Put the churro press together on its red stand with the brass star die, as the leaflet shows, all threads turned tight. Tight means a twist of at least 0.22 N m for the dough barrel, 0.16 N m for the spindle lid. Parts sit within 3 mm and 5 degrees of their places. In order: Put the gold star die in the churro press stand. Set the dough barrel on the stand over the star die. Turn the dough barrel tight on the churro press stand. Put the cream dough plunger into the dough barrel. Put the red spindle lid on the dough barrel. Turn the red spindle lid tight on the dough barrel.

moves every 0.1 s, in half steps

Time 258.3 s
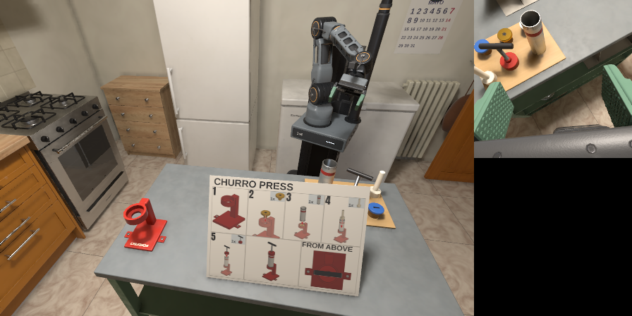C536 R602598474451559436417489554094e605547585

hold
R500494500
R500482500e500482500
R500464500e500464500
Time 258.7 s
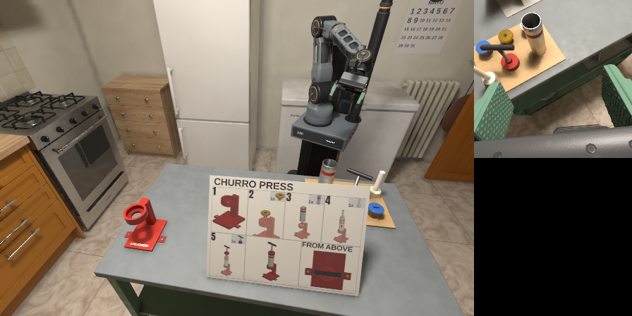C536 R602595474451559436417489554094e605546585

R500452500e500456500
R500450500e500458503
R500454500e500460503
R500460500e500460500
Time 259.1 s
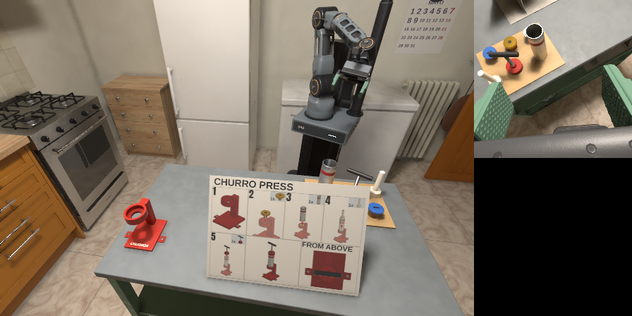C536 R602585474451559436417489554094e605537586

R500466500e502460499
R500476500e502462496
hold
hold
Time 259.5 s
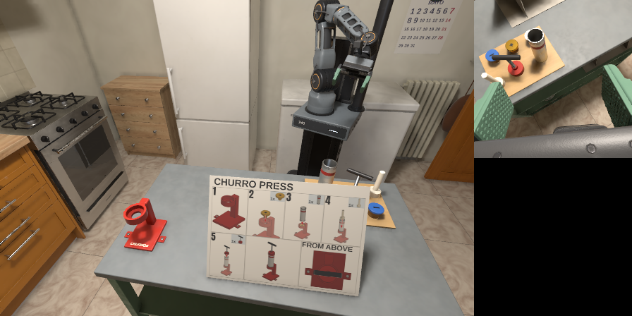C536 R602581474451559436417489554094e605530585

hold
hold
hold
B500500498
B500500491
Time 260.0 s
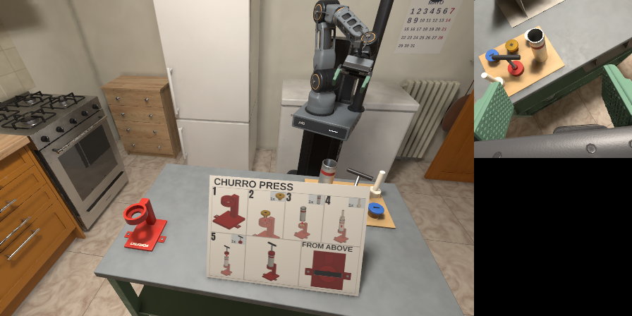C536 R602581474451559436417489554094e605530585

B501500480
R497500500 B501500467
B501500455
R498500501 B502500446
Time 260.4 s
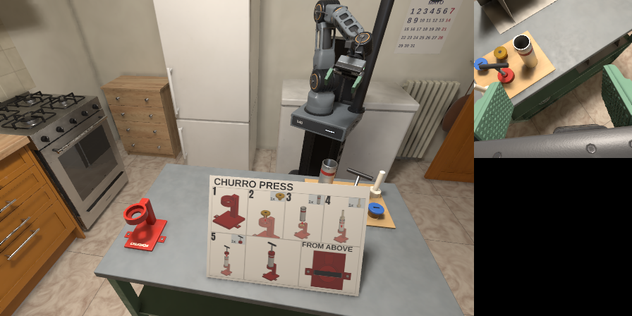C536 R592581476445559441422489562094e606530586

B502500438
B502500432
R499500501 B502500426
B503500424
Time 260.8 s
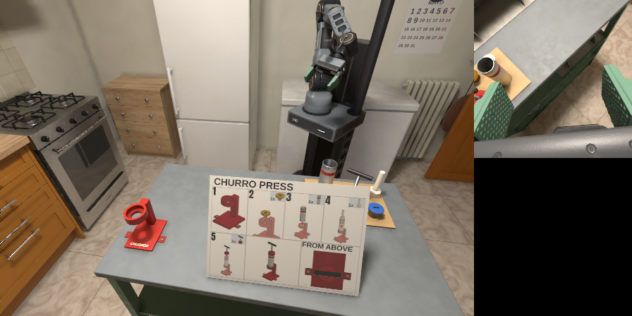C536 R572581483434559453436489576094e608530588

B503500422
B503500423
B502500425
B502500430
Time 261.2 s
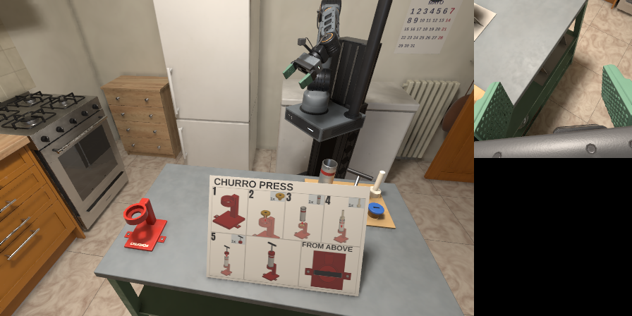C536 R552581496425559469455489589094e611530590

B502500437
B502500445
B502500455
B501500466
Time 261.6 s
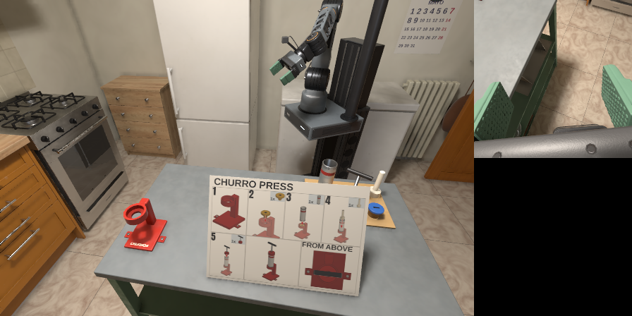C536 R538581508421559482471489595094e613530590

R500500498 B501500477
B501500489
R500500498
hold
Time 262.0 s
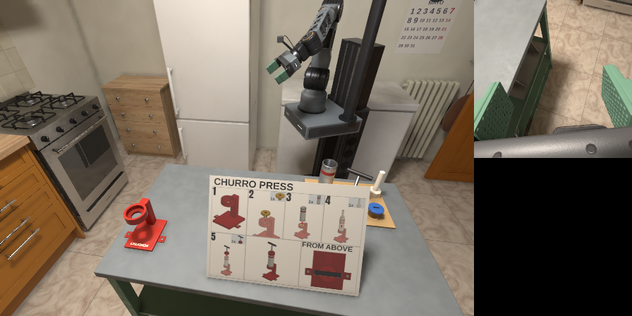C536 R535581511420559486475489596094e613530590

hold
hold
B500500500
B505500495
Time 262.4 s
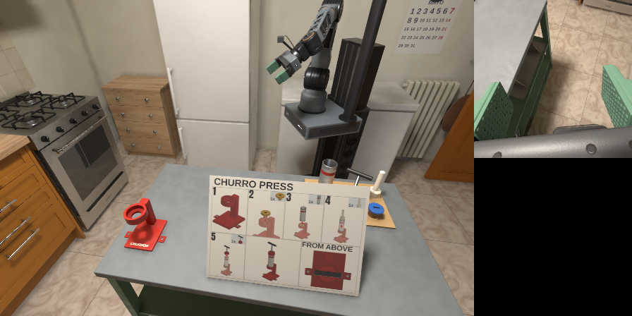C536 R536581511420559486475489596094e613530590

B517500484
B531499469
B544498456
R496502501 B553497448
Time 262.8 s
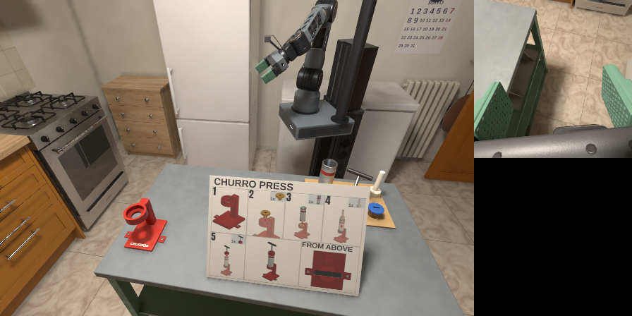C536 R519581516419559492483489598094e602530588

B557497446
B557497446
B553497451
B544498459
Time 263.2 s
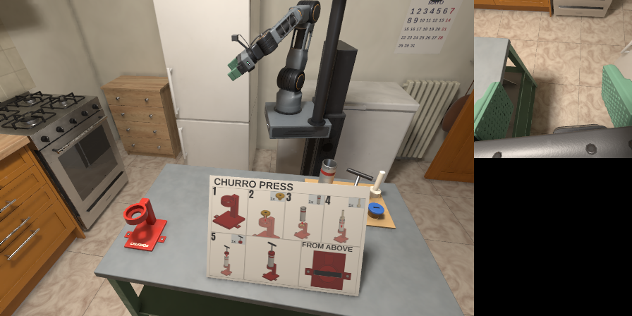C536 R486581529419559506499489599094e581530587

B532499471
B518499485
R504498498 B507500498
B503500510
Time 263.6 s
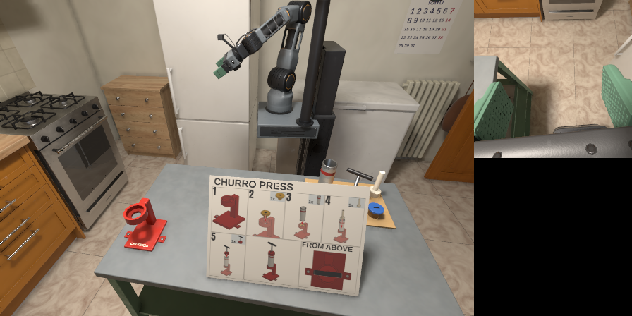C536 R475581535420559510505489599094e573530587

B505500519
B508500527
R500500500 B511500536
B514500545
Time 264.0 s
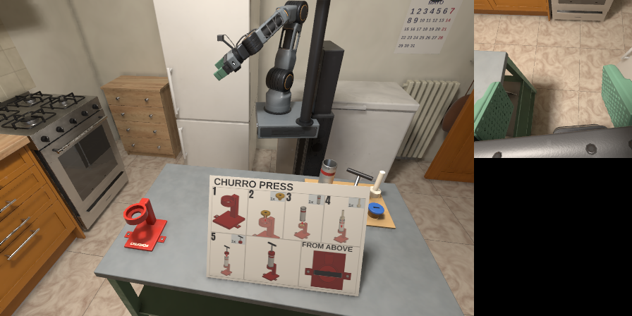C536 R475581527419559504497489599094e568530587

B517501553
B519501560
B521501566
R500500498 B523501571
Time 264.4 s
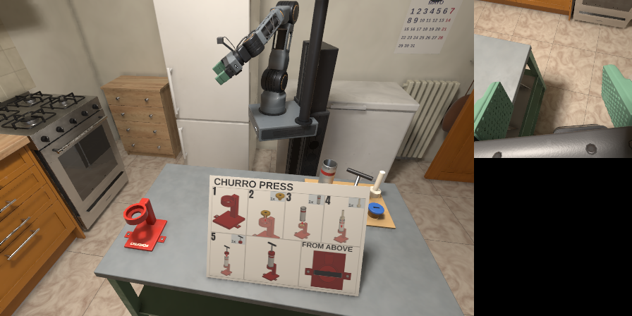C536 R476581511420559490480489597094e557530586

B525502576
B526502580
B526502582
B527502582
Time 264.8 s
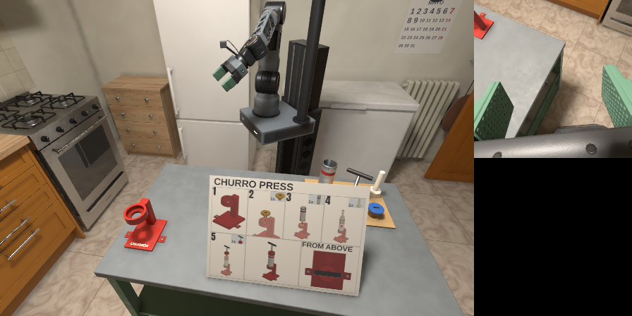C536 R481581490424559472458489590094e542530582

B527502583
B526502581
B525502579
B525502575
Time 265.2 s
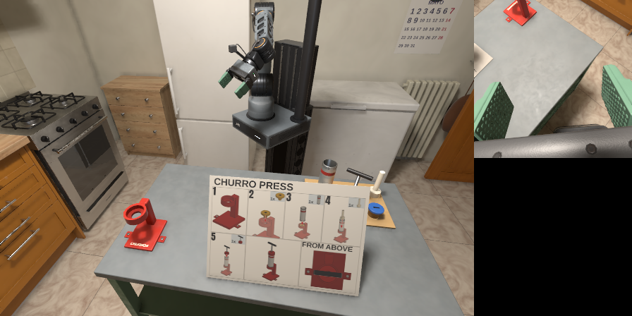C536 R492581470433559454437489577094e529530574

B524502571
B521502565
B519501559
B517501551
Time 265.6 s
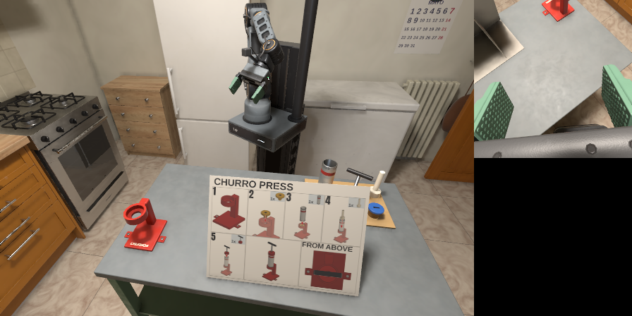C536 R504581455444559442423489563094e519530565

B515501544
B512501536
B509501527
R498500501 B506501517
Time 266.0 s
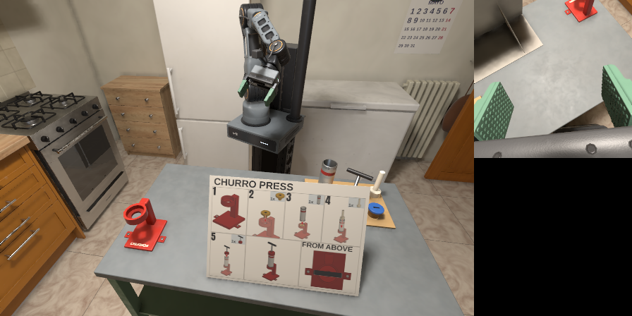C536 R512581448451559436416489554094e515530559

B503501508
R498500501
hold
hold
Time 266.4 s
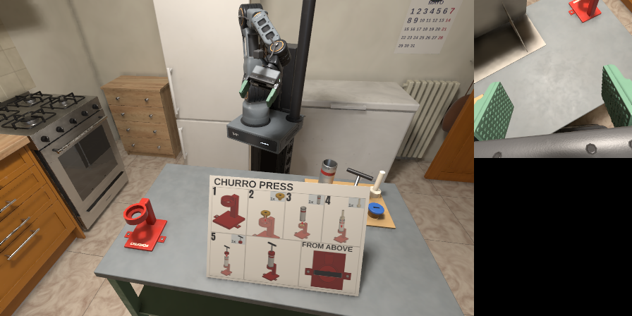C536 R513581448452559435416489553094e514530558

hold
B500500500 E504501
E524505
E553512
E581518
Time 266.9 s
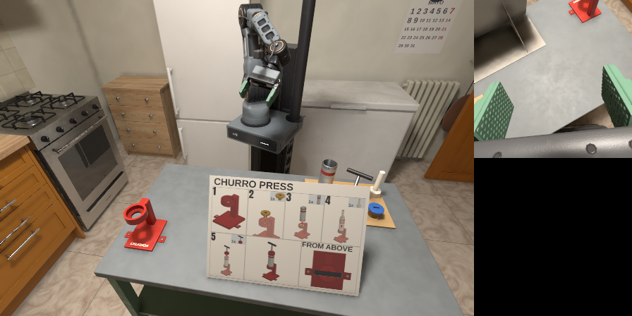C536 R513581447452559435416489553094e514530558

E591520
E580518
E551511
hold
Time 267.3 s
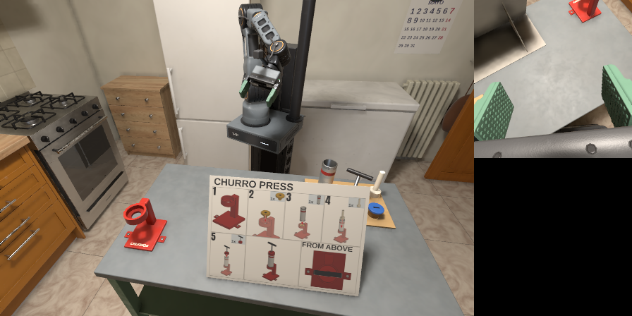C536 R513581447452559435416489553094e514530558

hold
hold
hold
hold
hold
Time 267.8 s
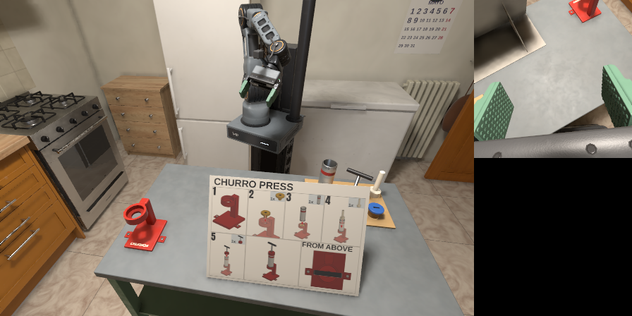C536 R513581447452559435416489553094e514530558

R498500486491516479500
R498498472479532457500
R498498458471546440500
R497496452467558428500
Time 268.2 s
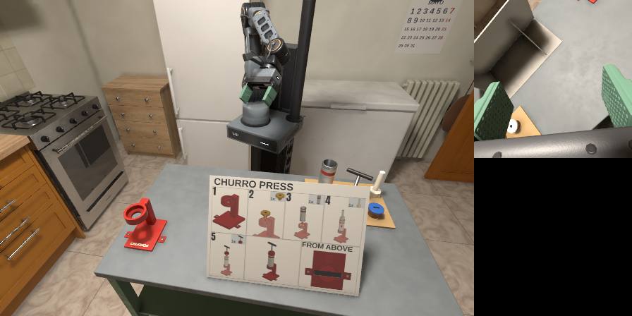C536 R512581441456564437436527572094e517528554

R496496450468564424500
R496496448468566424500
R496496448468568426500
R496498448471570428500
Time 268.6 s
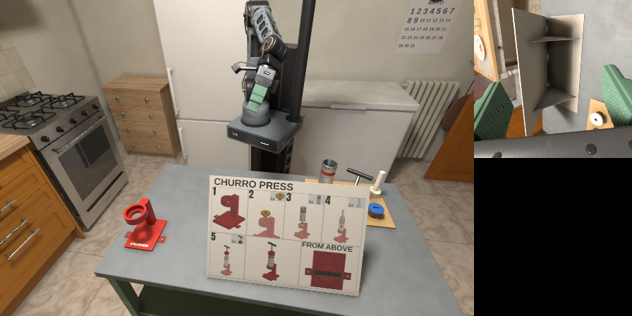C536 R511580429464572440503565576094e520527543

R496498448473570427500
R496496448475572427500
R494496448475574429500
R494498448477574429500
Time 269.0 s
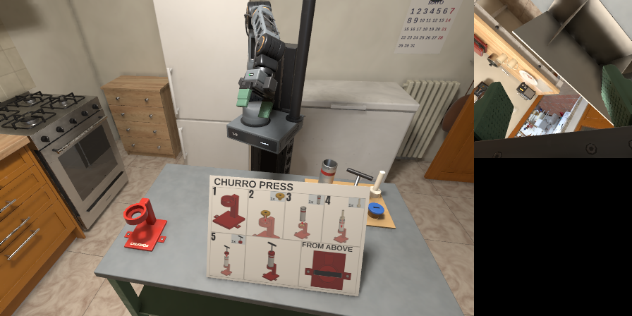C536 R510579418473578443573555541094e521527531

R496498448479574430500
R496498446481576430500
R496498446481578430500
R496498446484578432500
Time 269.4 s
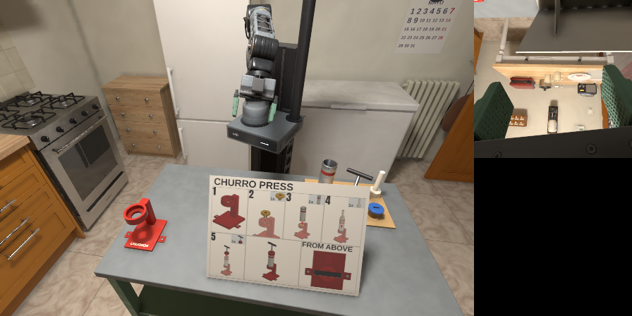C536 R509579406483581444598509483094e520528519

R496498446486578431500
R496500446487578429500
R494500446489578429500
R494500444491578430500
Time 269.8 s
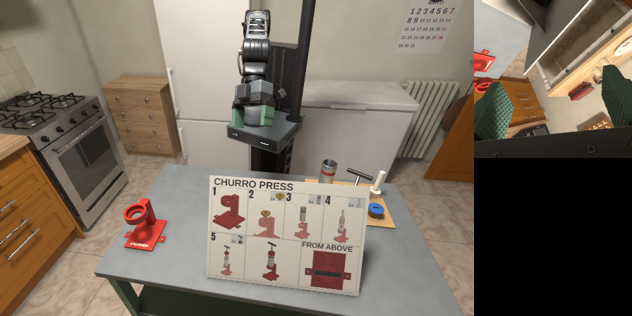C536 R508578394494582443563459434094e518532508

R494500444491578430500
R496502444493578430500
R494502444495578430500
R492502445497578428500
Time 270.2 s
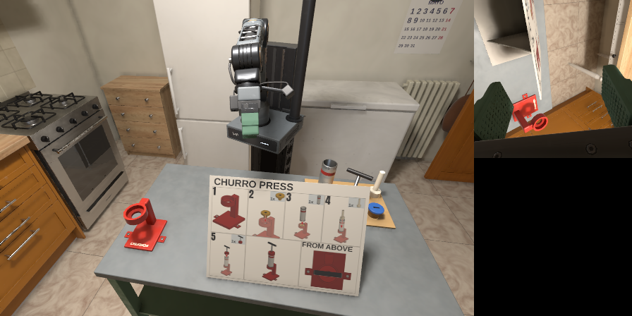C536 R506579382503581441489441420094e516537496

R490500445499576427500
R490500445501576427500
R487500443503576425500
R488500445505572426500
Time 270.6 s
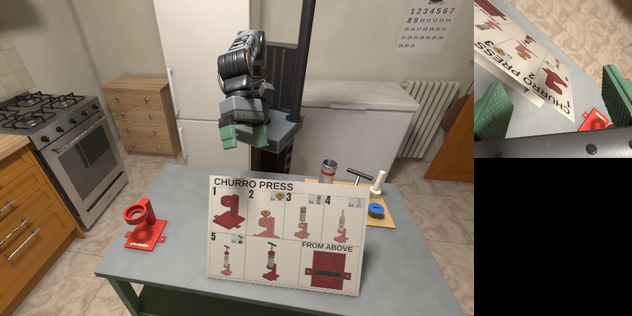C536 R504579369513577437421469446094e512546485

R487498453506564434500
R488498463506552445500
R493498479503530467500
hold
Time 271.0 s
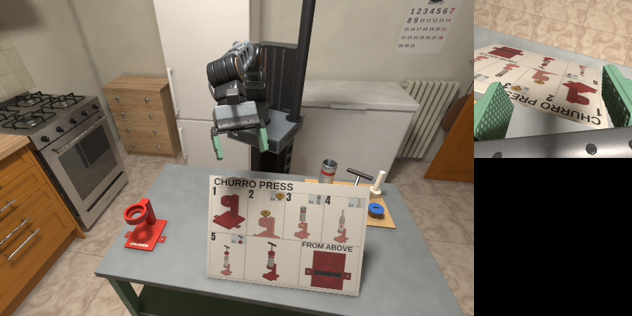C536 R501578363518574435403501474094e509554477

R500498500
R500498500
hold
R504502501500498500478
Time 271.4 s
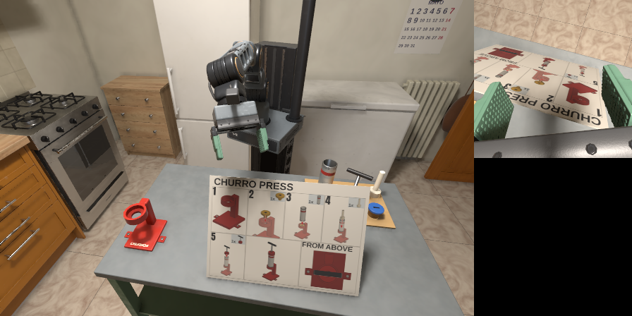C536 R502578363518574435404500474094e509554477

R524508513498492500500
R550514525498484500500
R575522539498474500500
R590528545500468500500
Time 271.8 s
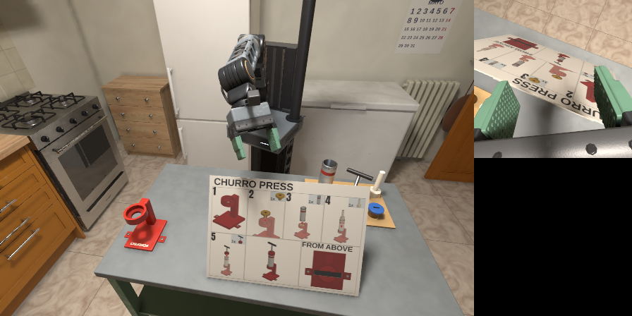C536 R514582369527573437408499460075e512548483

R594534546500466498500
R596536546498466498500
R594540546498466498500
R594544544498464498500
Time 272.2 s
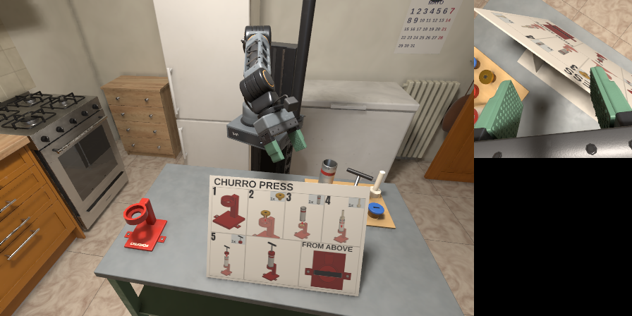C536 R535591379543571445422499438072e518542489

R591550541499464496500
R589556537499464496500
R586562535499462496500
R584566534497462496500
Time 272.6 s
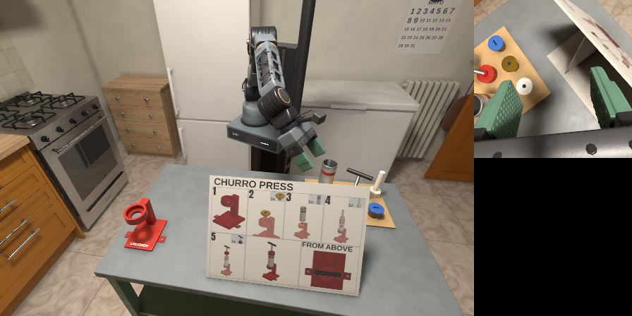C536 R555603386558570458442500419072e522543488

R579570530497464496500
R577574527499464496500
R572578523499462494500
R570578522499462494500
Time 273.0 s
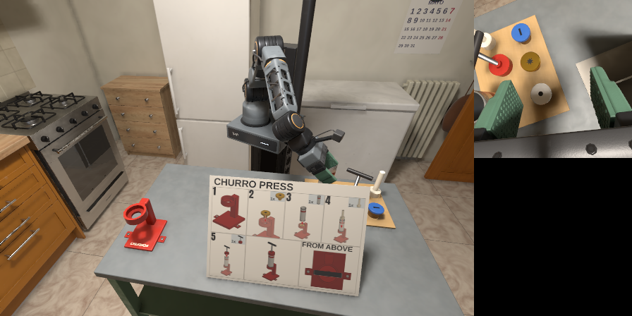C536 R571620392570567475467500406072e527549481

R570580522499464494500
R568580522499464494500
R566582520499464494500
R562580519499464494500
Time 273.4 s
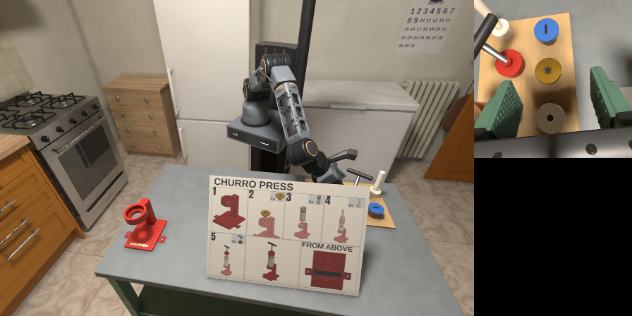C536 R586638396577564495494500400072e533562471

R553568518499470494500
R543552516499476496500
R524530509500486498500
hold
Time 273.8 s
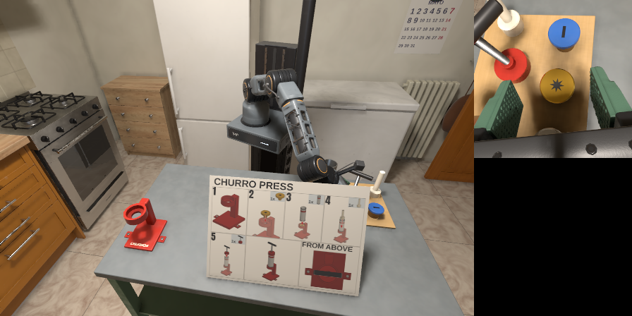C536 R594647398578562507509500400072e538574466

hold
hold
hold
hold
R512518502
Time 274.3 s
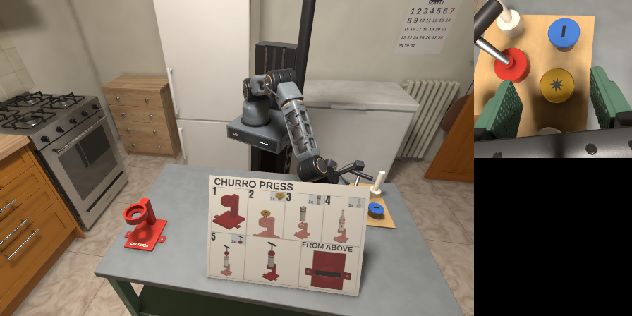C536 R594647398578562507509500400072e538574466

R525536504
R529546504
R525544504
R517536504
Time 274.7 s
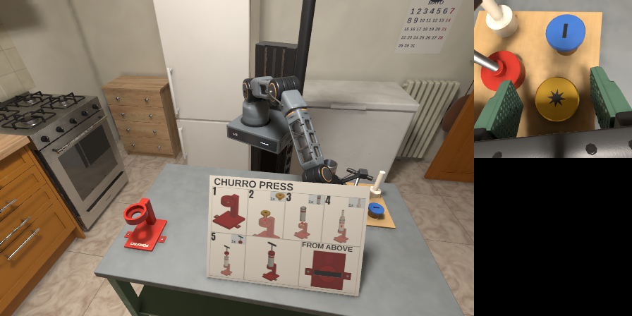C536 R600657399578562507509500400072e541580464

R508526501
R502514500
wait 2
R500500502500500500460
R500500500500500500460
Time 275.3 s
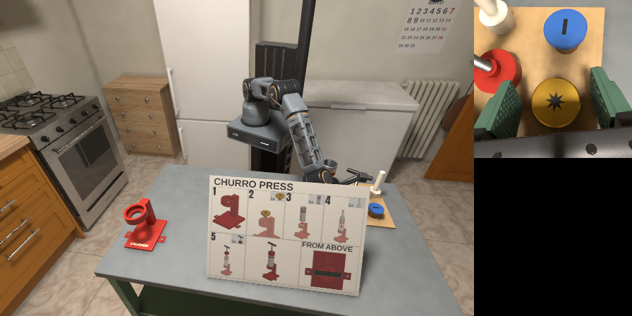C536 R601660399578562507509500400072e542583464

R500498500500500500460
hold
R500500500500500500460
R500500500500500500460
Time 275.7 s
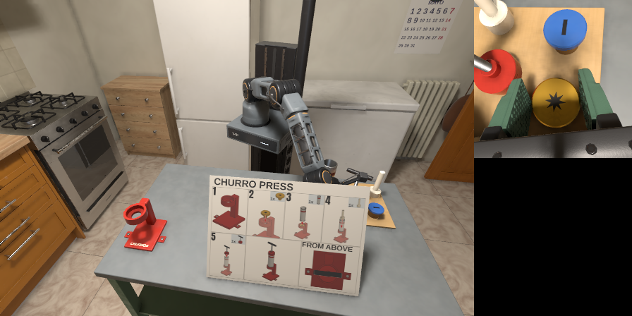C536 R601659399578562507509500400050e542583464

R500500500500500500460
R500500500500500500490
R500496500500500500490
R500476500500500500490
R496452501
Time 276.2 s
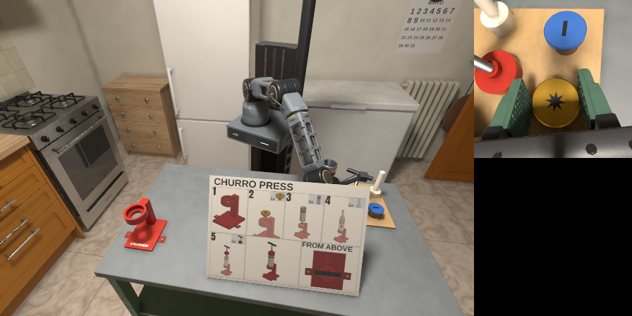C536 R601658399578562507509500400050e542582464

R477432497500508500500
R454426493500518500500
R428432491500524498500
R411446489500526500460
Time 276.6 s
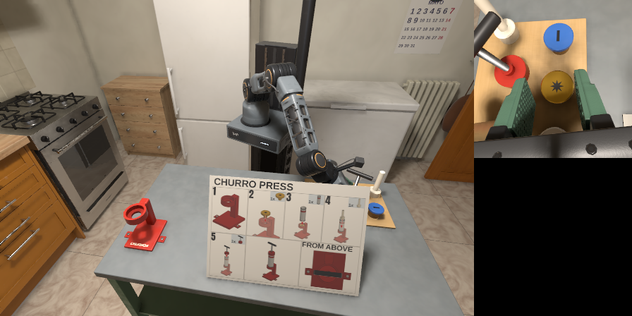C536 R591643398579562497497499400040e536567469

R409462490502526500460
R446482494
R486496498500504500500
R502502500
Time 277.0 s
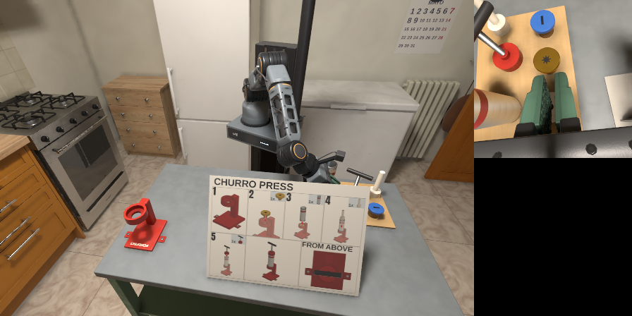C536 R579638397578562488485500401004e530561472

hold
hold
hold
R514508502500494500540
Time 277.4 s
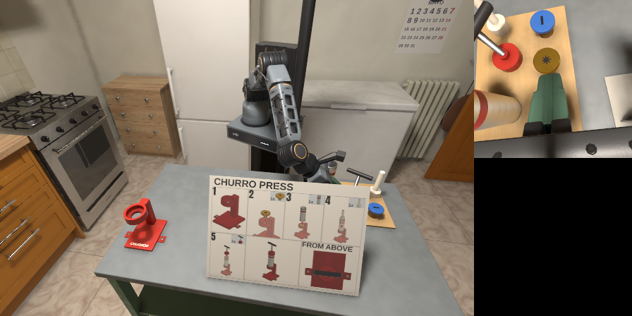C536 R579638397578562488485500401000e530560472

R527516504500488500540
R535522505500484500540
R535520505500484500540
R533520505500484500540
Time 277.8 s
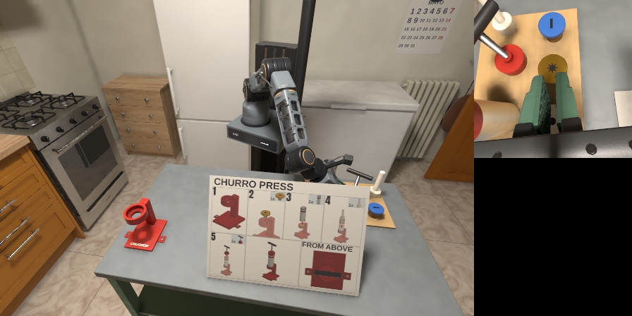C536 R586642398579562497496500400015e534566469

R531520505500486500540
R531522505500486500540
R531522505500488500539
R529526504500492500500
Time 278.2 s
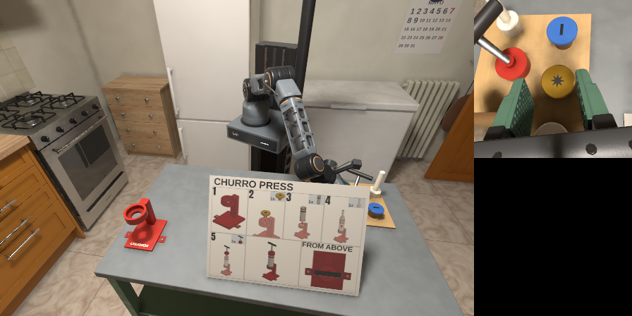C536 R593647398578562505506500400051e537572467

R525528504500494500500
R521530503
R520532501
R518534501
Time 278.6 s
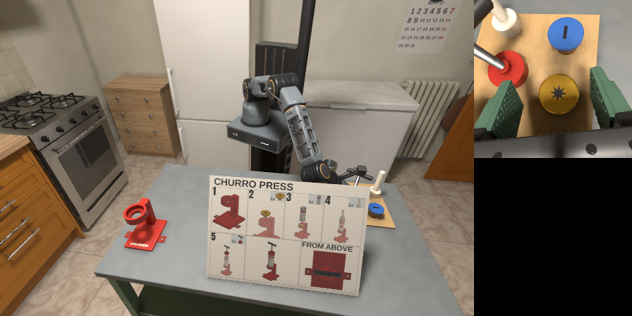C536 R598653399578562507509500400072e540578465

R512532502
R508528501
R506522501
R502512502
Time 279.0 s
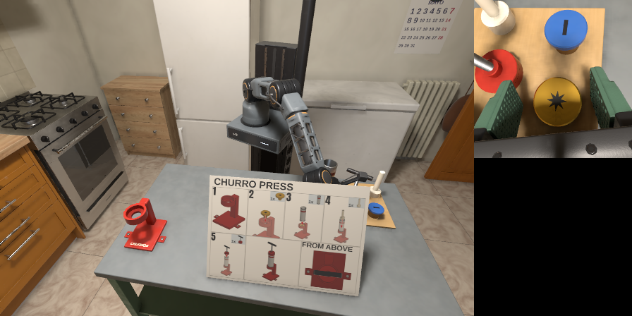C536 R601660399578562507509500400072e542583464

hold
hold
hold
R500500500500500500460
R500500500500500500460
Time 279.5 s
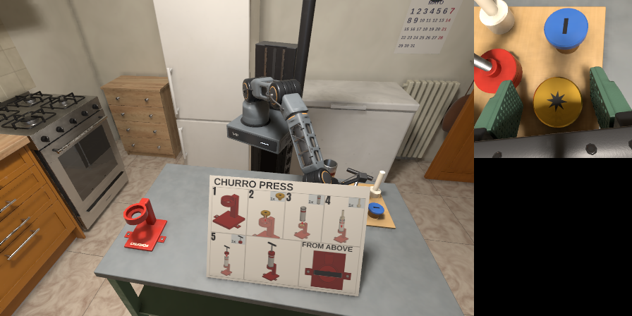C536 R601660399578562507509500400071e542583464

R500500500500500500460
R500500500500500500460
R500500500500500500460
R500500500500500500460
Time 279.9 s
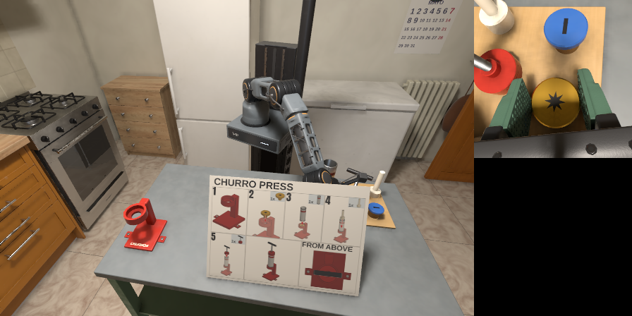C536 R601660399578562507509500400049e542583464

R500500500500500500490
R500500500500500500490
R500496500500500500490
R500476500
R496450501
R479428497500508500500
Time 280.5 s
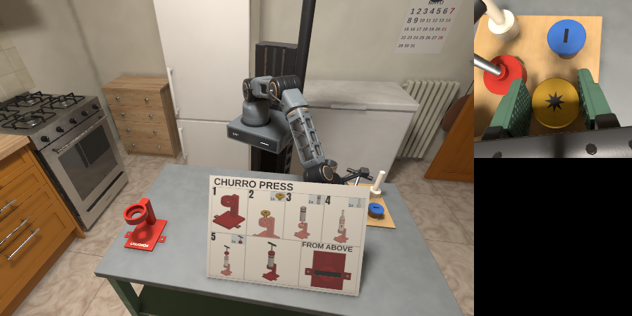C536 R600653399578562506508500400049e542579465

R459420494500516500500
R432426492500522500500
R414440493500526502500
R402454493500528502500
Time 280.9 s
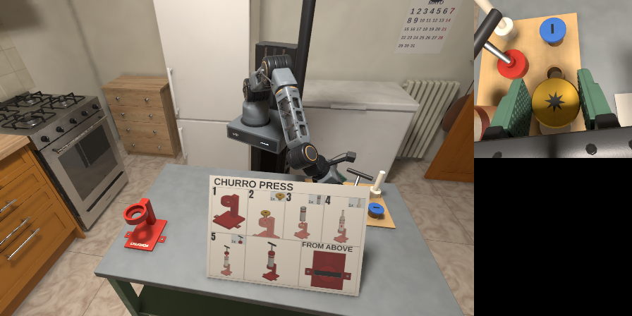C536 R584638398578562492490500401049e534563471

R396464492500528500500
R394472492500528500500
R394476492500528502500
R392478494500530502500
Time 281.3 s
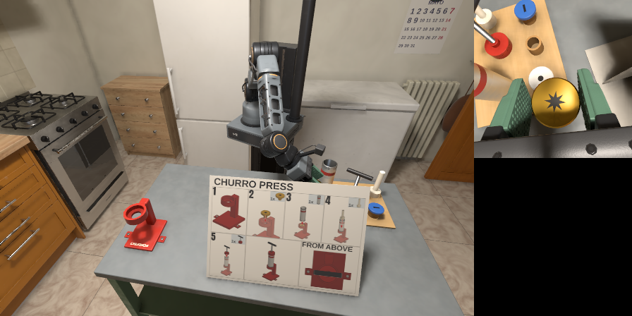C536 R561632397574563475469500405049e523553477

R390482493502530502500
R390484493502530500500
R390486493500530500500
R390490495500530502500
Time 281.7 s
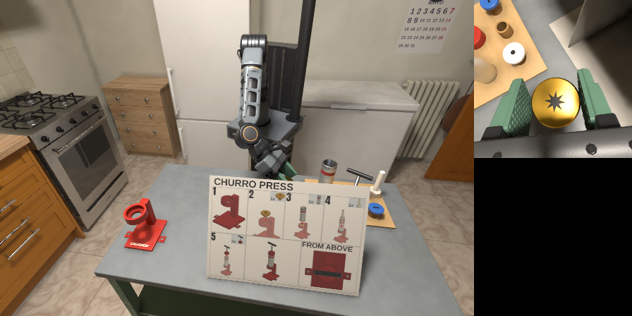C536 R536629395566563459448500415049e514548482

R390490495500530502500
R388492495500530500500
R388492497500528500500
R388494497500528502500
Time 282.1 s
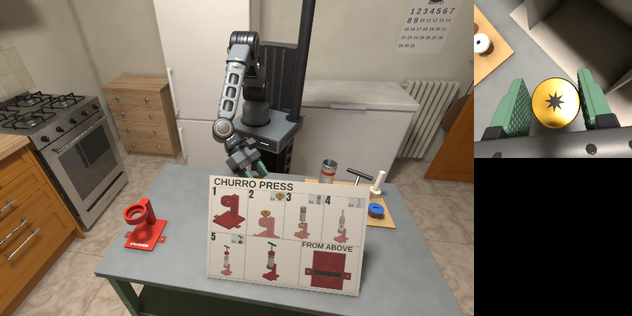C536 R512627395556563446430500428049e506546486

R388496495500530502500
R388496495500530500500
R388496495500528500500
R388496495500528500500
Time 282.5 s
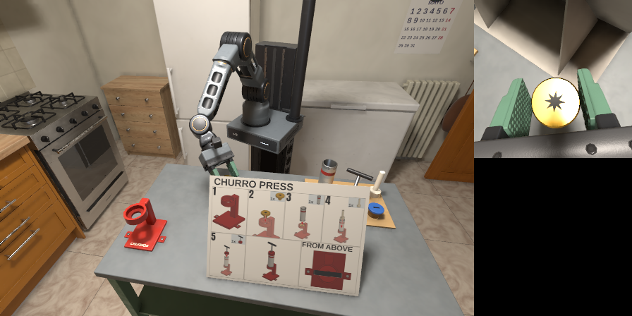C536 R487626394543563435416500445049e498547489

R388498495500528500500
R388498495500526502500
R386498493500526502500
R386496493498528500500
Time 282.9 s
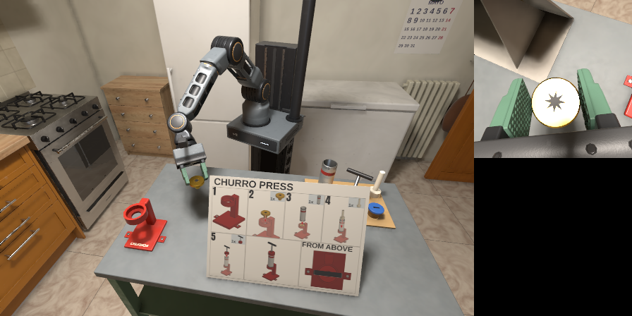C536 R462625393529563428407500463049e490550489

R388496493498526500500
R387494491500526500500
R389492489500524500500
R389490489498524500500
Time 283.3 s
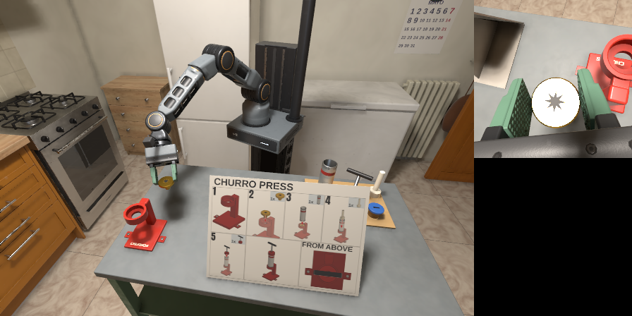C536 R438624392515563424402500481049e481557488

R393490486498524500500
R409490486498520500500
R429492488498514500500
R463494494498508500500
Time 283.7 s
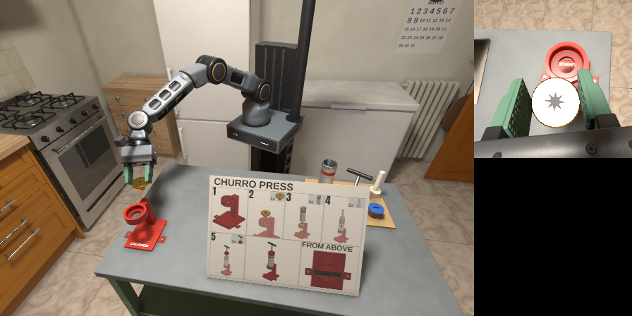C536 R419622390505562422400501494049e474566487

R488498498
hold
hold
hold
R500502474
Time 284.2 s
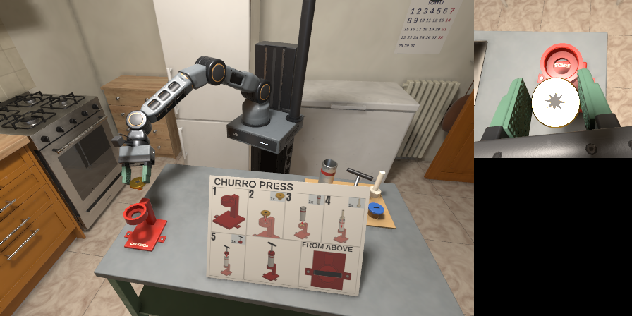C536 R419622389505562422400500494049e473567486

R498506448
R497514442
R496516448
R497518452
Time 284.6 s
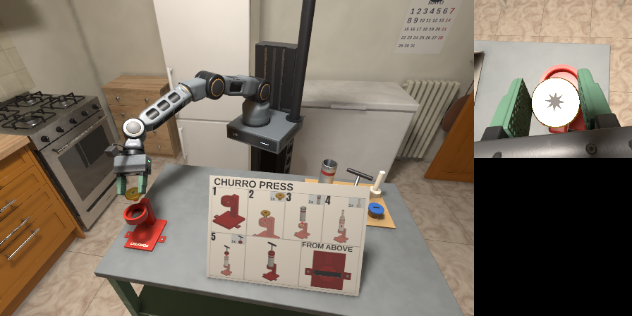C536 R418624378505562422400500494049e471581480

R498528462
R499542480
R499542494
R498532500
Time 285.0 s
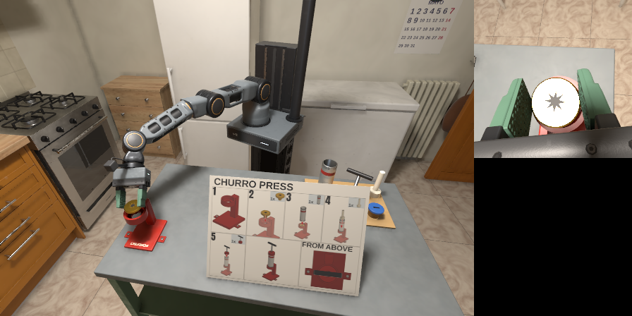C536 R418632373505562422400500494049e470597476

R500520500
hold
hold
hold
R500500500500500500512
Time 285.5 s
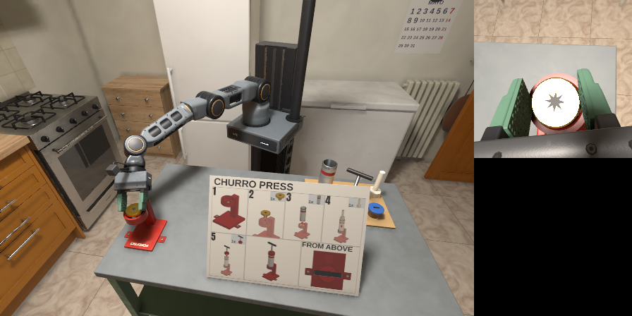C536 R418635373505562422400500494049e470598476

hold
hold
hold
hold
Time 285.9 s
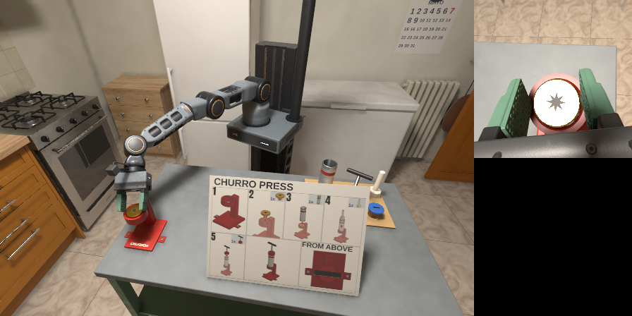C536 R418635373505562422400500494057e470598476

hold
hold
hold
R504472501502488514519
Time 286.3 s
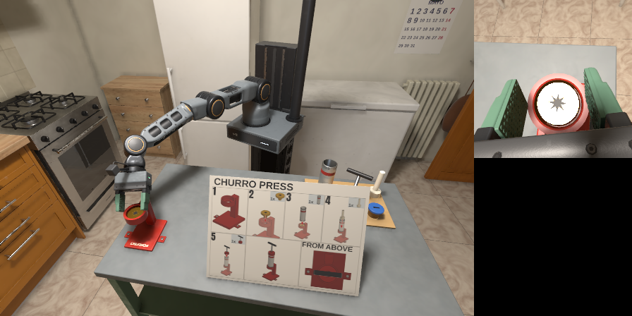C536 R418635373505562422400500494061e470598476

R515446504503476530500
R536432509501462544500
R555434514501450557500
R571438515500440565500
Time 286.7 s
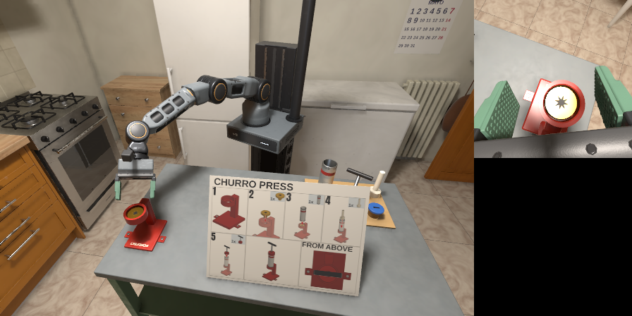C536 R425622375505564424410470468080e475579478

R584444520500434569500
R592450522501432573500
R597454524501430573500
R599460523501428573500
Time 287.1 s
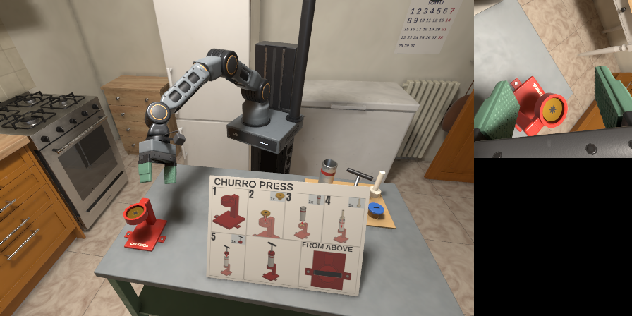C536 R444611379507568427463434434080e486558484

R599466523501428571500
R599470525499428571500
R601472525499426571500
R601476525499426571500
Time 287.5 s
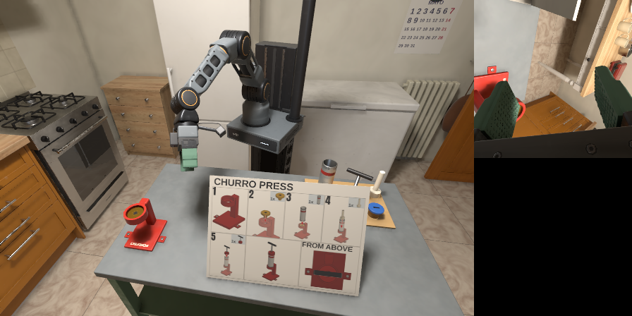C536 R466604384507572431539434435080e499544491

R601480527499424571500
R601484527499424571500
R601486527499424571500
R601490527496424569500
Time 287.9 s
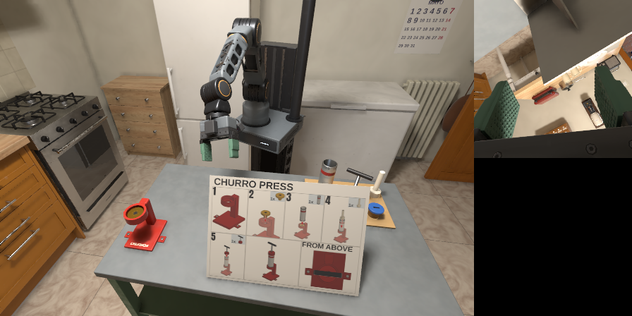C536 R488600390505575434593472475080e510536499

R602492529496424569500
R602496529496426569500
R602498529496426569500
R600502531498426569500
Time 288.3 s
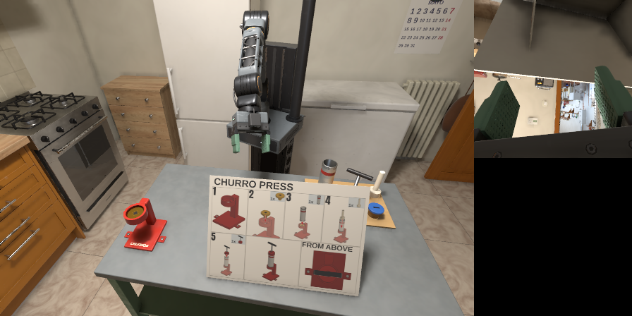C536 R511599396502575434592525531080e518532507

R598504532498426569500
R598508532496424569500
R598514532496424569500
R598518534497426571500
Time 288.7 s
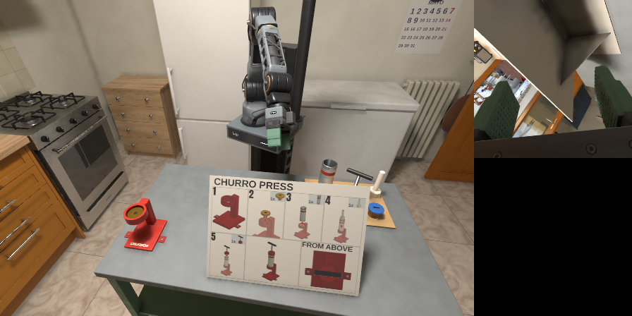C536 R532601403499574433537562569080e524530513

R597520536497426571500
R595524536497426571500
R593530538495428572500
R593536538495428572500
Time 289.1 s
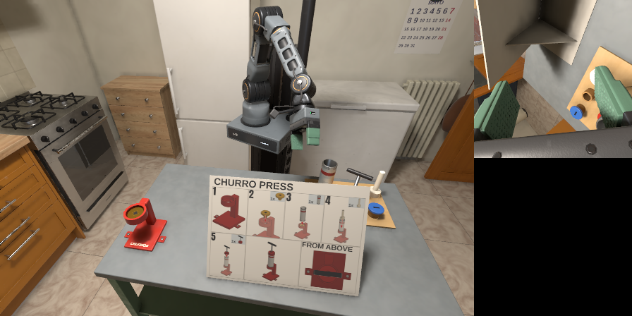C536 R554607411497571430461563567080e529530514

R591538541495428572500
R585542542497428571500
R582546544497430571500
R571546542496438565500
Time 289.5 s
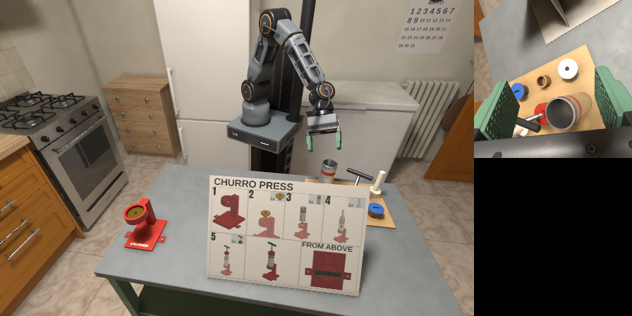C536 R573616420497568427408526528080e537532512

R558540536496448553500
R536526523497466533500
R513510508500486512500
hold
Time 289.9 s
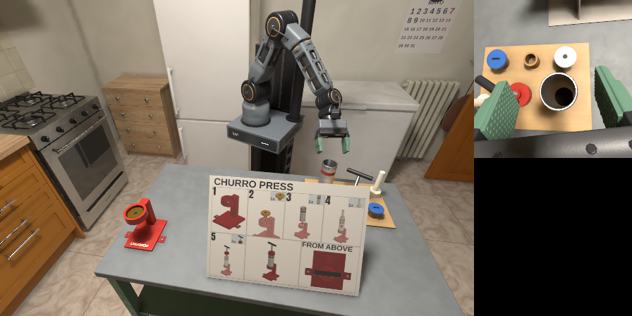C536 R582622425498566425400500502080e542534511

R498500500
hold
R500500500
R501516494
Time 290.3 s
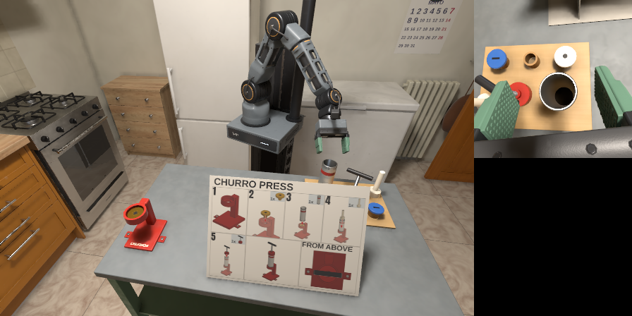C536 R581622424498566425400500502080e542534511

R502540486
R502558484
R500564486
R499552492
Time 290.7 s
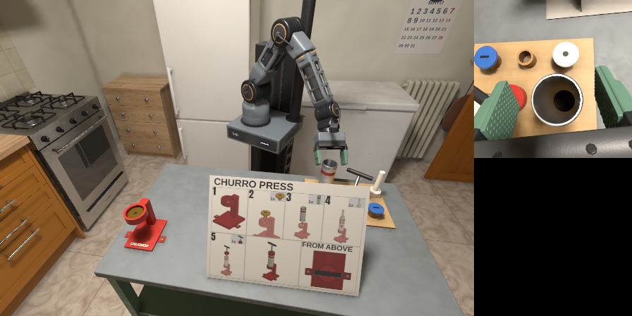C536 R582634421498566425400500503080e547538504

R499536496
R500520500
hold
hold
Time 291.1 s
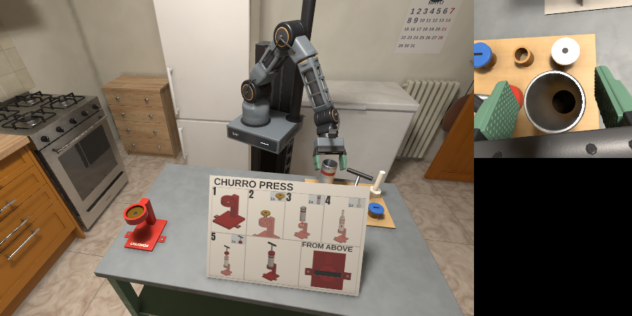C536 R582638421498566425400500502080e549541501

hold
R498500500500500500460
R498500500500500500460
R500500500500500500460
hold
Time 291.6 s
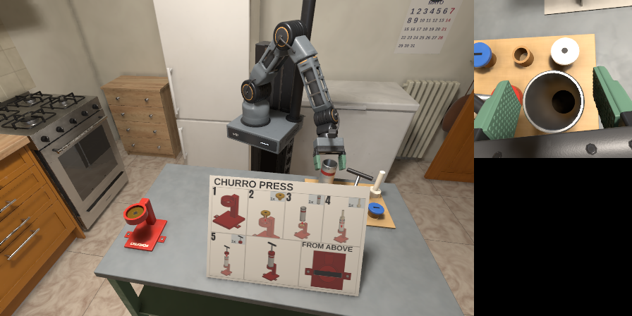C536 R581638421498566425400500502073e549541501

R500500500500500500460
R500498500500500500460
R500498500500500500460
R500500500498500500490
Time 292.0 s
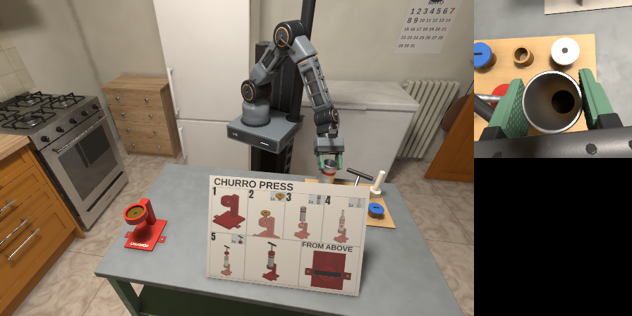C536 R582638421498566425400500502052e549541501

R500492500498500500490
R498474502500500500490
R497450509
R491426524500498500500
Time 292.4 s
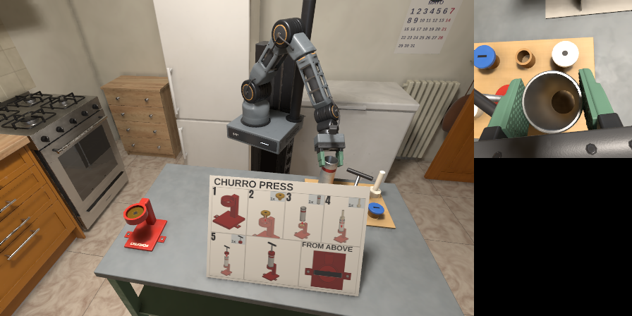C536 R581633422498566425400500502052e546538504

R487412536500496500500
R485408547500494500500
R484410555500494500500
R483412559500494500500
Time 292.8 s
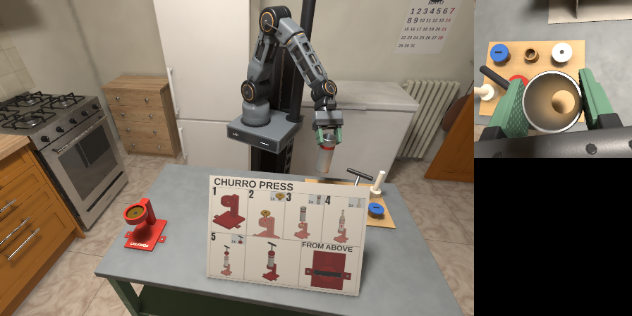C536 R578614432501566425400500498052e534529520

R481416560500492500500
R484426551500492500500
R488444538500494500500
R495470519
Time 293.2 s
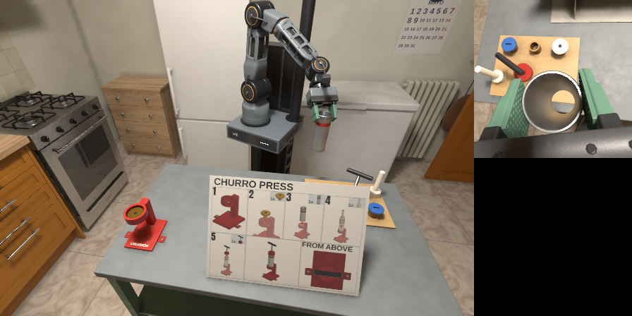C536 R575598443506566425400500493052e522526535

hold
R500500500
hold
B498500498
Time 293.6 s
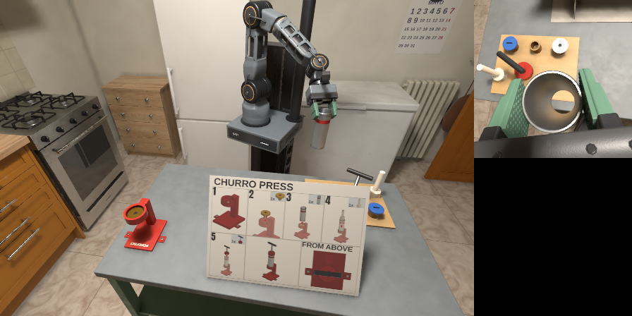C536 R575597443506566425400500493052e521526536

B491500489
B479501473
B466501457
R500498502 B455502445
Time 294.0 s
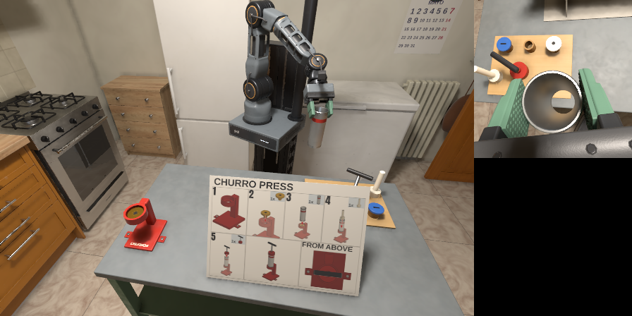C536 R572597447500566425400500500052e525526544

R500498502 B448503436
B445504431
R498498501 B445503433
B448503439
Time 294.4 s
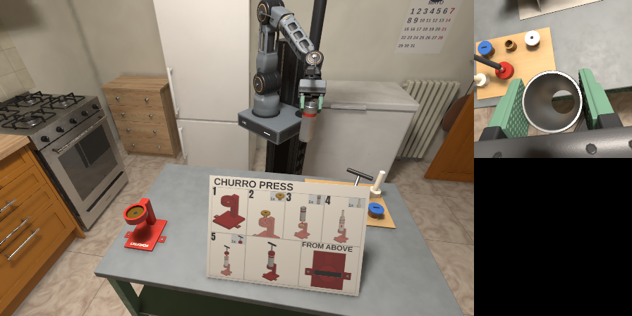C536 R565597459485566426402500520052e538526563

B456502446
R500500500 B466502458
B479501475
R499500498 B492501490
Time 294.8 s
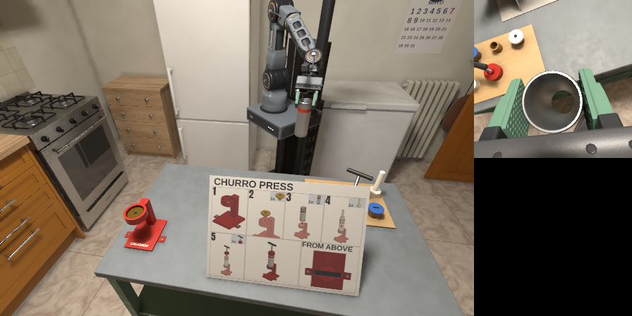C536 R562597467475566429406500533052e549526574

R501500497 B504500494
B514500485
B523500472
R496498500 B531499460
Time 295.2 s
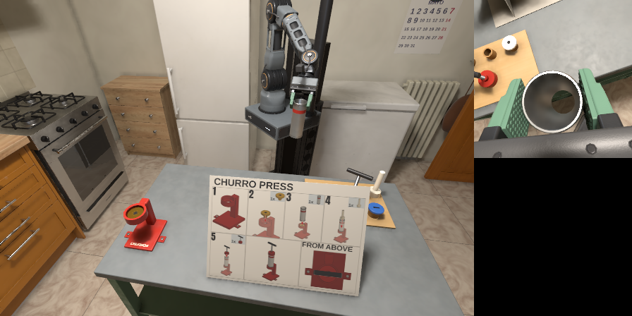C536 R554597464473566430407500536052e545526571

B538498449
R494500499 B545498442
B552497438
B557497431
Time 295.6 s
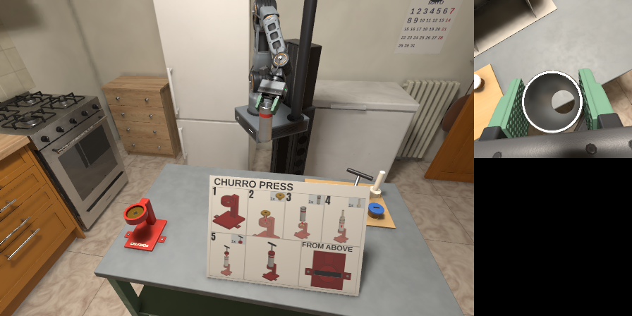C536 R518597458461566435414500551052e527526565

B561496425
B563495422
B565495420
B566495422
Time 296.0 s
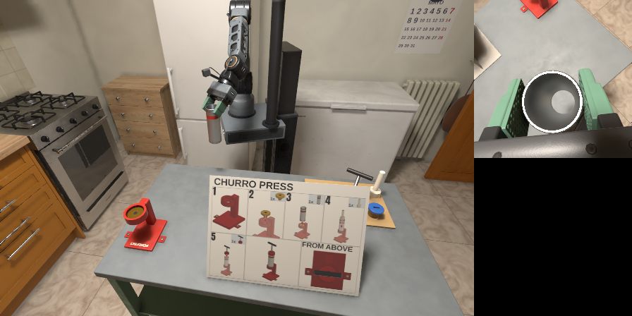C536 R466597459448566446428500570052e499526561

B565495422
B562495425
B559496430
B555496436
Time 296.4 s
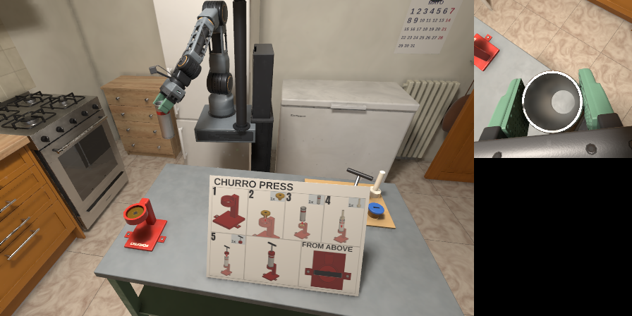C536 R416597472437566459446500584052e472526564

B550497441
B543497450
B535498460
B527498469
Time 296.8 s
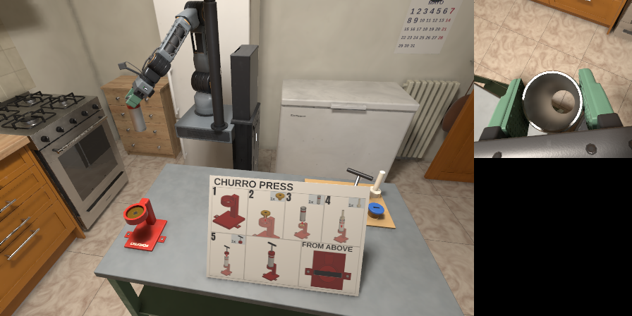C536 R383597488431566470461500592052e453526569

R504498499 B519499479
B510499489
R506498499 B504499499
B505499505
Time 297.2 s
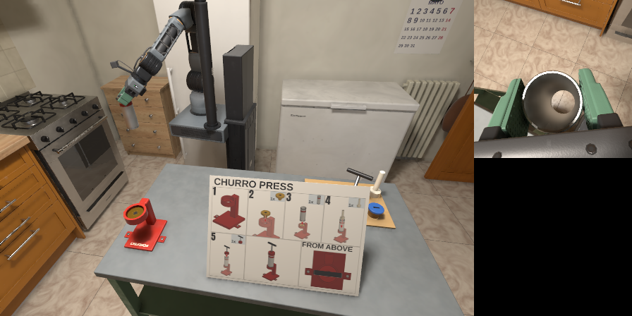C536 R375597493430566473464500593052e448526571

B510499511
R496500501 B515499519
B521500528
B526500536
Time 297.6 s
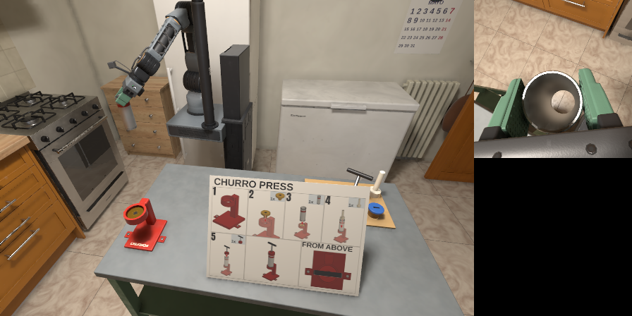C536 R373597490431566470460500592052e442526572

B531500542
R500500500 B536501549
B542502557
B546503562
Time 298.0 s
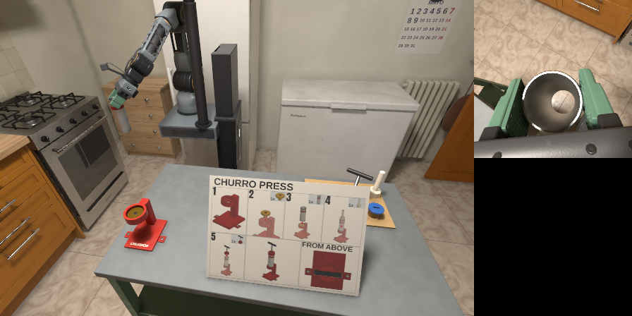C536 R368597483435566461449500586052e426526573

R498498499500498500500 B550503565
R501498498 B553504568
B557504573
B560505576
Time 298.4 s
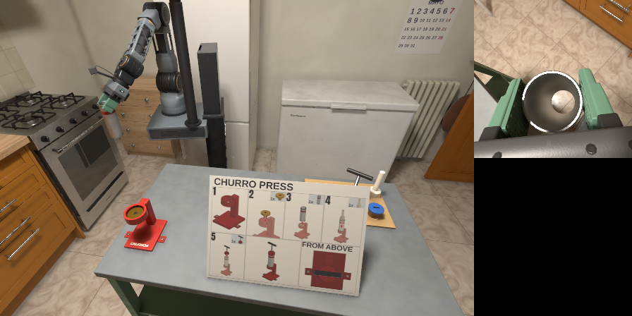C536 R364597471445566449432500574052e403526571

R500500500 B563505578
B565506580
B567506582
B569507583
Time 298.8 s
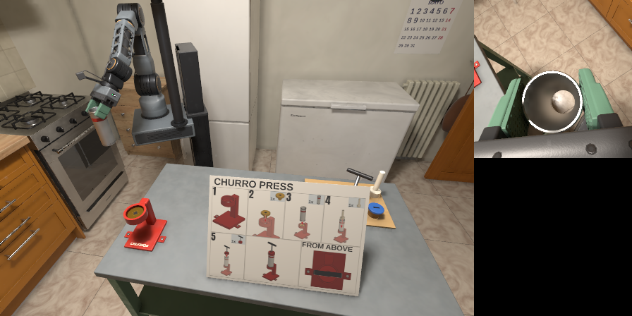C536 R363597455459566437416500555052e376526562

B570507582
B571506582
B571506581
B571507583
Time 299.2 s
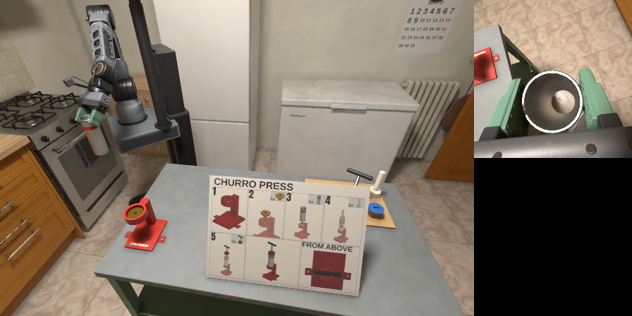C536 R364597438476566429405500532052e350526545

B570507582
B568506578
B567506576
B565506576
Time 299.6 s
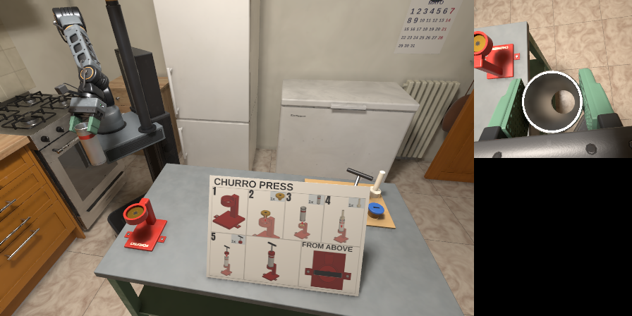C536 R370597423495566425400500507052e330526522

B563505573
B560505569
B557505566
B553504562
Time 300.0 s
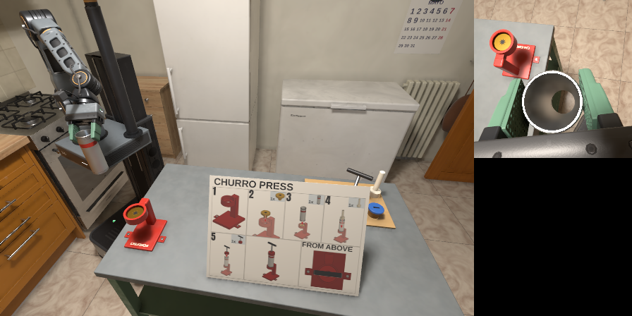C536 R378597411512566426401500484052e317526499

B550504555
B546503551
B541503545
R500498500 B537502539
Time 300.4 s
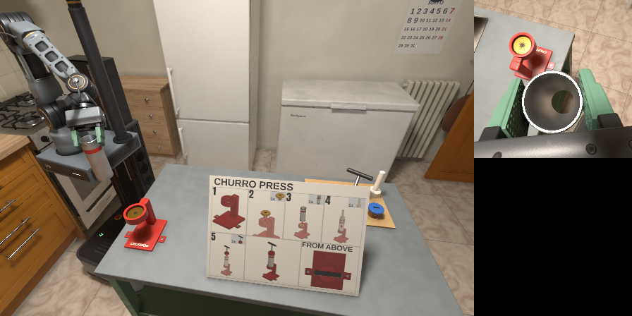C536 R387597403525566429405500467052e311526479

B532502532
R498498500 B527501526
B522501520
B516501514
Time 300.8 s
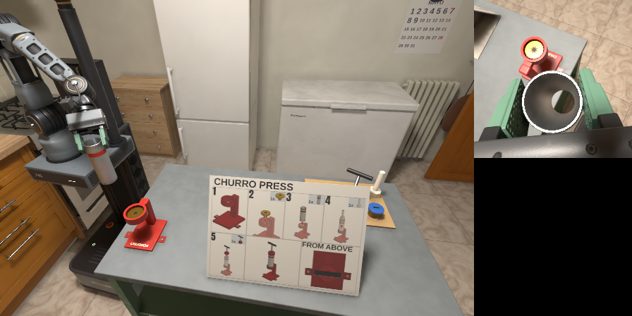C536 R392597398532566432409500458052e309526466

R498500500 B511501509
B506501505
hold
hold
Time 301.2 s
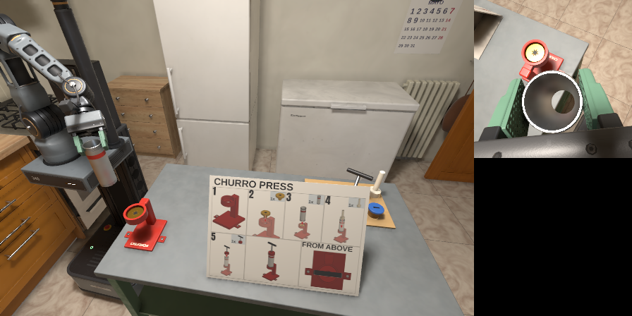C536 R392597396533566432410500457052e308526463

hold
R500498500500502500500
hold
hold
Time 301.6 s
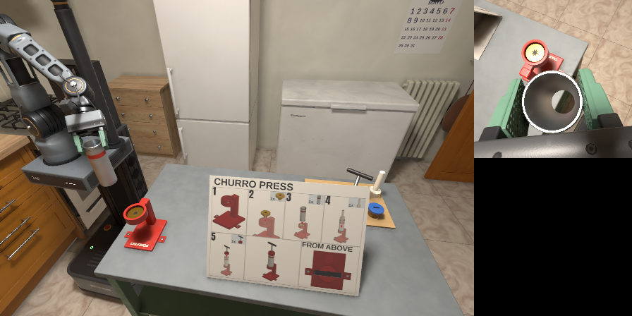C536 R392597397532566432410500457052e308526463

hold
hold
hold
R520502484 B500500500
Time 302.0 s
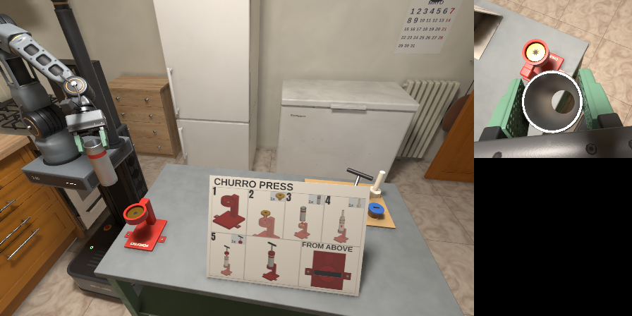C536 R393597397532566432410500457052e308526463

R543506464502500500500
R563510446502498500500
R571512438500496500500
R574514435500492500500
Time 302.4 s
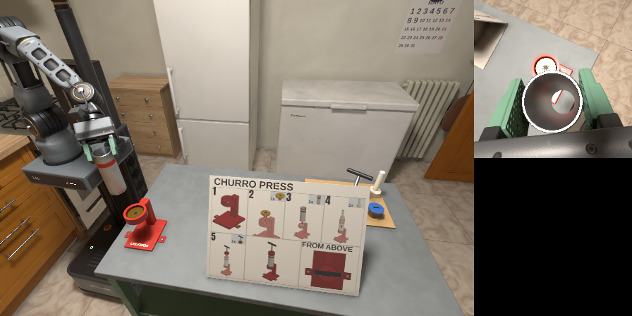C536 R405599386533567433410500456052e322528456

R576516435498488500500
R566516445497488497500
R550512460498488498500
R526504477
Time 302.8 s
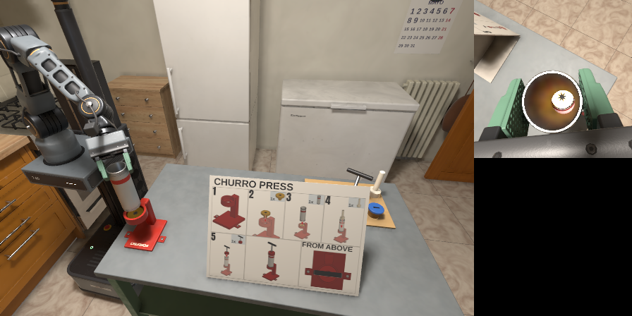C536 R419603374539566436414500449052e335533447

hold
hold
R500498502498500500500
hold
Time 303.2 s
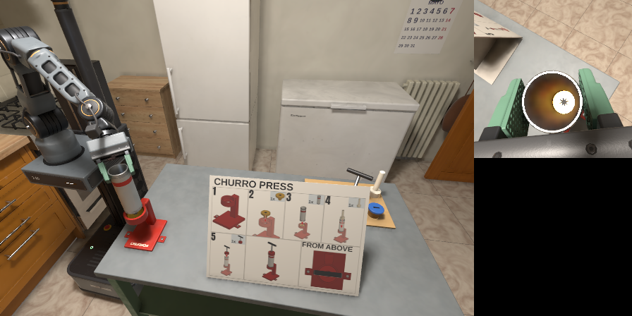C536 R420603373539566436415500448052e336534446

hold
R500508502502500498500
R500520502
R498520500500500498500
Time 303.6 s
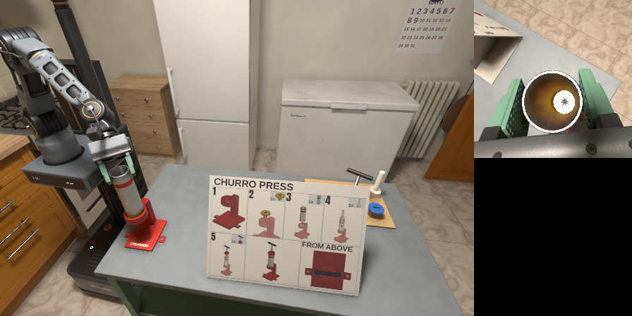C536 R420605373540566436415501448052e337534445

R498514500500500498500
R498510500
R500510500
hold
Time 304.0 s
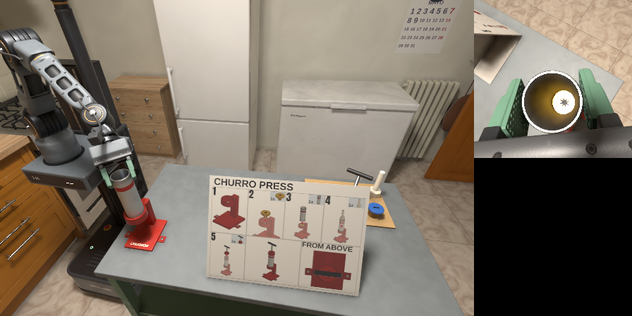C536 R420608373540565436415502448052e337534445

hold
R500498500
R500492500
hold
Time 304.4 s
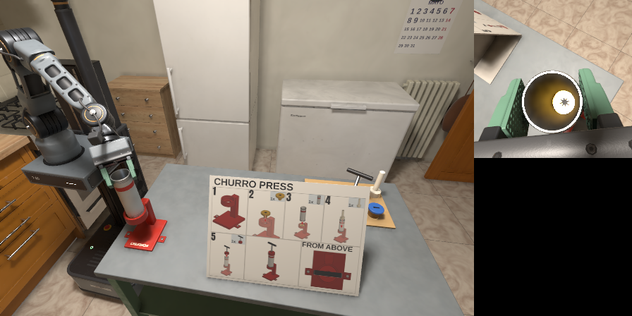C536 R420607373540566436415502448052e337534445

hold
hold
R498492502500500502500
R498488502499500504500
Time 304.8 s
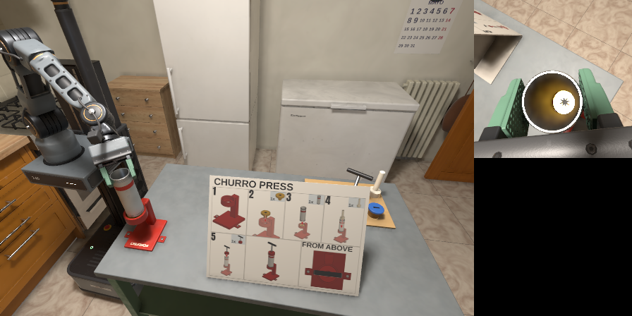C536 R420606373540566436415502448052e337534445

R498490502
hold
hold
R500506502
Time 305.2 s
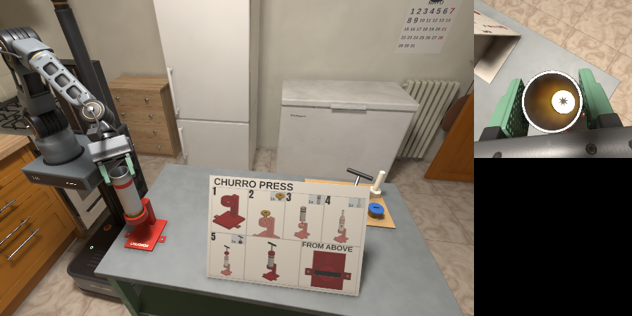C536 R419605373539566436415500448052e337534445

R500516500498500500500
R500518500
R500512500
R500508500
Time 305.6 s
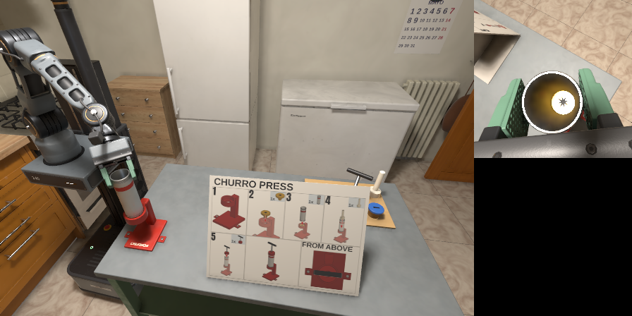C536 R419608373539565435415500448052e338534445

hold
R500500500
R500494500
R500492500
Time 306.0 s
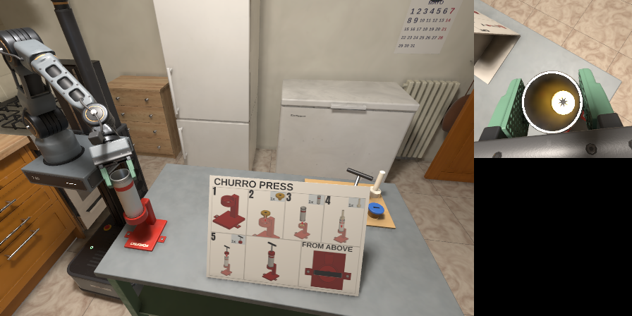C536 R419608373539566436415500448052e337534445

hold
hold
R498496500500514500500
R496504499500530500500
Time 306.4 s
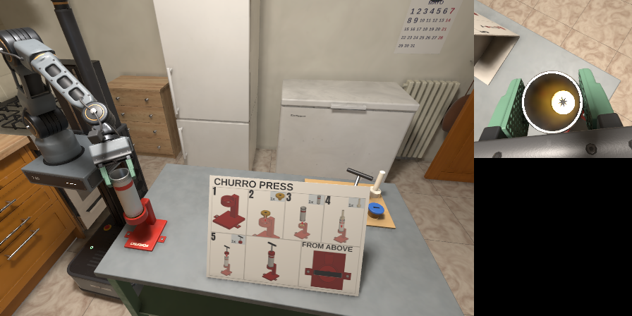C536 R419607373537566434412500452052e338535445

R496506499500538500500
R496502499500538500500
R496502499500538500500
R496502499500536500500
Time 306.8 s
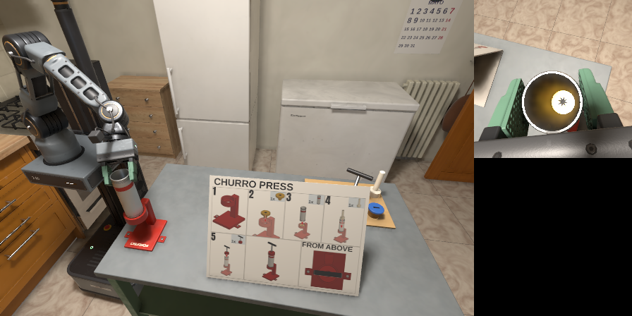C536 R418608373517566427402500478052e344537445

R496502501500536500500
R496502501500538500500
R496502501500538500500
R496502501500536500500
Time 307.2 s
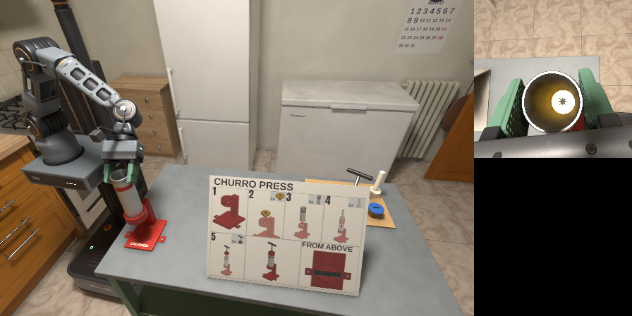C536 R417608373495566425400501507052e350541444

R496502501500536500500
R496502501500536502500
R496502501498536502500
R496502501500536502500
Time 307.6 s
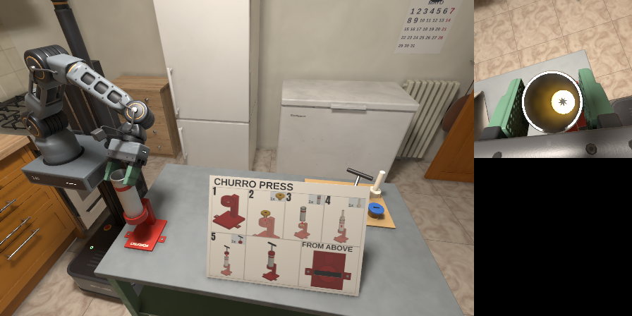C536 R417608373475566429406501534052e357547441

R496502501500538500500
R496502501500538500500
R496502501500536500500
R496502501500536500500
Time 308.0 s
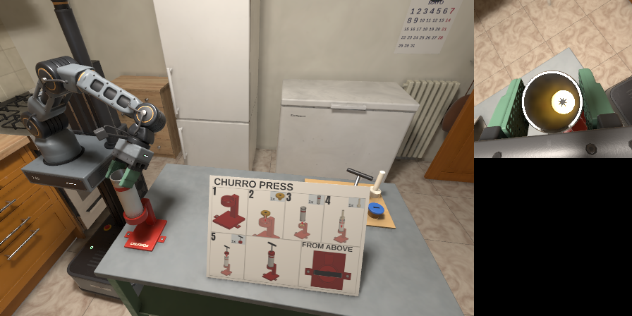C536 R416608373457566439419501558052e363555438

R497502503500538500500
R497502503500538500500
R497502503500536502500
R497502503500534502500
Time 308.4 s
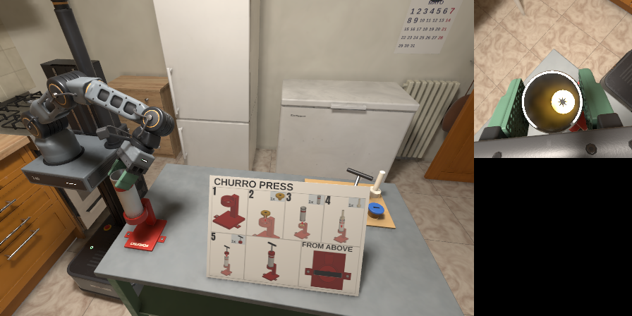C536 R415608374441566454439501579052e369566434

R498502502500522500500
hold
hold
R498502500500498500520
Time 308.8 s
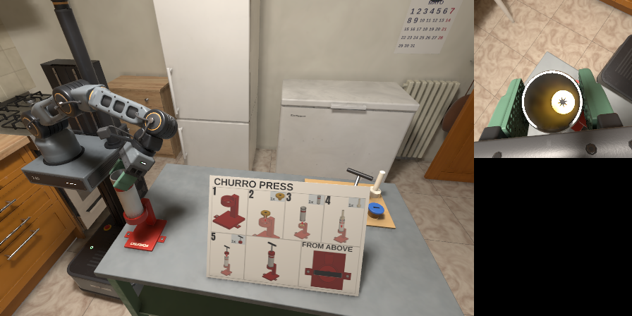C536 R415608374437566460447501585052e371570432

hold
hold
hold
R500502500500500500500
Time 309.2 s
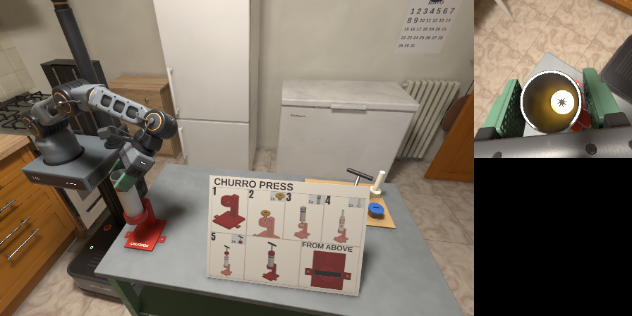C536 R415608374437566459446500584064e371570432

R500500498
R500502498502498498500
R500504498509488488500
R502506498518476475500
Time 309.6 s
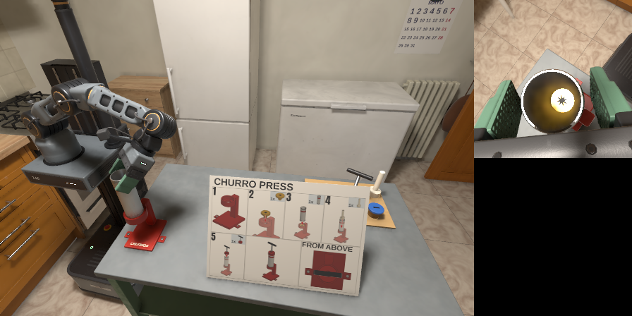C536 R415609374441570459443500582072e370567433

R504506499523464470500
R506508499526454473500
R506508499530446476500
R506508501531438478500
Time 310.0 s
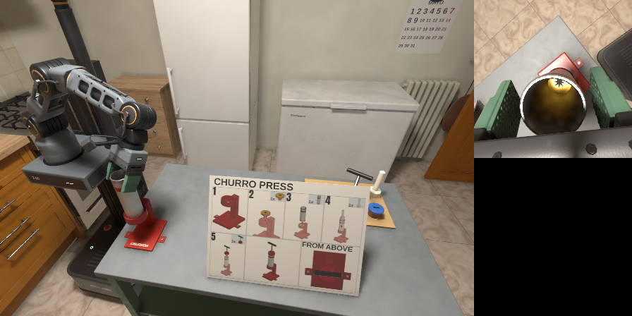C536 R417611374470587460419500559072e359553435

R505508503534432483500
R505506503536428487500
R505506503537428492500
R503506505538426496500
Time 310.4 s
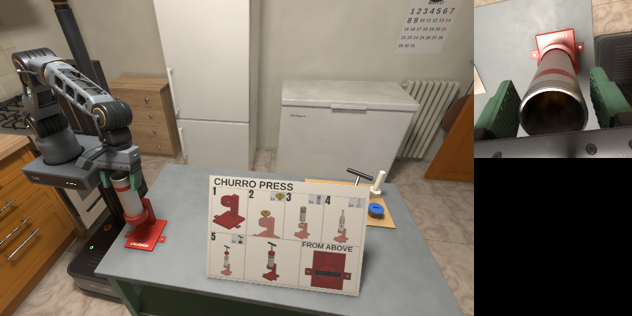C536 R418612374497597476400499510072e352547433

R501506506538426502500
R497506505535426508500
R497504503521424507500
R500502502508430502500
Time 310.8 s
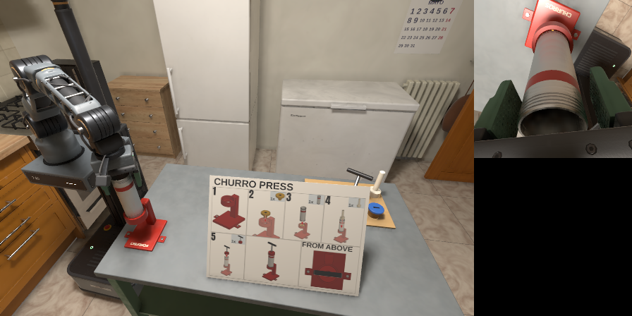C536 R418614375500600499411500455072e353551428

R500498500500458500500
R500500500500484500500
R500500500
hold
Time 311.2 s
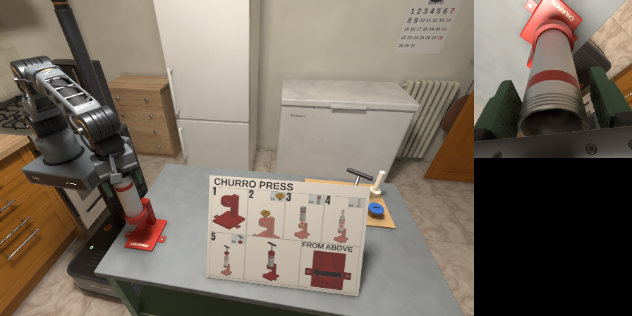C536 R418614376500600500422500438072e353551428

hold
hold
R500500500500500500460
R500500500500500500460
R500500500500500500460
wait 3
R498500500500500500460
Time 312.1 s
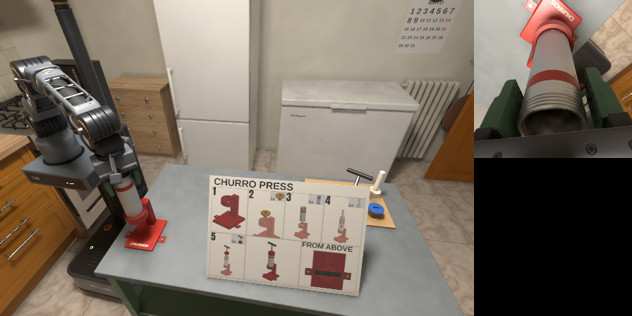C536 R418614375500600500421500438059e353551428

R498500500500500500460
R498500500500502500460
R498500500500502500490
R498500500500524500490
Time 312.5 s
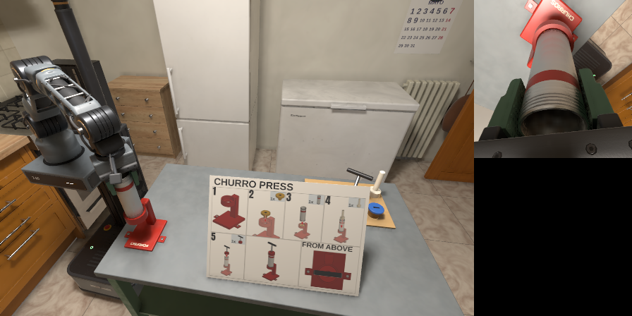C536 R418614376500600500421500439052e353551428

R498500502500568500490
R498502502500600500500
R498502502500610500500
R498502502500612500500
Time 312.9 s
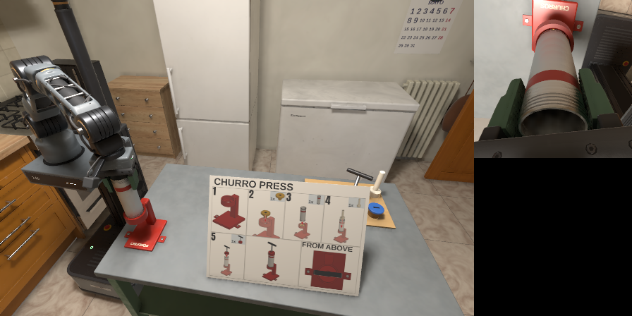C536 R418614376501600500400501498052e353551428

R498502502500612500500
R498502502500612500500
R498502502500612500500
R498502502500612500500
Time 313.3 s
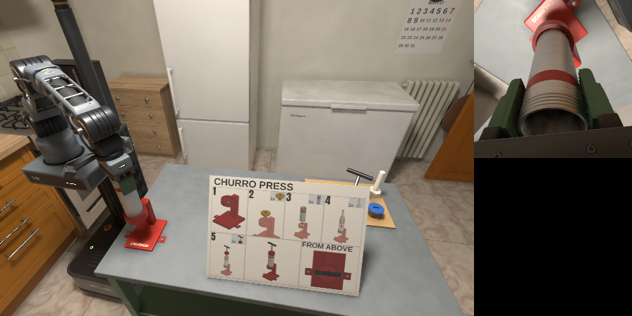C536 R418614376501600500432501574052e352551428

R500502502500610500500
R500502502500610500500
R500502500500612500500
R500502500500612500500
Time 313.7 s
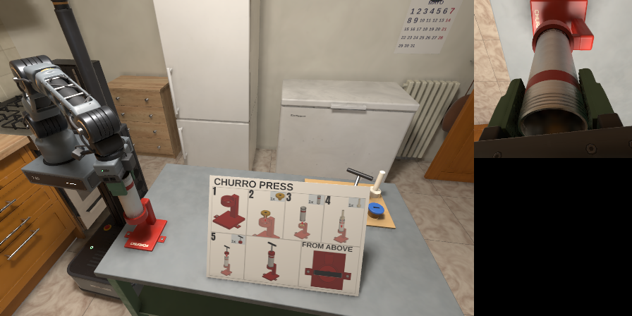C536 R418614376501600500509500600052e352551428

R500502500500610500500
R500502500500610500500
R498502500500610500500
R498502500500610500500
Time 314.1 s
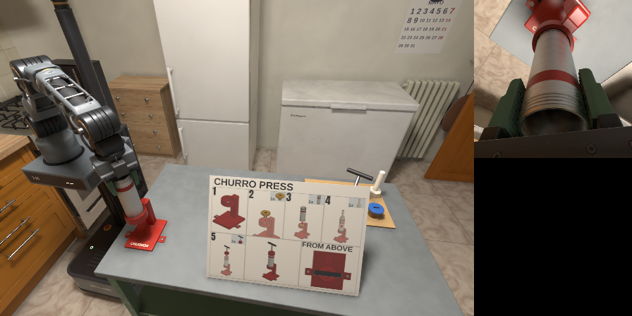C536 R418614376501600499580500560052e352551428

R498502500500612500500
R498502500500612500500
R498502500500610500500
R498502500500610500500
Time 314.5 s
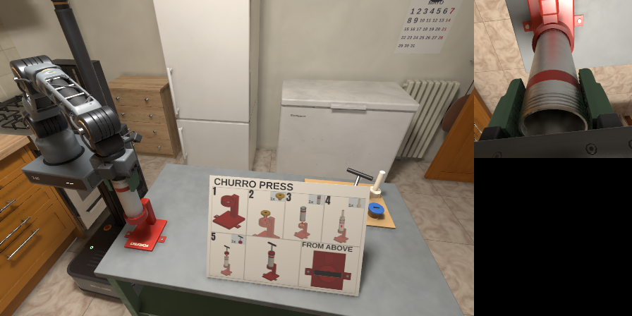C536 R418614376500600499598500481052e353551428

R498502500500610500500
R498502500500610500500
R498502500500612500500
R498502500500612500500
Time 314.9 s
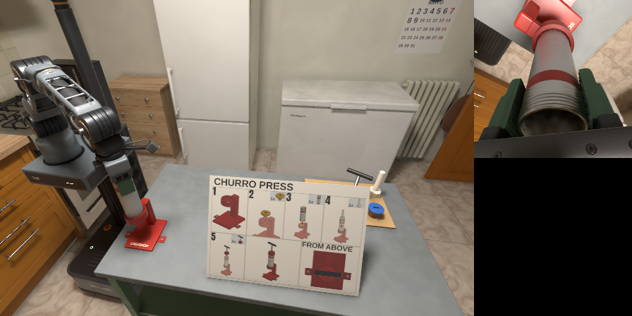C536 R418614376500600500551500414052e353551428

R498502500500610500500
R498502500500610500500
R498502502500612500500
R498502502500586500500
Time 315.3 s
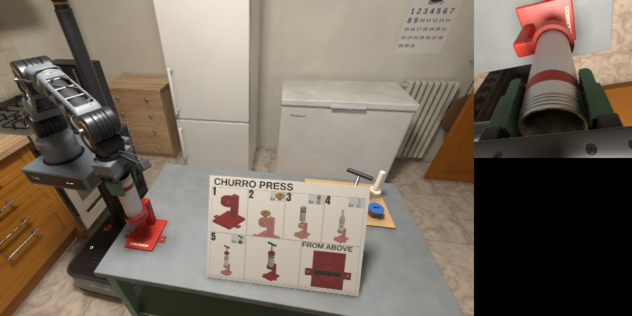C536 R418614376500600500470500404052e353551428

R498502502500542500500
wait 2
R498502502500498500510
R498502502500498500509
hold
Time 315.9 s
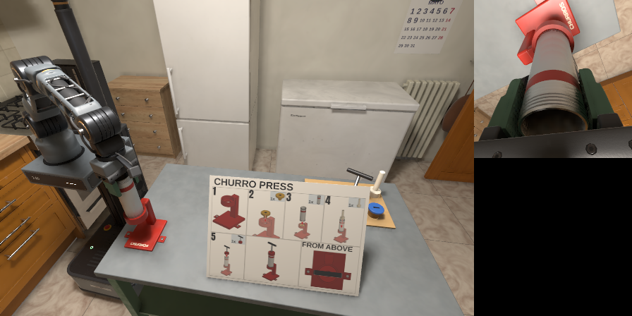C536 R418614376500600500453500412052e353551428

hold
hold
hold
R500498498500492500500
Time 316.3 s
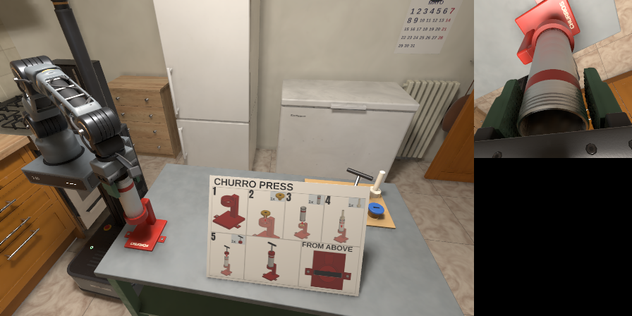C536 R418615376500600500454500411061e353551428

R500498500500454500500
R500498500500412500500
R500498500500394498500
R500500500500390498500
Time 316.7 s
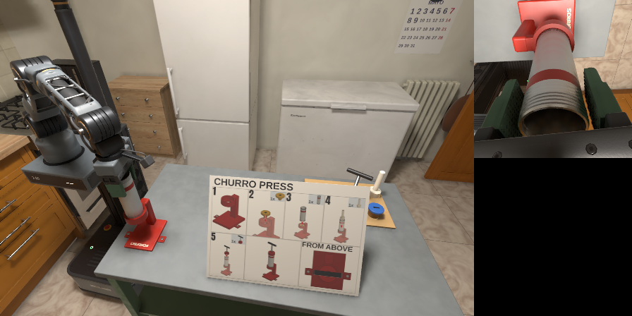C536 R418614376500600500506500400061e353551428

R498500500500390500500
R498500500500390500500
R500500500500390500500
R500498500500390500500
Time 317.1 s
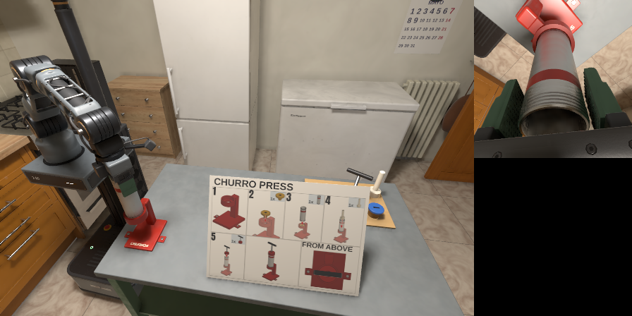C536 R418614376500600500578500438061e353551428

R500498500500390500500
R500500500500390500500
R500500500500390500500
R500500500500390500500
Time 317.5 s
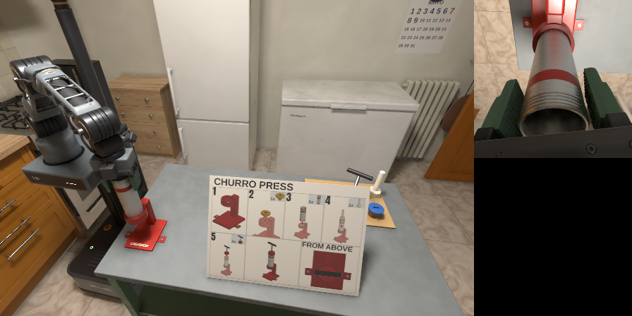C536 R418614376500600500599500516061e353551428

R500500500500390500500
R500500500500390500500
R500500500500390500500
R500500500500390500500
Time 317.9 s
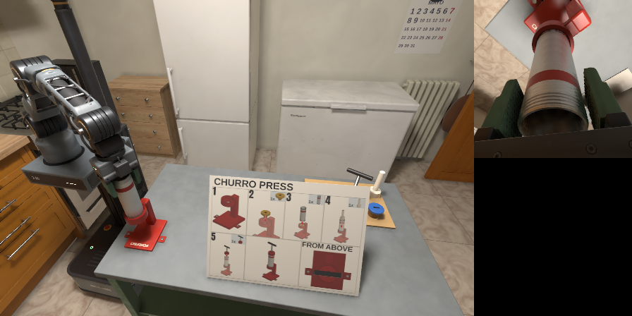C536 R418614376500600500555500584061e353551428

R498500500500390500500
R498500500500390500500
R500500500500390500500
R500500500500390500500
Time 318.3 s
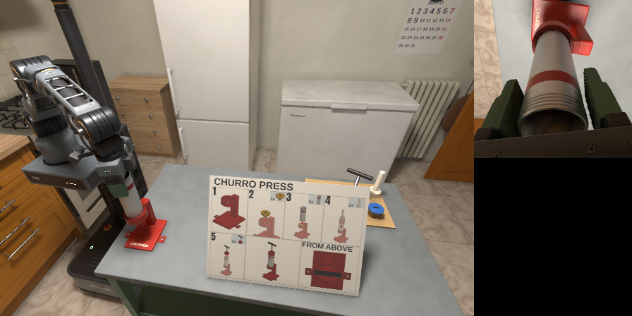C536 R418614376500600500475500597061e353551428

R500500500500390500500
R500498500500390500500
R500498500500390500500
R500500500500390500500
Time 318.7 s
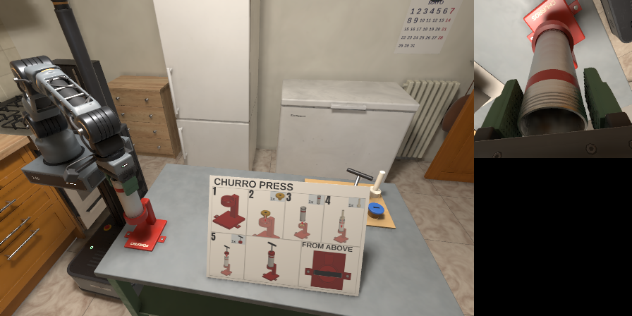C536 R418614376500600500411500546061e353551428

R500500500500390500500
R500500500500390500500
R498500502500390500500
R498500500500396500500
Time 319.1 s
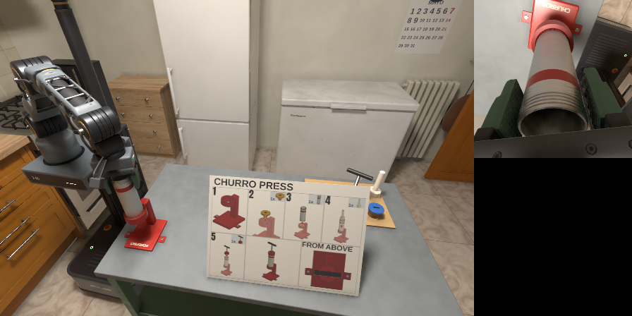C536 R418614376500600500406500466061e353551428

R500500500500436498500
R500500500500478498500
hold
hold
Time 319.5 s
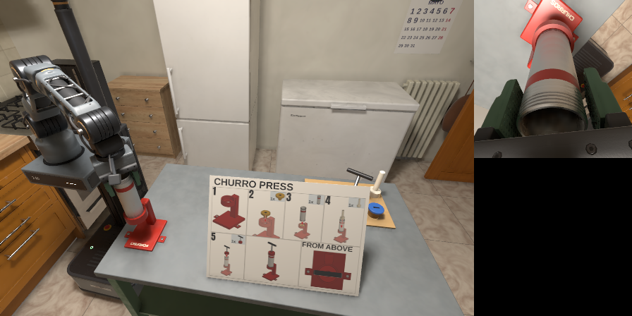C536 R418614376501600500420501440061e352551428

R500500500500500500460
R500500500500500502460
R500500500500500502460
hold
R500500500500500498460
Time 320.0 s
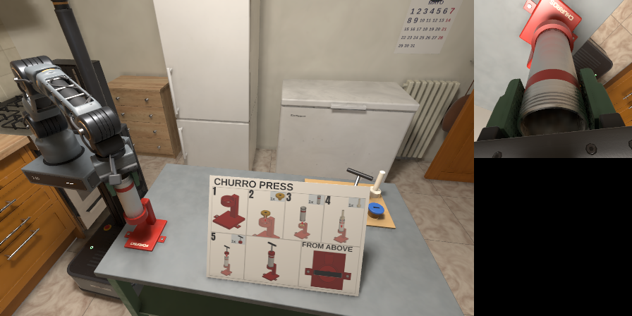C536 R418614376500600500420500440052e353551428

R498500500500500498460
R498500500500508500490
R498500500500544500490
R498500500500582500490
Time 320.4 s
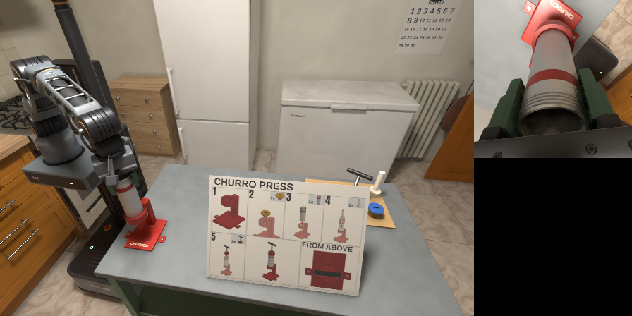C536 R418614376500600500412500452052e353551428

R498500500500600500500
R498500500500602500500
R498500500500602500500
R498500500500602500500
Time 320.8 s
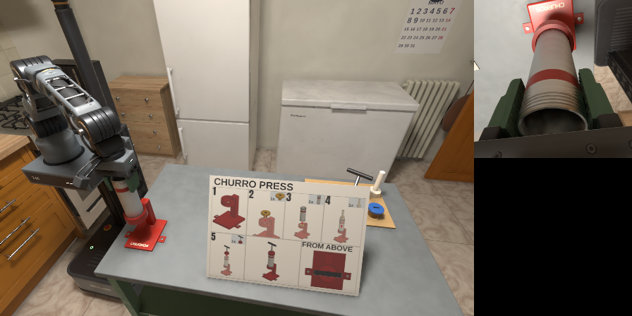C536 R418614376500600500403501525052e353551428

R498500500500604500500
R498500500500604500500
R498500500500602500500
R498500500500602500500
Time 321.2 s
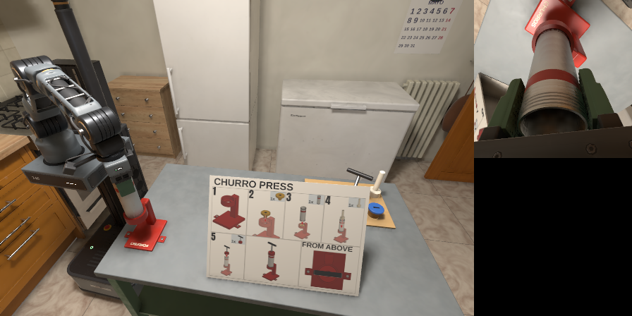C536 R418614376500600500449501586052e353551428

R498500500500604500500
R498500500500604500500
R498500502500602500500
R498500502500602500500
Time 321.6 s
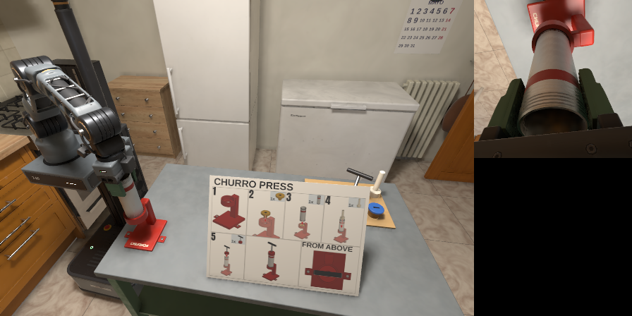C536 R418615376500600500524500597052e353551428

R498500502500602500500
R498500502500602500500
R498500502500604500500
R498500502500604500500
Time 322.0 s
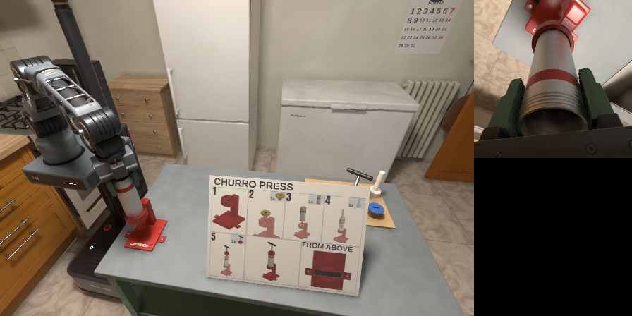C536 R418615376500600500585500552052e353551428

R498500502500602500500
R498500502500602500500
R498500502500602500500
R498500502500602500500
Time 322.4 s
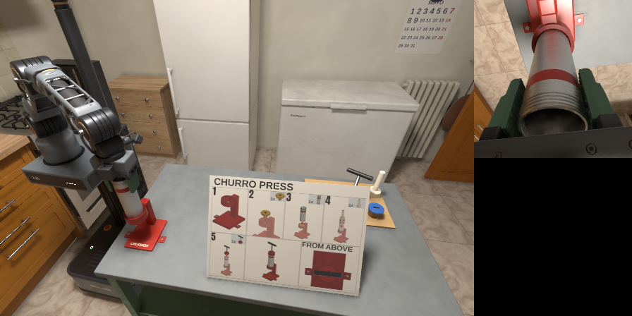C536 R418615376500600500597499478052e353551428

R498500502500604500500
R498500502500604500500
R498500502500602500500
R498500502500602500500
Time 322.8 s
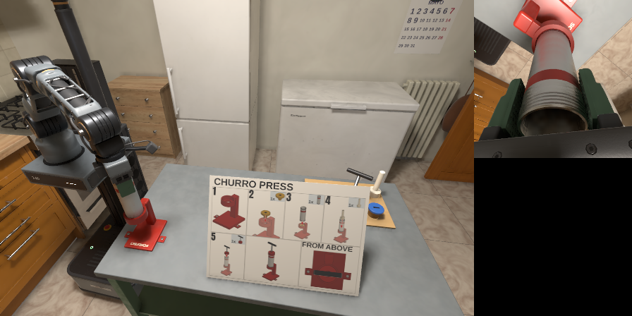C536 R418615376500600500554499416052e353551428

R500500502500602500500
R500500502500600500500
R500500500500584500500
R500500500500564500500
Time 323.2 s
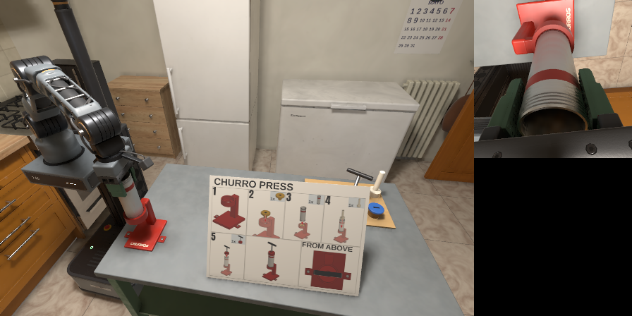C536 R418615376500600500485500401052e353551428

R498500500500556500500
R498500500500552500500
R500500500500534500500
R500500500
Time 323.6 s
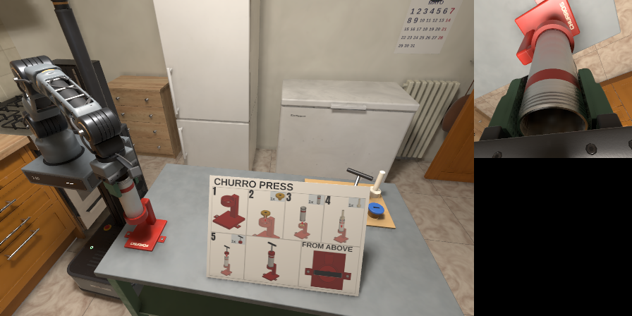C536 R418615376500600500454500411051e353551428

R500500500500506500500
hold
R500500500500504500517
hold
hold
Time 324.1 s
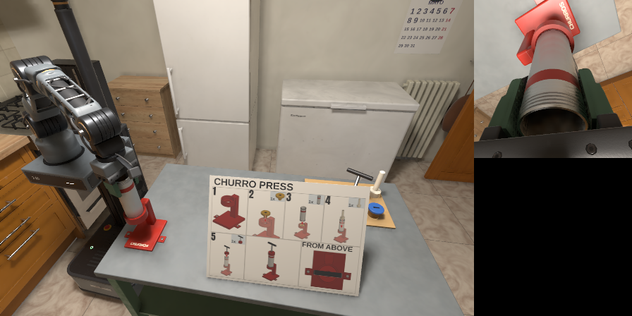C536 R418615376500600500453500412053e353551428

R500500500500504500500
hold
hold
hold
hold
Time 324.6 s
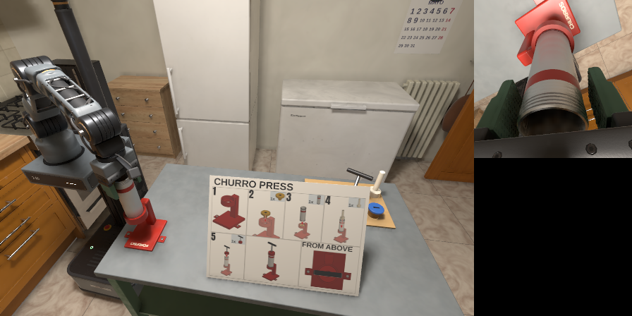C536 R418615376500600500452500413068e353551428

R498470500
R500442500500494500500
R500440500494468499500
R500458500490438500500
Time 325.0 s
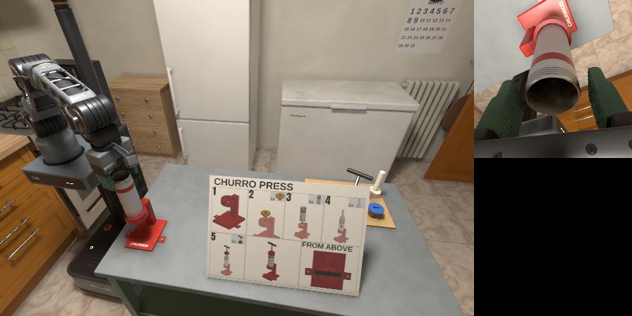C536 R418606376501600498461499408068e352549429

R498472500487416501500
R496478501487404503500
R495482503484402507500
R495484505484402509500
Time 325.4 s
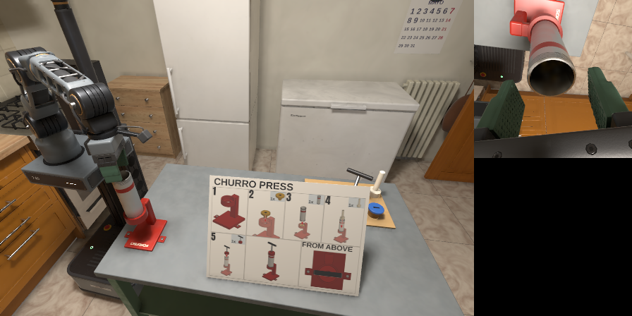C536 R417601376503599488528488405068e349545433

R492484507483402513500
R490486506482402515500
R490488508482402516500
R490488510482402518500
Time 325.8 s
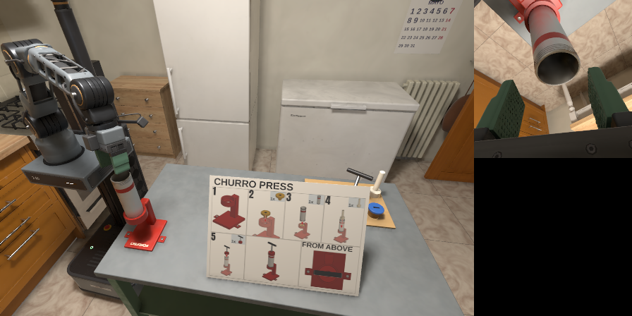C536 R415598377505597477586485451068e345540437

R488488510481404522500
R488490510480406524500
R488494510480406526500
R487494511479406530500
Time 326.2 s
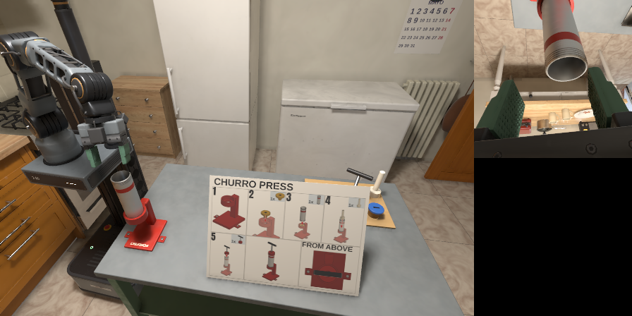C536 R413596380507594467598500522068e340536442

R487494511479408532500
R487494511478408534500
R487496511477410538500
R487496511475412539500
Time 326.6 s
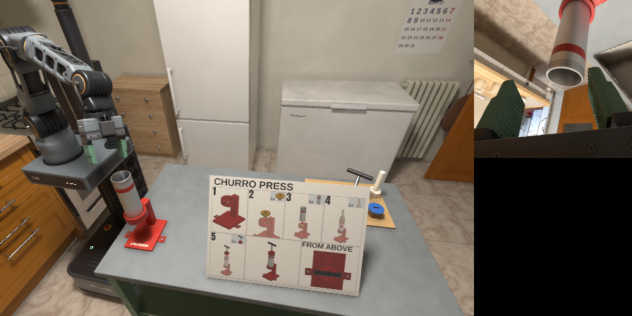C536 R410595382509590457557530576068e335533447

R487498511474412541500
R487498511474414543500
R489498512473416547500
R489500512473416549500
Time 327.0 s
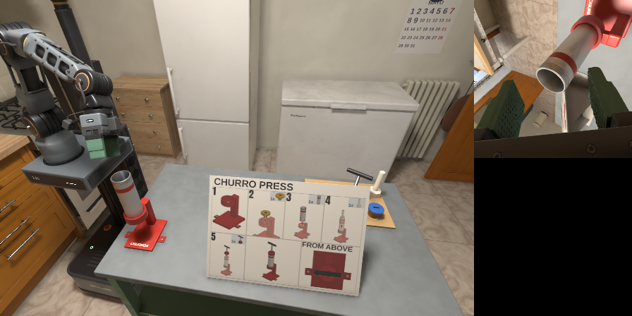C536 R407594385512584447488555583068e330531451

R487500511472418551500
R487502511472422553500
R487502511471424557500
R489502512470424559500
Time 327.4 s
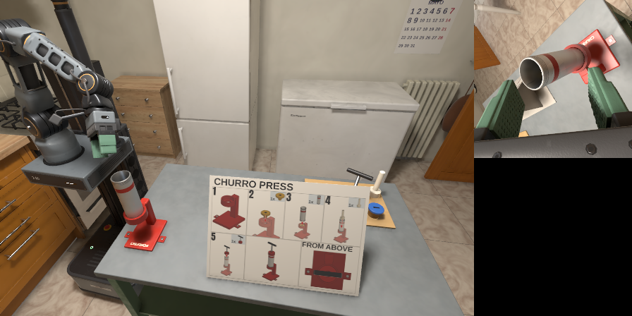C536 R405595387514577437425549543068e326529454

R487500511470426559500
R487502511470430559500
R490502510473438556500
R492502508477452546500
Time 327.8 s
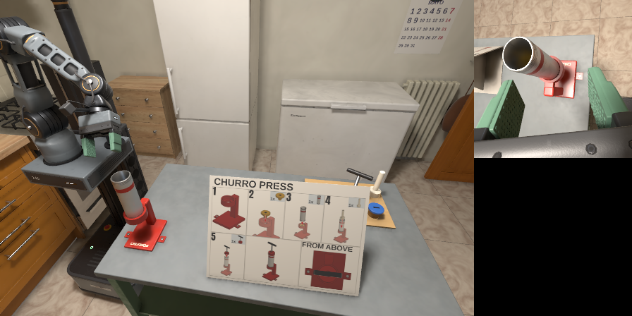C536 R402595390517569430401512489068e323528457

R495500505486474526500
hold
hold
R500500500500500500500
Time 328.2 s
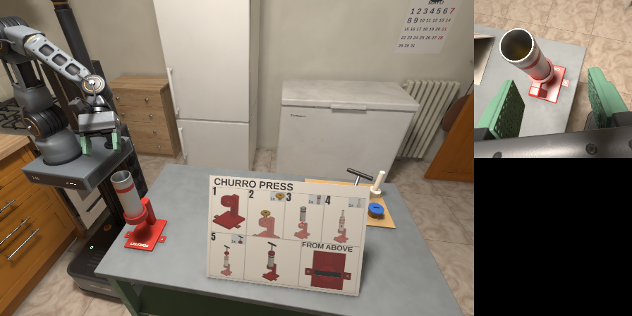C536 R402595390517567427403500477068e322528457

R500500500
B497500496
B493500491
B487500483
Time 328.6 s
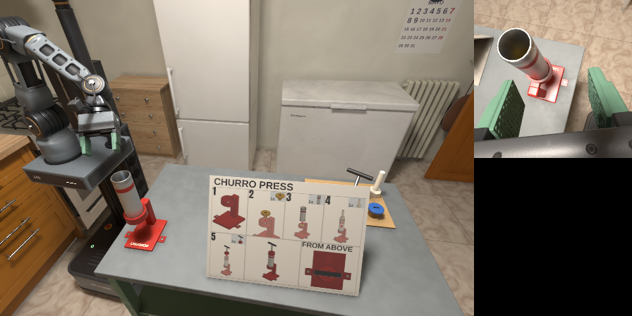C536 R401595391516567427402500478068e322528459

B482500477
R498500500 B477501470
B472501464
B467501459
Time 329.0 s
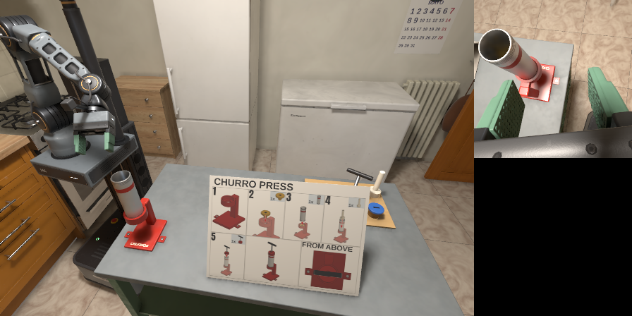C536 R394595393509567426401500488068e323528467

B463502454
B459502447
B455503442
B451503438
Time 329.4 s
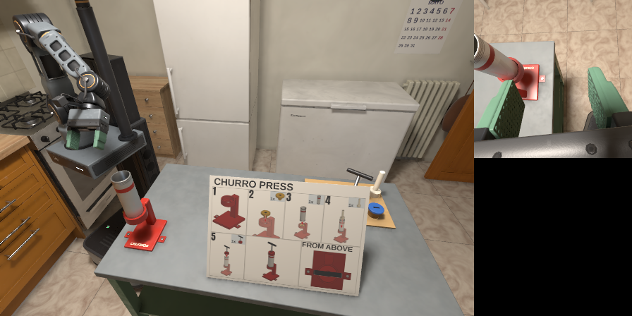C536 R384595398496567425400500505068e326528482

R500500500 B447503434
B444504432
B441504426
B439504424
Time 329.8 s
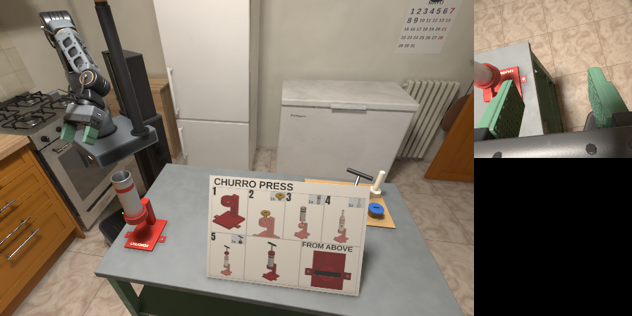C536 R373595408481567428403500526068e334528502

R500500500 B437505422
B436505418
B435505418
B433505418
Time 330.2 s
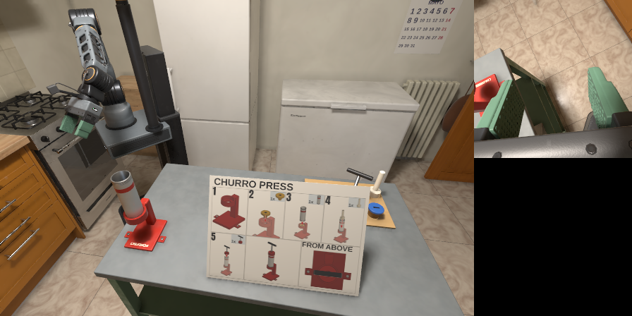C536 R363595421463567435413500549068e349528522

B433506417
B434506416
B434506418
B435505421
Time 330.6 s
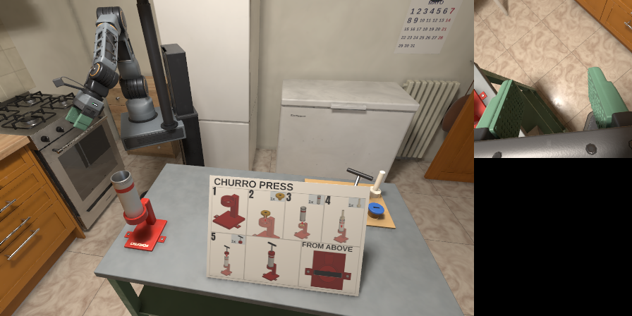C536 R356595438448567447428500570068e368528539

B436505422
B438505423
B440505425
B443505429
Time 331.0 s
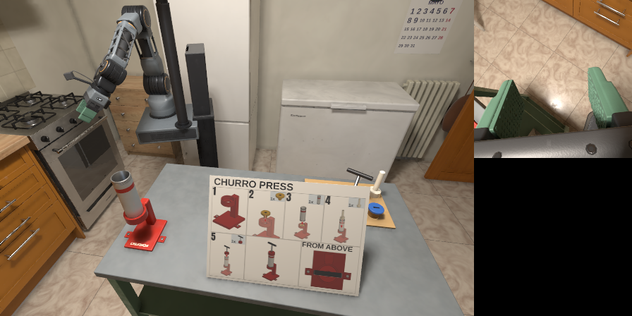C536 R354595454437567460447500585068e390528549

B446504433
B449504438
B452503442
R500500500 B456503447
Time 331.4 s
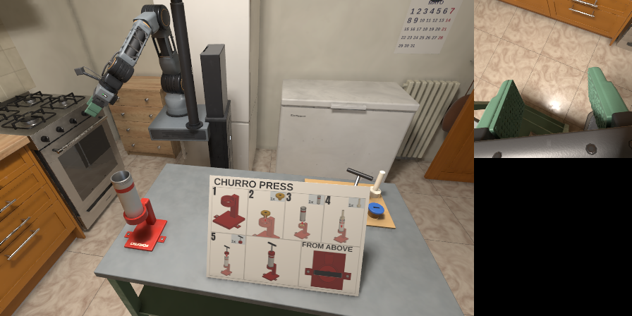C536 R356595467430567473464500593068e410528554

B461503452
B465502458
R500500500 B470502466
B475502472
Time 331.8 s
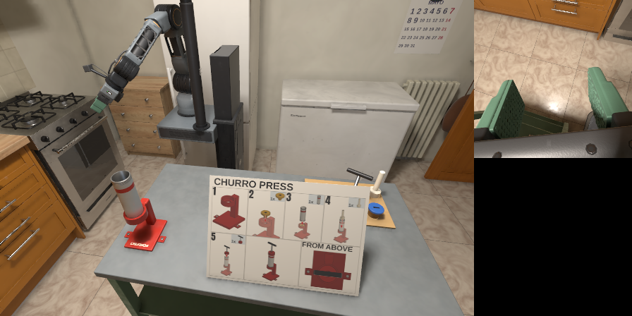C536 R358595476427566483477500597068e424528555

B479501478
R498500500 B484501485
B490501490
B495501495
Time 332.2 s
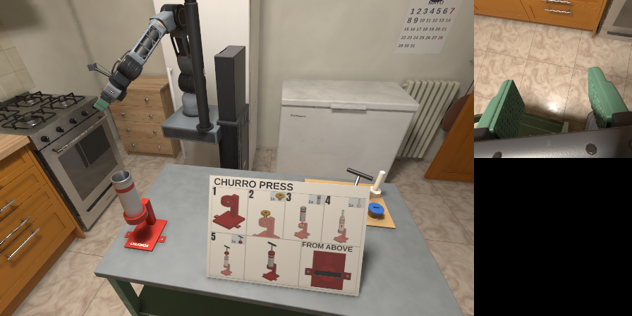C536 R360595478427567486482500598068e431528554

R498500500
hold
hold
B500500500
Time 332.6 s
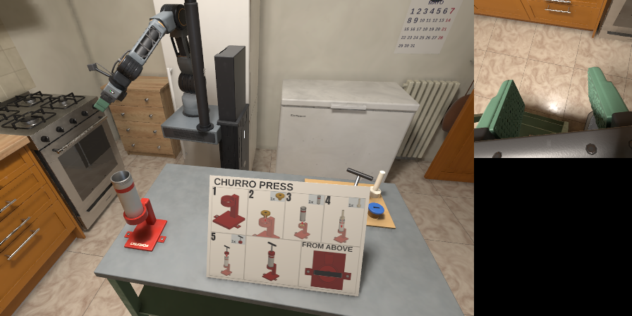C536 R360595478427567486481500598068e431528554

B497500504
B489500513
B478499526
B468499543
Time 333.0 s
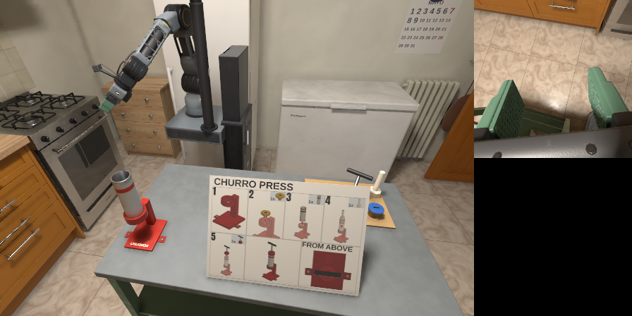C536 R370595473427567483478500597068e436528552

R507498497 B459497557
B450496567
B443495574
R504498499 B438494577
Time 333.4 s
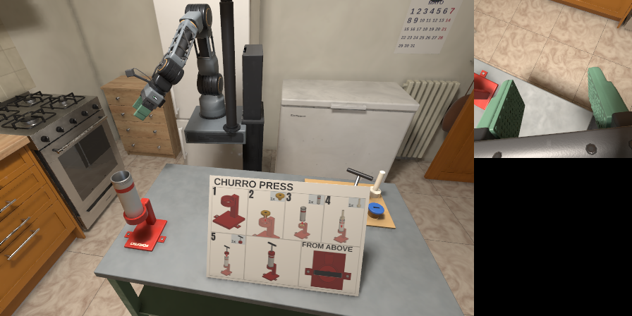C536 R411595454432567470460500591068e459528545

B436494580
R502500501 B434493579
B435493577
B437494572
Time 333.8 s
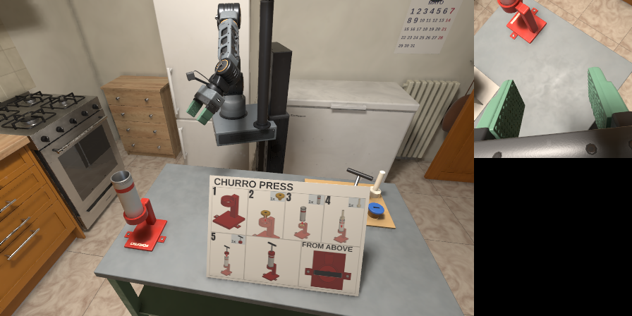C536 R467595443441567454439500579068e491528543

B442495564
R496500502 B448495557
B456496548
R496500502 B465497536
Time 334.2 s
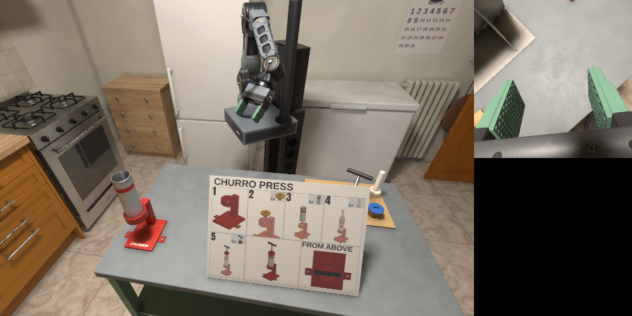C536 R509595444449566445426500567068e517528546

B476498524
R494500500 B487498512
R493500498 B496498505
B502498509
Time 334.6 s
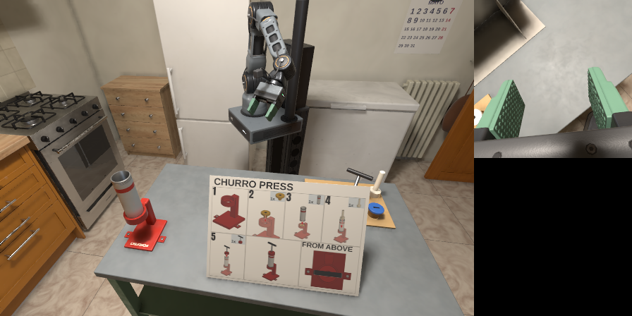C536 R516595445451567443424500565068e524528549

B506498521
R503500500 B509499536
B512499548
R503500500 B515499557
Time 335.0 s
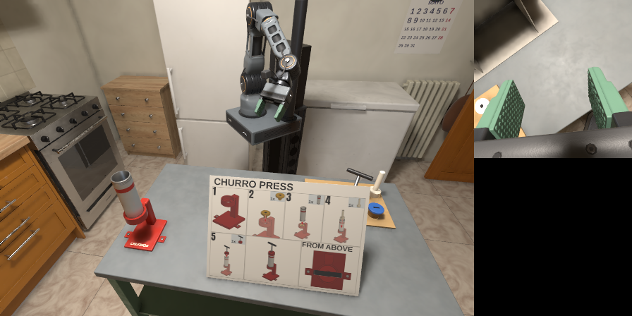C536 R525595442457567439418500557068e523528546

B517499565
B519500574
B520500582
R500500500 B521501587
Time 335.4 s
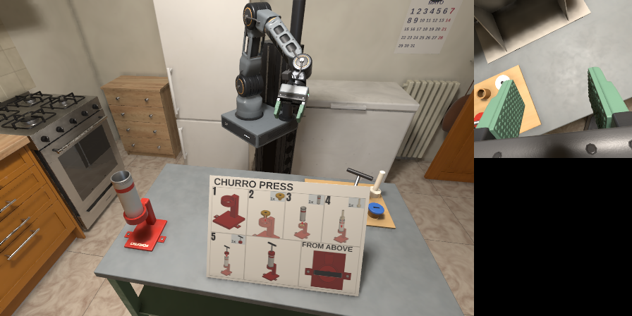C536 R543595439470567432408500540068e520528541

B522501590
B523501591
R500500500 B523501590
B522501589
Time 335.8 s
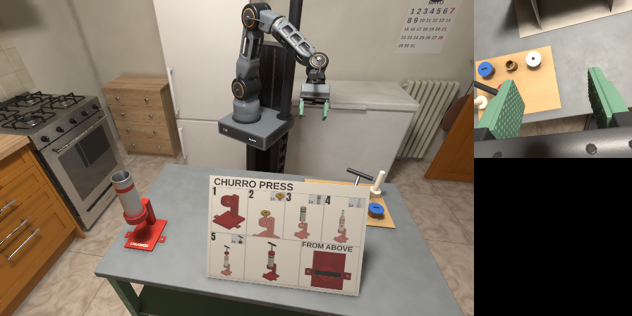C536 R566595440487567427402500517068e519528534

B521501585
B520501578
B518501570
B515501562
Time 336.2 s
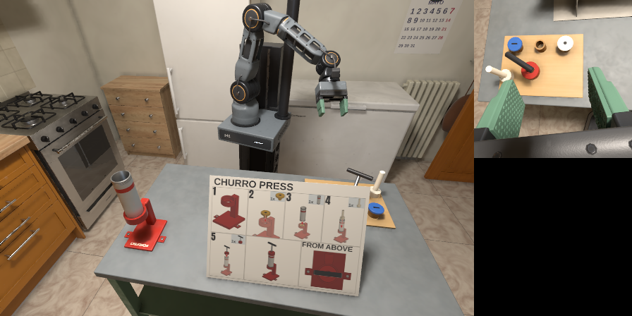C536 R584595446502567425400500497068e520528528

R500500500 B513501551
B510501538
R498500498 B507500526
R498500500 B504500513
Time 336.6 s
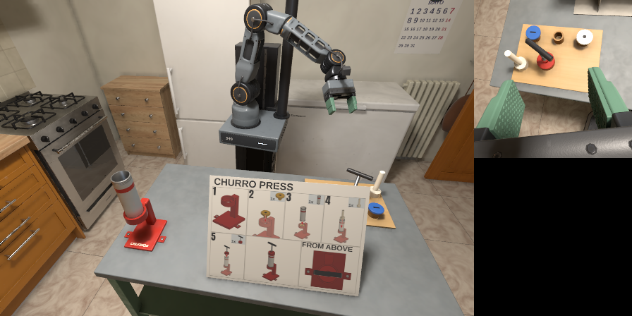C536 R593595450509567426401500487068e521528525

R498500500
hold
hold
R517514490500502500482 B500500500
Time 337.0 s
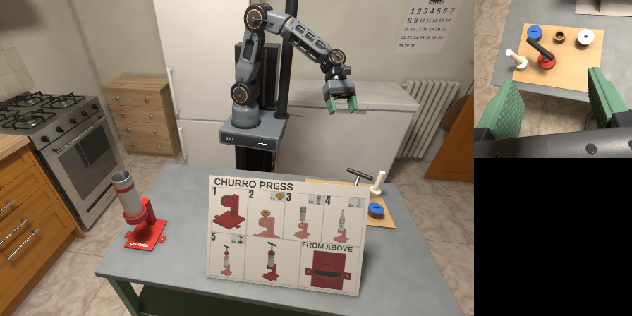C536 R593595450510566426401500487068e521528524

R537532476498504500500
R556548466496506500500
R563554461496506500500
R566558455494506497500
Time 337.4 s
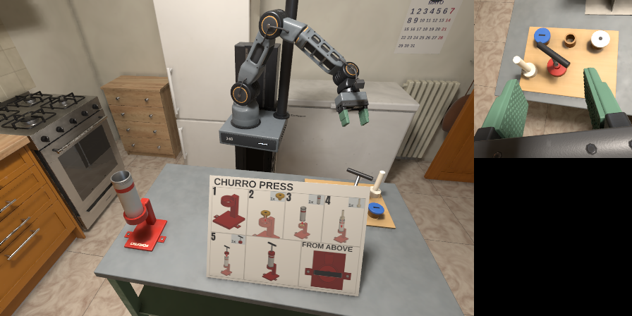C536 R606606442506565424400500491056e535533517

R566560451492506497500
R566560451490506499500
R564560451488506499500
R562560449486506498500
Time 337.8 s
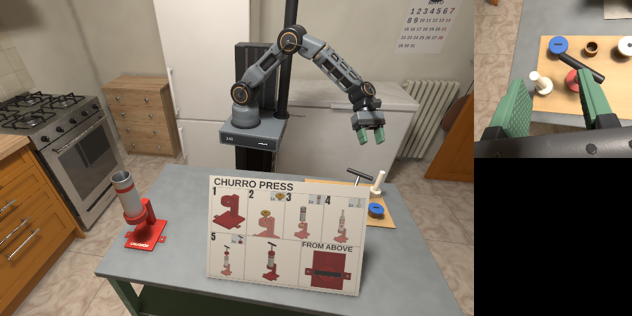C536 R620619431503559419400500497050e553545507

R561556447486506498500
R552548452486506498500
R539538462488504499500
R520520480492502499500
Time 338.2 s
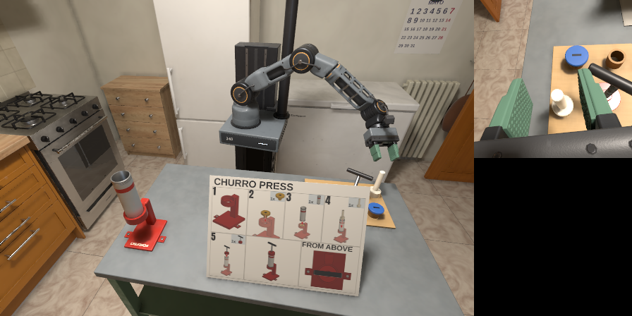C536 R630629421499552415400500501050e565562500

R507504493
hold
hold
R499518494500500500486
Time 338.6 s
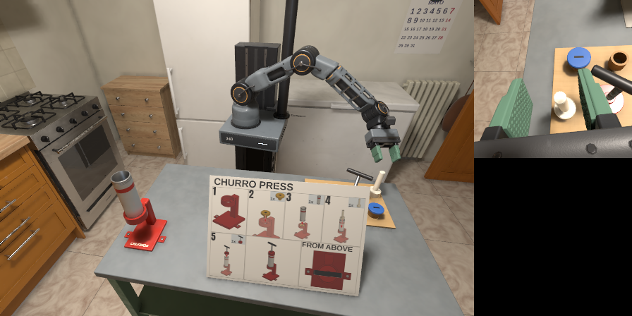C536 R630629421499551414400500501050e566563500

R500534486
R500542484
R499538488
R499530494
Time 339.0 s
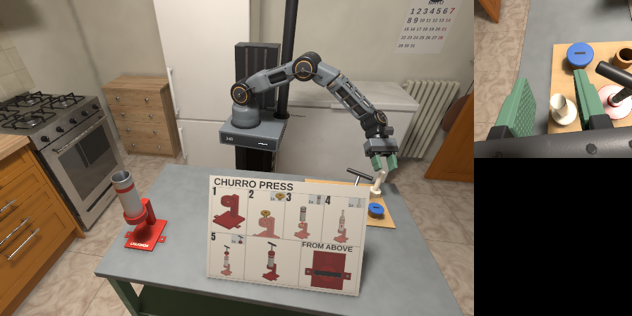C536 R630638418499551414400500501038e568568498

R498522496
R498512498
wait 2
R500498500500500500464
hold
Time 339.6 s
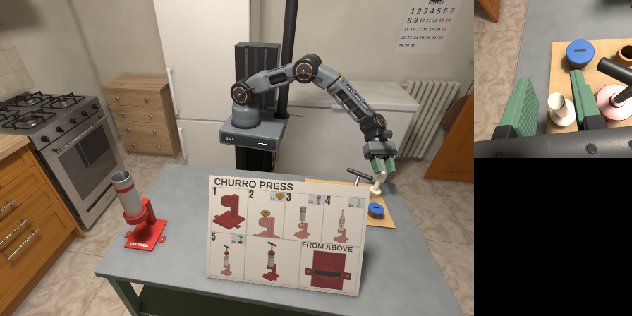C536 R630640418499551414400500501036e569570497

R500500500
hold
hold
hold
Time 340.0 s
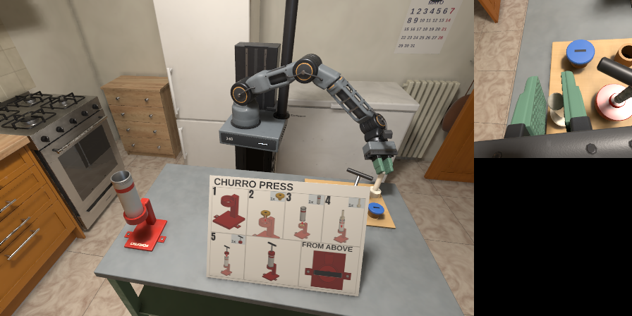C536 R630640418499551414400500501018e569570497

hold
hold
R500496500
R500478502
R498454502500502500500
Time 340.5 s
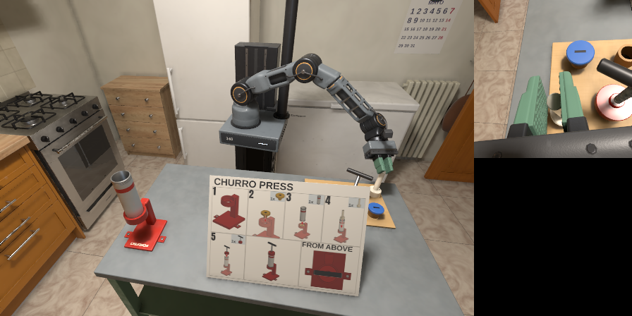C536 R630638418499551414400500501017e568569497

R487428507500506500500
R478410512500510500500
R466404516502510500500
R452406518502512500500
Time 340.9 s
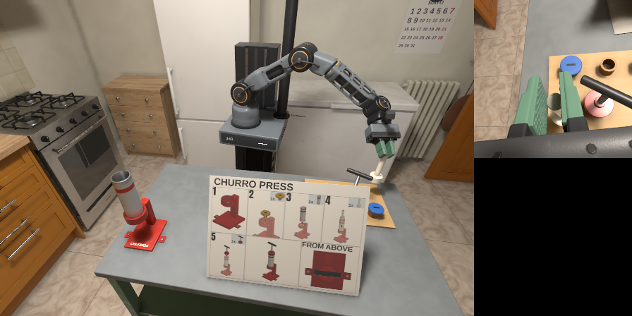C536 R626621420495552415400500506017e563558501

R437414519502514500500
R429422520502514500500
R419430517504514498500
R410436512504516498500
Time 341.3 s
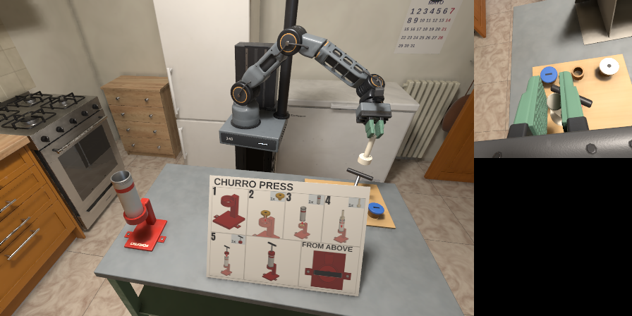C536 R611603425487553416401501516017e551544506

R403446507504518500500
R399454502502518500500
R398462498502518500500
R394468494502520500500
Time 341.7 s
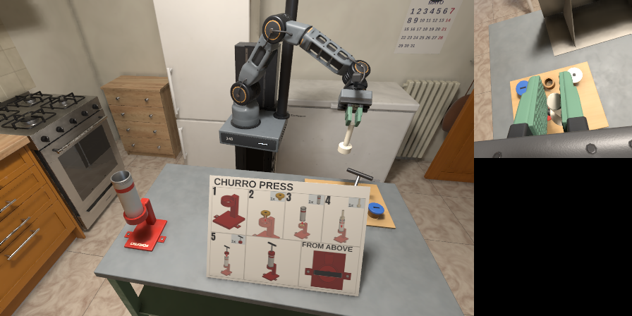C536 R589593426477555420404501528017e537535511

R393474489502520500500
R391478485502520500500
R391482481502522500500
R392486479502522500500
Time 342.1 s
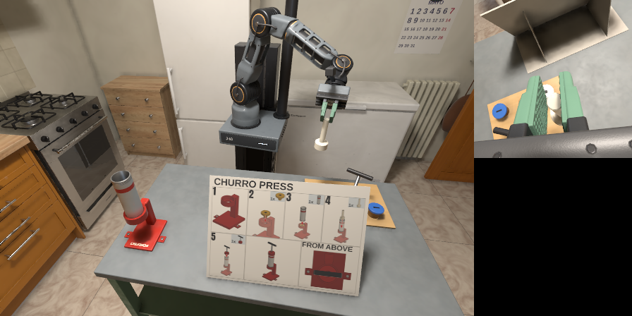C536 R566588423466557425409501542017e526531515

R392488477502522500500
R392490475500520500500
R393494471500520500500
R395496469500520500500
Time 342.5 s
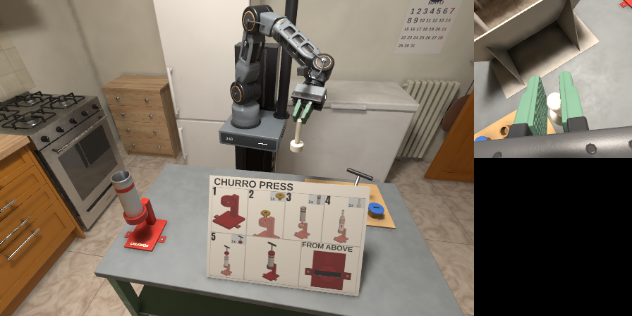C536 R543586418455557431417501555017e519529516

R395496467500520500500
R395496465500520500500
R395496465500518502500
R395498465498516502500
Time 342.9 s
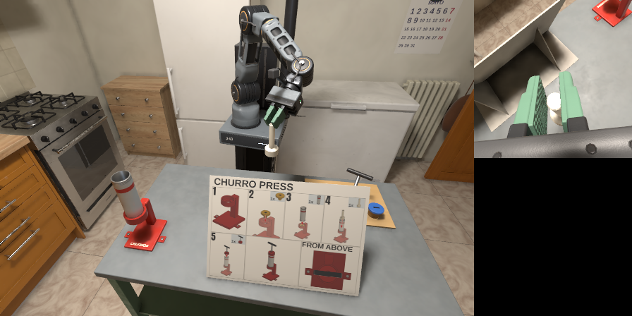C536 R520586411445557439426500567017e515529514

R398498464498516502500
R398498464500516502500
R398496462498514502500
R398494462498512502500
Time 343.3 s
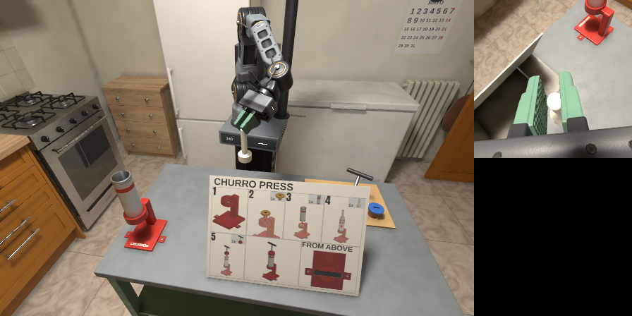C536 R498585403438556445434500575017e512530509

R398494462498512502500
R398492462498512502500
R398490464498512504500
R397486466498510504500
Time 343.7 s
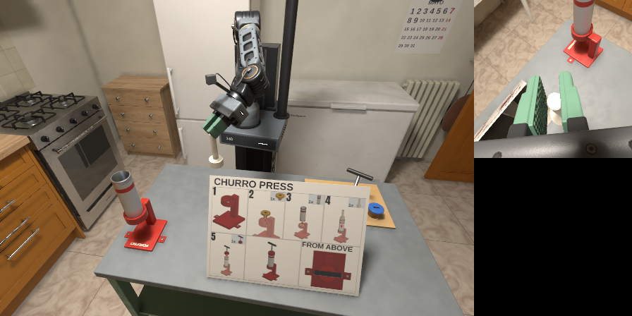C536 R475583396433555450441501581017e508532502

R397484466498508502500
R397480468498508502500
R397474470500508504500
R398470474500506504500
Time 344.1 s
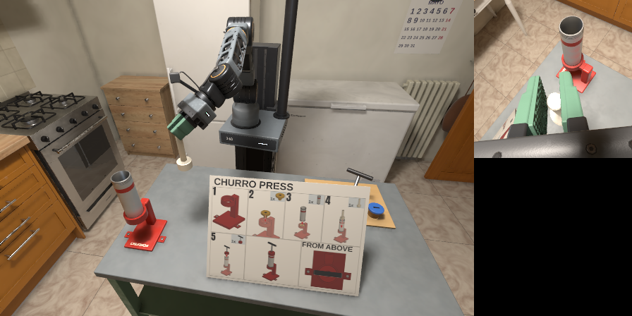C536 R453578389429553454446500584017e502536494

R400464478498506502500
R405460483498506502500
R419462488498504504500
R438468493
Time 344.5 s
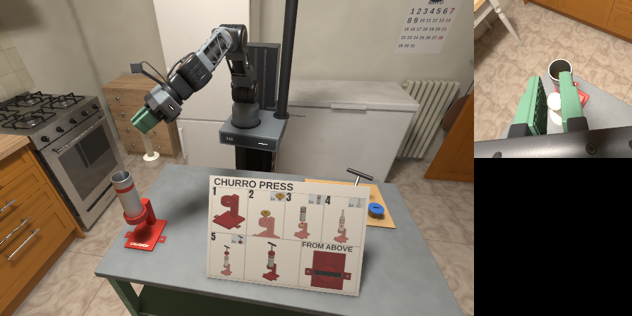C536 R433571386426552457449500586017e494541488

R466480496498502502500
R490492499500502500500
hold
hold
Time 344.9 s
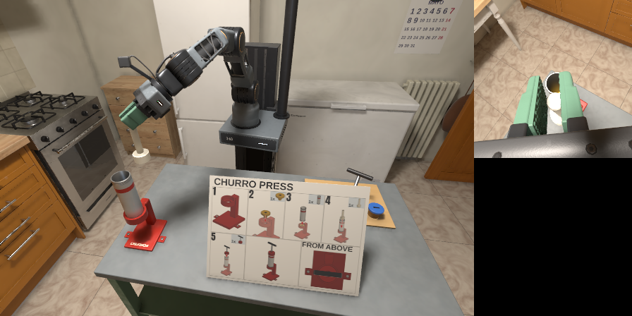C536 R429568386426551457450500587017e493542487

R478504483
R458508467
R443512455
R441512455
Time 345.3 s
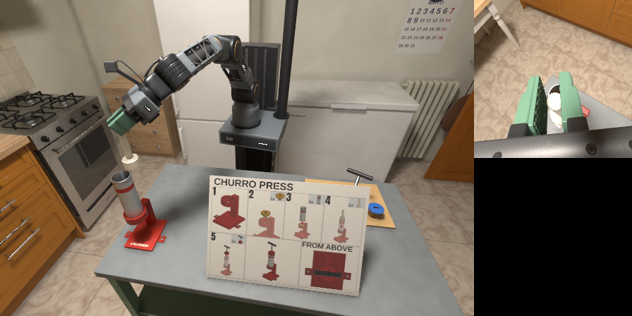C536 R421569380426552458450500587017e488550480

R460518467
R480526484
R495524495
R500524500
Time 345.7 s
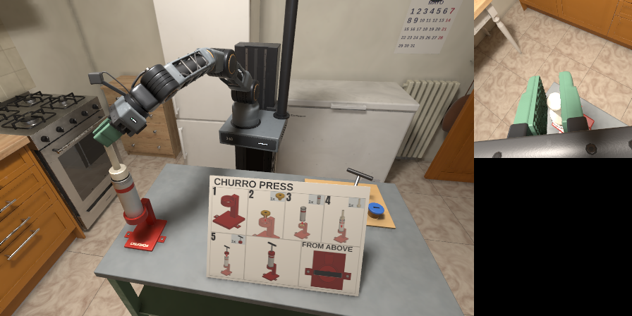C536 R415574375426551457450500587017e484557474

R500532500
R500544500
R502554500
R502562500
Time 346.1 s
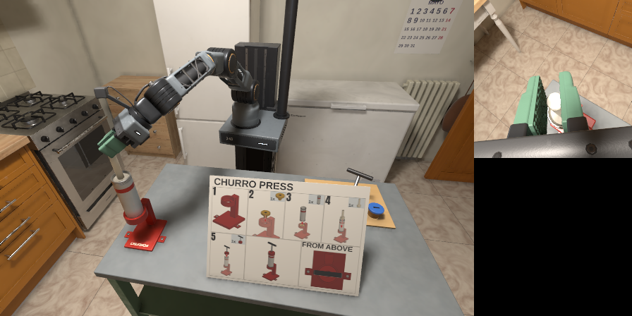C536 R415583375426551457450500587017e484557474

R502566500
R500564500
R500556500
R502546500
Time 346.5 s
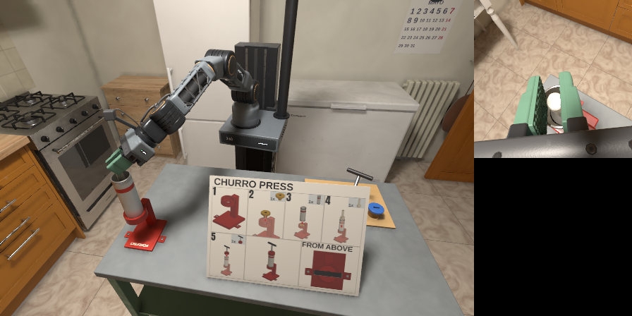C536 R415597375426551457450500587017e484558473

R502526500
hold
hold
hold
R500500500500500500510
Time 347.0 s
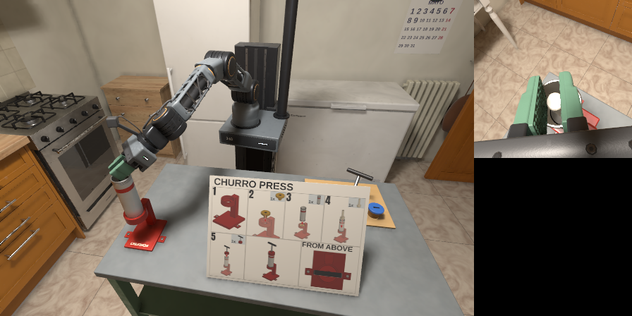C536 R415600375426551457450500587017e484559473

R500500500500500500505
hold
hold
hold
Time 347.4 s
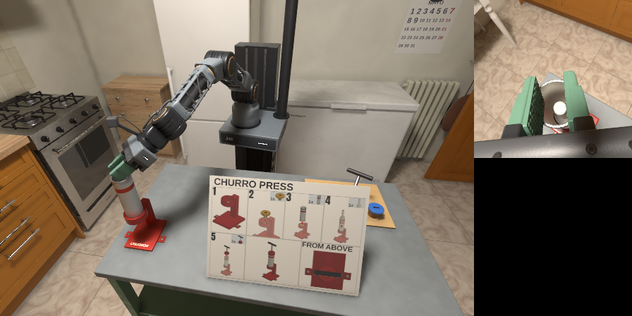C536 R415600375425551457450500587022e484559473

hold
hold
hold
R500492500
R500476500
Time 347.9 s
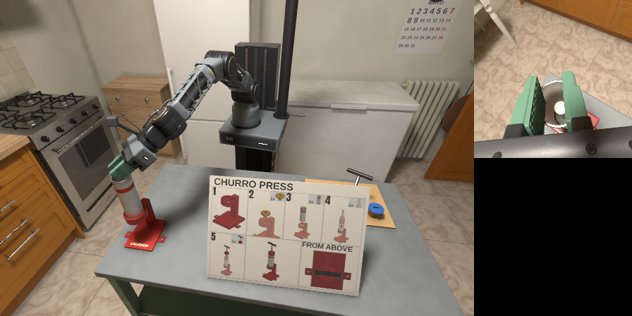C536 R415599375426551457450500587022e484559473

R500474500
R500486502
R500496500
hold
hold
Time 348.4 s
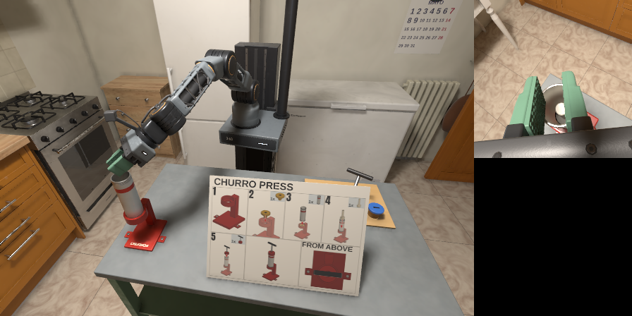C536 R415596375426551457450500587022e484558473

R506476503500504498531
R517452508501510494500
R548450518501516490500
R580468526503522488500
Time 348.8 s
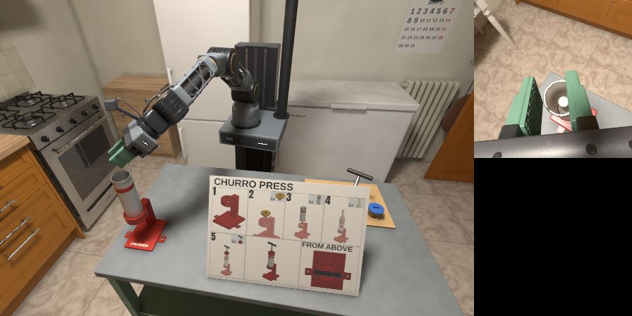C536 R420589377425554462456502590032e487555474

R597486530503522488500
R601500532504522486500
R601512534504522484500
R601518532502522484500
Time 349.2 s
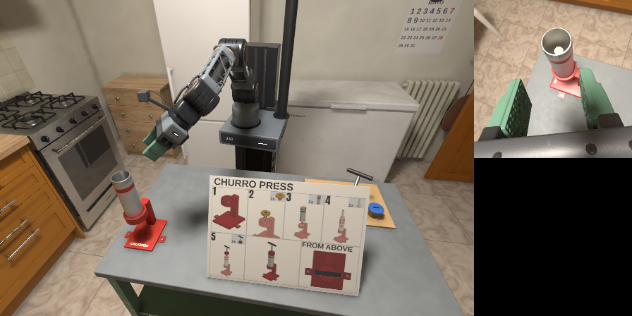C536 R442588383426563476472504596053e496549478

R601522532502522484500
R601524532502520482500
R601528532500520482500
R603530532500520482500
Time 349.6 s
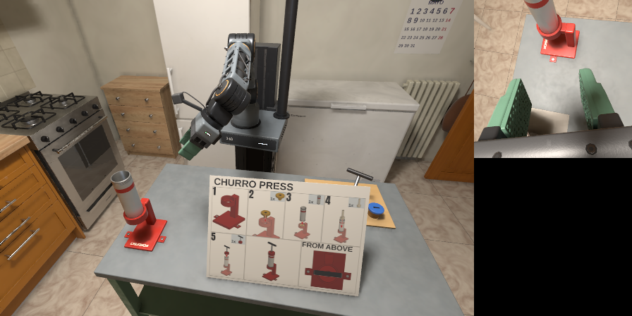C536 R464593390432572486487506599053e504546480

R603530530500518482500
R601530530500518482500
R601532530500518482500
R601534530498518480500
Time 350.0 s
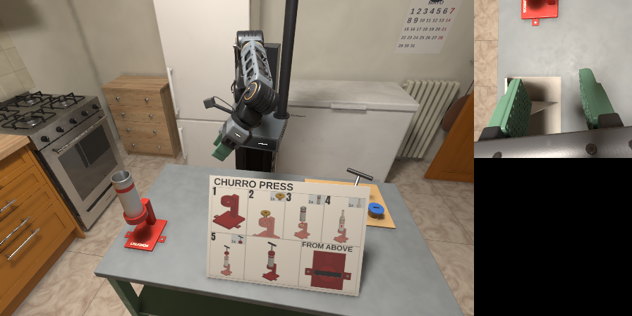C536 R486599396440580494501508600053e511545482

R601534530498518480500
R601534530500518480500
R601534528498516480500
R601534528498516480500
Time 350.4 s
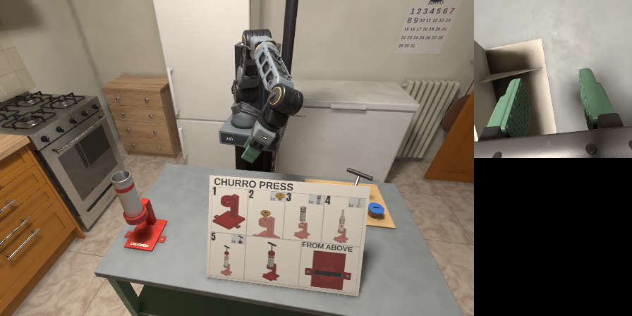C536 R508606402452588500514508599053e517544483

R601534530498516482500
R601534528498516482500
R601534528498516482500
R599534528498516480500
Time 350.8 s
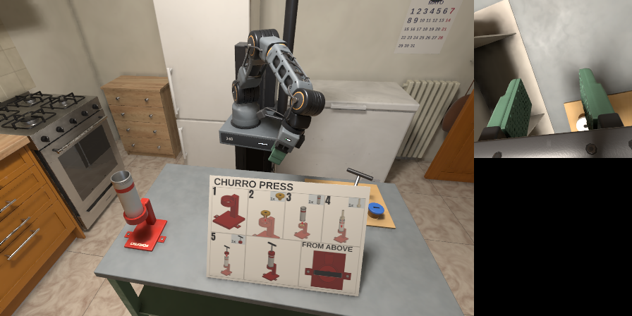C536 R531613408465594503527507596053e523545484

R599534528498516482500
R601534528498518482500
R601534528498518482500
R599532528498516484500
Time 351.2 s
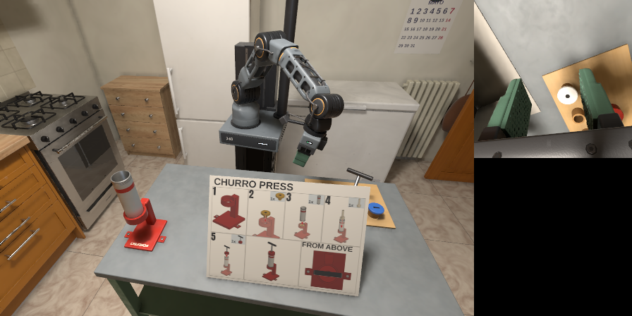C536 R553621414478597505540504592053e530547484

R600532526496516485500
R602532526496516485500
R600532526496518485500
R599532528496518485500
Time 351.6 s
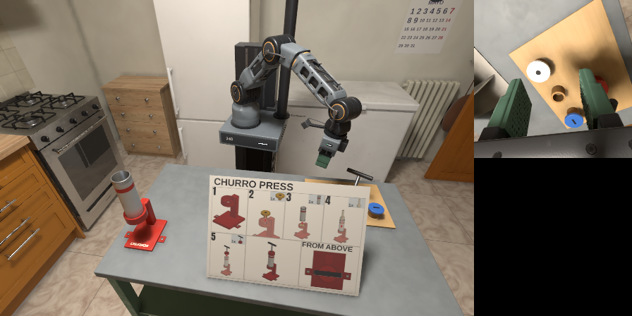C536 R575627419489599504551502586053e538550484

R599530528496518485500
R598528526495518487500
R584526522495516489500
R566520520495512491500
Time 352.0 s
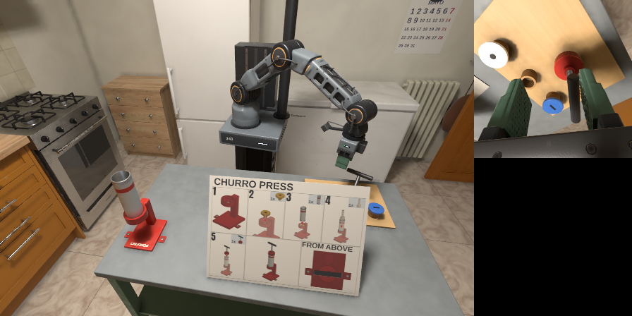C536 R595634425498600502562500578053e546555485

R537510510
R510504503498502498500
hold
hold
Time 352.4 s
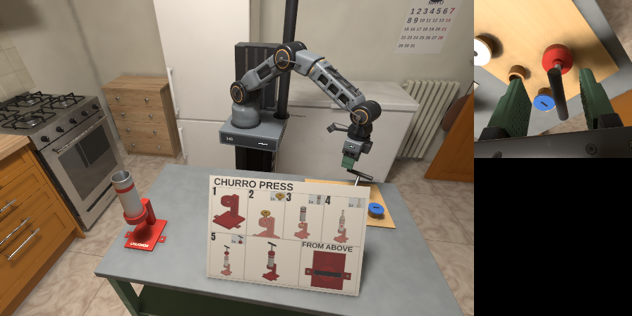C536 R600635426500600500565500576053e548556486

R514514488500500500484
R527530477
R534540472
R531538475
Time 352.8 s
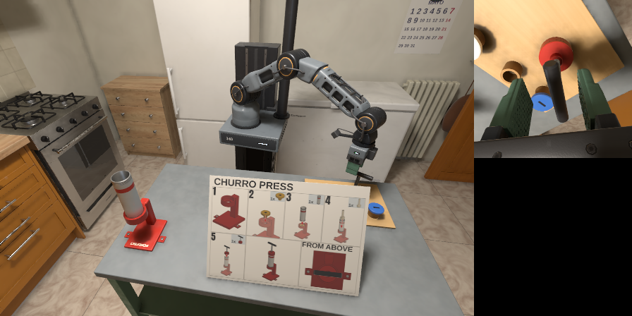C536 R605640422500600500565500576045e552564482

R522532482
R514524488
hold
R500502498
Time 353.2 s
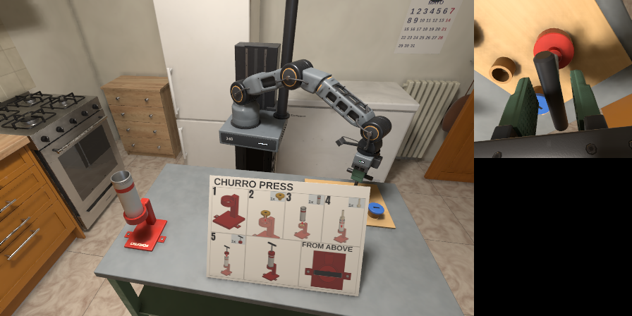C536 R608645419500600500565500576037e555571479

hold
R500500500500502500500
hold
hold
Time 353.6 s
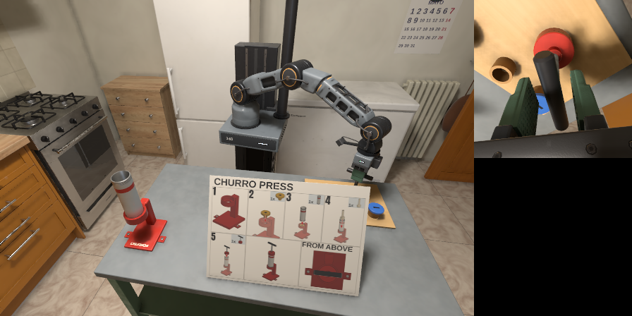C536 R608645419500600500565500576037e555571479

R500500500500500500464
hold
hold
hold
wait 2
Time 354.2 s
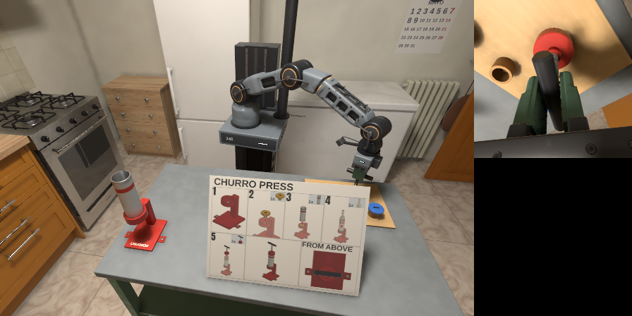C536 R608645419500600500565500576016e555571479

hold
hold
R500496500
R498478500500496500500
R496452504500492500500
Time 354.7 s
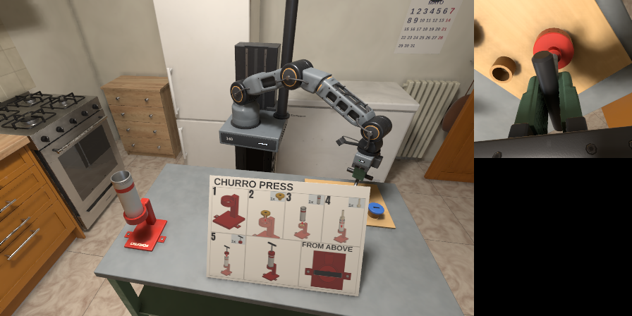C536 R608644419500600500564500577015e554570480

R487428511500488500500
R476410519500482500500
R467402524500480500500
R460402528500480500500
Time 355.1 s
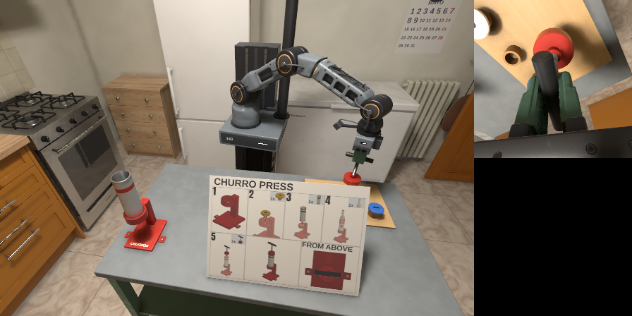C536 R603626422500600500555500584015e549558485

R458406529500480500500
R456406533500482500500
R456406533500484500500
R454406533500484500500
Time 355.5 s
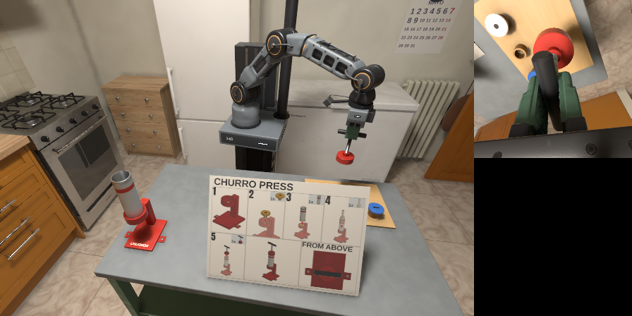C536 R594606429501600499543500590015e540544494

R454408533500484500500
R454408533502486500500
R454408533502488502500
R456410531500488502500
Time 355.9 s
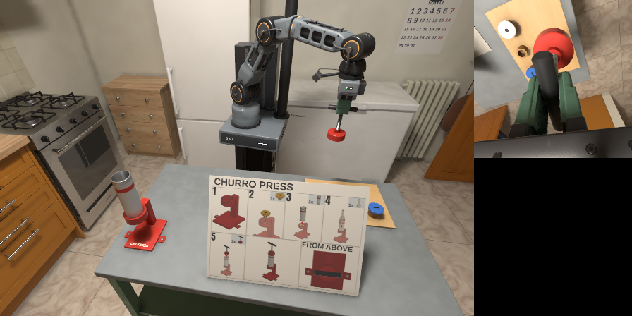C536 R584586437501600500533500594015e531536503

R460418528500490500500
R467434522500492500500
R482462512
hold
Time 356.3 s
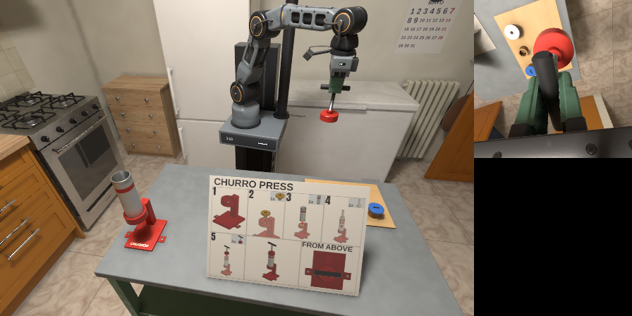C536 R577572442501600499527501596015e526532508

R500498500
hold
hold
hold
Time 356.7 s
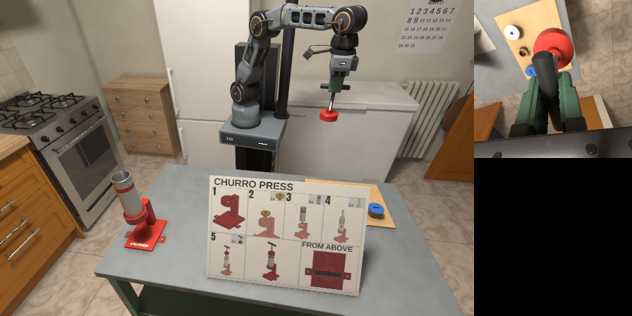C536 R577572442500600499527501596015e526532508

B499500497
B497500490
B493500478
B489500466
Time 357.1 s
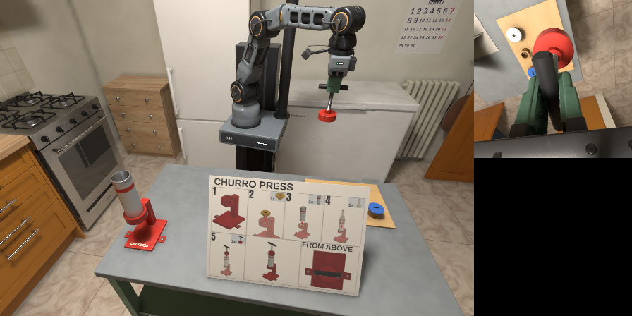C536 R575572441500600499530501595015e525532509

R498498500 B486501456
B483501447
B481501440
B479501434
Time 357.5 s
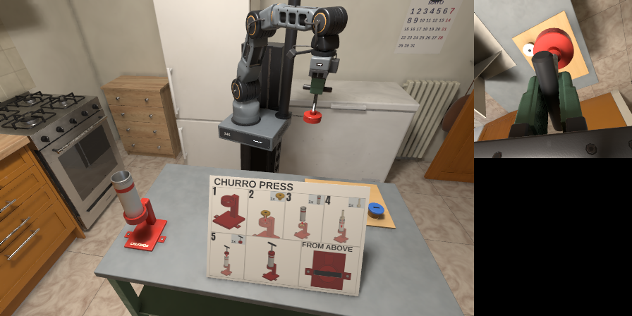C536 R560572439500600499544500590015e522532514

R498500500 B477502428
B475502423
B474502422
B474502423
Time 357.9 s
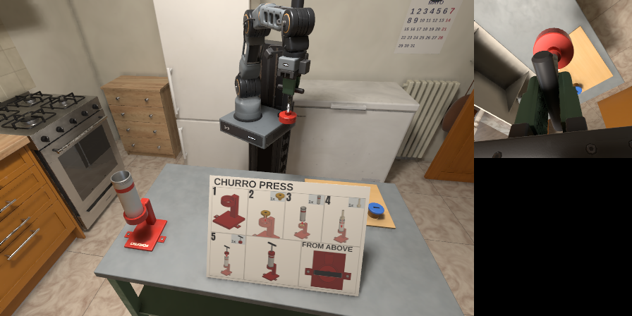C536 R539572441500600499564500577015e519532522

B475502424
R500498500 B476502427
B478502432
B480501438
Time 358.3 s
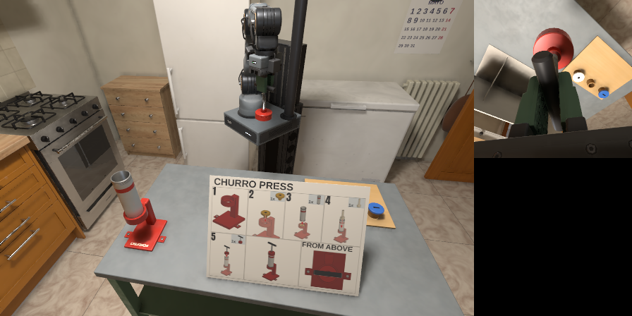C536 R519572447500600499579500561015e518532531

B482501445
B485501453
B488501463
R500500500 B492501474
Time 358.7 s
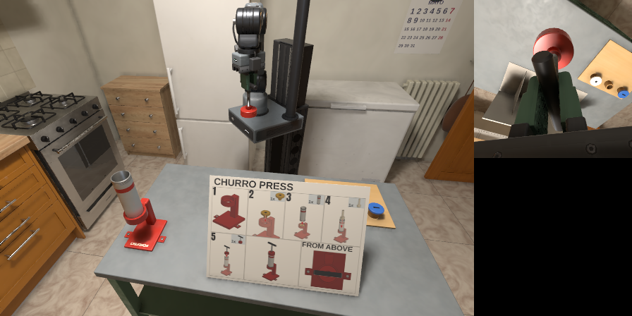C536 R507572454500600499587500549015e518532537

B495501485
R502498499 B500501493
B508500490
B519500478
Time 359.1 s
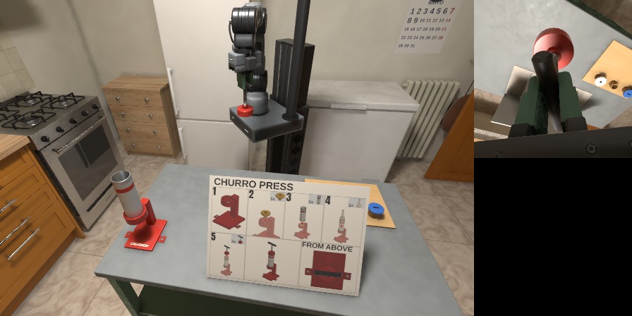C536 R504572455499600499589501546015e517532537

B530499462
B540499449
B548498438
R496500501 B555497431
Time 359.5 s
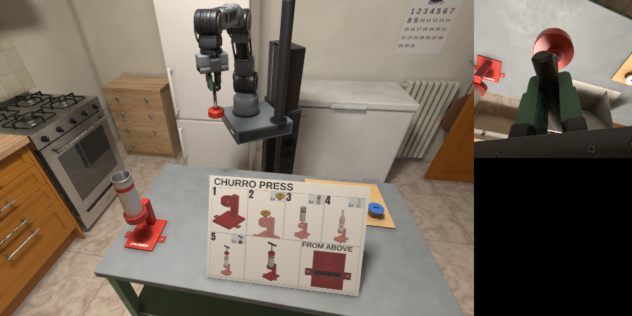C536 R473572453500600499594501534015e497532534

B560496424
R496498502 B563495422
B563495422
B562495425
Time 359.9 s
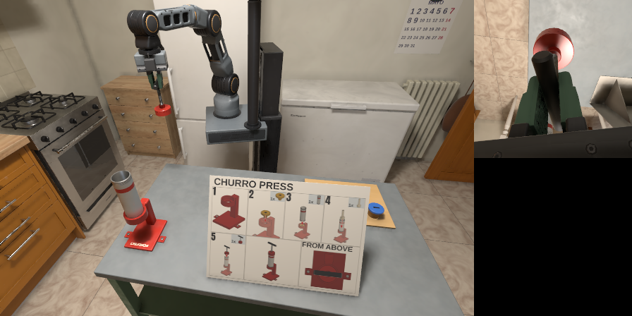C536 R421572462500600500599500512015e464532535

B559495430
B554496437
B546497447
B537498458
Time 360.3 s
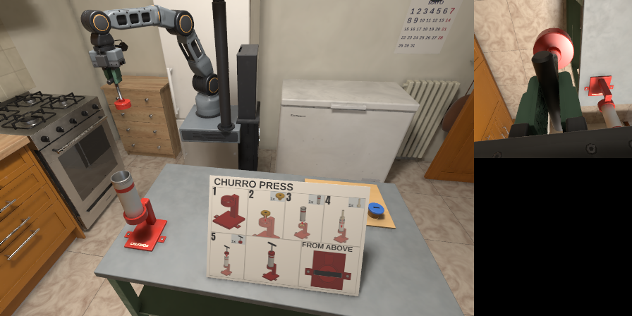C536 R379572479500600499600500492015e435532542

B528498469
R504498499 B517499482
B507499495
R509498496 B504499505
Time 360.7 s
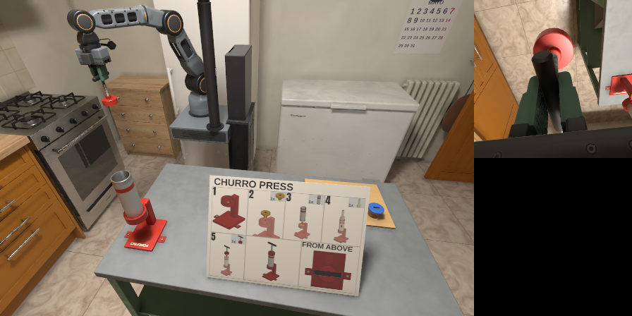C536 R366572486500600499599500485015e426532545

B507499512
B513499518
B519499525
B524500532
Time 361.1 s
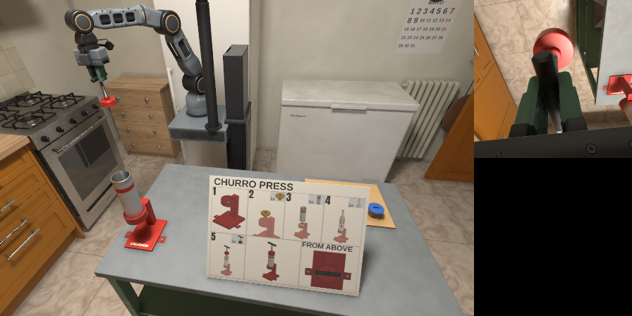C536 R365572482499600499599501490015e422532545

B528500540
B533501547
R500498500 B538501553
B542502559
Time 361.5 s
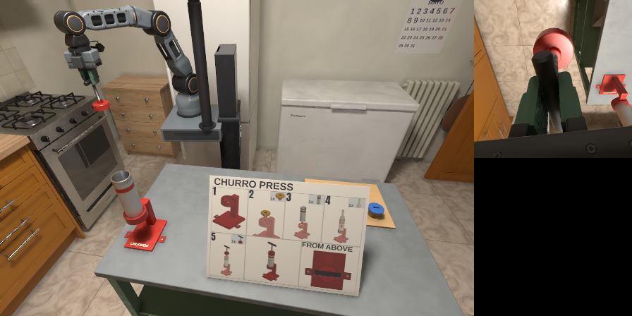C536 R362572473499600499600501502015e410532542

B546503563
B551503568
R501500498 B554504571
R498500499 B557504576
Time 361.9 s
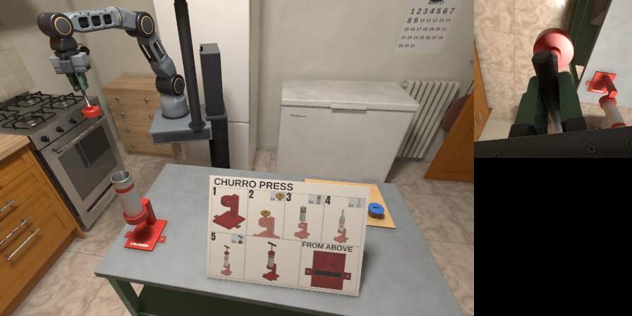C536 R359572458500600499598500521015e394532534

B559505578
B562505579
B564506582
B565506583
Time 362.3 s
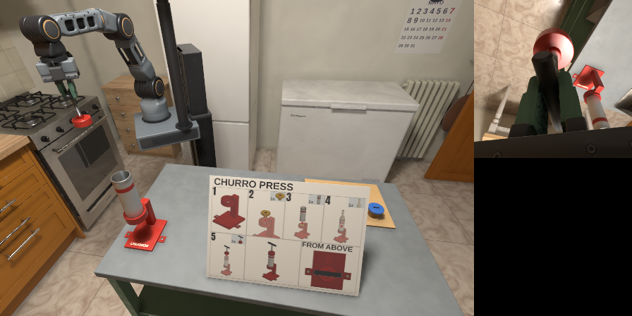C536 R361572438500600499590501544015e376532521

B566506583
B567506582
B568506583
B568506583
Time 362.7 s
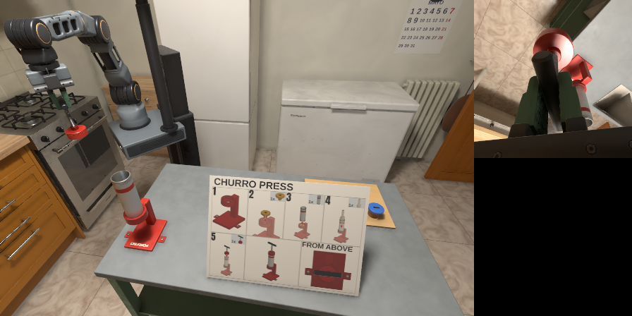C536 R368572418500600499576501565015e361532502

B567506582
B566506581
B564506578
B562506576
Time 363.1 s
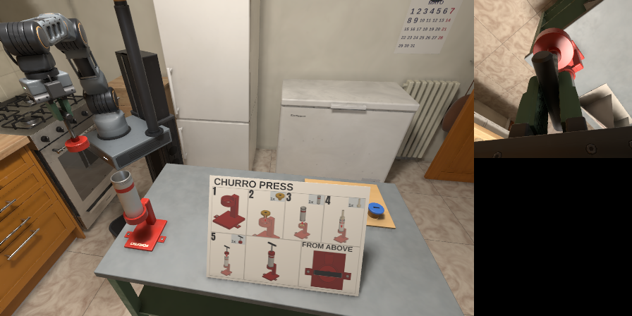C536 R379572401500600499557500582015e351532480

B560505573
B558505569
B555505567
B552504563
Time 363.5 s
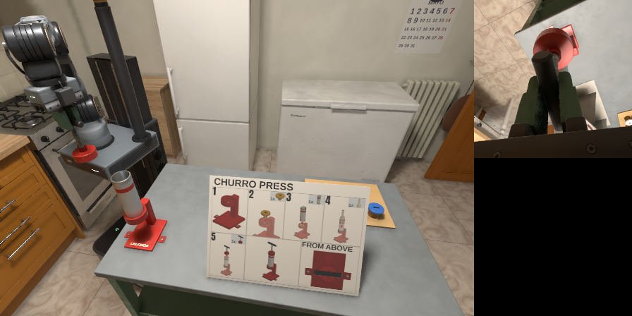C536 R392572388500600499537500593015e347532459

B548504557
B544503552
B541503547
B536502540
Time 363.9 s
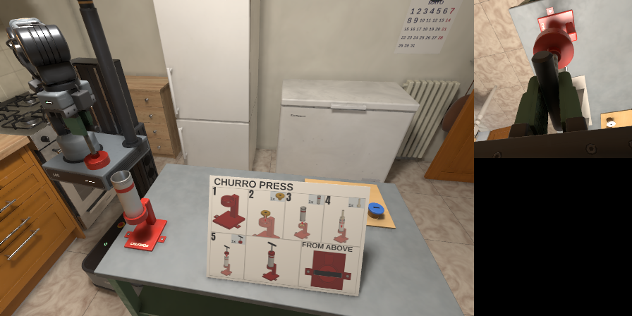C536 R404572381500600499520501598015e347532443

B531502535
R500498502 B526502528
B522501522
R498498499 B516501514
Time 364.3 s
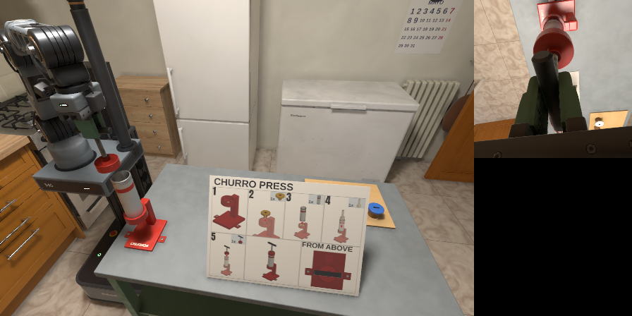C536 R412572377500600499509501600015e349532433

R496498499 B511501509
B506501506
hold
hold
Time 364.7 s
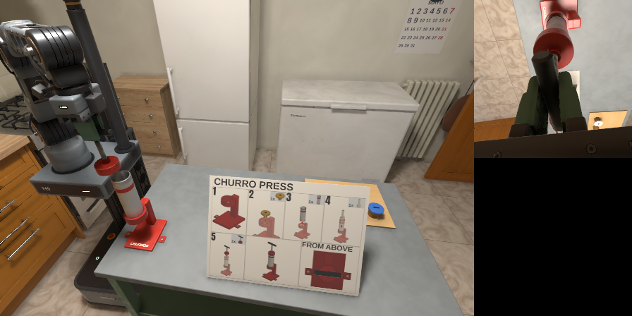C536 R412572375501600499508500600015e349532430

hold
hold
hold
R513514504500504500500 B500500500
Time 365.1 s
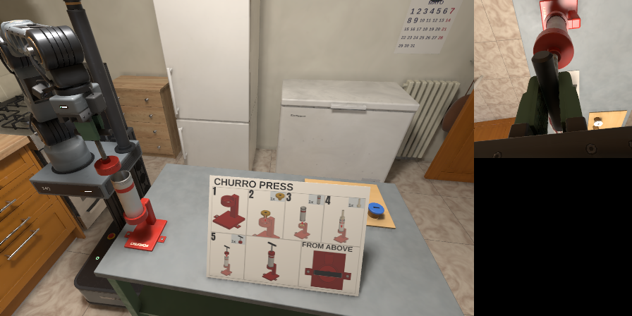C536 R413572375500600499507501600015e349532430

R527530507500506500500
R524534504500504500500
R514530502500504500500
R503522503
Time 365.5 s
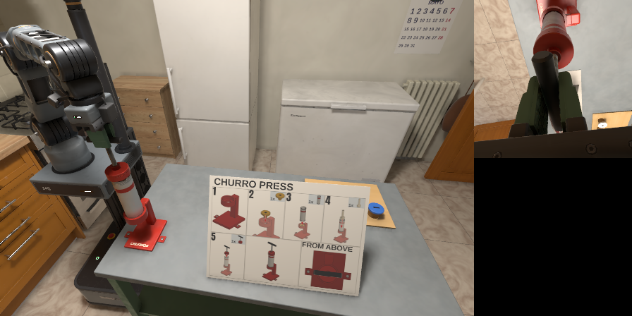C536 R417579376500600499511501599015e352533429

R502514501
R500508500
R497502501500506500500
R497502501500546500500
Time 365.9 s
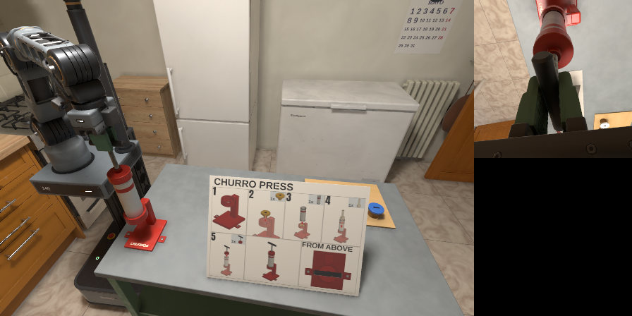C536 R418580376501600499513501599015e352533429

R497502501500588500500
R497502501500606500500
R497500501500602500500
R497494501500566500500
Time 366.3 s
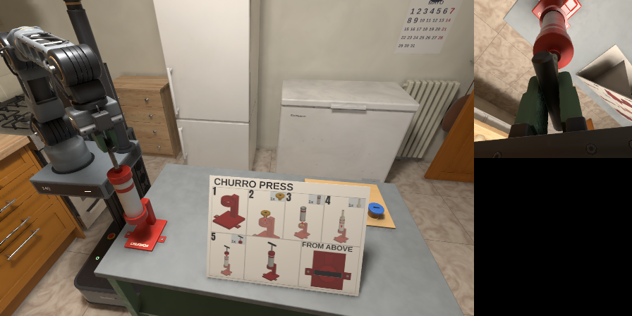C536 R418581376500600499574500567015e352534429

R497490501
R497488501
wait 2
R497488501500502500540
R497488501500502500540
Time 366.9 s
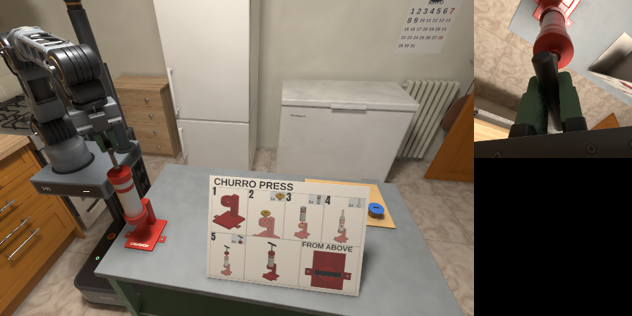C536 R418581376500600499581500559015e352533429

R497488501500500500540
R497488501500500500540
R497498501500500500540
R500506500500500500540
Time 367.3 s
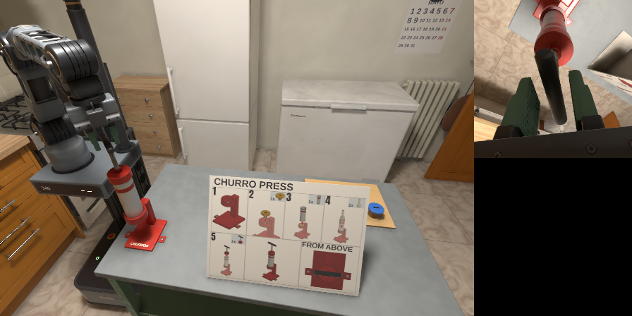C536 R417579376501600499581500559038e351533429

R499504502500500500540
R499500502502500501540
R500500500502500501538
hold
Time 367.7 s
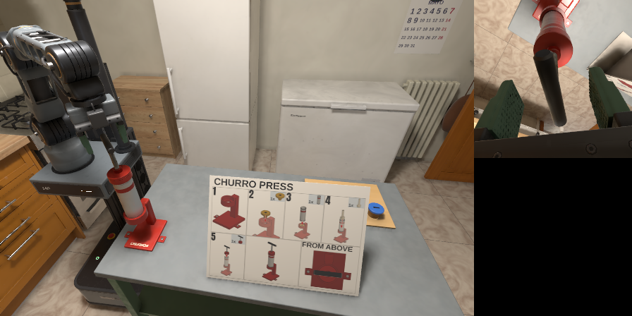C536 R417579376501600499581500559074e352533429

hold
hold
hold
hold
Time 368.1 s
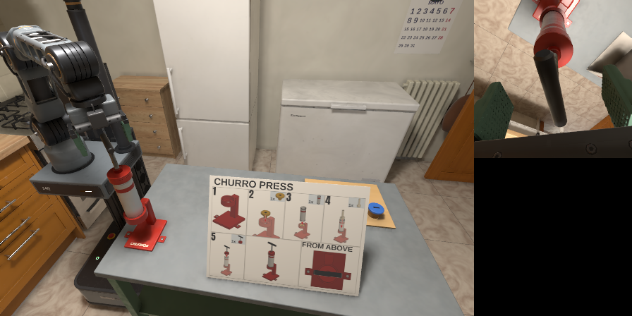C536 R417579376501600499581500558094e352533429

R501502509
R505504523
R508504532
R509506537
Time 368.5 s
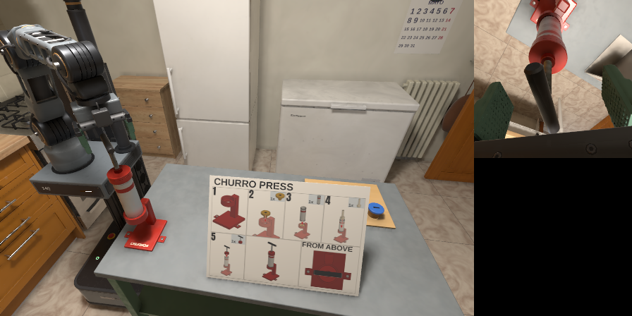C536 R418580380501600499581500558094e351533431

R507504542500498500500
R505502550500492500500
R511500550500488500500
R524500542502488501500
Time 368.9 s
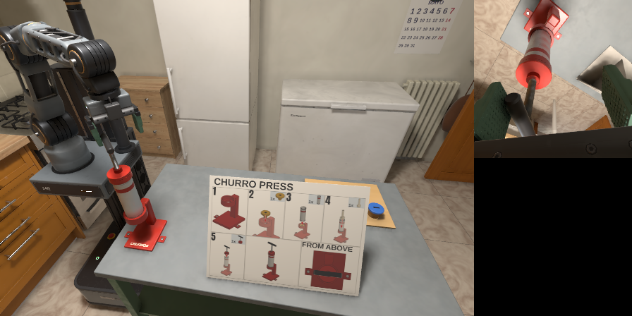C536 R420581390501600499578500563094e349531435

R539500528502488501500
R549502510500488500500
R551502492500488500500
R547502471501488498500
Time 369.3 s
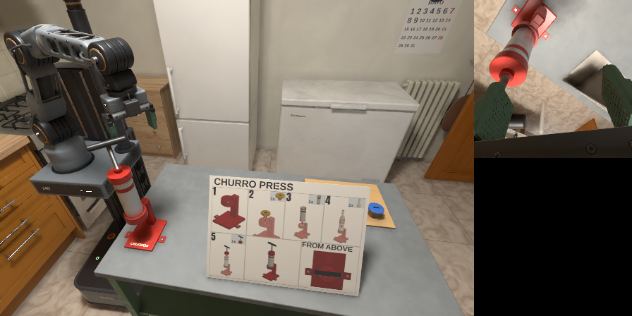C536 R430581393500600500572500569094e356534433

R539502458501488498500
R525502449500488500500
R506502449500488500500
R490500455500488500500
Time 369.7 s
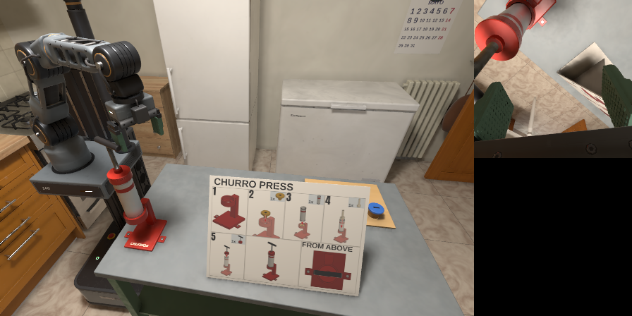C536 R435581383500600500566500575094e364540427

R470500463500490500500
R454500474498490499500
R443500494498488499500
R437498511500488500500
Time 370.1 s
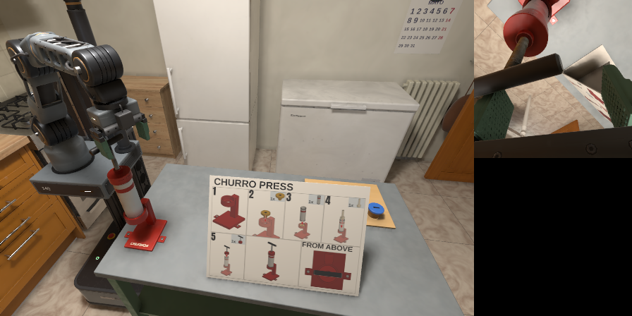C536 R427581378501600500559500581094e358537427

R438498528500488500500
R446498541500488500500
R460498552500490500500
R478500554500490500500
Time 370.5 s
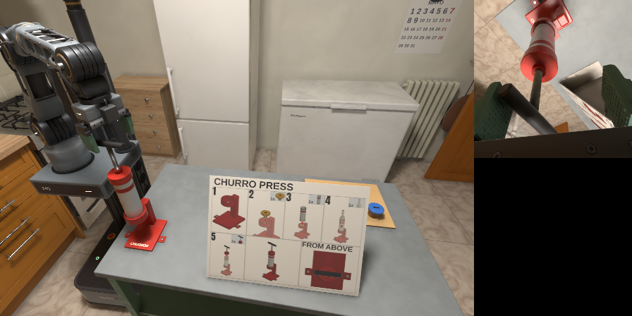C536 R415581386501600499552500586094e346530435

R500500552501488503500
R519500544501488503500
R536500533500490500500
R547502517500490500500
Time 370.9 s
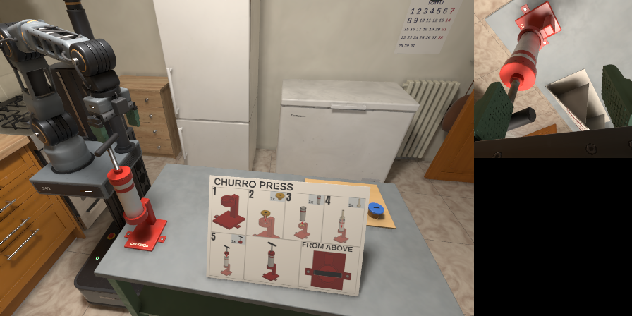C536 R419581395501600499544500590094e346530438

R554502501500488500500
R556502485500488500500
R548502469500488500500
R533502458501488498500
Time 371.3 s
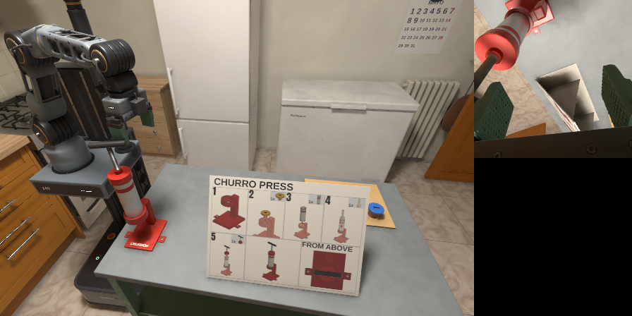C536 R430582393500600499536501593094e356534433

R515500454501488498500
R494500454500488500500
R476500458500488500500
R457500465500488500500
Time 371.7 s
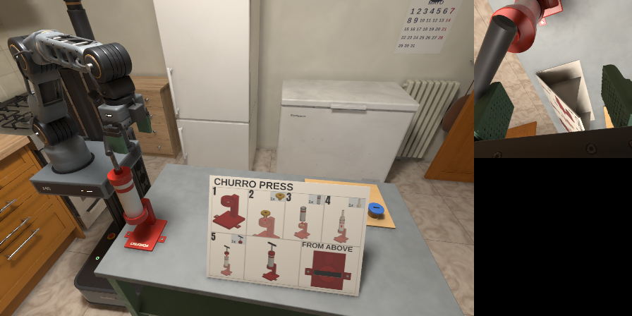C536 R429582383500600500528500596094e359536429

R444500479500488500500
R432500495500490500500
R431500511498490499500
R439498526500488500500
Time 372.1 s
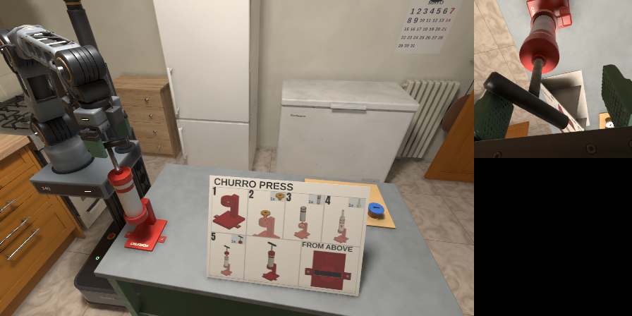C536 R416582382501600500519500598094e348531433

R453498539500488500500
R470500545499490502500
R491500547499490502500
R510500547502488501500
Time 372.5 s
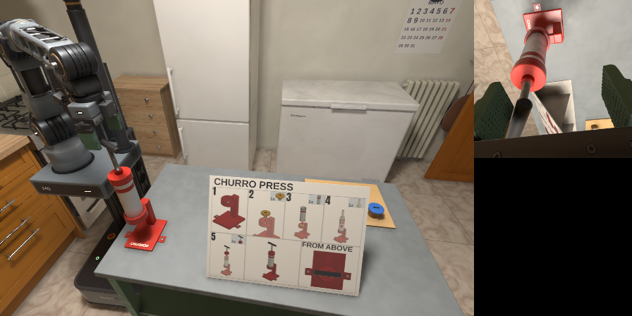C536 R409582391501600499511501599094e340528440

R531500540502488501500
R546500528500488500500
R554500514500488500500
R558502498500488500500
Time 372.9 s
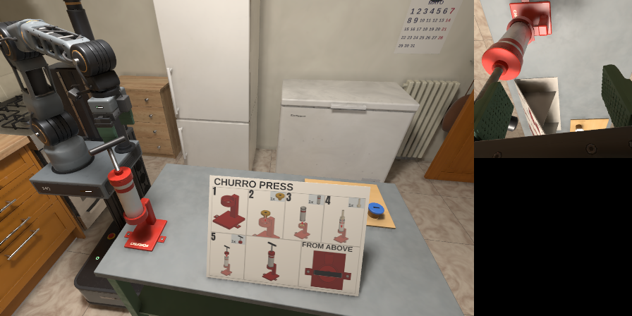C536 R418582397500600500502500600094e345529439

R551502481500488500500
R540502467500490500500
R522502459501490498500
R503502453501488498500
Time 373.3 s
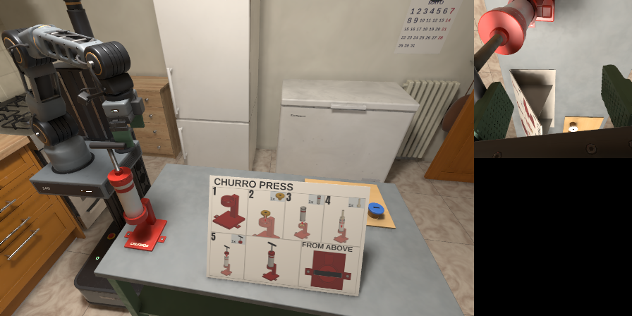C536 R427582391500600500493500600094e354533434

R482502452500488500500
R462500456500488500500
R446500465500488500500
R434500478498490499500
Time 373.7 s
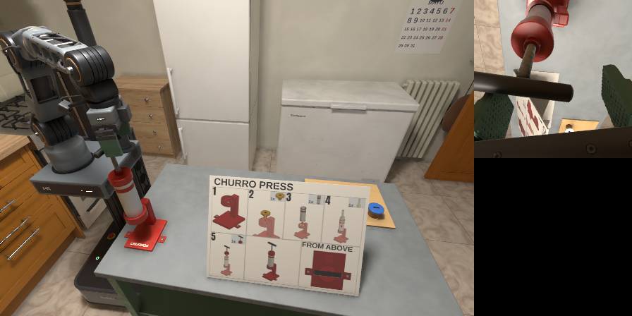C536 R420583382501600500484500599094e351533431

R435500491498490499500
R446498505500490500500
R461500510500492500500
R475500513
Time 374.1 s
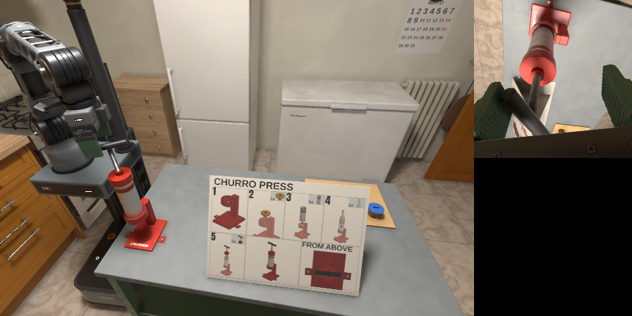C536 R408583382501600500477501597094e343529436

R484500510499498502500
hold
hold
hold
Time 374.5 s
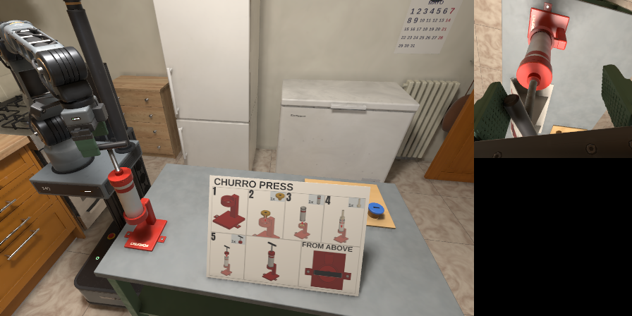C536 R406583383500600499476501597094e341529437

R515500492500500500460
R531500483500500500460
R539500477502500501460
R537500478
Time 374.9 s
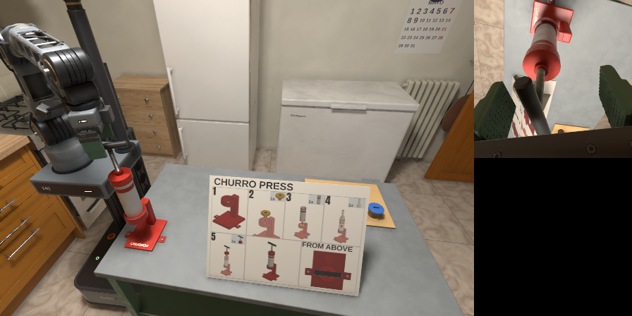C536 R412583379500600500476500597085e346531433

R534500480501500498460
R533500482498500499460
R521500488498500499460
R506500496500500500460
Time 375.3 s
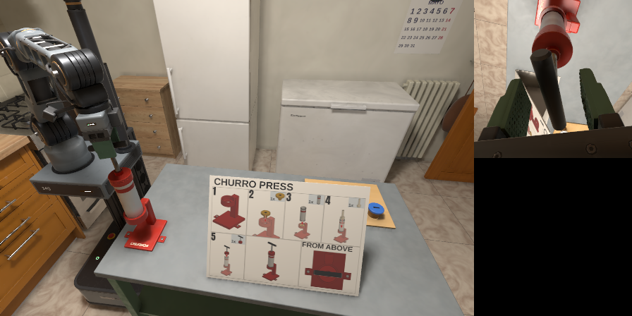C536 R418583376500600500476500597049e352534429

R498500499500500500460
R498500499500500500460
R500500500500500500465
hold
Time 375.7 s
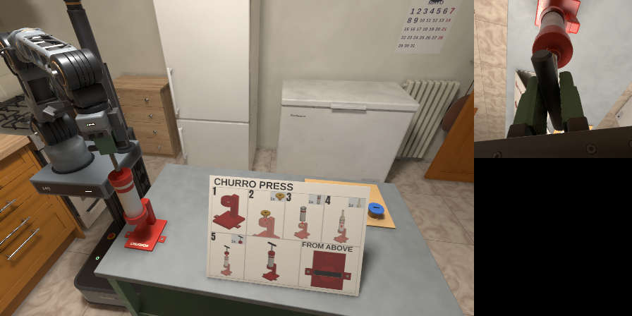C536 R418583376500600500476500597016e352534429

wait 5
R497498501
hold
hold
R497498501500516500504
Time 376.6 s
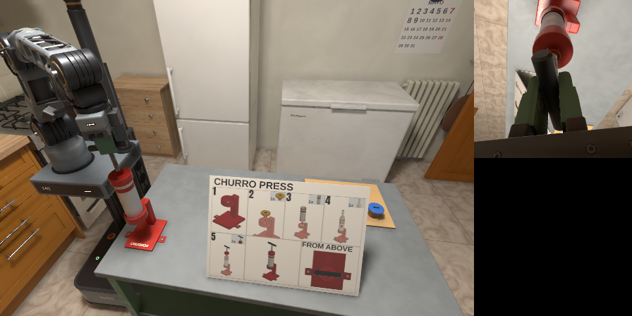C536 R418583376500600500477500597015e352534429

R497498501500534500500
R497498501500542500500
R497498501500544500500
R497498501500544500500
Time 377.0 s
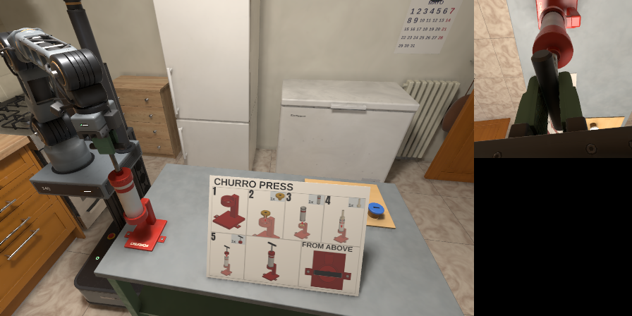C536 R418583376500600500507500600016e352534429

R497498501500540500500
R497498501500526500500
R499498502500514500504
hold
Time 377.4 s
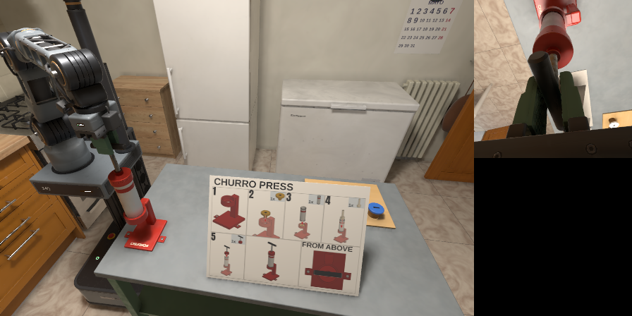C536 R418583376500600500520500598018e352534429

R499498502501506498504
hold
hold
R499500502500504500532
hold
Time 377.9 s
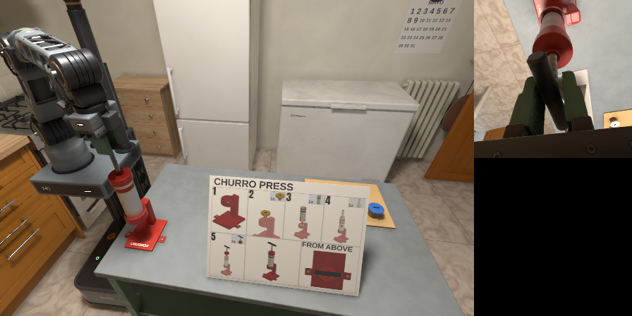C536 R418583376500600500521500598027e352534429

hold
hold
R498498499
hold
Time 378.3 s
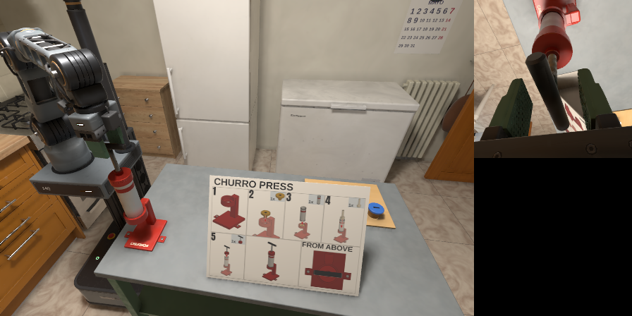C536 R418583376500600500522500598050e352534429

hold
hold
R500476500500500500540
R497454503499500497540
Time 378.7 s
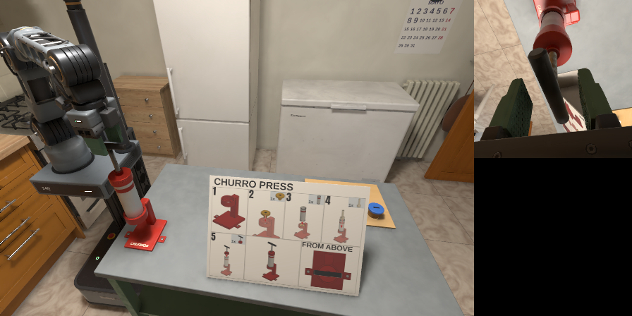C536 R418579376501600500522500598050e352534429

R480452517493500489540
R460462531487500483540
R446472541482500477537
R443482545479500474500
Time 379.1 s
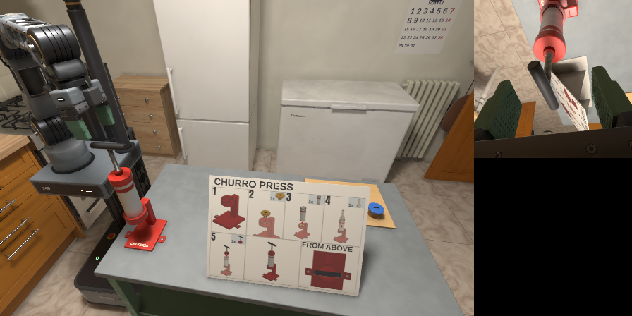C536 R409572383515598489523508597080e339528439

R441486544479500474500
R441486544479500474500
R443486545481500475500
R446486541483500475500
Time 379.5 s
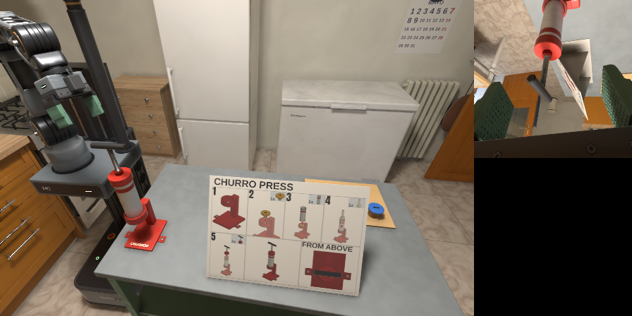C536 R396569393533590474525518595094e317527457

R457488534485500480500
R468492525488500486500
R483496513
hold
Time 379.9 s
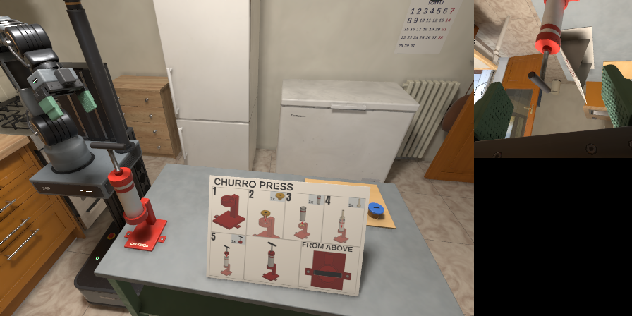C536 R390568398541585467527523593094e305531467

hold
hold
R500500500
hold
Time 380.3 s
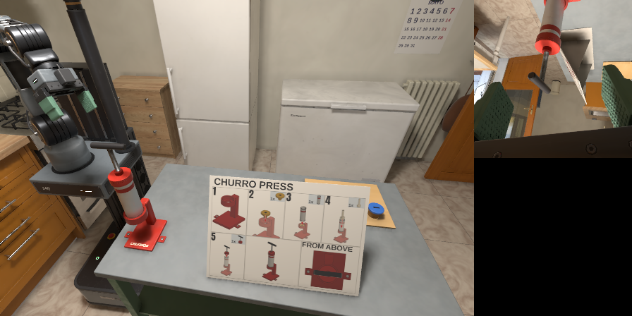C536 R391568398541585467527523593094e305531467

hold
hold
hold
hold
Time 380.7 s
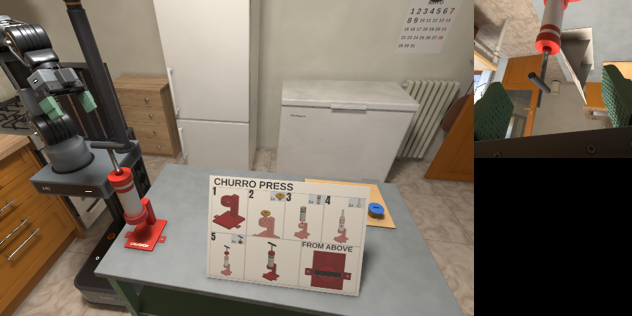C536 R391568398541585467527523594094e305531467

done
